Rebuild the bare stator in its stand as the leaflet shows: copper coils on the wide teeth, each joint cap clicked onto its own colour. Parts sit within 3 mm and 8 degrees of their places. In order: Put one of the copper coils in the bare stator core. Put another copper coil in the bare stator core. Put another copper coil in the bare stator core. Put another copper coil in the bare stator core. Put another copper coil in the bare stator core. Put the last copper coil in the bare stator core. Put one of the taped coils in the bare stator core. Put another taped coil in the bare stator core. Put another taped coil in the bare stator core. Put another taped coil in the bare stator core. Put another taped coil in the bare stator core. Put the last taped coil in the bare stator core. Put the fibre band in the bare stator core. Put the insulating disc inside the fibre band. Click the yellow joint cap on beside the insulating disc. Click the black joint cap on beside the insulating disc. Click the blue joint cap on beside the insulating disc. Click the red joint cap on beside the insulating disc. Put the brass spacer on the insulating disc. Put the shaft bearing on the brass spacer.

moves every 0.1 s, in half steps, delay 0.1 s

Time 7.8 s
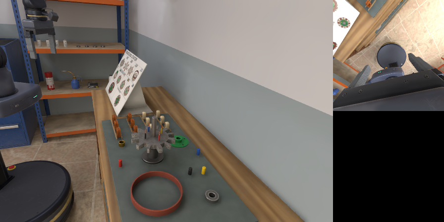C525 R380547459501600500489500401110e302465481

hold
B501498501
B503493504
B507486508
B510479511
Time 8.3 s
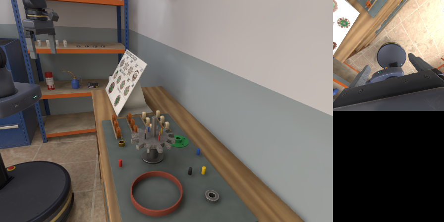C525 R381547458501600500490500401110e303465478

B513473515
R500500497 B517466519
B520461522
B522456525
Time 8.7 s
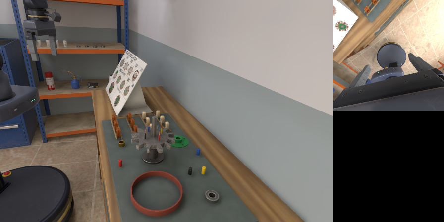C525 R388547448501600500495500400110e309465463

B525451527
B527446530
B529443532
B531441533
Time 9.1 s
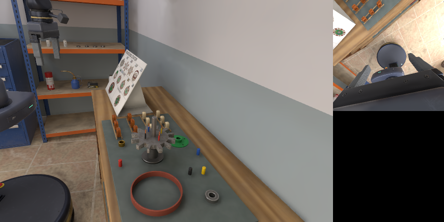C525 R399547433501600500504500400110e320465441

B532439534
B532437536
B533436536
B532437535
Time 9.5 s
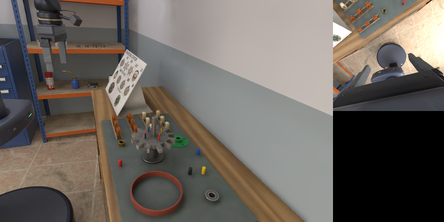C525 R416547416501600500515500401110e335465417

B532438535
B531440534
B530442532
B528445531
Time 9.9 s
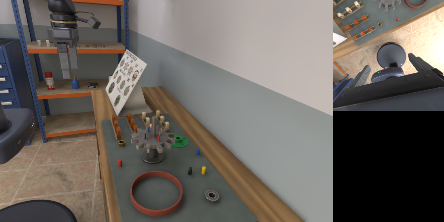C525 R433547402500600501525500403110e353465394

B526450528
B524453526
B521458523
B517464520
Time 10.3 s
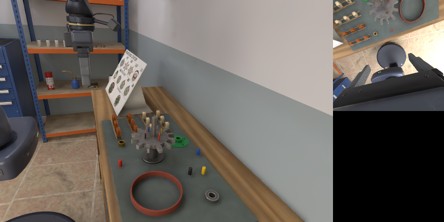C525 R448547392500600501533501406110e368465378

B515470517
B512477513
B508484509
B504490506
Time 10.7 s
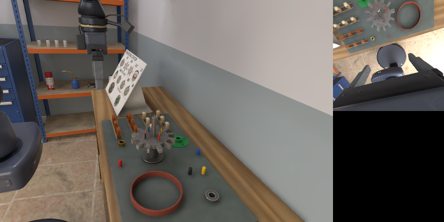C525 R455547388500600501537501407110e376465370

hold
hold
hold
hold
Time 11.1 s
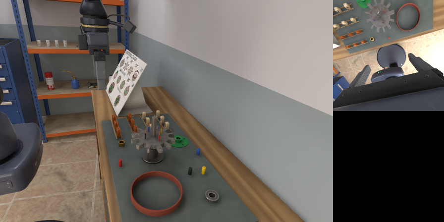C525 R455547388500600501537500407110e377465370

hold
R499514512500488500460
R500530527499472502460
R501554547499454502460
R502576563500440500460
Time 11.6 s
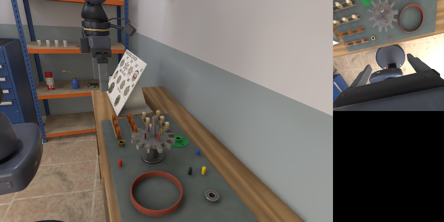C525 R456551392500600500550500413094e381465371

R502588573500428500460
R502596580500422500460
R501600582503420500461
R501602582503420500500
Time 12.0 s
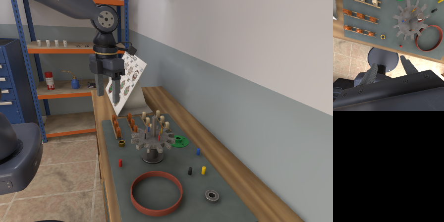C525 R456571408500600499588500452058e395467379

R500602579502422501500
R501602577502424501500
R500596572503430500500
R501586564503438500500
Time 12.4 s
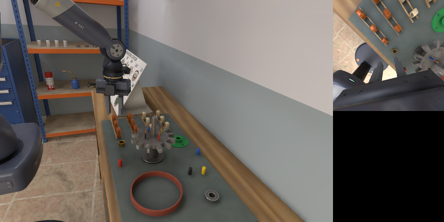C525 R456593425499600499600501507032e411475394

R500566544501456498500
R500546524501472498500
R500522510
hold
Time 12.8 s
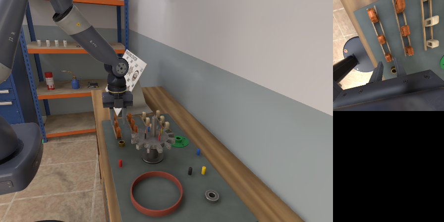C525 R456606434500600499593500536032e418480402

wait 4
R500498497
hold
hold
hold
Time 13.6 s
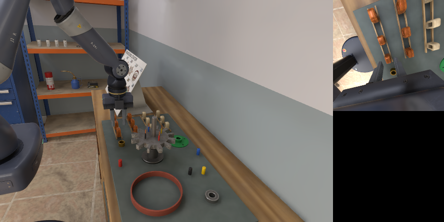C525 R456606434500600500593500536032e417480402

R496514495500498500500
R495528494
R496528495
R498520496502500501468
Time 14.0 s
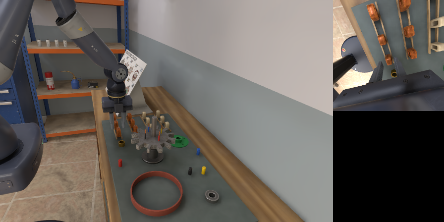C525 R456611433500600500593500537032e420482403

hold
hold
R500498500
hold
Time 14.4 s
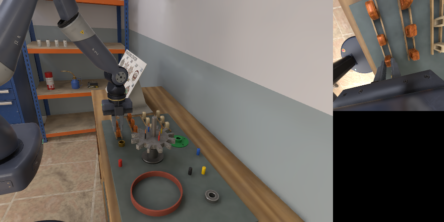C525 R455612433499600500593500537015e421483404

hold
hold
R500488497
R501476498500502500500
R508470496500516500500
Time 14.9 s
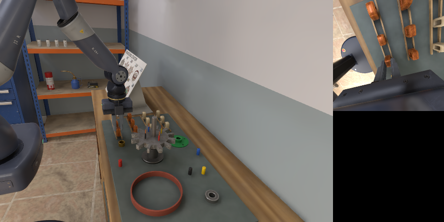C525 R456610433499600500593500536015e419482403

R519470491498534499500
R534470487498558499500
R545472485500576500500
R550472484501586498500
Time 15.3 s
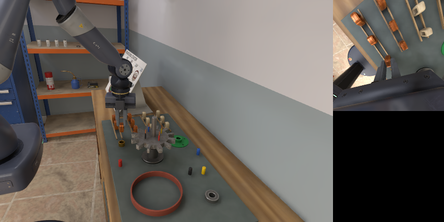C525 R462604431500600500600500497015e419480399

R552474483500590500500
R553478481500590500500
R556480481500590500500
R556480481498588499500
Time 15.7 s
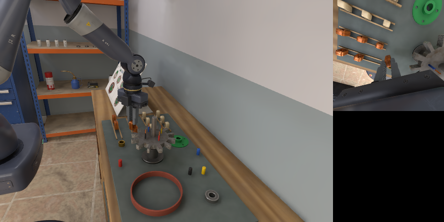C525 R473599428499600500581501441015e422481397

R553482481498580499500
R544488483501560498500
R532494486501538498500
R517496493500518500500
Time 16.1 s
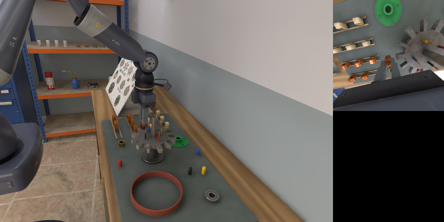C525 R484596424500600500538501407015e427483394

R504498498
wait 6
R498498499
hold
hold
hold
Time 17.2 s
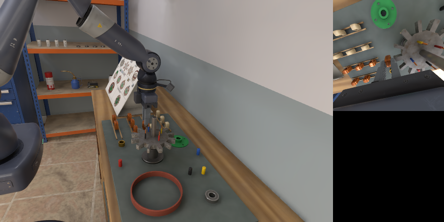C525 R485596424500600500536500407015e428484394

R499498494
R500498490
R501500488
R503500490
R503498490
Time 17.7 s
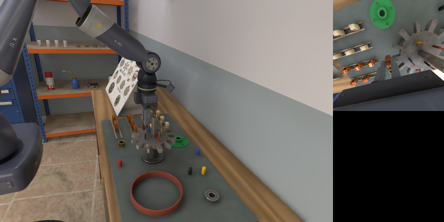C525 R485596422500600500536500407015e428484394

R503498490
R502498487
R503498485498500499500
R501498488
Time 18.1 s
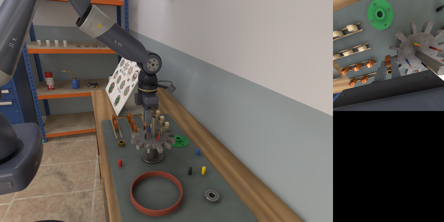C525 R486596420500600500536500407015e428483393

R501498488
R501498488
R503498490
R503498490
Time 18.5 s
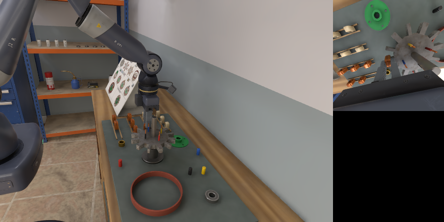C525 R487596418500600500536500407015e428483392

R504498488
R503498490
R501498491
hold
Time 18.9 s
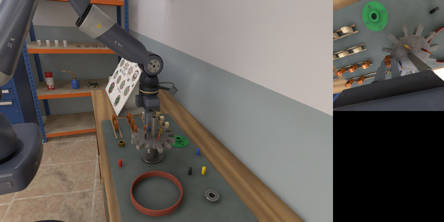C525 R488596416500600500536500407015e429483391

hold
R500498497500500500510
R500498497500500500506
hold
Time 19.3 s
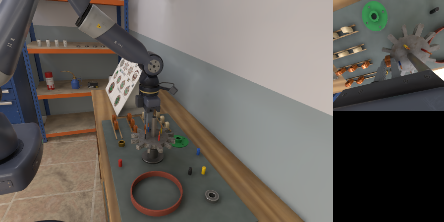C525 R488596416500600501537501407021e429483391

hold
R498496499
R500484497
R498472499500500500511
R489472505500490500500
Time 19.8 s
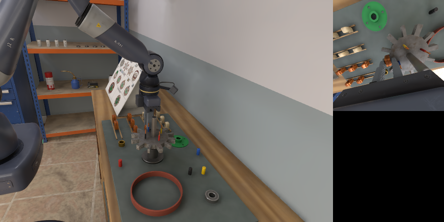C525 R488595416500600500536500407021e428483390

R480482515500476500500
R463490530500458500500
R450496543500442500500
R440504550500430500500
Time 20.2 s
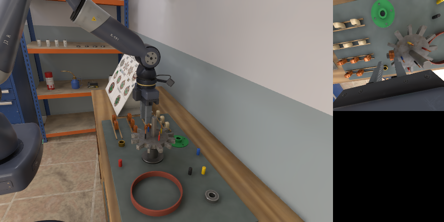C525 R482591421500600500557500418032e422480392

R434510554500422500500
R430516556500420500500
R430522556502418501500
R433528556502420501500
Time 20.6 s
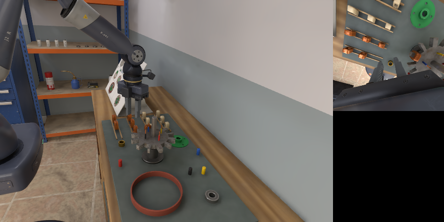C525 R470593431500600500590500457032e418478396

R434534554500422500500
R438538549500428500500
R448538542502438501500
R465532529502456501500
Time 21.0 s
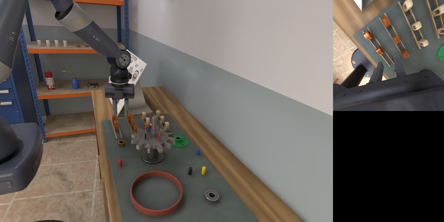C525 R454602444500600500598500520032e414481406

R478524516500476500500
R491512506500490500500
R497502500
R500500497502500501500
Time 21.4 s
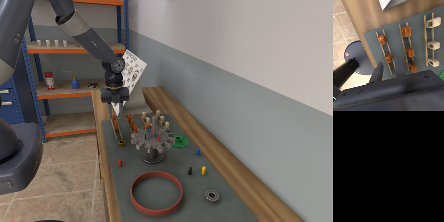C525 R450606448500600500593500536032e414482409

hold
hold
R500512497
R498526496
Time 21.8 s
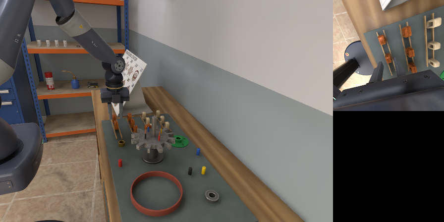C525 R450606448500600500593500536032e415483409

R498528496
R498522496500500500468
R500512497
hold
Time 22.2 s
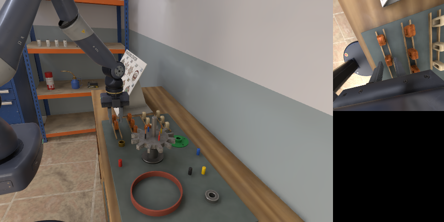C525 R450612447500600500593500536024e417485411

hold
R498498499
hold
hold
R500486497
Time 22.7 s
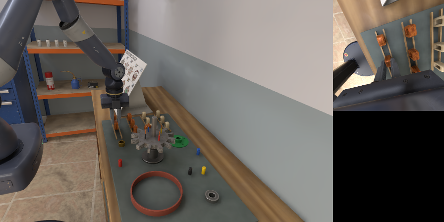C525 R450612447500600500593500536015e417485411

R501474496
R507468480500508500500
R516468460500516500500
R530462433500528500500
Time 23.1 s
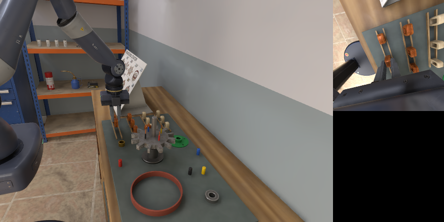C525 R451607445500600500595500532015e415481406

R542458410500538500500
R548460392500542500500
R550466388498542499500
R550472393498538499500
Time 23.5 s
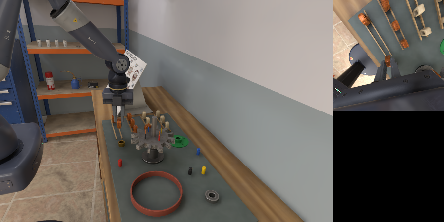C525 R460599425500600501600500505015e415476392

R548482402498532499500
R540492427498520499500
R528500454
R513502478
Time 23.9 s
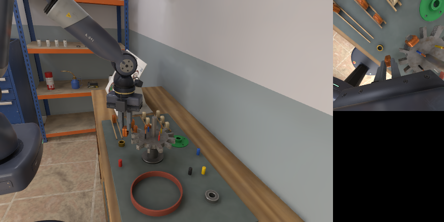C525 R469596407500600500599500485015e417475385

R505500493500500500500
hold
hold
hold
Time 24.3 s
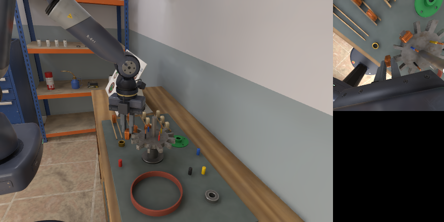C525 R471596405500600500599500485015e418476385

R501500498
R505500496500498500500
R508498496
R508498496
R507500497
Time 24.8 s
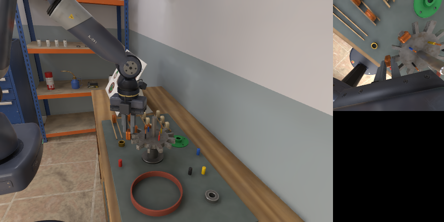C525 R472596405500600500599500486015e419476385

R508500499
R510498497
R511498498
R508498499
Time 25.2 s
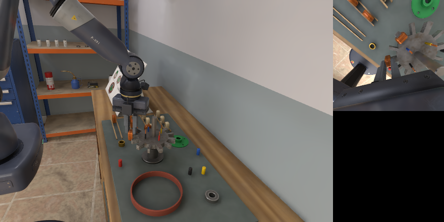C525 R474596405500600500599500486015e420477385

R510498497
R510498497
R510498497
R508498499
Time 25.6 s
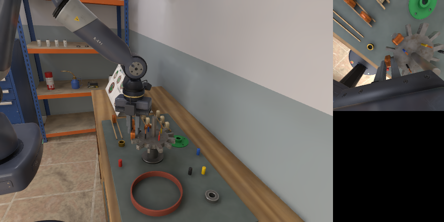C525 R477596404500600500599500486015e422477385

R507498497
R508498496
R510498497
hold
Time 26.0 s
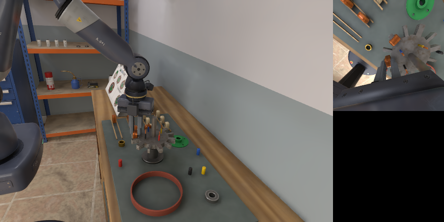C525 R478596404500600500599500486015e422478385

hold
R501498498500500500510
R501498498500500500506
hold
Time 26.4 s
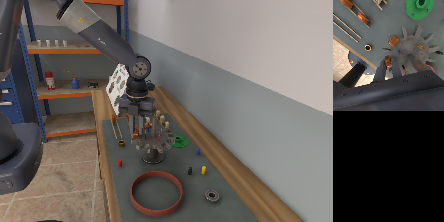C525 R479596404499600500599501486021e423478385

hold
R498496499
R498484499
R496472502501500498511
R487472515500496500500
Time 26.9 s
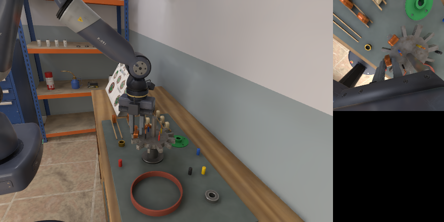C525 R479594404500600500599500486021e421477384

R473478530500492500500
R459488557500486500500
R447496580500480500500
R444506595500476500500
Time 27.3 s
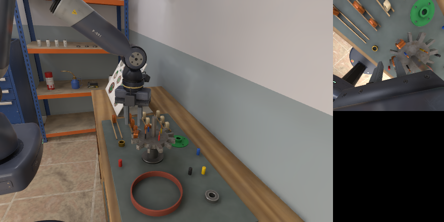C525 R472590413500600500600500494032e415475388

R442516599500474500500
R443522597502474501500
R443526597502476501500
R444530595502476501500
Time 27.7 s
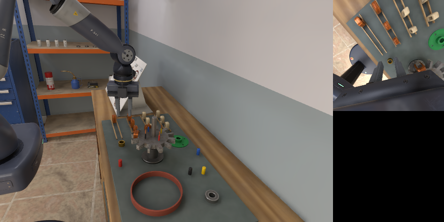C525 R460594435500600500599500513032e413477399

R444534595502476501500
R447536588500478500500
R453536579501480498500
R465532559503484500500
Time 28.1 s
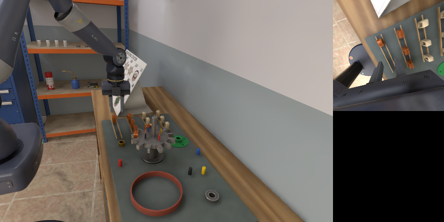C525 R448601455500600499595500530032e412483412

R480524535502490501500
R491514513
hold
R498498499
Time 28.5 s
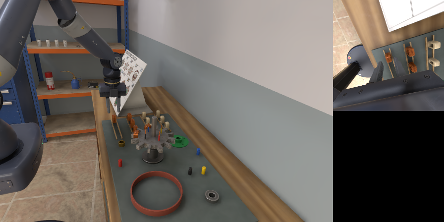C525 R444606462500600499593500536032e412485416

hold
R501500498
R501512498
R500524497500498500500
R498526496
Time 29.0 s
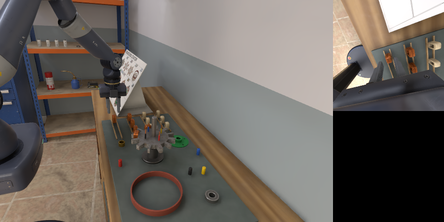C525 R444607462500600500593500536032e412486417

R498522496500500500468
R500512497
hold
hold
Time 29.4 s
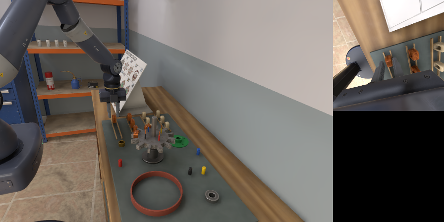C525 R444612462500600499593500536020e414488419

hold
hold
R500496497
R500486497
R501476496502498501500
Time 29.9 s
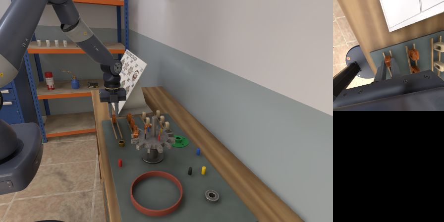C525 R444611462500600499593500536015e413487418

R502470480502496501500
R506468457501492498500
R512464425500488500500
R518458400500484500500
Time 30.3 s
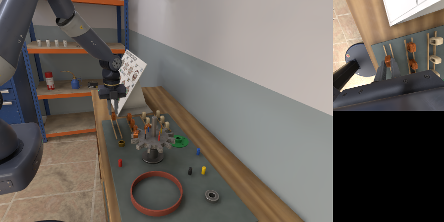C525 R445605455500600500591500540015e412484414

R522458383500480500500
R524462380498478499500
R530466379497478500500
R536470381499478502500
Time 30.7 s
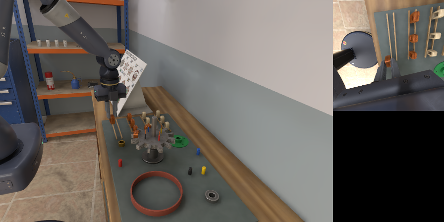C525 R451596428500600500583500555015e409474394

R542476380500478500500
R546480381498478499500
R552488382498476499500
R562496389498476499500
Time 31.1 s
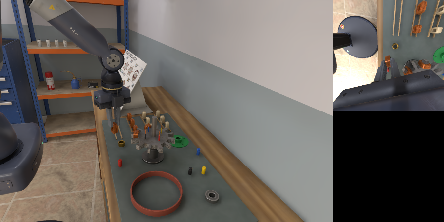C525 R461592402500600501573499569015e409471381

R571506401497478500500
R576516414497482500500
R568520443498488499500
R550518472498492499500
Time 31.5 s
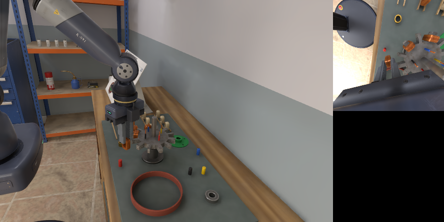C525 R476595385499600500563500578015e419475376

R526510491
R510502497
hold
hold
hold
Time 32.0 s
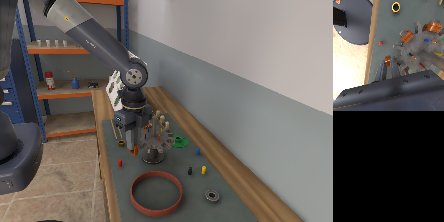C525 R479596384500600500562500579015e422477376

R502500501
R503500502
R504498505
R505498506501498498500
R505498506
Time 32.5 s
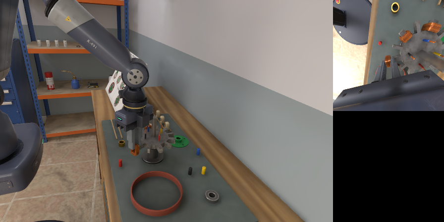C525 R480596385500600500561500579015e423477376

R505500506
R504500508
R506498509
R507498507
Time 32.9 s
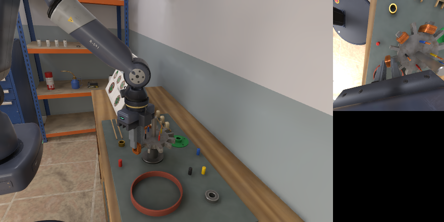C525 R482596386500600500561500579015e424478377

R505498506
R505498506
R504498508
R504498508
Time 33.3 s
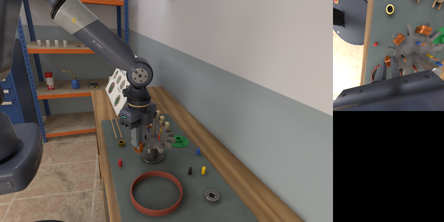C525 R483596388500600500561500579015e425478378

R505498506
R507498507
R505498506
R502498504
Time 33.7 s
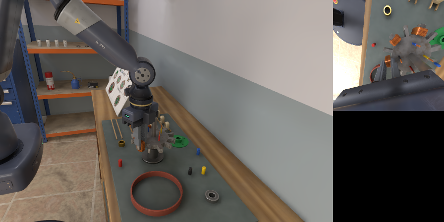C525 R484596390500600500561500579015e426479379

hold
R500498500
hold
R500498500500500500510
R500498500500502500506
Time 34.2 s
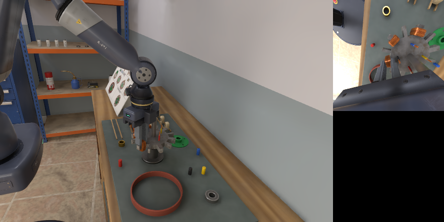C525 R485596390500600500561500579015e426479379

hold
R498500499
R498498499
R498486499
R496472499500500500511
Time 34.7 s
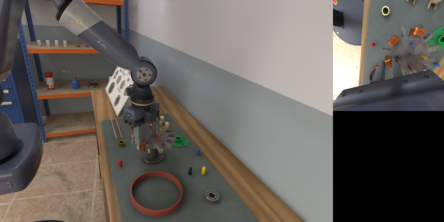C525 R485596390500600500561500579021e426479379

R480468508500504500500
R460472518500510500500
R439476545500518500500
R426484570500526500500
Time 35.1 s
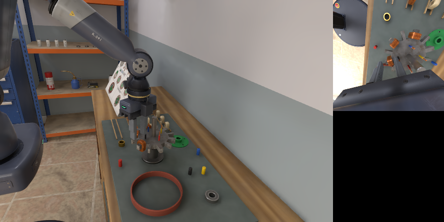C525 R479590393500600500566500575032e417474380

R433498594500534500500
R450514607502536501500
R475532615502536501500
R496546615500534500500
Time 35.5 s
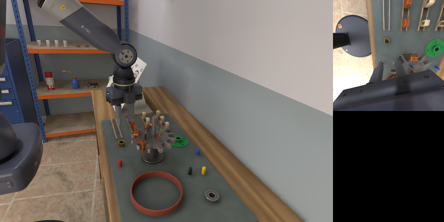C525 R467590411500600500580500560032e412473385

R518556606500530500500
R530558593503526500500
R529550565503518500500
R521538540503510500500
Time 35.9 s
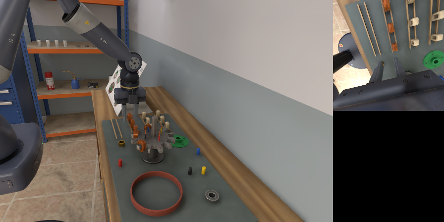C525 R470602436500600500592500539032e424484402

R511520515
R505506503
R501500498500500500500
hold
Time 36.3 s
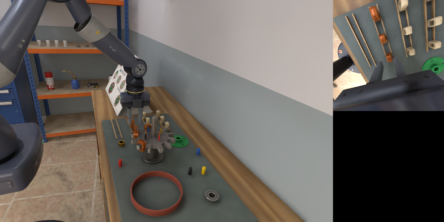C525 R472606439500600500593500536032e426487404

hold
R500514500
R500528500
R502528501
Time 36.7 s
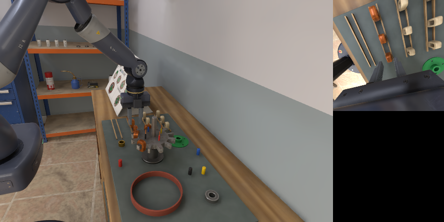C525 R472608439500600500593500536032e427488406

R500522500500500500468
R500512500
hold
hold
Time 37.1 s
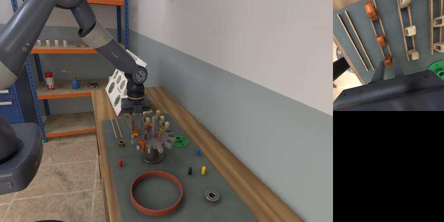C525 R473612440500600500593500536016e429490407

hold
hold
R500494497
R500474497
R500450497
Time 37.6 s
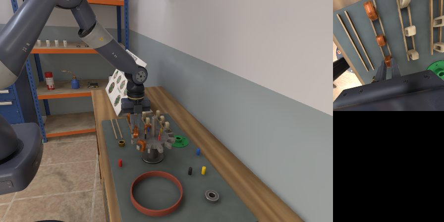C525 R473612440500600500593500536015e429490407

R498428499
R499420494
R501428481500508500500
R505442462500522500500
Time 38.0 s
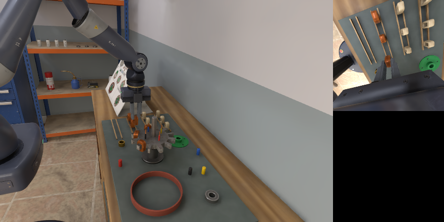C525 R473598439500600500593500536015e423483402

R513444433500538500500
R522442407500552500500
R526444391500562500500
R530452386500566500500
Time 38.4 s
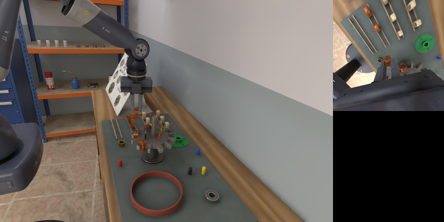C525 R476584423500600501600500504015e416475389

R535462385498570499500
R542472383497574500500
R551486384499576502500
R559502387500576500500
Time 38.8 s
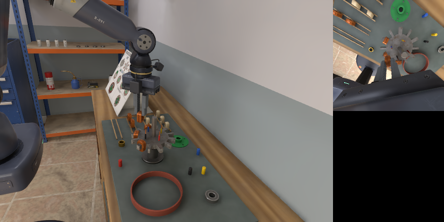C525 R483577402500600500591500459015e415474381

R564526401498574499500
R564550421498570499500
R557570452498556499500
R542576486498538499500
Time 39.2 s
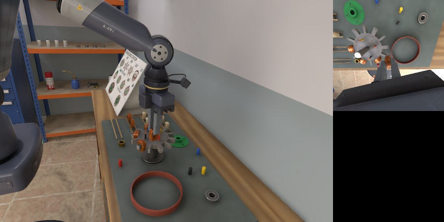C525 R497582380500600501555501417015e426479374

R520564510498520499500
R505544521500508500500
R498520513501502498500
hold
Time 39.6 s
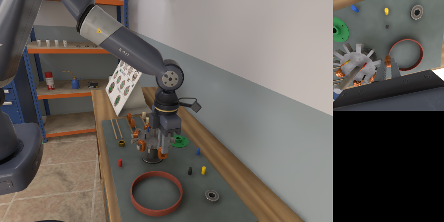C525 R502596381500600500538500408015e436486375

hold
R497498500
R499498502
R500498503
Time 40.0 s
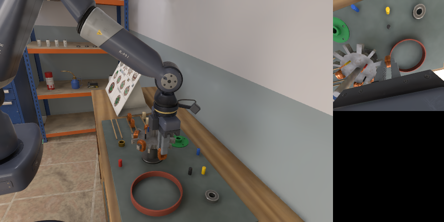C525 R502596381500600500538500408015e436486375

R501498506500498500500
R497498508
R496498509
R496498509
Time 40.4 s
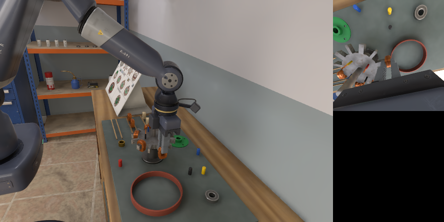C525 R502596382500600500539500408015e436486375

R494500508
R494500508
R493498510
R494498508
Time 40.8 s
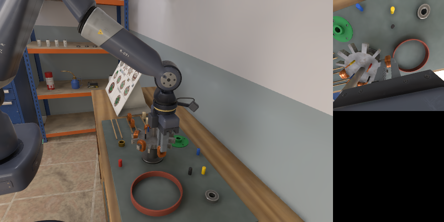C525 R501596385500600500539500408015e436486376

R494498508
R494498508
R495498511
R495498511
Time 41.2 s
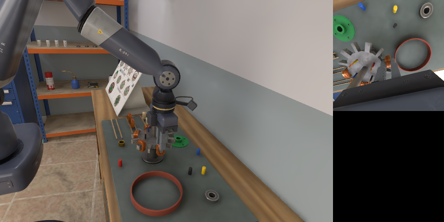C525 R501596387500600500539500408015e435486377

R494498508
R494498508
R494498508
hold
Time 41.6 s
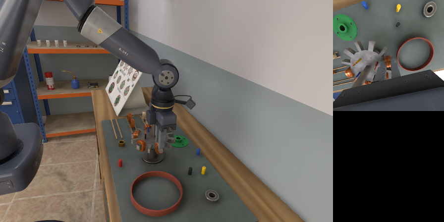C525 R500596389500600500539500408015e435485378

hold
R497498500500500500510
R497498500500500500506
hold
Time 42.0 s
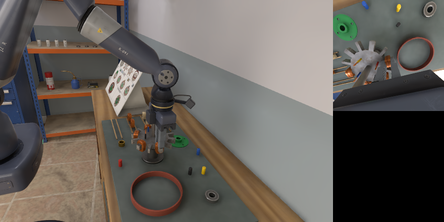C525 R500596389500600500539500408019e435485378

hold
R499490502
R499476502
R490462497500496500511
R477454491500492500500
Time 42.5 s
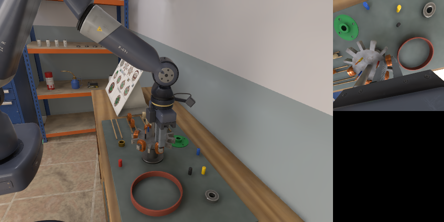C525 R499593389500600500539500408021e432483378

R451450497500480500500
R419446513500464500500
R402456541500448500500
R400474568500436500500
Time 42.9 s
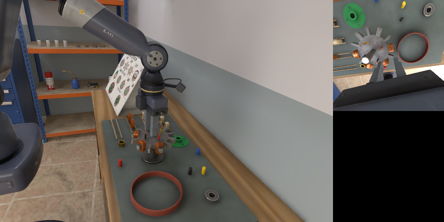C525 R486582391501600500557500418032e417474378

R412496592500428503500
R432516606500426503500
R452532616500426500500
R464544619500428500500
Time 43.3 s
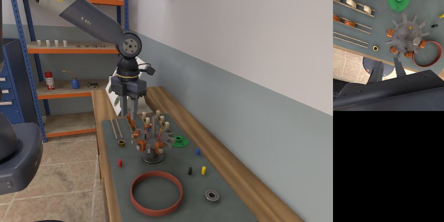C525 R469583411501600500591499459032e410472385

R478552620502434501500
R488558619502436501500
R497560614502440501500
R505562607502446501500
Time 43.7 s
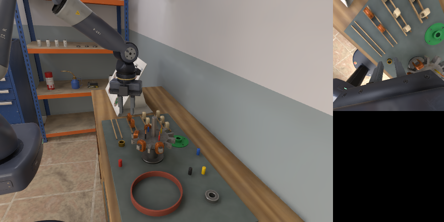C525 R465594436500600500600500507032e417480401

R508558589502458501500
R509548563503470500500
R506528533501484498500
R502512511
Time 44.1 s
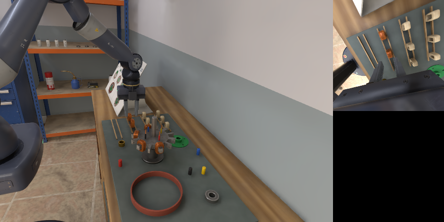C525 R467605453500600500594500535032e423489412

R500502503
R500500497502500501500
hold
hold
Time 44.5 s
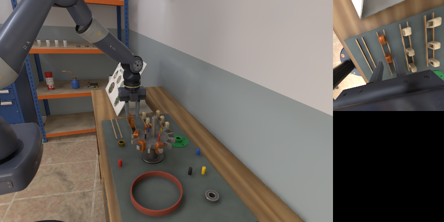C525 R467606454500600500593500536032e423489412

R498512499
R498526499500498500500
R498528499
R500522500501500498468
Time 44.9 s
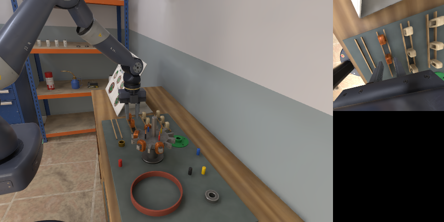C525 R467610454500600500593500537032e425491414

R500512497
hold
hold
hold
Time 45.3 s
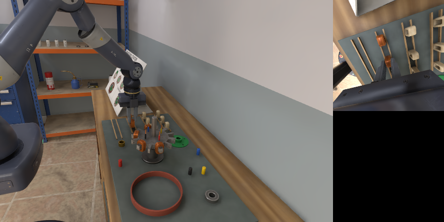C525 R467612454500600500593500536015e425492414

hold
R498496499
R498486499
R502474497
R518458488500502500500
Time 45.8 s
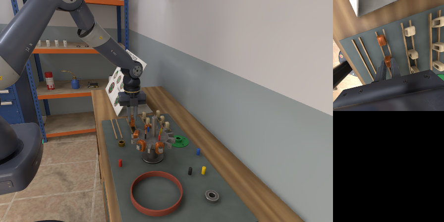C525 R467610454500600500593500536015e425491414

R536448477500508500500
R562448461500514500500
R584456447500518500500
R597466437500520500500
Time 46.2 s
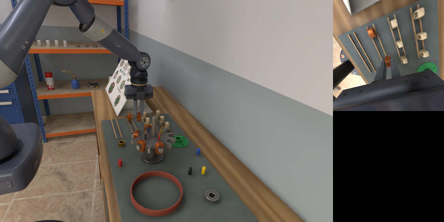C525 R480599447500600500596500528015e427489406

R598476435500522500500
R596482431500522500500
R594486427498522499500
R593488421498522499500
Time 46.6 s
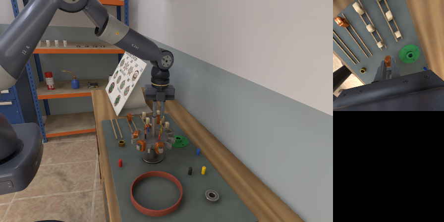C525 R501595432500600500599500511015e437493399

R587490420500524500500
R577494410501524498500
R563500405500522497500
R532504407498516499500
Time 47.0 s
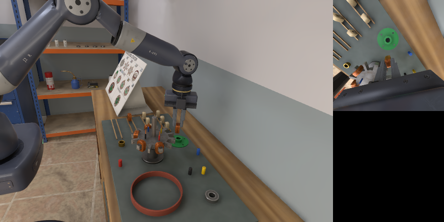C525 R518594413500600501600500494015e446499390

R503508416500512500500
R483506441500508500500
R476504465
R483502486
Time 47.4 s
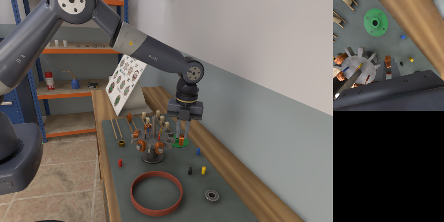C525 R517596400500600500599500488015e446496384

hold
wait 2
R496498499
R493500500
R490498500
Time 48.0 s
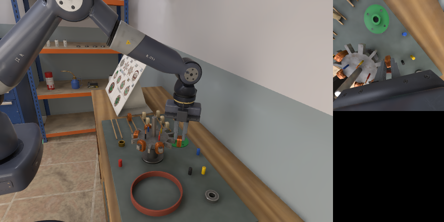C525 R516596400500600500599500488015e445496384

R487498501
R487498501
R487498501
R486498500
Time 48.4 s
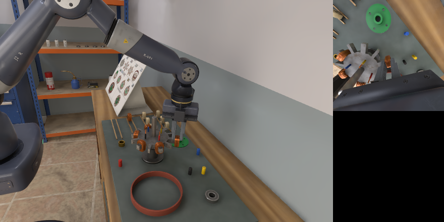C525 R514596400500600500599500488015e444494384

R487498501
R487498501
R487498501
R488496499
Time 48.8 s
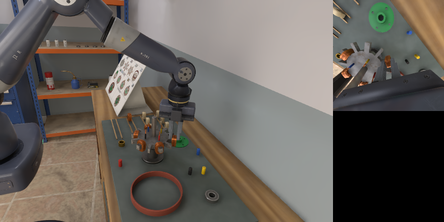C525 R511596400500600500599500488015e442493384

R488498499
R487498501
R487498501
hold
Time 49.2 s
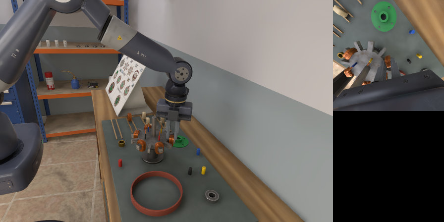C525 R509596401500600500599500488015e441491384

hold
R496498499500500500510
R496498499500500500506
hold
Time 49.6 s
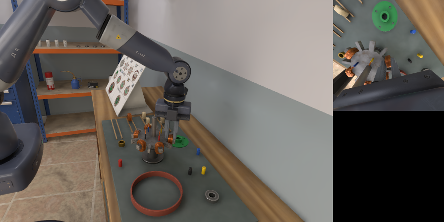C525 R508596401500600500599500488024e440491384

hold
R500496497
R500484497
R500470500500498500511
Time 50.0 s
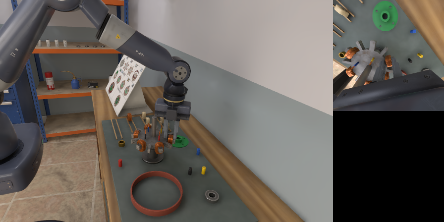C525 R508595400500600500599500488021e440491384

R506458502
R510450507500498500500
R496452522500494500500
R477462543500490500500
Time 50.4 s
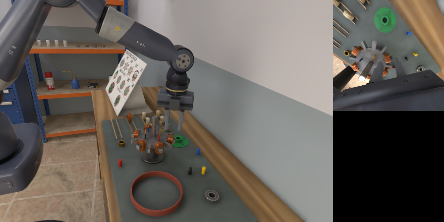C525 R509586403500600500600500491032e437488384

R453478565500486500500
R436496582500482500500
R426510590500480500500
R423520590500480500500
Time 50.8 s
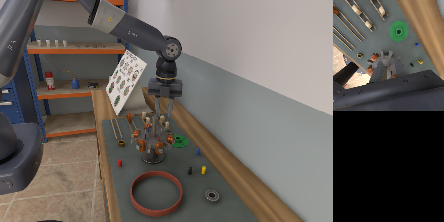C525 R497584420500600500600500503032e430484391

R424526589500480500500
R427530588503482500500
R429534589503482500500
R430536590502482501500
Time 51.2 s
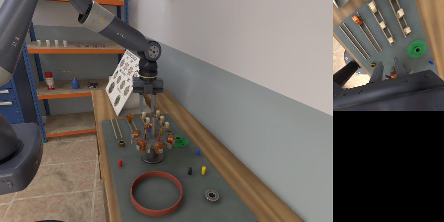C525 R481591439501600500598499517032e424484401

R432538592500482500500
R435540591500482500500
R440542587502482501500
R446542579502484501500
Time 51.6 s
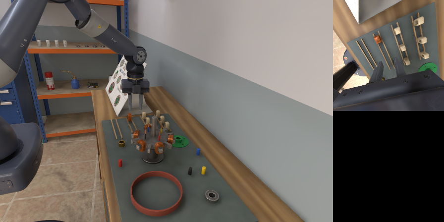C525 R469599457500600499596500529032e422487410

R461534558502490501500
R476526537502494501500
R488514516
hold
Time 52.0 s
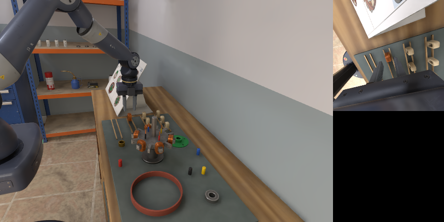C525 R461606469500600500593501536032e421493420

R500496497501500498500
hold
R500498497
hold
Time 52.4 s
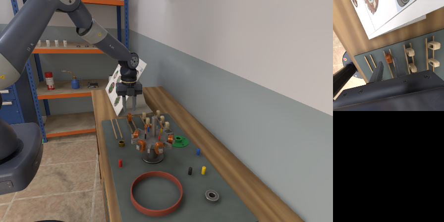C525 R461606469500600500593500536032e420492420

hold
hold
R502498497
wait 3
R498512496
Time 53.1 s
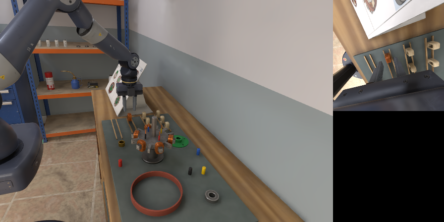C525 R461606469500600500593500536032e421493420

R498526496500498500500
R498528496
R500522497500500500468
R500510497
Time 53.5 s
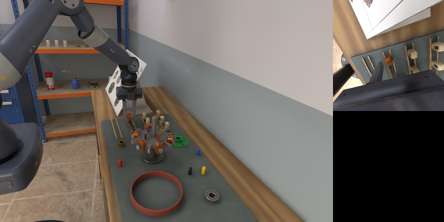C525 R461611468500600500593500537029e422495421

R500502497
hold
hold
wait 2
R500488497
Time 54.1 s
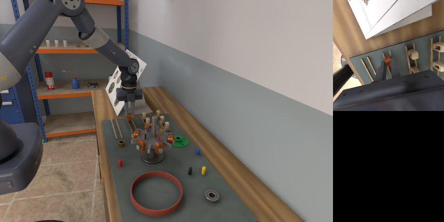C525 R461612468500600500593500537015e422495422

R501476496500498500500
R512468487500494500500
R526468474500490500500
R547466455502484501500
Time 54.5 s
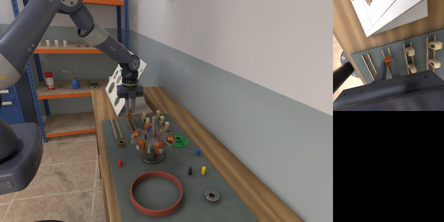C525 R464606466500600500591500541015e422493418

R565462441500478500500
R577462430500474500500
R581466425500472500500
R581468421500470500500
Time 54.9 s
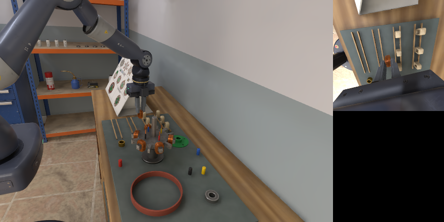C525 R480599451500600500582500557015e428490409

R581472421500470500500
R581480418498472499500
R578488418498474499500
R568496418500476500500
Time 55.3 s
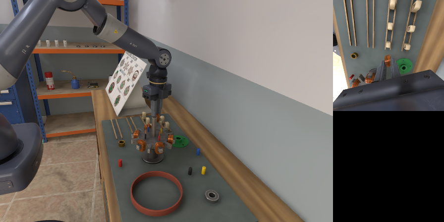C525 R496595436500600500570500572015e433491402

R560504420500480500500
R537506438501488498500
R519506457501494498500
R505502479
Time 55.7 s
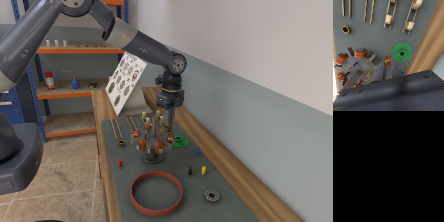C525 R507596422500600501560500580015e440494395

R500500493
hold
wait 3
R497498500
hold
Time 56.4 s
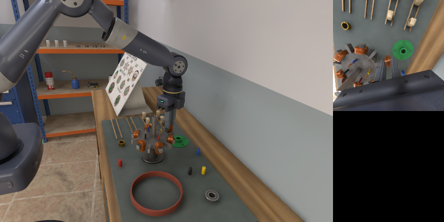C525 R507596420500600501560500580015e441494394

R497496500
hold
R498498499
hold
R498498496
R496498495
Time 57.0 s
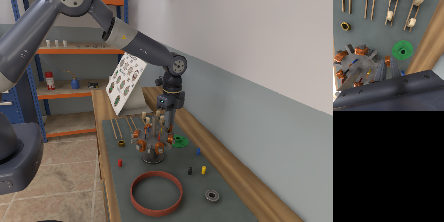C525 R507596420500600501560500580015e440494394

R496498492500502500500
R494498491
R493498490
R491498489
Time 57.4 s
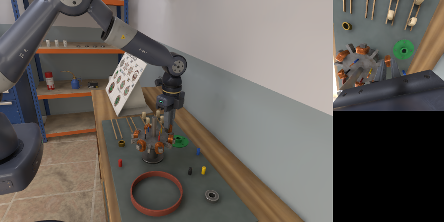C525 R506596419500600500561500580015e440493393

R493498490
R491498491
R491498491
R493498490
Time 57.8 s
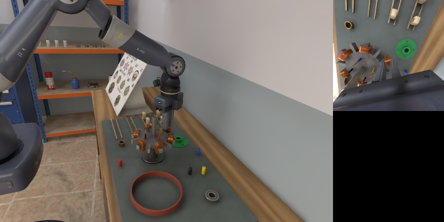C525 R505596417500600500561500580015e439492392

R493498490
R493498490
R491498491
R491498491
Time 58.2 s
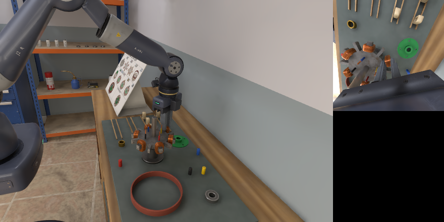C525 R504596415500600500561500580015e438491391

R493498493
hold
hold
hold
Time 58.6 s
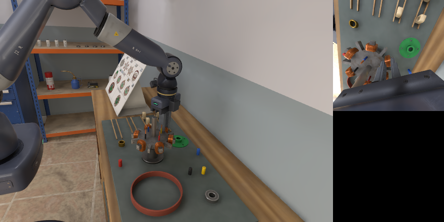C525 R503596414500600500561500580015e438490391

R497498498500500500510
R497498498500500500506
hold
hold
R500490497
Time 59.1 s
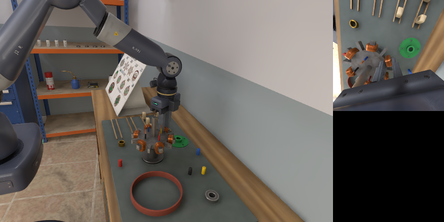C525 R503596414500600500561500580021e437490390

R500476497
R497470508500504500511
R493472524500510500500
R483478547500522500500
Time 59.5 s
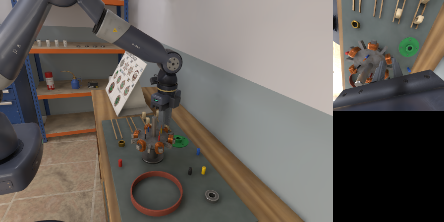C525 R502592415500600500562500578031e435488391

R470486572500534500500
R462502588500544500500
R457522595500548500500
R461544585500544500500
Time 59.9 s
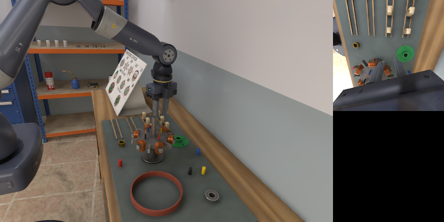C525 R496591432500600500581500559032e432489399

R466562572500536500500
R476562547501526498500
R485550524501514498500
R494530508
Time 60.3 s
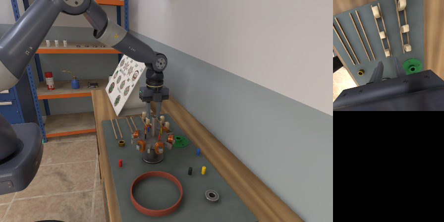C525 R490603445500600500593500537032e434495408

R499512502502502501500
R498500499
hold
hold
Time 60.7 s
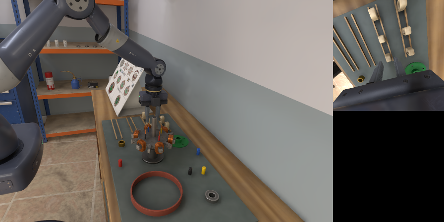C525 R489606446500600500593500536032e435496408

R498512499
R498526499
R498528499
R498520499501500498468
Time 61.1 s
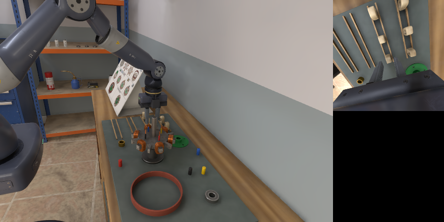C525 R489610446500600500593500536032e436498409

R498512499
hold
R498498499
hold
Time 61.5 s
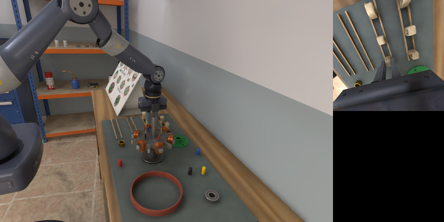C525 R489612446500600500593500536015e437499410

hold
R498496499
R498486499
R498474496500502500500
R488466489500512500500
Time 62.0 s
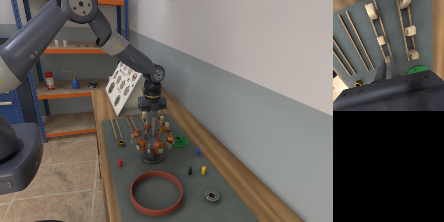C525 R489610446500600501593500536015e436497409

R477460481500524500500
R462454463500544500500
R454452445499564502500
R452458429499576502500
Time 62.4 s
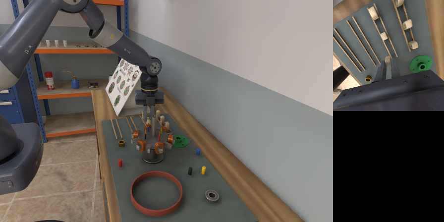C525 R483602441500600501599499511015e428488403

R459466419500582500500
R472478416500578500500
R484490420499566502500
R494498437499546502500
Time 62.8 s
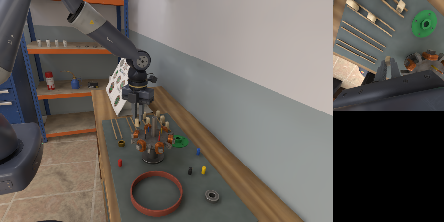C525 R476596424500600501589500455015e422479393

R498502454500526500500
R499502477498512499500
hold
R500498500
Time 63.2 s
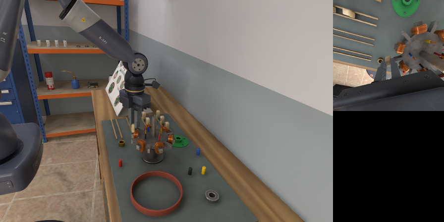C525 R475596416500600500579500439015e421478390

hold
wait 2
R501500498
hold
hold
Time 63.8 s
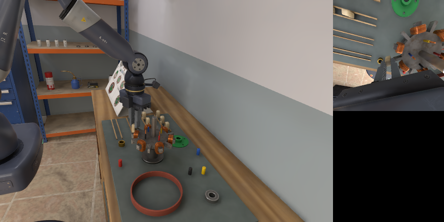C525 R476596416500600500580500439015e422479390

hold
R500498497
R502498494
R504498491
R506500492
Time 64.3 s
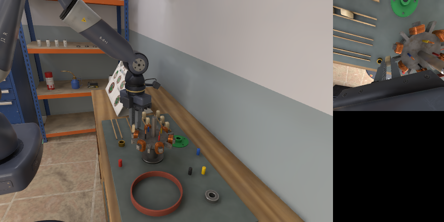C525 R476596415500600500580500439015e422479390

R507500493
R509498491
R509498491
R509498491
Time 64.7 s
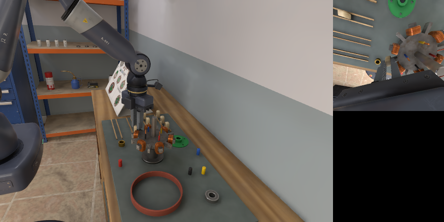C525 R478596414500600500580500439015e423479389

R509498491
R509498491
R506498492
R506498492
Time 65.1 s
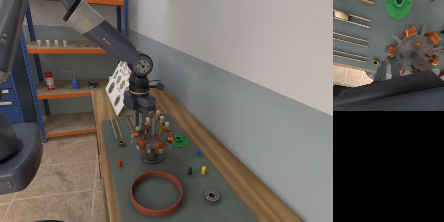C525 R480596412500600500580500439015e424480389

R509498491
R509498491
R506498492
hold
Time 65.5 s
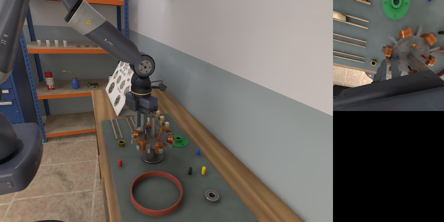C525 R481596411500600500580500439015e425480388

R502498497
hold
hold
R500498497500500500500
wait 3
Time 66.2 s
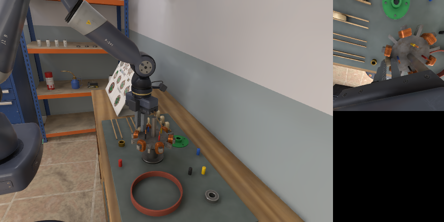C525 R481596411499600501580501439015e425480388

R498498499500500500500
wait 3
R500498497500500500510
R500498497500500500506
hold
hold
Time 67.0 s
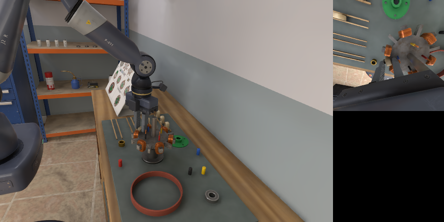C525 R481596411499600501580501440022e425480388

R500496500
R501484498500500497500
R502472501500498497511
R497470515500492500500
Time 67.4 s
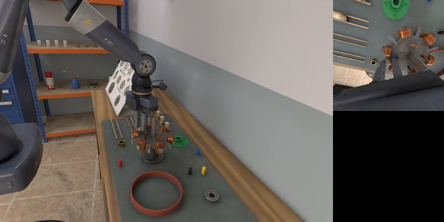C525 R482595411500600500580500440021e424480388

R494478535500480500500
R498490565500464500500
R500502589500450500500
R504516601500440500500
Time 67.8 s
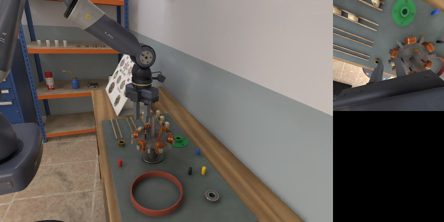C525 R482590421500600500590500457032e423480393

R505526607500436500500
R505534610500434500500
R504538604502436501500
R504542591502444501500
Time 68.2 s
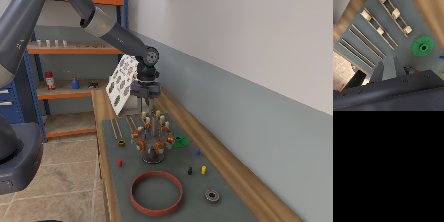C525 R483595442500600499600500498032e427487404

R504540577503454500500
R503534554501466498500
R501524530501480498500
R499512512
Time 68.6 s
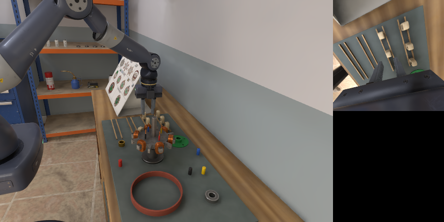C525 R484605460500600499594500535032e432498415

hold
hold
hold
hold
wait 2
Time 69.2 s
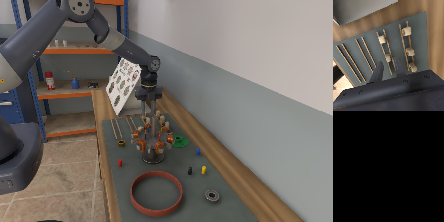C525 R484606461500600500593500536032e432499416

hold
R498512496
R498524496
R497528498
R497522498500500500468
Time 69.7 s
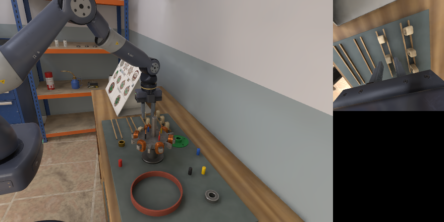C525 R484610461500600500593500536032e433500417

R497512498
R500502497
hold
hold
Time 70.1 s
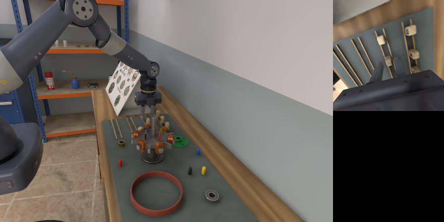C525 R483612461500600500593500536030e434501417

hold
hold
hold
R498496499
R498486499
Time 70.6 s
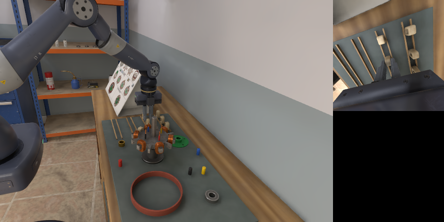C525 R484612461500600500593500536015e434501417

R498474496
R491468481
R480466463
R467458437
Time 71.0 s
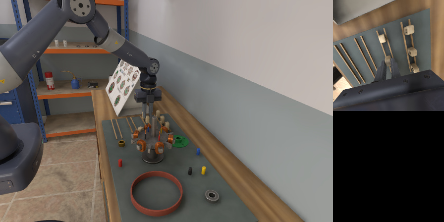C525 R482607458500600500593500536015e431496414

R457454413500498500500
R454454399
R456458393499498502500
R461464386
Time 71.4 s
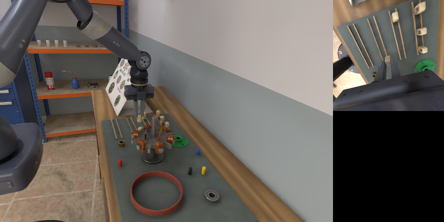C525 R473598439501600500593499537015e421482400

R466470382
R476478379499498502500
R487488377
R506504381500498500500
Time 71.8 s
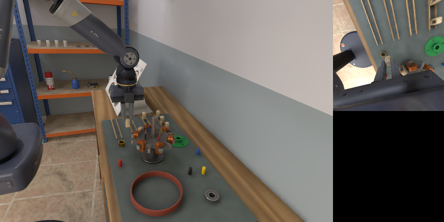C525 R467592414500600500593500538015e413474386

R521514392
R529518422
R528518454
R520512480
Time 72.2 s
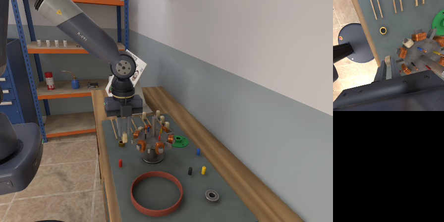C525 R471595394500600501592500538015e417475379

hold
hold
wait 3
R500500500
hold
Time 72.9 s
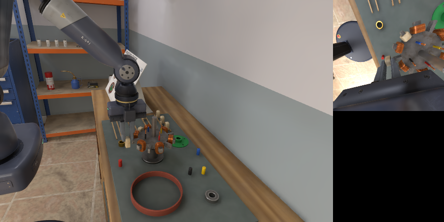C525 R473596393500600500592500538015e418475379

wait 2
R500500500
R504500501500498500500
R507498500
R509498501
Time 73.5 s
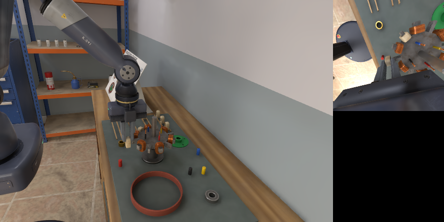C525 R473596393500600500592500539015e419475380

R509498504
R509500504
R508500503
R508498503
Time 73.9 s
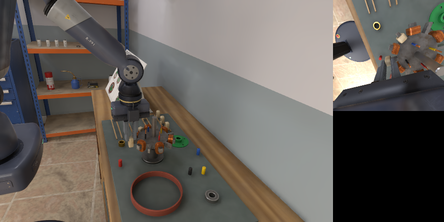C525 R475596394500600500592500539015e420476380

R509498504
R509500504
R509500504
R510498503
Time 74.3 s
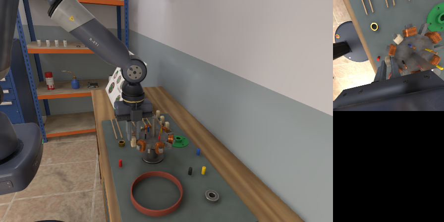C525 R478596395500600500592500539015e422477381

R510498503
R508498503
R506500502
hold
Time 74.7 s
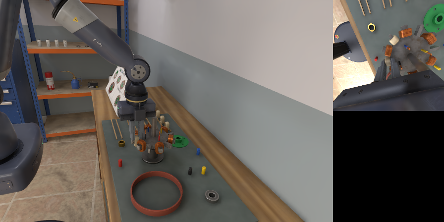C525 R480596396500600500592500539015e423478381

hold
hold
R502498501501500498510
R502498501501500498506
hold
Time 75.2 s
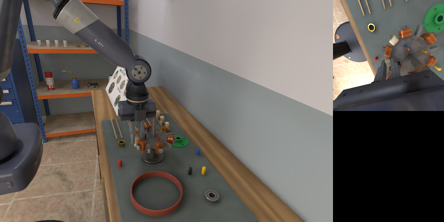C525 R480596396500600500592500539017e423478381

hold
R500492500
R501478498
R497470510500500500511
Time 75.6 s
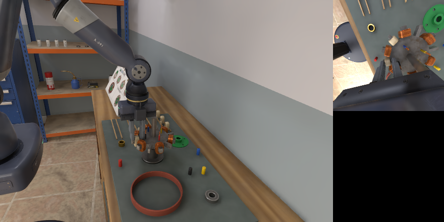C525 R480595396500600500592500539021e422477381

R487470532
R481480565
R481492599500502500500
R484504619
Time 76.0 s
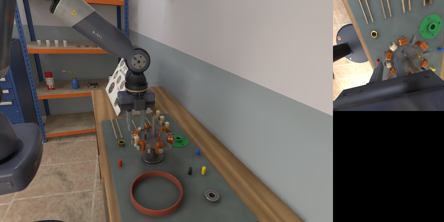C525 R478590407500600500592500539032e419476386

R488512627
R492518627500502500500
R497524628
R501528626
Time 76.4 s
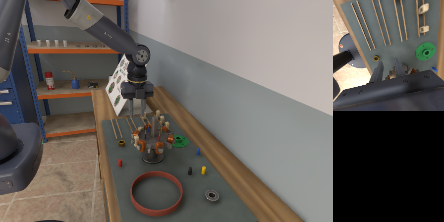C525 R476592431500600500593500538032e421480396

R504530626
R505534624503502500500
R507538618
R509536600
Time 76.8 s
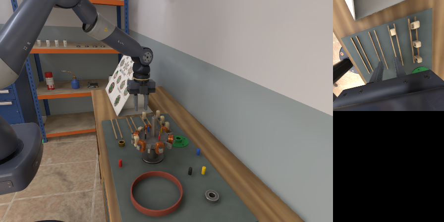C525 R476599458500600500593500537032e426491413

R509532570
R505520538
R501508513
R500500500
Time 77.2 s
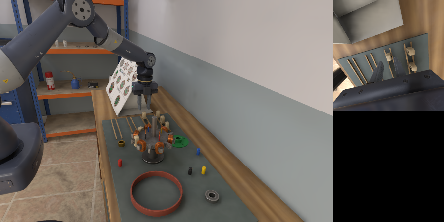C525 R478606476500600500593500537032e429503423

hold
hold
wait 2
R499496494
hold
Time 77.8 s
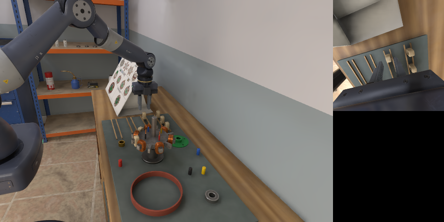C525 R478606475500600500593500537032e429503423

hold
hold
R500512497
R498526496
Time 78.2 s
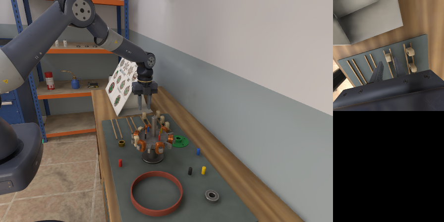C525 R478607475500600500593500537032e430503423

R498528496
R497520498500502500468
R497510498
hold
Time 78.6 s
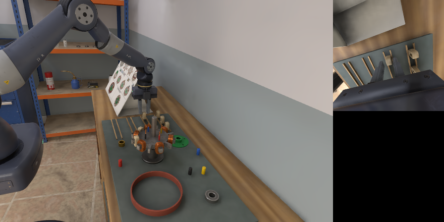C525 R478612475500600500593500536018e431505424

R500498497
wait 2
R500496497
R500486497
R496476495
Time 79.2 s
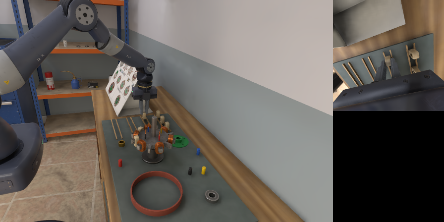C525 R478611475500600500593500536015e430505424

R491474481501508498500
R484476461500520500500
R473474431500536500500
R461472406500548500500
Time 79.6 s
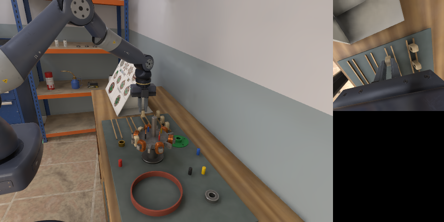C525 R475607469500600500597500526015e427497418

R457470388500558500500
R462472382500564500500
R465476377499566502500
R469476375499568502500
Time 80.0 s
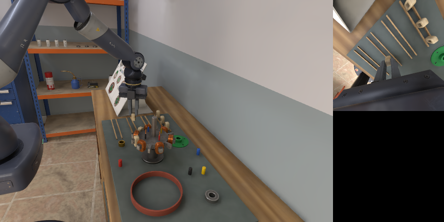C525 R467601445500600501598500481015e420482403

R476476375497568500500
R483478370497570500500
R491482368500574500500
R501482371500574500500
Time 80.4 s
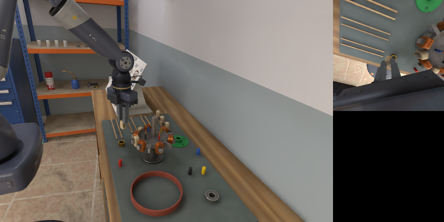C525 R462596417500600500575500434015e413474388

R516484371497576500500
R532488373497576500500
R554494384499572502500
R575498399498568499500
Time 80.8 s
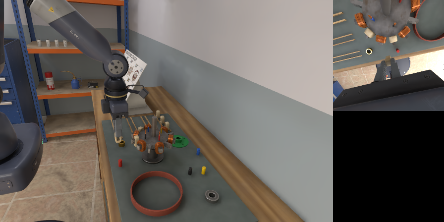C525 R466594391500600501528501404015e414472376

R594506430498556499500
R601512462498542499500
R583514491498524499500
R554510507498510499500
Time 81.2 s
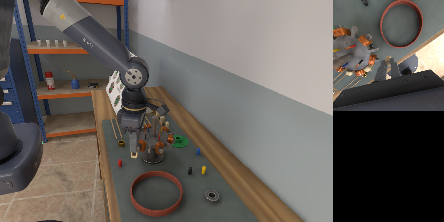C525 R486595378500600500490500400015e427479373

R526504509
hold
hold
hold
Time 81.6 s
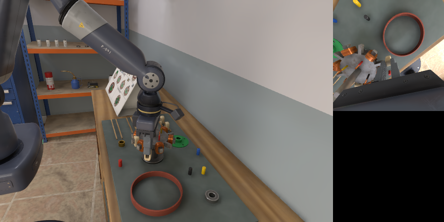C525 R491596379500600500488500401015e429481374

hold
hold
R499500502
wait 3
R500498500
R500498503
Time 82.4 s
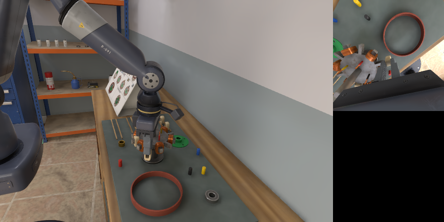C525 R491596380500600500488500401015e429481374

R500498507
R499498509
R500498510
R501498508
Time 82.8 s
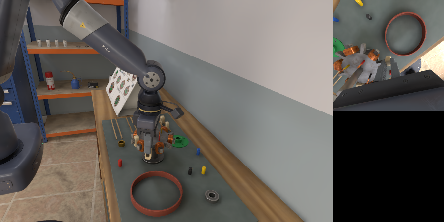C525 R491596381500600500488500401015e430481375

R501498508
R500500510
R500500510
R500500510
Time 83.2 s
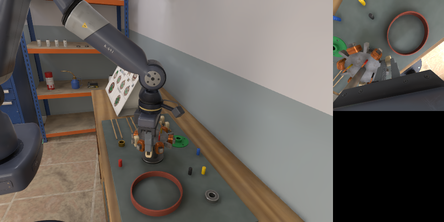C525 R492596384500600500488500401015e430481376

R500500510
R500500510
R500500510
R499500509
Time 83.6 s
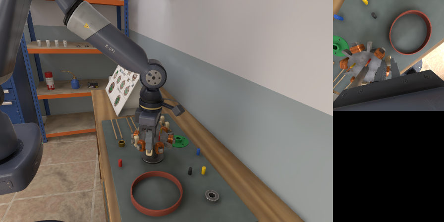C525 R492596386500600500488500401015e430482377

R500500507
R501500508
R500500507
hold
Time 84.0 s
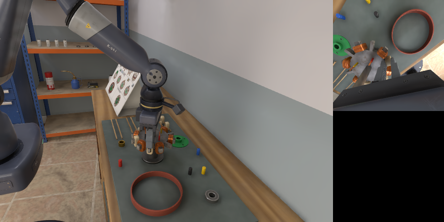C525 R492596387500600500488500401015e430482378

hold
R498498499
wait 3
R500500500500500500510
R500500500500500500506
hold
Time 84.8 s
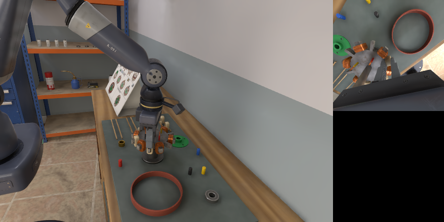C525 R492596387500600500488500401020e430482378

hold
R498494499
R497480500
R500464497500500500511
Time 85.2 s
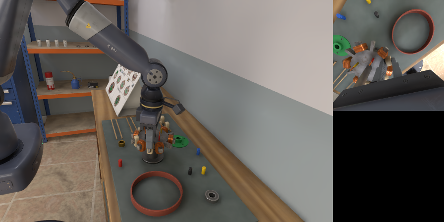C525 R492595388500600500488500401021e429481378

R504454488500498500500
R511450481500490500500
R527448487500478500500
R541456507502462501500
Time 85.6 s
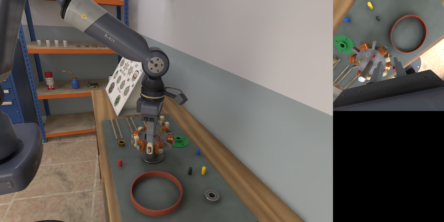C525 R493587386500600500491500400032e426479376

R552476537502442501500
R555498564500426500500
R546516584500418500500
R535526596500414500500
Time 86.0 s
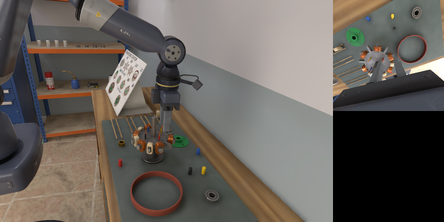C525 R505582395500600500539500408032e434485382

R523534602500414500500
R515538606501414498500
R506542612501414498500
R499544612501414498500
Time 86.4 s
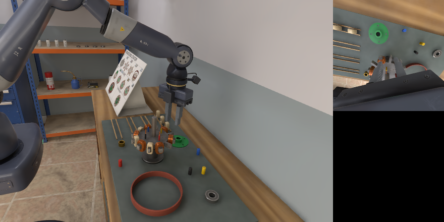C525 R510590418500600500587500451032e441494394

R491546612503416500500
R485544607502420501500
R482542598500430500500
R483538579501442498500
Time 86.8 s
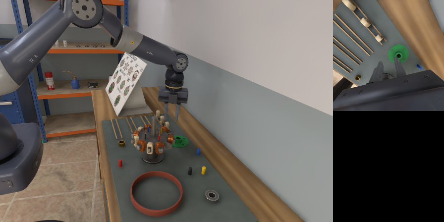C525 R508600442499600500599501511032e443504407

R487530552501460498500
R491520530502478501500
R495508511502490501500
R497500500
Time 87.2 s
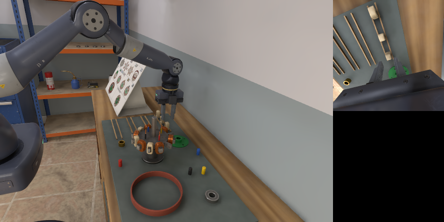C525 R506606453499600500593501536032e444509412

hold
hold
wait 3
R500496497
hold
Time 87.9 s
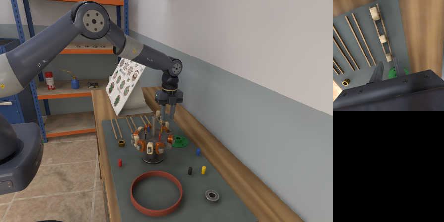C525 R506606453500600500593500537032e444508412

R500498497
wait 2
R498510499
R498524499
R500528500
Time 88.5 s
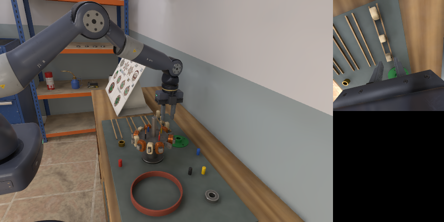C525 R506607453500600500593500537032e444510412

R500526500501502498468
R500514500
R498504499500500500500
hold
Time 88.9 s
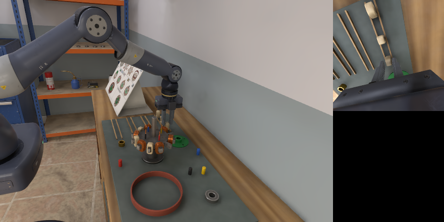C525 R506612453500600500593500536016e445512413

R498498499
R498490499
R500478497
R506472485500506500500
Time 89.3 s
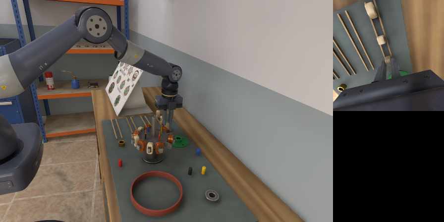C525 R506611453500600500593500536015e445511412

R514472466500514500500
R527472438500528500500
R540470410500542500500
R545468392500550500500
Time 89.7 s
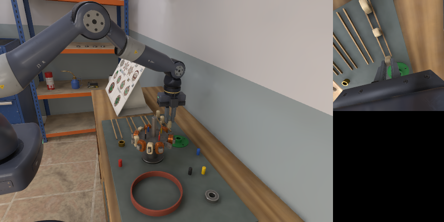C525 R511605443500600500598500521015e446507405

R544470384500554500500
R540472379498556499500
R534474377498556499500
R522476376500556500500
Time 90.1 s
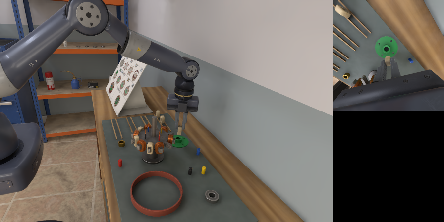C525 R520599418500600500598500480015e449503392

R509476374500556500500
R482486391500546500500
R457494415498534499500
R448500448498520499500
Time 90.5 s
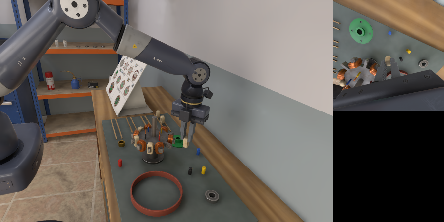C525 R520596394500600501584500446015e446496380

R454502475
R471502492499502502500
hold
hold
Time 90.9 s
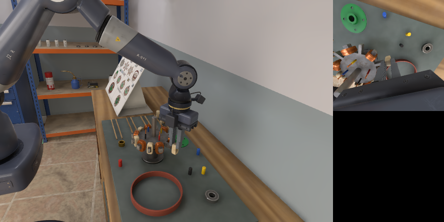C525 R512596388500600500580500440015e442492378

R498500499
hold
R497498500
R496498502
R492498504
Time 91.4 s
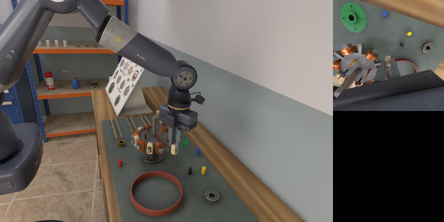C525 R512596389500600500580500440015e442492379

R491498506
R491498506
R489498505
R488498506
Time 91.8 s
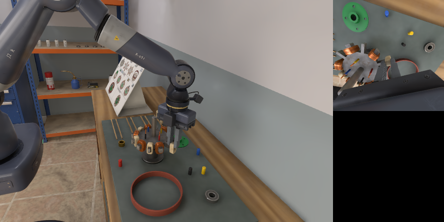C525 R510596390500600500580500440015e441491379

R490498507
R490498507
R489498505
R489498505
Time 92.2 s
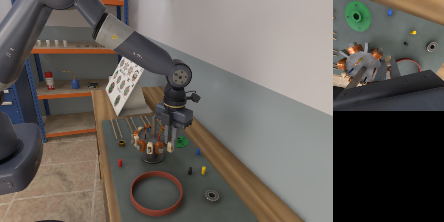C525 R508596392500600500580500440015e440490380

R489498505
R488498506
R488500506
hold
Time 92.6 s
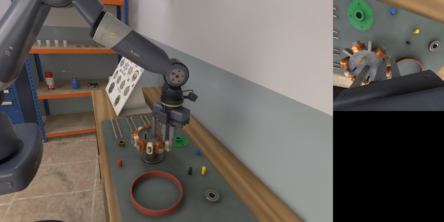C525 R506596393500600500580500440015e439489381

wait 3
R497498500
hold
hold
R499500502500498500510
R499500502500498500506
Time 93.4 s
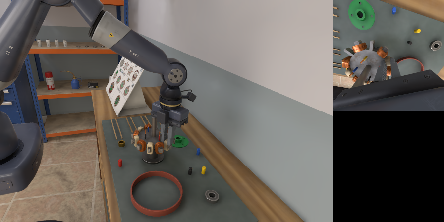C525 R506596393500600499580500441015e439489381

hold
R498498499
R498492499
R498478499
R504470505501498498511
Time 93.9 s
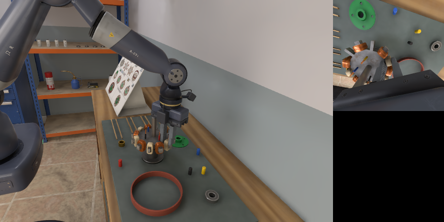C525 R506596393500600500581500441021e438488381

R518472520500494500500
R532480545500484500500
R541490581502470501500
R538498608502458501500
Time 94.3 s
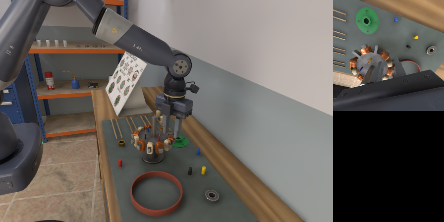C525 R510591398500600500584500446032e439489383

R525508623500452500500
R506516630500450500500
R489522629501450498500
R475526627501450498500
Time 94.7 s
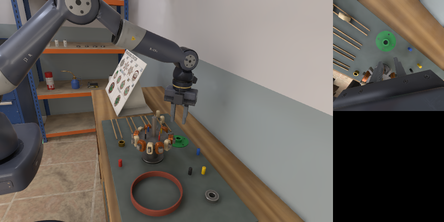C525 R515592424499600500597501477032e445499396

R465530625501450498500
R458534617500452500500
R453534611502456501500
R453534594503462500500
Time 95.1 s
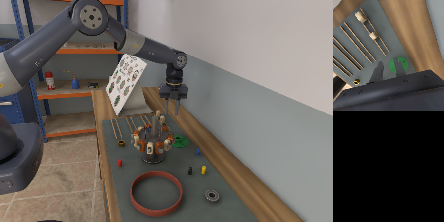C525 R507600455500600499598500519032e443509414

R463530565501472498500
R476522537500484500500
R490508515
R496502502
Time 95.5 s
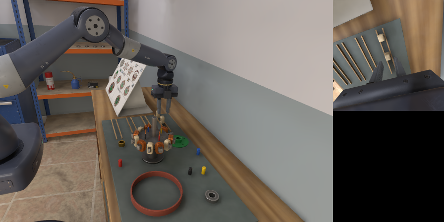C525 R500606468500600499593500536032e441513420

hold
hold
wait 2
R501496496
hold
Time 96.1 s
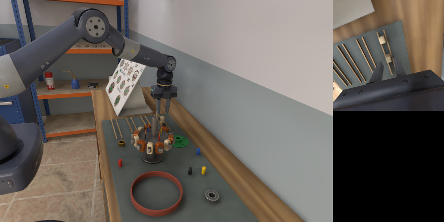C525 R500606468500600500593500536032e441513420

hold
hold
R500512497
R498526496
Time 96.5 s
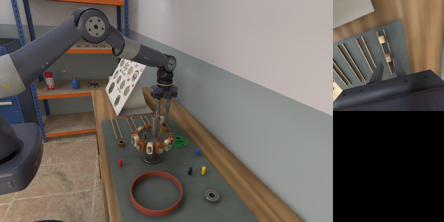C525 R501607468500600500593500536032e441513420

R498528496
R500520497501500498468
R500512497
hold
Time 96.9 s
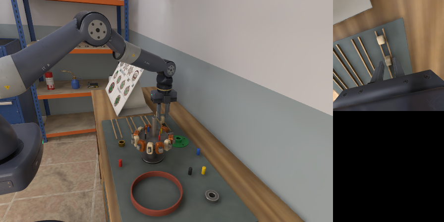C525 R501612467500600500593500536018e442515420

hold
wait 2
R498496499
R498486499
R501476496
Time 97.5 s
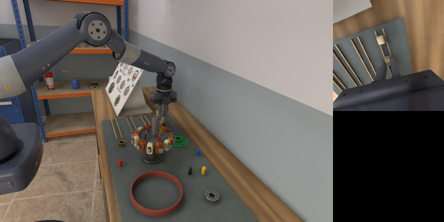C525 R501612467500600500593500536015e442514420

R505470479500498500500
R512470459
R523468430
R533466406502498501500
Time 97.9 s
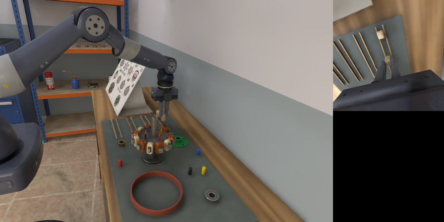C525 R502606463501600500593500537015e442511417

R536466391
R536470388499498502500
R534472387497498500500
R531474384
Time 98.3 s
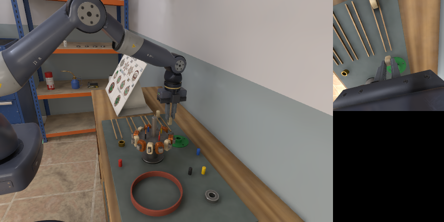C525 R511599438500600500592500538015e444502402

R523480389500498500500
R516488396
R504496422500498500500
R496500450
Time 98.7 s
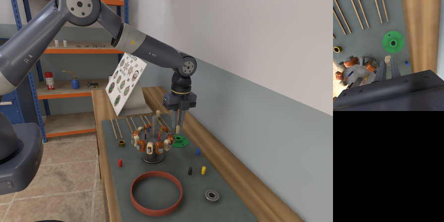C525 R515596415500600501592500539015e445498391

R495500477
R496498492
hold
hold
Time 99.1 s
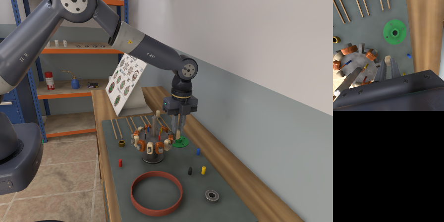C525 R515596411500600500592500540015e445497389

hold
hold
hold
R497498500
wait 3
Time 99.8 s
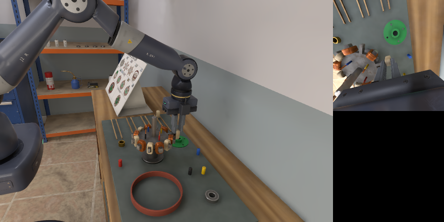C525 R514596411500600500592500540015e444497389

R497498498
R494498498
R491498496
R489498495
R489498495
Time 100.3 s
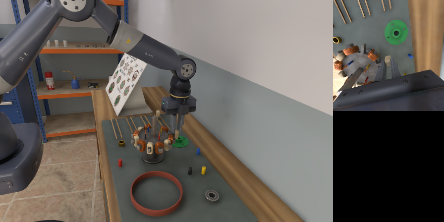C525 R513596411500600500592500540015e444496389

R489500495
R487498493
R487498493
R489498495
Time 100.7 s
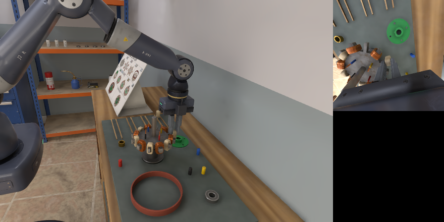C525 R511596410500600500592500540015e442494389

R489498495
R488498496
R488498496
R489498495
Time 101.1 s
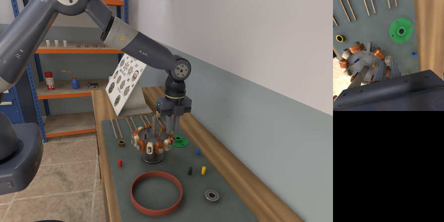C525 R509596409500600500592500540015e441493388

R489498495
R491498496
hold
hold
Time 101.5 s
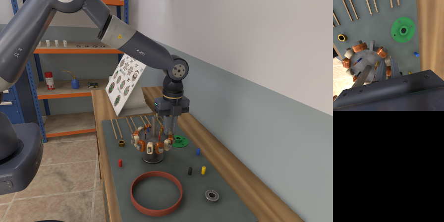C525 R508596408500600500592500540015e440492388

R497498498500500500510
R497498498500500500506
hold
R498500499
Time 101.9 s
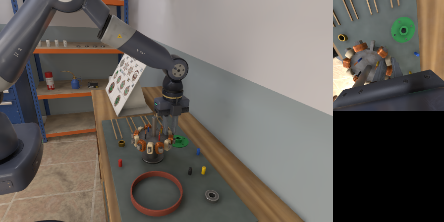C525 R507596408500600500592500540021e440492388

R498498499
R498484499
R498470503500500500511
R495472521
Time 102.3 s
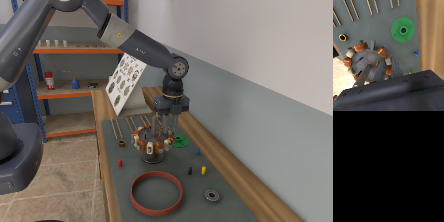C525 R507593408500600500592500540027e439491388

R491480543
R485488576500502500500
R480496604
R478504620
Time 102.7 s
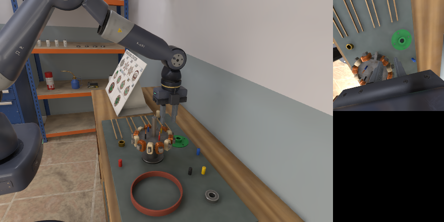C525 R505591424500600500592500539032e437491395

R477510621500502500500
R478516620
R477520621
R479526618501502498500
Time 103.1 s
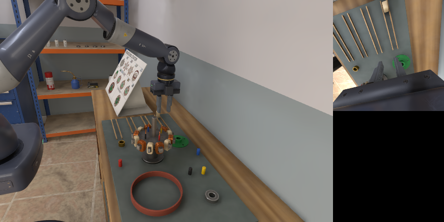C525 R500594451500600499592500538032e438499409

R479530615
R479534613
R479536601
R485534576503502500500
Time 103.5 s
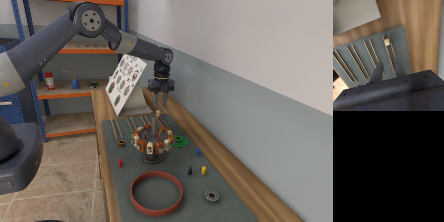C525 R496601473500600499593500537032e438509420

R490528545
R496514519
hold
R500498497500500500500
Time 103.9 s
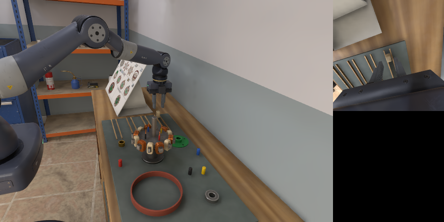C525 R495606482500600500593500537032e438518427

R500498497
hold
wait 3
R501496496
hold
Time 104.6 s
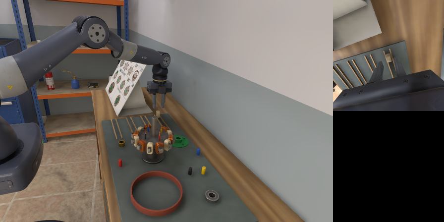C525 R495606482500600500593500537032e438518427

hold
hold
R500514497
R500528497
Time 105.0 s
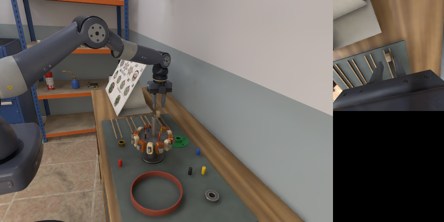C525 R495607482500600500593500537032e438518427

R500528497
R500520497500500500468
R498512496
hold
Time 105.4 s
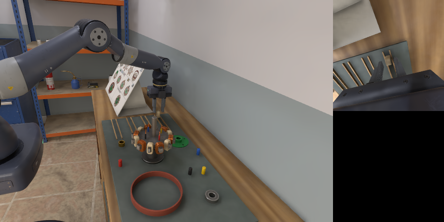C525 R495612482500600500593500537023e439521428

hold
hold
hold
R498496499
R498486499
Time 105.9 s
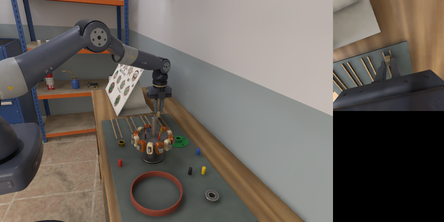C525 R495612482500600500593500537015e439521428

R500474497501498498500
R500470483500488500500
R501472464500476500500
R504470436502456501500
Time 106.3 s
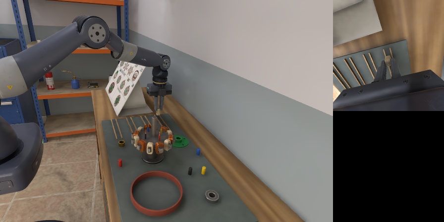C525 R495607480500600500591500542015e439518427

R507468411500438500500
R508466390499426502500
R506468379499418502500
R505472373500420500500
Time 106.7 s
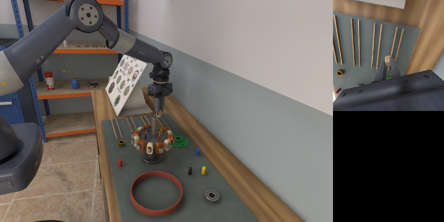C525 R497600456500600500554500584015e437501412

R502476376500430500500
R499480381499444502500
R497486394499462502500
R495492420500480500500
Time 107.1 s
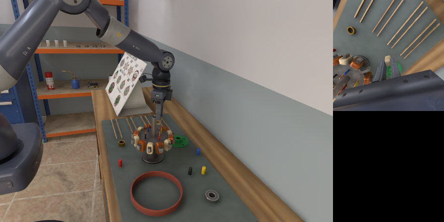C525 R497596431500600500515500599015e435491399

R495496452
R496498478498498499500
hold
hold
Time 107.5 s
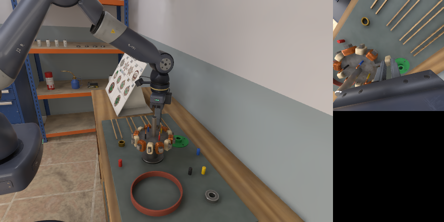C525 R496596425500600500511500599015e434489395

hold
hold
hold
R498500499
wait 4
R499498494
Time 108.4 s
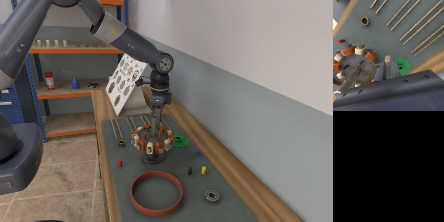C525 R496596425500600500512500599015e434489396

R499498492
R498498489
R498498486
R498498486
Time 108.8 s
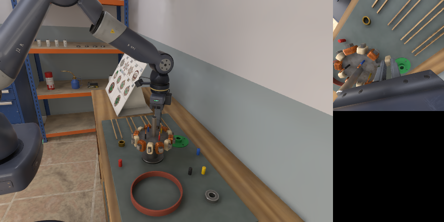C525 R496596423500600500512500599015e434488395

R497498488
R497498488
R497498488
R498500489
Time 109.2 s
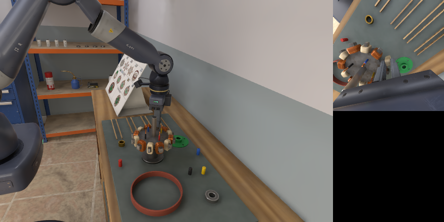C525 R496596420500600500512500599015e434488393

R498500489
R498498486
R498498486
R497498488
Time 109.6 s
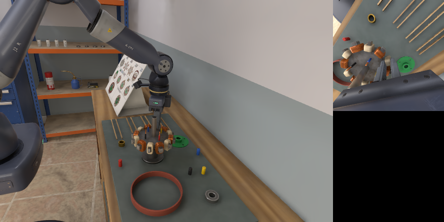C525 R496596418500600500512500599015e434487392

R497498490
hold
hold
R498498499500500500510
R498498499500500500506
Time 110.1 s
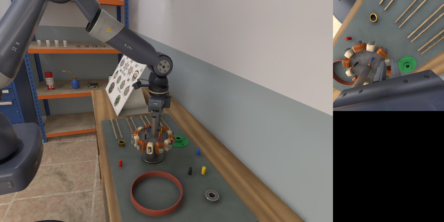C525 R495596417500600500511500599015e433487392

hold
hold
R498496499
R498484499
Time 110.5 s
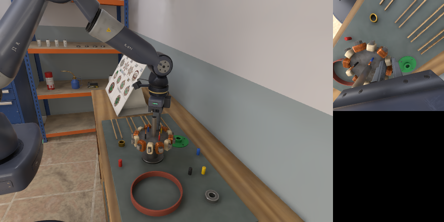C525 R495596417500600500512500599021e433487392

R501470498500500500503
R508460503500502500500
R515458503500506500500
R533460489500518500500
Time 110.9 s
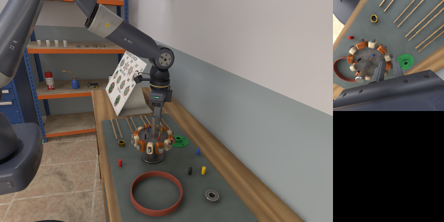C525 R497589418500600500514500599024e431485391

R550468464500528500500
R558490436500538500500
R560512413500546500500
R550532403500546500500
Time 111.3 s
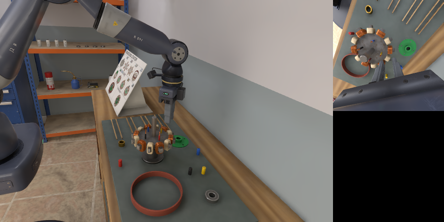C525 R508585408500600500536500593024e435487388

R535546400500544500500
R521556402500540500500
R510564407500538500500
R501568412498534499500
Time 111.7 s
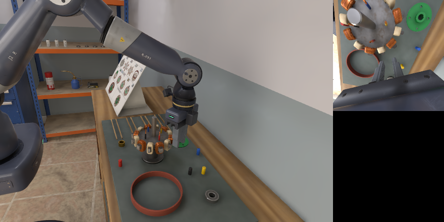C525 R515596387499600500564500577024e444493379

R493568424498530499500
R490554449500520497500
R489538470501512498500
R492518487
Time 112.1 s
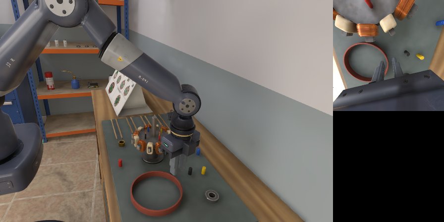C525 R514610372500600501578500563024e449499371

R498504496
hold
hold
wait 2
R497512500
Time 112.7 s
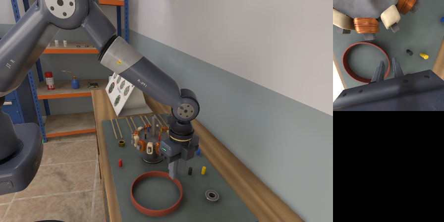C525 R514611372500600501578500562024e449499370

R497524500
R497526500
R500520500498500499476
hold
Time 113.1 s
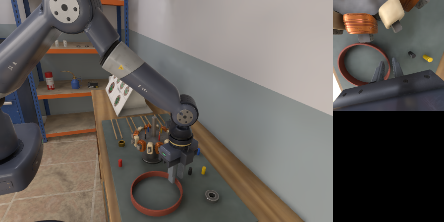C525 R514616372500600500578500562024e451501370

R498502499500500500500
R498498499
hold
hold
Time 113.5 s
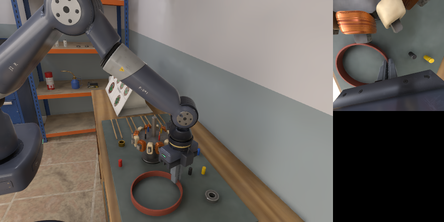C525 R514617372500600500578500562004e451502371

R497496500
R497486500
R498474499
R503458492
R507442487
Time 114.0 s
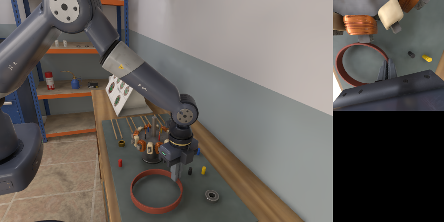C525 R514613372500600500578500562003e450499370

R505416493
R500392507
R491384526
R483390544
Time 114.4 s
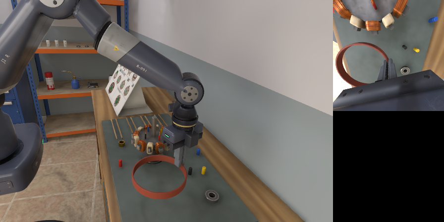C525 R515594372500600500578500562003e441490371

R478402565
R475416583
R476438599
R479460608
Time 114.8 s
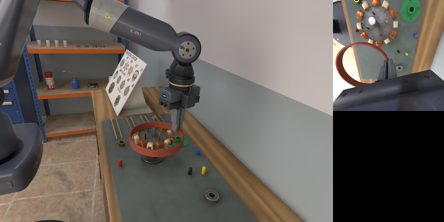C525 R510574388500600500578500562003e432483378

R485494610
R491520602
R495536573
R499540539
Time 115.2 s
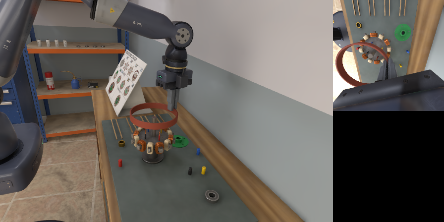C525 R508574410500600500578500563003e433486387

R500554514
R498564503
R498554499
R498534499
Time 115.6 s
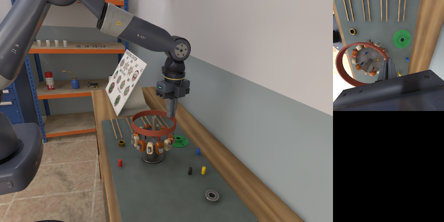C525 R508586414500600500578500563003e437490389

R498516499
hold
hold
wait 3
R500502497
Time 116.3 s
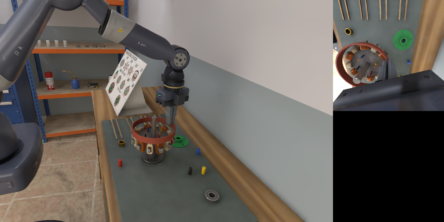C525 R508590414500600500578500563003e438491390

R500506497
R500508497
R497508498
R497508498
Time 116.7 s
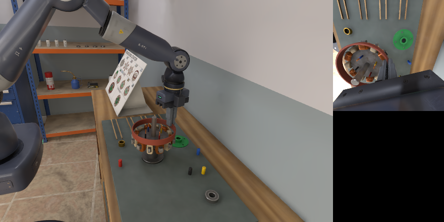C525 R508591414500600500578500563003e439491390

R498510499
R498510499
R498508499
R498504499
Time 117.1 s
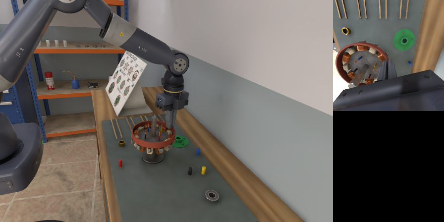C525 R508594414500600500578500562003e440492390

hold
hold
R498500499500500500510
R498500499500500500508
hold
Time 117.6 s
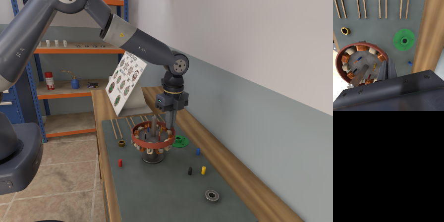C525 R508594414500600500578500562011e440492390

hold
R498492499
R498482499
R506472502498506499535
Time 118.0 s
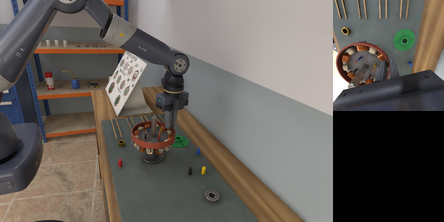C525 R508592414500600500578500562011e439492390

R519470508498518499500
R530478519497536498500
R541494532493558495500
R540520544489572495500
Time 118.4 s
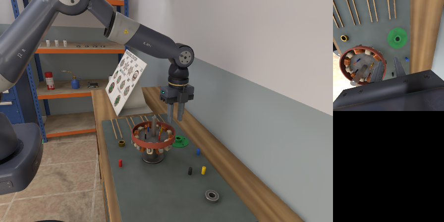C525 R514588418501600497592500539039e442495393

R529556553488576496500
R514578552490570497500
R503588544493556500500
R497574528496536499500
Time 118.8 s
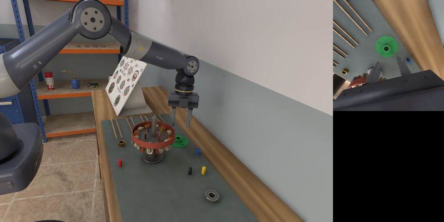C525 R519603429498599489599501490046e450511403

R496554512498518499500
R497528505
R497512500
hold
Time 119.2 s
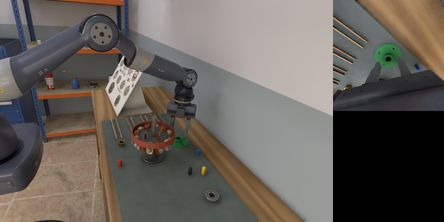C525 R518612431498599488598500482046e452516405

hold
R500512497
R500526497
R500530497
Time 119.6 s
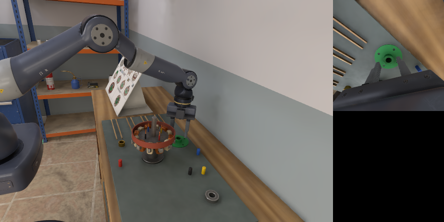C525 R518615431498599488598500482046e453517405

R498524499500500500460
R498512499500500500460
R498502499501500498460
R500498497501500498465
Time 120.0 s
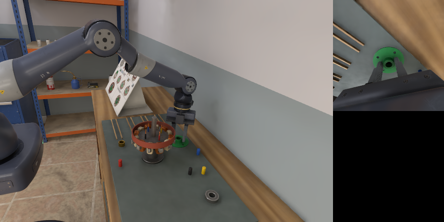C525 R518618431498599488598500482030e454519405

hold
R498500499
R498498499
R498488499
R498470499
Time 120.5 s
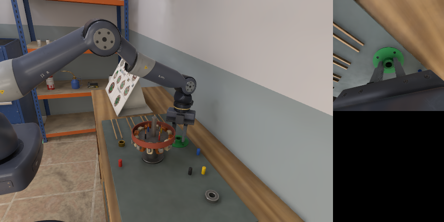C525 R518618431498599488598500482030e453518405

R497438498
R496408495
R493386490
R487380483
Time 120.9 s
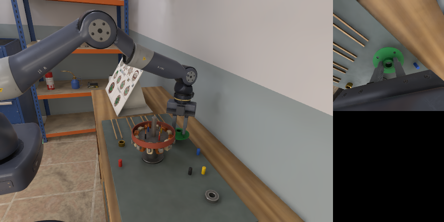C525 R518603430498599489598500482030e449508403

R474384471499498502500
R461392458499496502500
R447414437500496500500
R435438422500494500500
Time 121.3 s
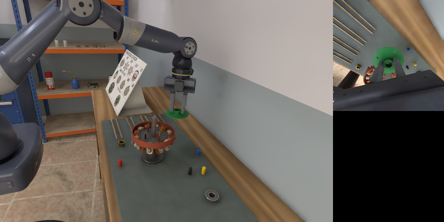C525 R511579423499599489599500484030e438492395

R427466416499494502500
R427488416499494502500
R443506435499494502500
R465514460
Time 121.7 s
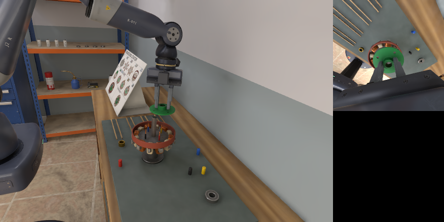C525 R498573407499599488599500488030e427481387

R484512481
hold
hold
hold
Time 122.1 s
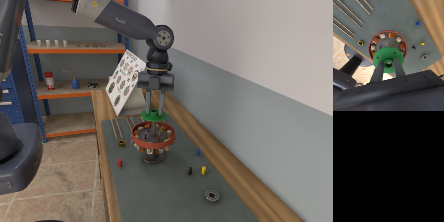C525 R493575402499599488599500489030e424479385

R500500500
R500504500
R499506502
R499508502
R498510499
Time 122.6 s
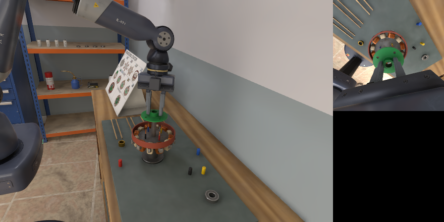C525 R494576403499599488599500489030e424479385

R500512497
R500510497
R498510499
R498510499
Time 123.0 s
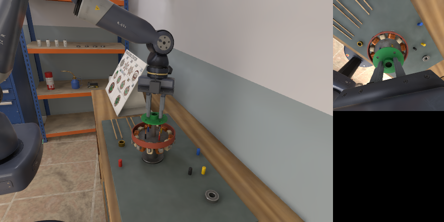C525 R494579402498599488599500489030e426480386

R498510499
R498508499
R498508499
R498510499
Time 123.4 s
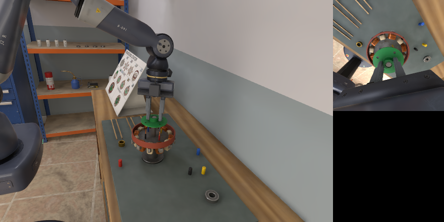C525 R494581402499599488599500489030e426480386

R498510499
R498510499
R498510499
R498510499
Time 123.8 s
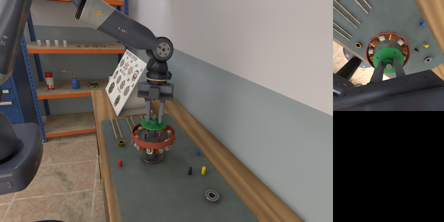C525 R494583402498599488599500489030e427481386

R498510499
R498510499
R498510499
R500510500
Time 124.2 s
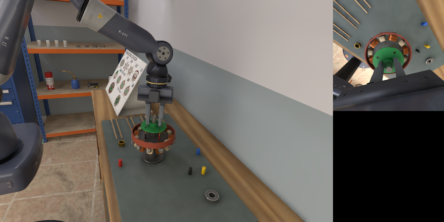C525 R494586402498599488599500489030e428482387

R501510498
R498510499
R498510499
R498510499
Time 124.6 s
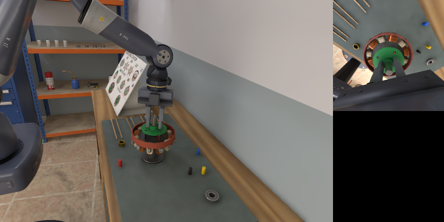C525 R494589402498599488599500489030e430483387

R498510499
R498508499
R498508499
R498510499
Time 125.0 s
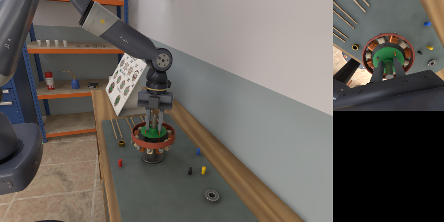C525 R494591402499599488599500489030e431484387

R498510499
R498510499
R498510499
R498510499
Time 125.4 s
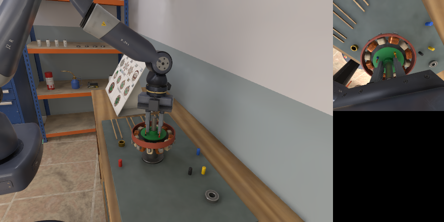C525 R494594402499599488599500489030e432485388

R498510499
R498508499
hold
hold
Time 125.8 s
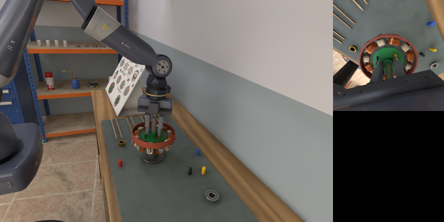C525 R494595402499599488599500489030e432485388

R498500499500500500510
R498500499500500500508
hold
hold
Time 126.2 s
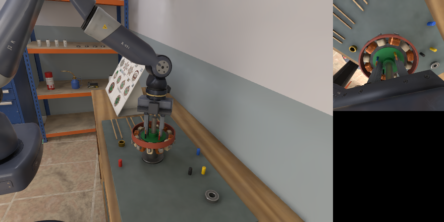C525 R493596402499599488599500489038e432485388

R500486497
R500464497
R498436499
R498412499
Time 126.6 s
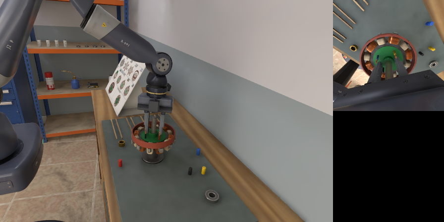C525 R494591402499599488599500489038e429483387

R508410496500504500490
R520432490503512500500
R547464479504526498500
R576498466506540499500
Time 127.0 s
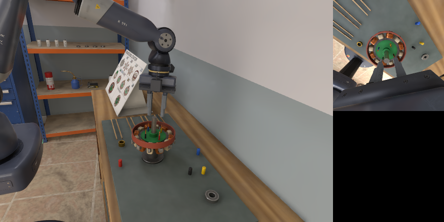C525 R497574401499599489598500483028e427481384

R595530460508548499500
R600554456508552496500
R595570457506552495500
R590582461506548495500
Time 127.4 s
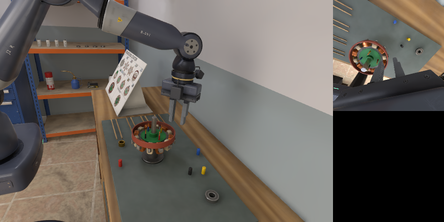C525 R518582392497600495586500448028e445495381

R580590467505542493500
R570600471503536495500
R551590477503526495500
R530568485502516497500
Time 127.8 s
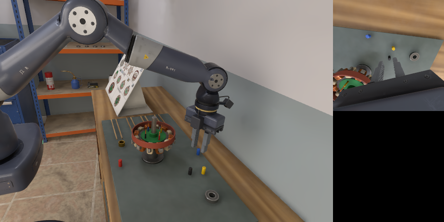C525 R534602386498600499567501426028e459514377

R513540495501508496500
hold
hold
R498498499500500500500
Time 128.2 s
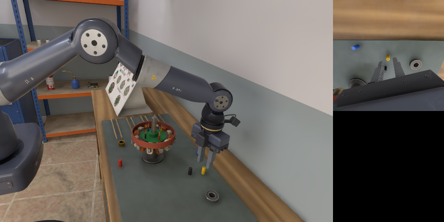C525 R537609384500600500562500422028e460517377

hold
hold
R499518502
R500536503
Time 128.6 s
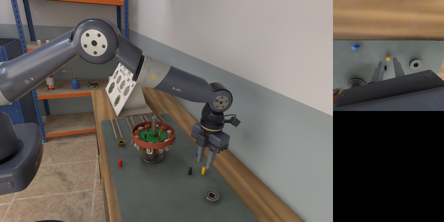C525 R538609384500600500562500422028e461518377

R500540503
R500530500500500500472
R498516499
hold
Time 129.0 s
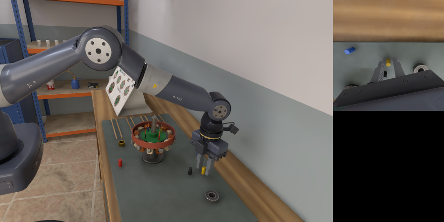C525 R538617385500600500562500422021e463522377

hold
hold
hold
hold
R499488502
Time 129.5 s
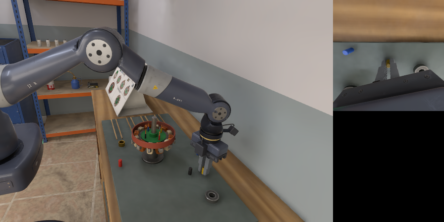C525 R538617385500600500562500422011e463522377

R496470502
R487438508
R474412516
R452400529
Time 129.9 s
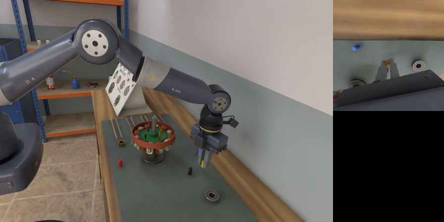C525 R535606387500600500562500422011e458514378

R431402542
R416416553
R407432559
R400452561
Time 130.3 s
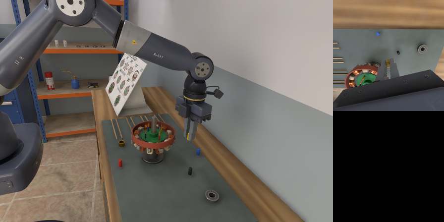C525 R518588397500600500562500422011e443494382

R399470558
R420490543
R445502525
R473506510
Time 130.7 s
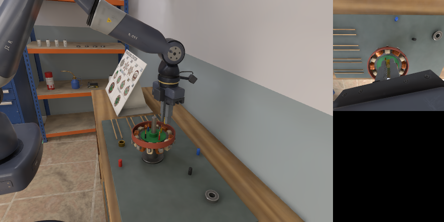C525 R502584406500600500562500422011e433485385

R490502503
hold
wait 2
R498502499
R498506499
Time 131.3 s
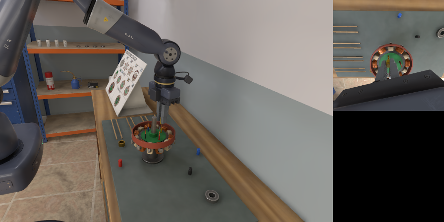C525 R500585407500600500562500422011e431484386

R498508499
R498508499
R498510499
R498510499
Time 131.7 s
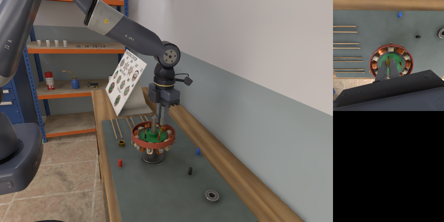C525 R500587407500600500562500422011e432485386

R498510499
R498508499
R498510499
R498510499
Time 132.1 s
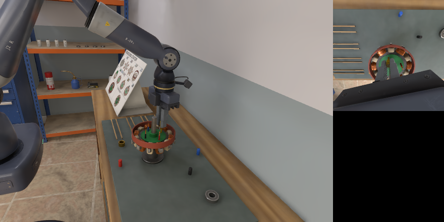C525 R500589407500600500562500422011e433485386

R498508499
R498506499
R498506499
hold
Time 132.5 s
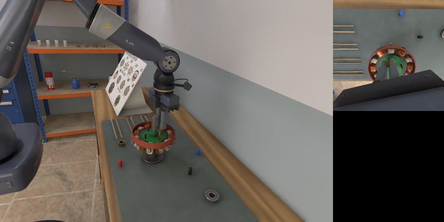C525 R500591407500600500562500422011e434486387

R498508499
R498510499
R498512499
R498512499
R500500500
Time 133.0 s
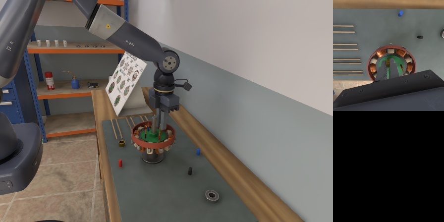C525 R500591407500600500562500422011e434486387

R498500499
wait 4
R498498499
R498496499
hold
hold
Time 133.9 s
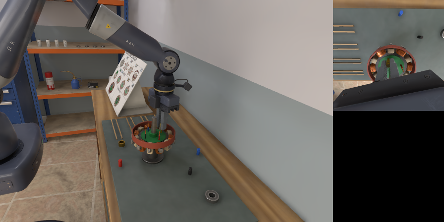C525 R500591407500600500562500422011e434486387

R498496499501500498510
R498496499501500498508
R498498499500500500500
R498498499
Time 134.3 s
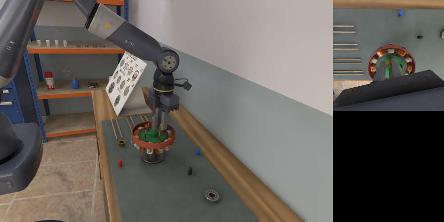C525 R500591407500600500562500422019e433485386

R498486499
R498464499
R507454493500504497509
R523460482500512500500
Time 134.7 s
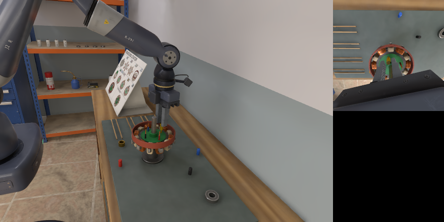C525 R501585407501600500561500421023e431484386

R544478460500524500500
R567498437500538500500
R576524424500546500500
R572554424500546500500
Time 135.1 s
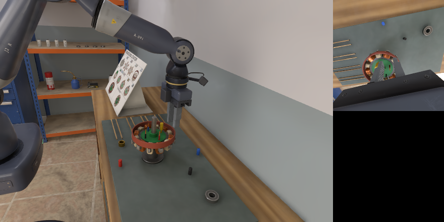C525 R514584395500600500539500408028e439490381

R559580434500538500500
R547598448501530498500
R532592466500520497500
R516570482498510499500
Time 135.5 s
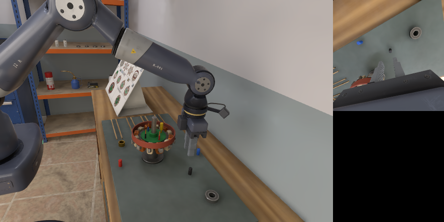C525 R525603383500600500517500401028e452503376

R505542493498504499500
R501516498
R498502499501500498500
hold
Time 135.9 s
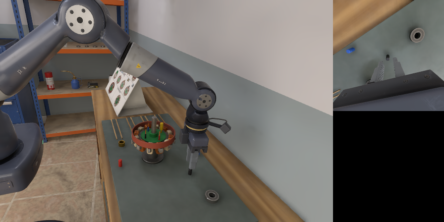C525 R526609383500600500515500401028e454506376

hold
R500518503
R504536505
R502540504
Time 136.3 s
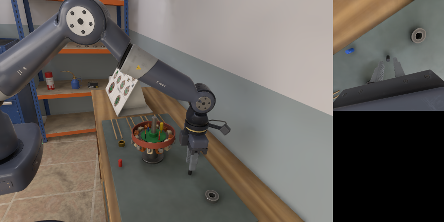C525 R526613383500600500515500401028e456509376

R500532500500500500472
R497520498
hold
R497498500
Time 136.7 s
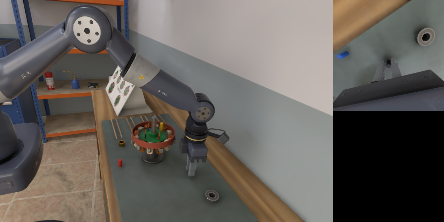C525 R526617383500600500515500401012e457511376

hold
hold
R498496499
R498486499
R497474498
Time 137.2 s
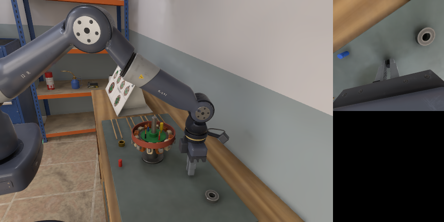C525 R526617383500600500515500401011e457511376

R489458495500498500500
R478444489500494500500
R462424485500488500500
R443410484500482500500
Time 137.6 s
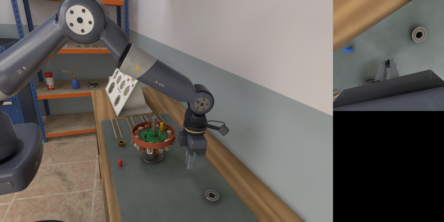C525 R523607382501600500518500402011e451501375

R427408495499478502500
R418416508499472502500
R410428526499466502500
R404444542500464503500
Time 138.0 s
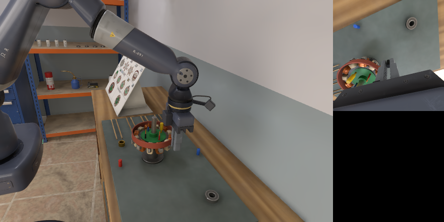C525 R507588382501600500536500407011e433484375

R410468556500464503500
R421490562502466501500
R446506552500474500500
R470512535500484500500
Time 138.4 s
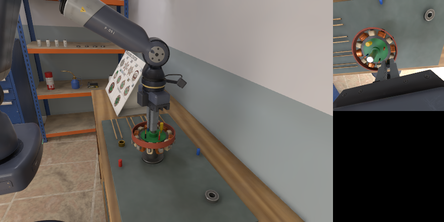C525 R491583392501600500556500417011e423477378

R489510519
hold
hold
hold
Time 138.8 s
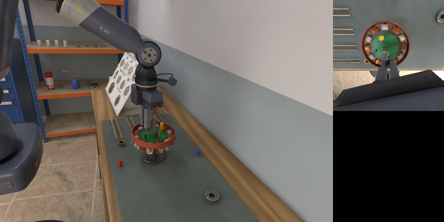C525 R487585397501600500562500422011e421477380

R500500497
R501504498
R500506500
R500506500
R498508499
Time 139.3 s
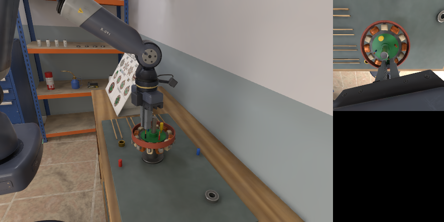C525 R487586397500600500562500422011e422477381

R498508499
R500508500
R500508500
R498508499
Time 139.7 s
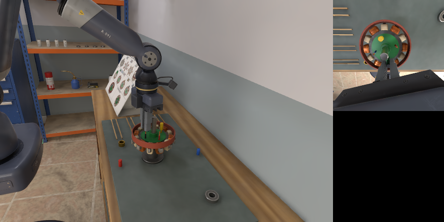C525 R487588397501600500562500422011e423478381

R498508499
R498508499
R498508499
R498508499
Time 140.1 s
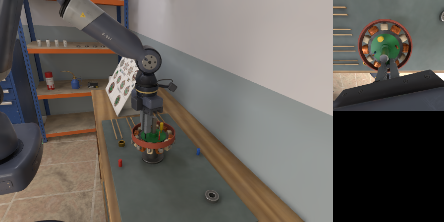C525 R487590397500600500562500422011e424478381

R500506500
R498506499
R498506499
R498508499
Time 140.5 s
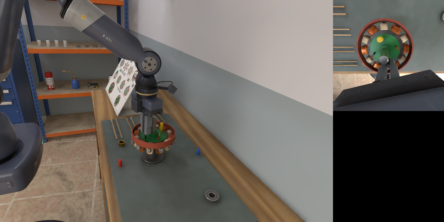C525 R487591397501600500562500422011e425479381

R498510499
R498510499
R500512500
R500514500
R500500500
hold
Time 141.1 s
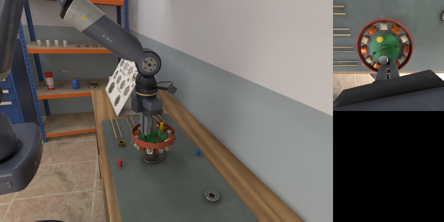C525 R487591397501600500562500422011e425479381

hold
hold
hold
hold
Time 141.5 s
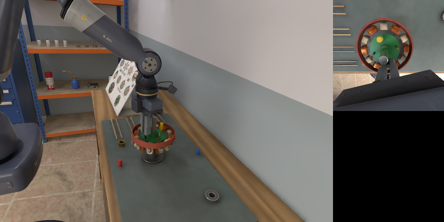C525 R487591397500600500562500422011e425479381

R500498500
R500496500
hold
hold
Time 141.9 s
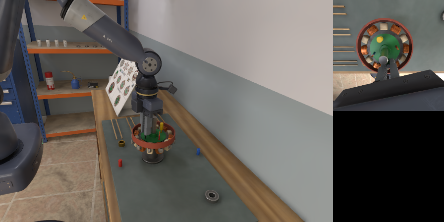C525 R487591397500600500562500422011e425479381

R498496499500500500510
R498496499500500500508
hold
hold
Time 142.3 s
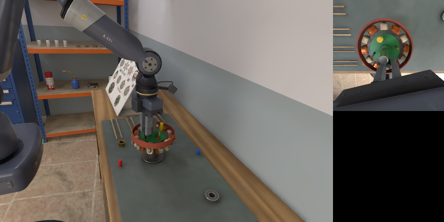C525 R487591397500600500562500422019e425478381

R498488499
R498464499
R504454491500500500509
R513464472502502501500
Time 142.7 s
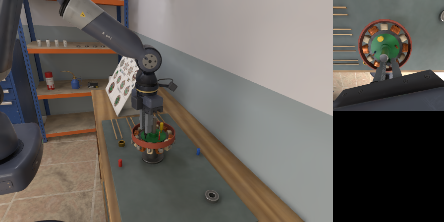C525 R487586397500600500562500422019e422477380

R534480453502508501500
R563486439500516500500
R588502450500522500500
R603520473500528500500
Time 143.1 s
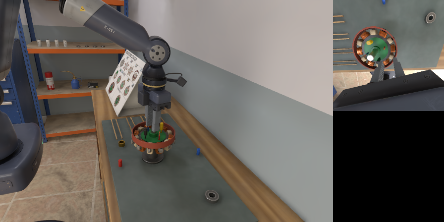C525 R498581387500600501555501417028e429481376

R604538503498530499500
R597550530498530499500
R588558553498528499500
R579562569500526500500
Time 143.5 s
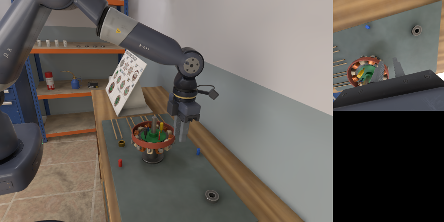C525 R517588388499600500538501408028e443493378

R567564578501524498500
R556566580500522497500
R542556569500518497500
R526542550501512498500
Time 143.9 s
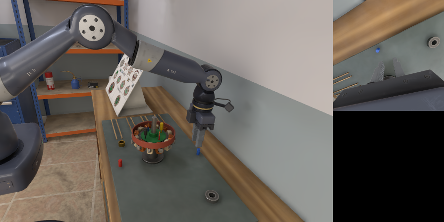C525 R534604405499600500519500402028e459517388

R511526530501506498500
R503510512
hold
hold
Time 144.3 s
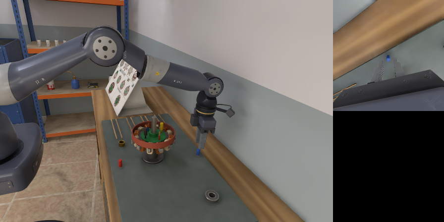C525 R537609411500600500515500401028e460522390

hold
R498518499
R498536499
R498540499
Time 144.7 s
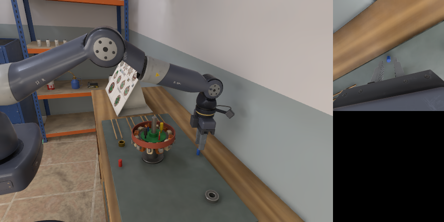C525 R537613411500600500515500401028e461524391

R497530500500500500472
R497518500
hold
hold
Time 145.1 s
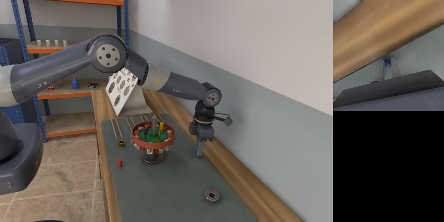C525 R537617411499600500515500401012e462527391

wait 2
R498496499
R498486499
R496474499
R487458505500506500500
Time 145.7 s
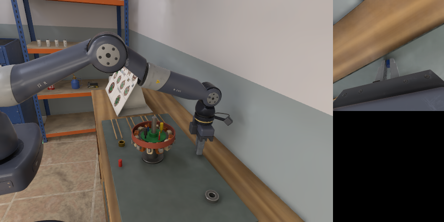C525 R537616411500600500515500401011e461525391

R473444513500516500500
R452422522500528500500
R431406527500540500500
R417402524500550500500
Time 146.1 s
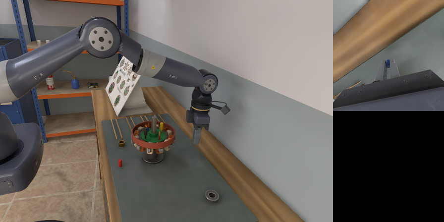C525 R529602414500600500499500400011e453508392

R406408519499556502500
R393422505499564502500
R387440490500570500500
R389468472500570500500
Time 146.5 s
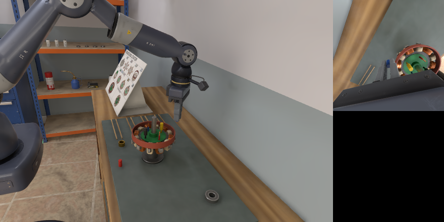C525 R508584417501600500456500410011e434487390

R399494462500564503500
R429512462500546503500
R460520469500528500500
R483516483
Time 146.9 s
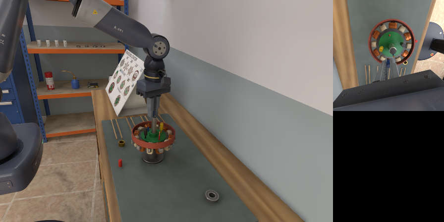C525 R490583411500600500425500433011e424479386

hold
R498498499500500500500
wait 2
R500502497
R498506496
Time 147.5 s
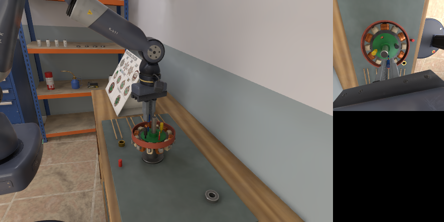C525 R488585409500600500422500438011e423479386

R498508496
R500508497
R501508498
R498508499
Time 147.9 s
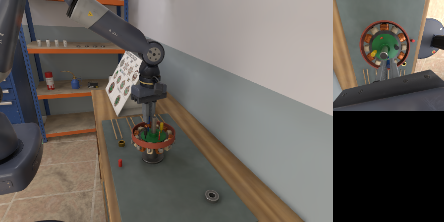C525 R488587408500600500422500437011e424479386

R498508499
R498508499
R498508499
R498508499
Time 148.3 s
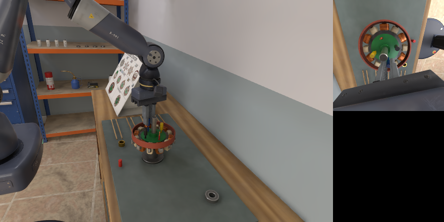C525 R488589408500600500422500437011e425480386

R500508500
R500506500
R498506499
R498506499
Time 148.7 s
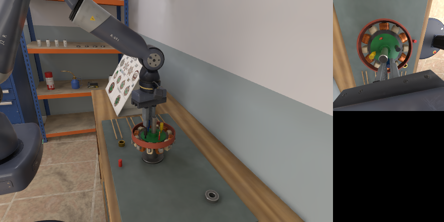C525 R488590409500600500422500438011e426480386

R498506499
R498506499
R498508499
R498510499
R498512499
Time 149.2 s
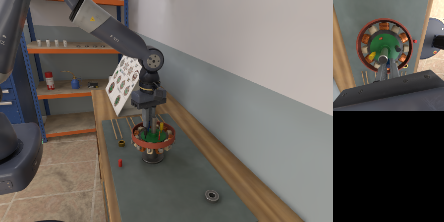C525 R488591409500600500422500437011e426481386

R498512499
R500500500
R500500497
R498500499
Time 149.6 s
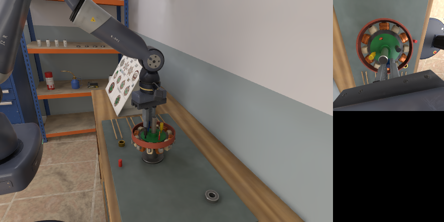C525 R488591409500600500422500438011e426481386

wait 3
R498498499
R498496499
hold
hold
R498496499500500500510
R498496499500500500508
hold
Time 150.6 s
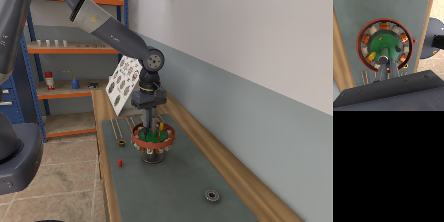C525 R488591409500600500422500438017e426480386

hold
R500486497
R500464497
R490456500498494499509
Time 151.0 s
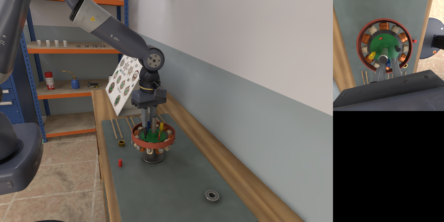C525 R488589408500600500422500437019e425479386

R474466506498484499500
R454482506498466499500
R433496504497444498500
R426512494496428495500
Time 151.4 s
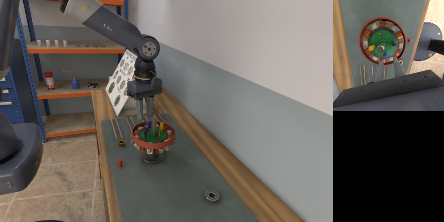C525 R481583410501600499435500424028e416474385

R430530477497420493500
R444548458497416493500
R461564440499414494500
R480576432501418496500
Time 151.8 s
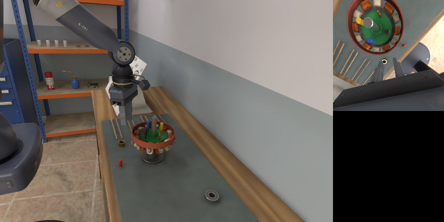C525 R468591403508600499491500400028e410472382

R495578428502432494500
R503568438501450496500
R506550457500468497500
R504530478500484497500
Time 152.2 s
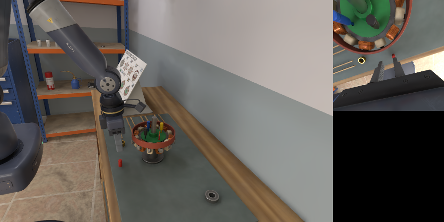C525 R467606390510599504536500407028e421476378

R501512491
R500502497500498500500
hold
hold
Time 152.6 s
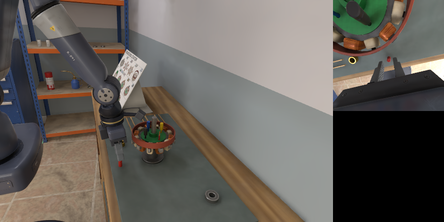C525 R467609388511599505540500409028e422477378

hold
R500518500
R503536500
R503540500
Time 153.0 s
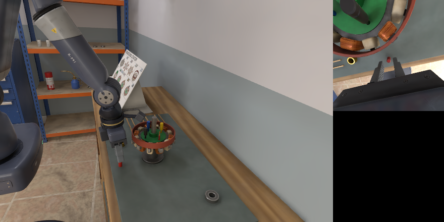C525 R467613388511599505540500408028e426479378

R501534498500500500472
R500518500
hold
R498488499
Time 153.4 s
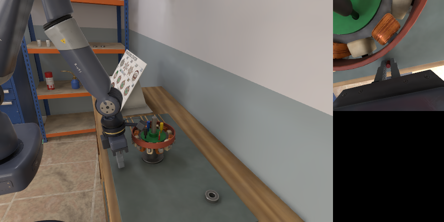C525 R468618388511599504540500408011e430482379

R498474496
R501460488501492498500
R506448477500478500500
R526430467500456500500
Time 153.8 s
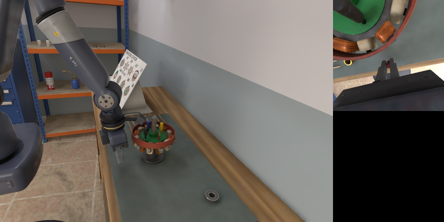C525 R469610385511599506547500412011e423477376

R544418463500434500500
R555418468500418500500
R558428480499412502500
R560438496499408502500
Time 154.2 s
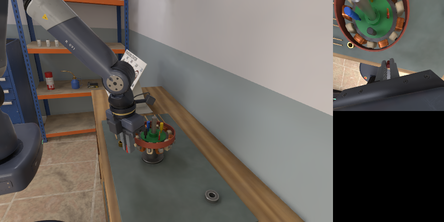C525 R480593379506599510588500452011e418474371

R558450512500408500500
R555460527500408500500
R550470540500408500500
R546484553500412500500
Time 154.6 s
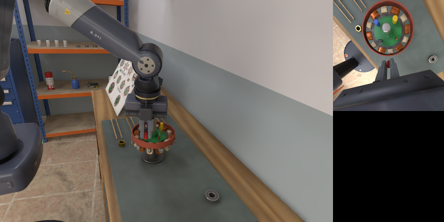C525 R490584383498599511599500511011e422476372

R539496560503422500500
R526506550503442500500
R514510535501464498500
R504508518500482500500
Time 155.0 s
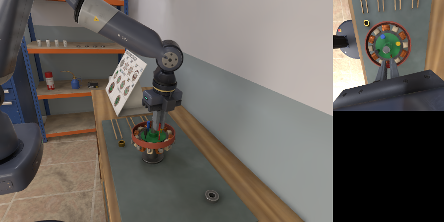C525 R498584395493599510580500561011e432483378

hold
hold
hold
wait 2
R500502500
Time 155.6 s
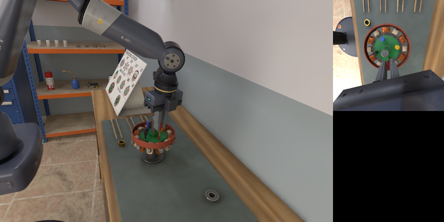C525 R498585396492599509578500563011e432483378

R502504501
R500506500
R498508499
R498510499
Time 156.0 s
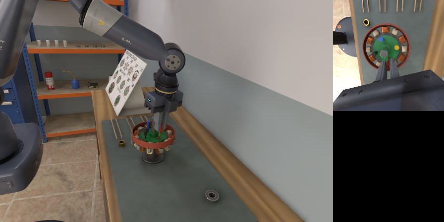C525 R499586396492599509578500562011e433484379

R498508499
R498508499
R498508499
R498508499
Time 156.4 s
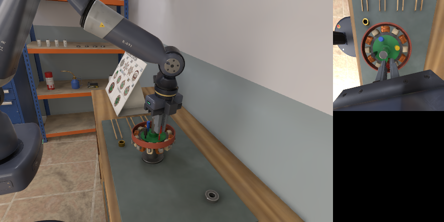C525 R499588396492599509578500562011e434485379

R498508499
R500508500
R500508500
R498508499
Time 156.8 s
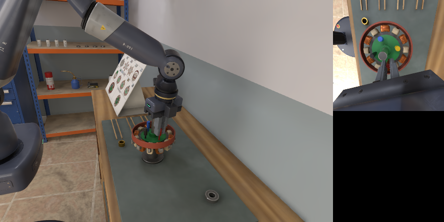C525 R499590396492599509578500562011e435485379

R498506499
R498506499
R498506499
R498508499
R498510499
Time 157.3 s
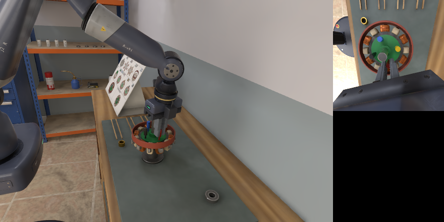C525 R499591396492599509578500562011e435486379

R498510499
R498510499
R498512499
R497514500500500500500
R498500499
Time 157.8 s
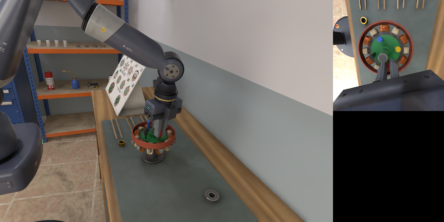C525 R499591396493599510578500562011e435486379

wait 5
R498498499
R498496499
hold
hold
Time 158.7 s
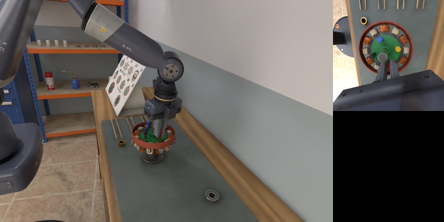C525 R499591396493599509578500562011e435485379

R500496497500500500510
R500496497500500500508
hold
hold
R497486500
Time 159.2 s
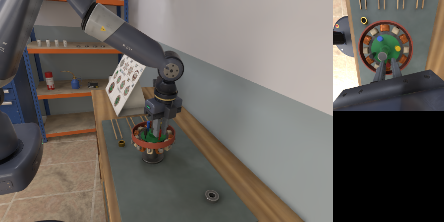C525 R499591396493599509578500562019e435485379

R497464500
R490456490500502500523
R475468473498502499500
R449478461497504498500
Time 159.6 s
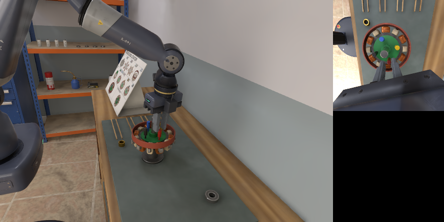C525 R497584395493599509579500562028e430481377

R413480457493510495500
R393486478489514492500
R392496516487518491500
R408514557484520491500
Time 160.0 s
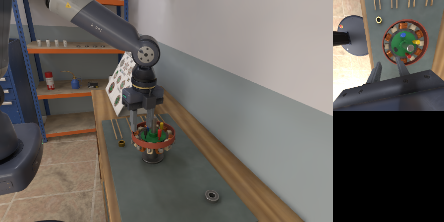C525 R478581389498600504583500555042e411472376

R428534586485518494500
R449554599487516493500
R467576594489514495500
R480590579492510497500
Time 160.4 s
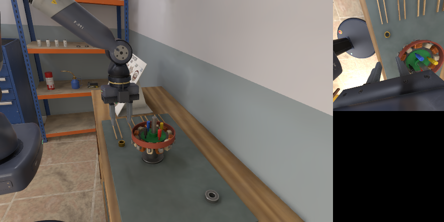C525 R464590407504600493590500544042e411473387

R490600555497506498500
R496586529
R497556510500502500500
R499526502
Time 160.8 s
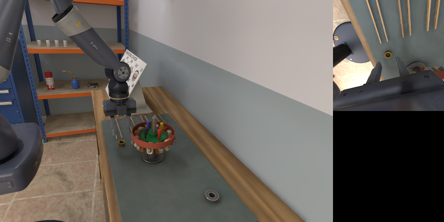C525 R462609418505599489592500540042e422481399

R500508500
hold
hold
R500516497
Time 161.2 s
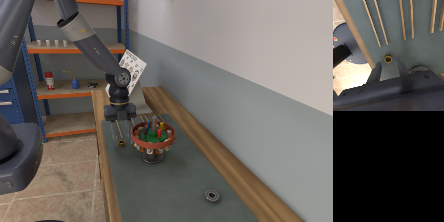C525 R462611418505599489592500539042e423482399

R501532496500498500500
R501536496
R500528497501500498460
R500514497501500498460
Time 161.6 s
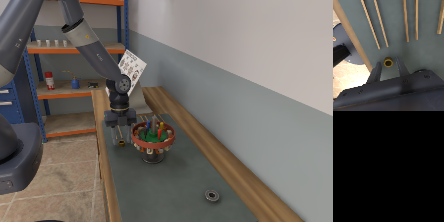C525 R462618417505599489592500540039e427486402

R500502497500500500461
R501488498
R502472501
R509444504500502500500
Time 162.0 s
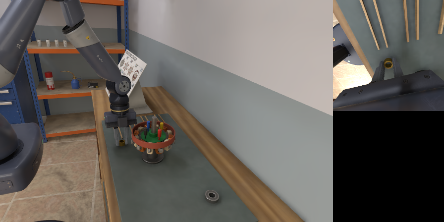C525 R463616417505599489592500540023e426485401

R519418508500506500500
R533402509500512500500
R544396507500516500500
R553398498500520500500
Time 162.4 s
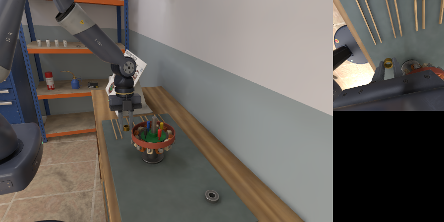C525 R469596419504599489595500533023e418478395

R558402487500526500500
R565414471500532500500
R571426455500536500500
R569450438500538500500
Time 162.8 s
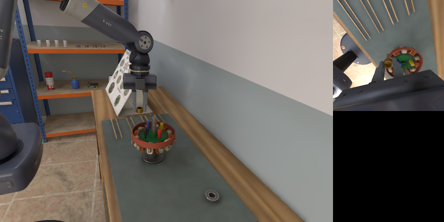C525 R483577414501599489599500511023e418476389

R559472431498536499500
R541496443498526499500
R524508463500516500500
R510508483500508500500
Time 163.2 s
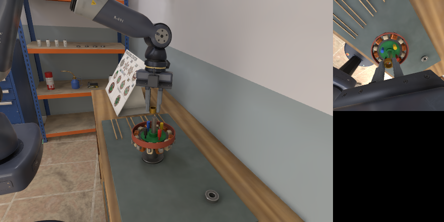C525 R493575403499599489600500490023e423479385

R502502494
hold
hold
R498508499
R498516499497500500500
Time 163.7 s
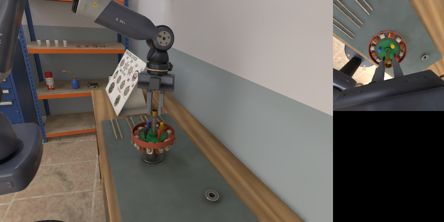C525 R494576402499599488599500489023e424479385

R498522499
R498526499
R498534499
R498540499501500498500
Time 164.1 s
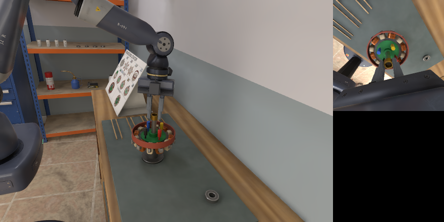C525 R494581402498599487599500489023e427481386

R498542499
R498540499
R498530499
R498518499
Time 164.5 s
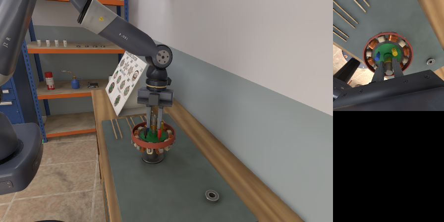C525 R494590402499599487599500489023e430483387

R498508499
hold
hold
R498498499500500500510
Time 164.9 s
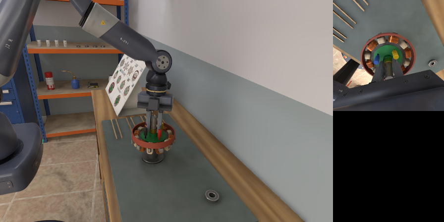C525 R494592402499599487599500489023e431484387

hold
hold
hold
R500496497
R500482497
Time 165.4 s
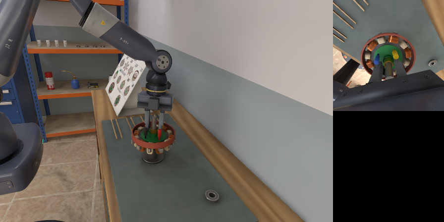C525 R493592402499599487599500489033e431484387

R498462499
R498438499
R500424497500500500525
R504432483
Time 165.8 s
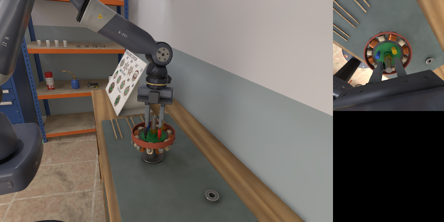C525 R494582402499599487599500489033e426480386

R513456465502500501500
R530490438504500501500
R546522415506500499500
R556546408506500499500
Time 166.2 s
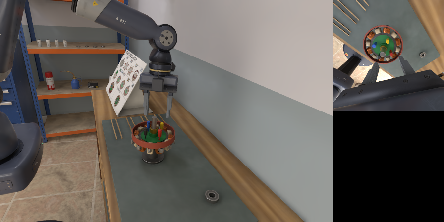C525 R498576392499599490599500489058e428480380

R566558412506500499500
R571566421506500499500
R575570426506500499500
R579572434507500497500
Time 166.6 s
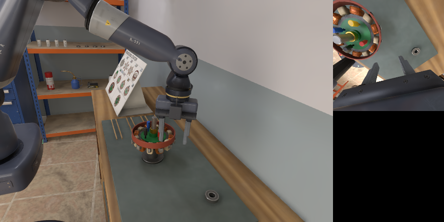C525 R513589374499600494599501489058e443492372

R582574443507500497500
R584574452504500498500
R582572461504500498500
R563558477
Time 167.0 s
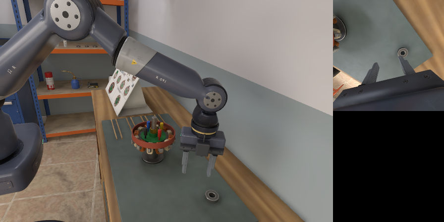C525 R532605362499600499599501489058e458513365

R539542486501500498500
R518520496
R506506499
hold
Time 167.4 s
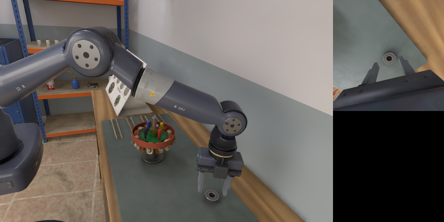C525 R540613359499600500599501489058e462522364

hold
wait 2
R498496503
hold
hold
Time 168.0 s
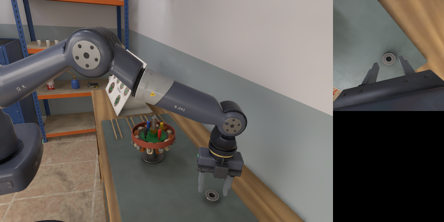C525 R540612359500600500599500489058e462521364

hold
R500514500
R502528501
R500530503
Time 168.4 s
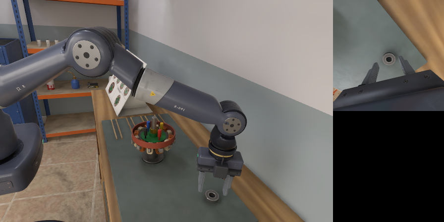C525 R540615360500600500599500489058e463523364

R499522502501500498460
R499510502501500498460
R498502499500500500460
R500498500500500500460
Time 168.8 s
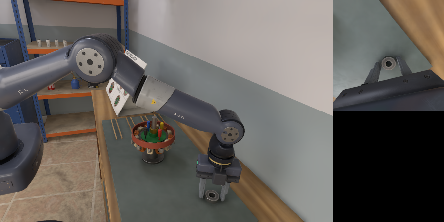C525 R540619360500600500599500489045e464525364

R498498499500500500490
R497498500500500500490
R497496500500500500490
R499486502
R497474500
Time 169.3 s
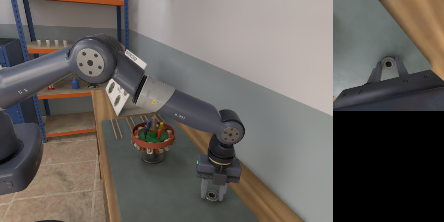C525 R540618360500600500599500489039e464525364

R487462511
R474450523
R456432540
R441418551
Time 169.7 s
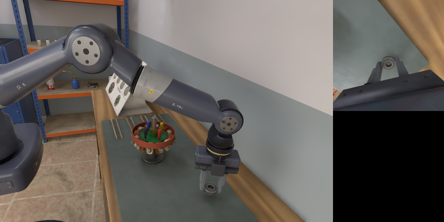C525 R537609363500600500599500489039e459513367

R433414560
R427416564
R426418565
R424420569
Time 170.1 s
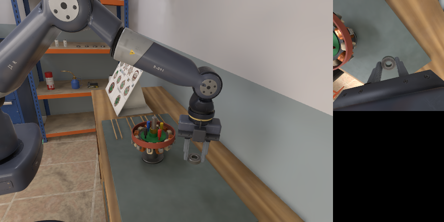C525 R522592377501600500599499489039e444494374

R423428570
R419434572
R416448573
R420464571
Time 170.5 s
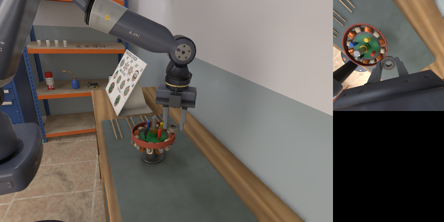C525 R505577392501600500599499489039e428481379

R440490553
R465510532
R485512514
R495504504
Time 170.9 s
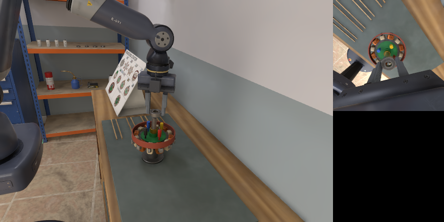C525 R494576402500600500599500489039e423478382

hold
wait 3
R500500497
hold
hold
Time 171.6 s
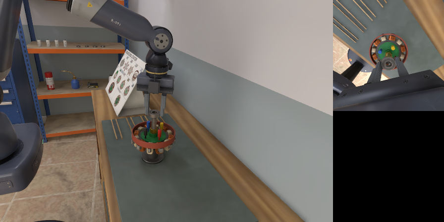C525 R494576402500600500599500489039e423478382

hold
R498506499
R497516500
R497524500
R500530500
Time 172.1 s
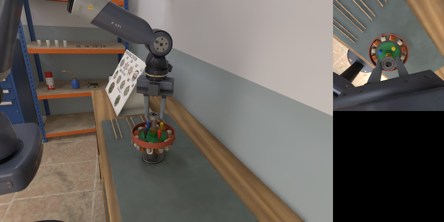C525 R494579402500600500599500489039e424478382

R498536499
R498540499
R498530499
R498518499
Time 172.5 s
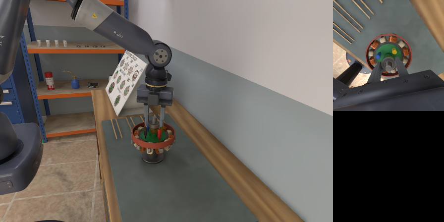C525 R494587402500600500599500489039e428481383

R498508499
hold
hold
R498498499
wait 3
R498500499500500500510
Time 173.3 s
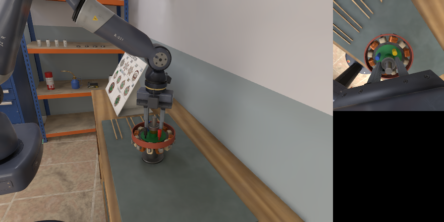C525 R494588402500600500599500489039e428481384

hold
hold
hold
R500494500
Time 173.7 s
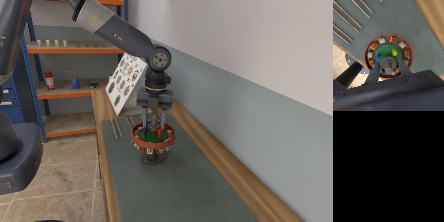C525 R494588402500600500599500489049e428481384

R498484499
R498468499
R500448497
R493432495500500500540
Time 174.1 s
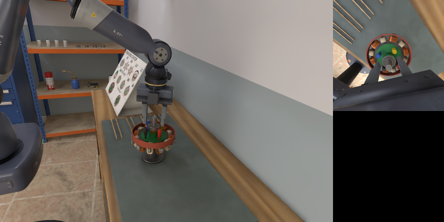C525 R494582402500600500599500489049e425479383

R477424491500500500540
R458426483500500500539
R435436473
R429454472
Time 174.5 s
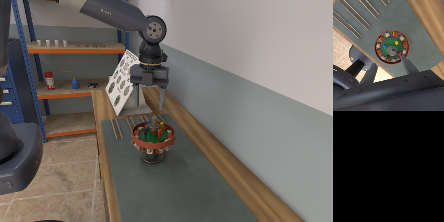C525 R485567399500600500599500489078e412472379

R445470478500500500500
R469484488
R489494495
R497498498
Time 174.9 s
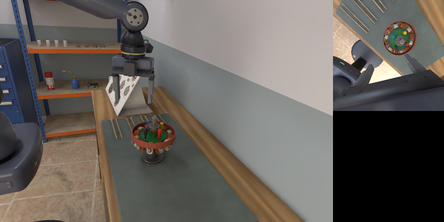C525 R477562396500600500599500489090e404469376

hold
hold
hold
hold
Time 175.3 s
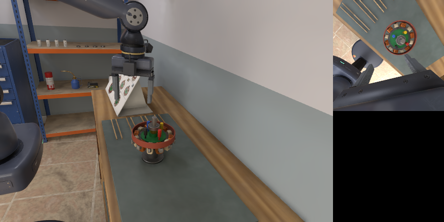C525 R477562396500600500599500489090e404469376

hold
hold
hold
hold
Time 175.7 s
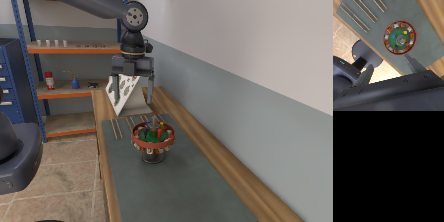C525 R477562396500600500599500489090e404469376

done
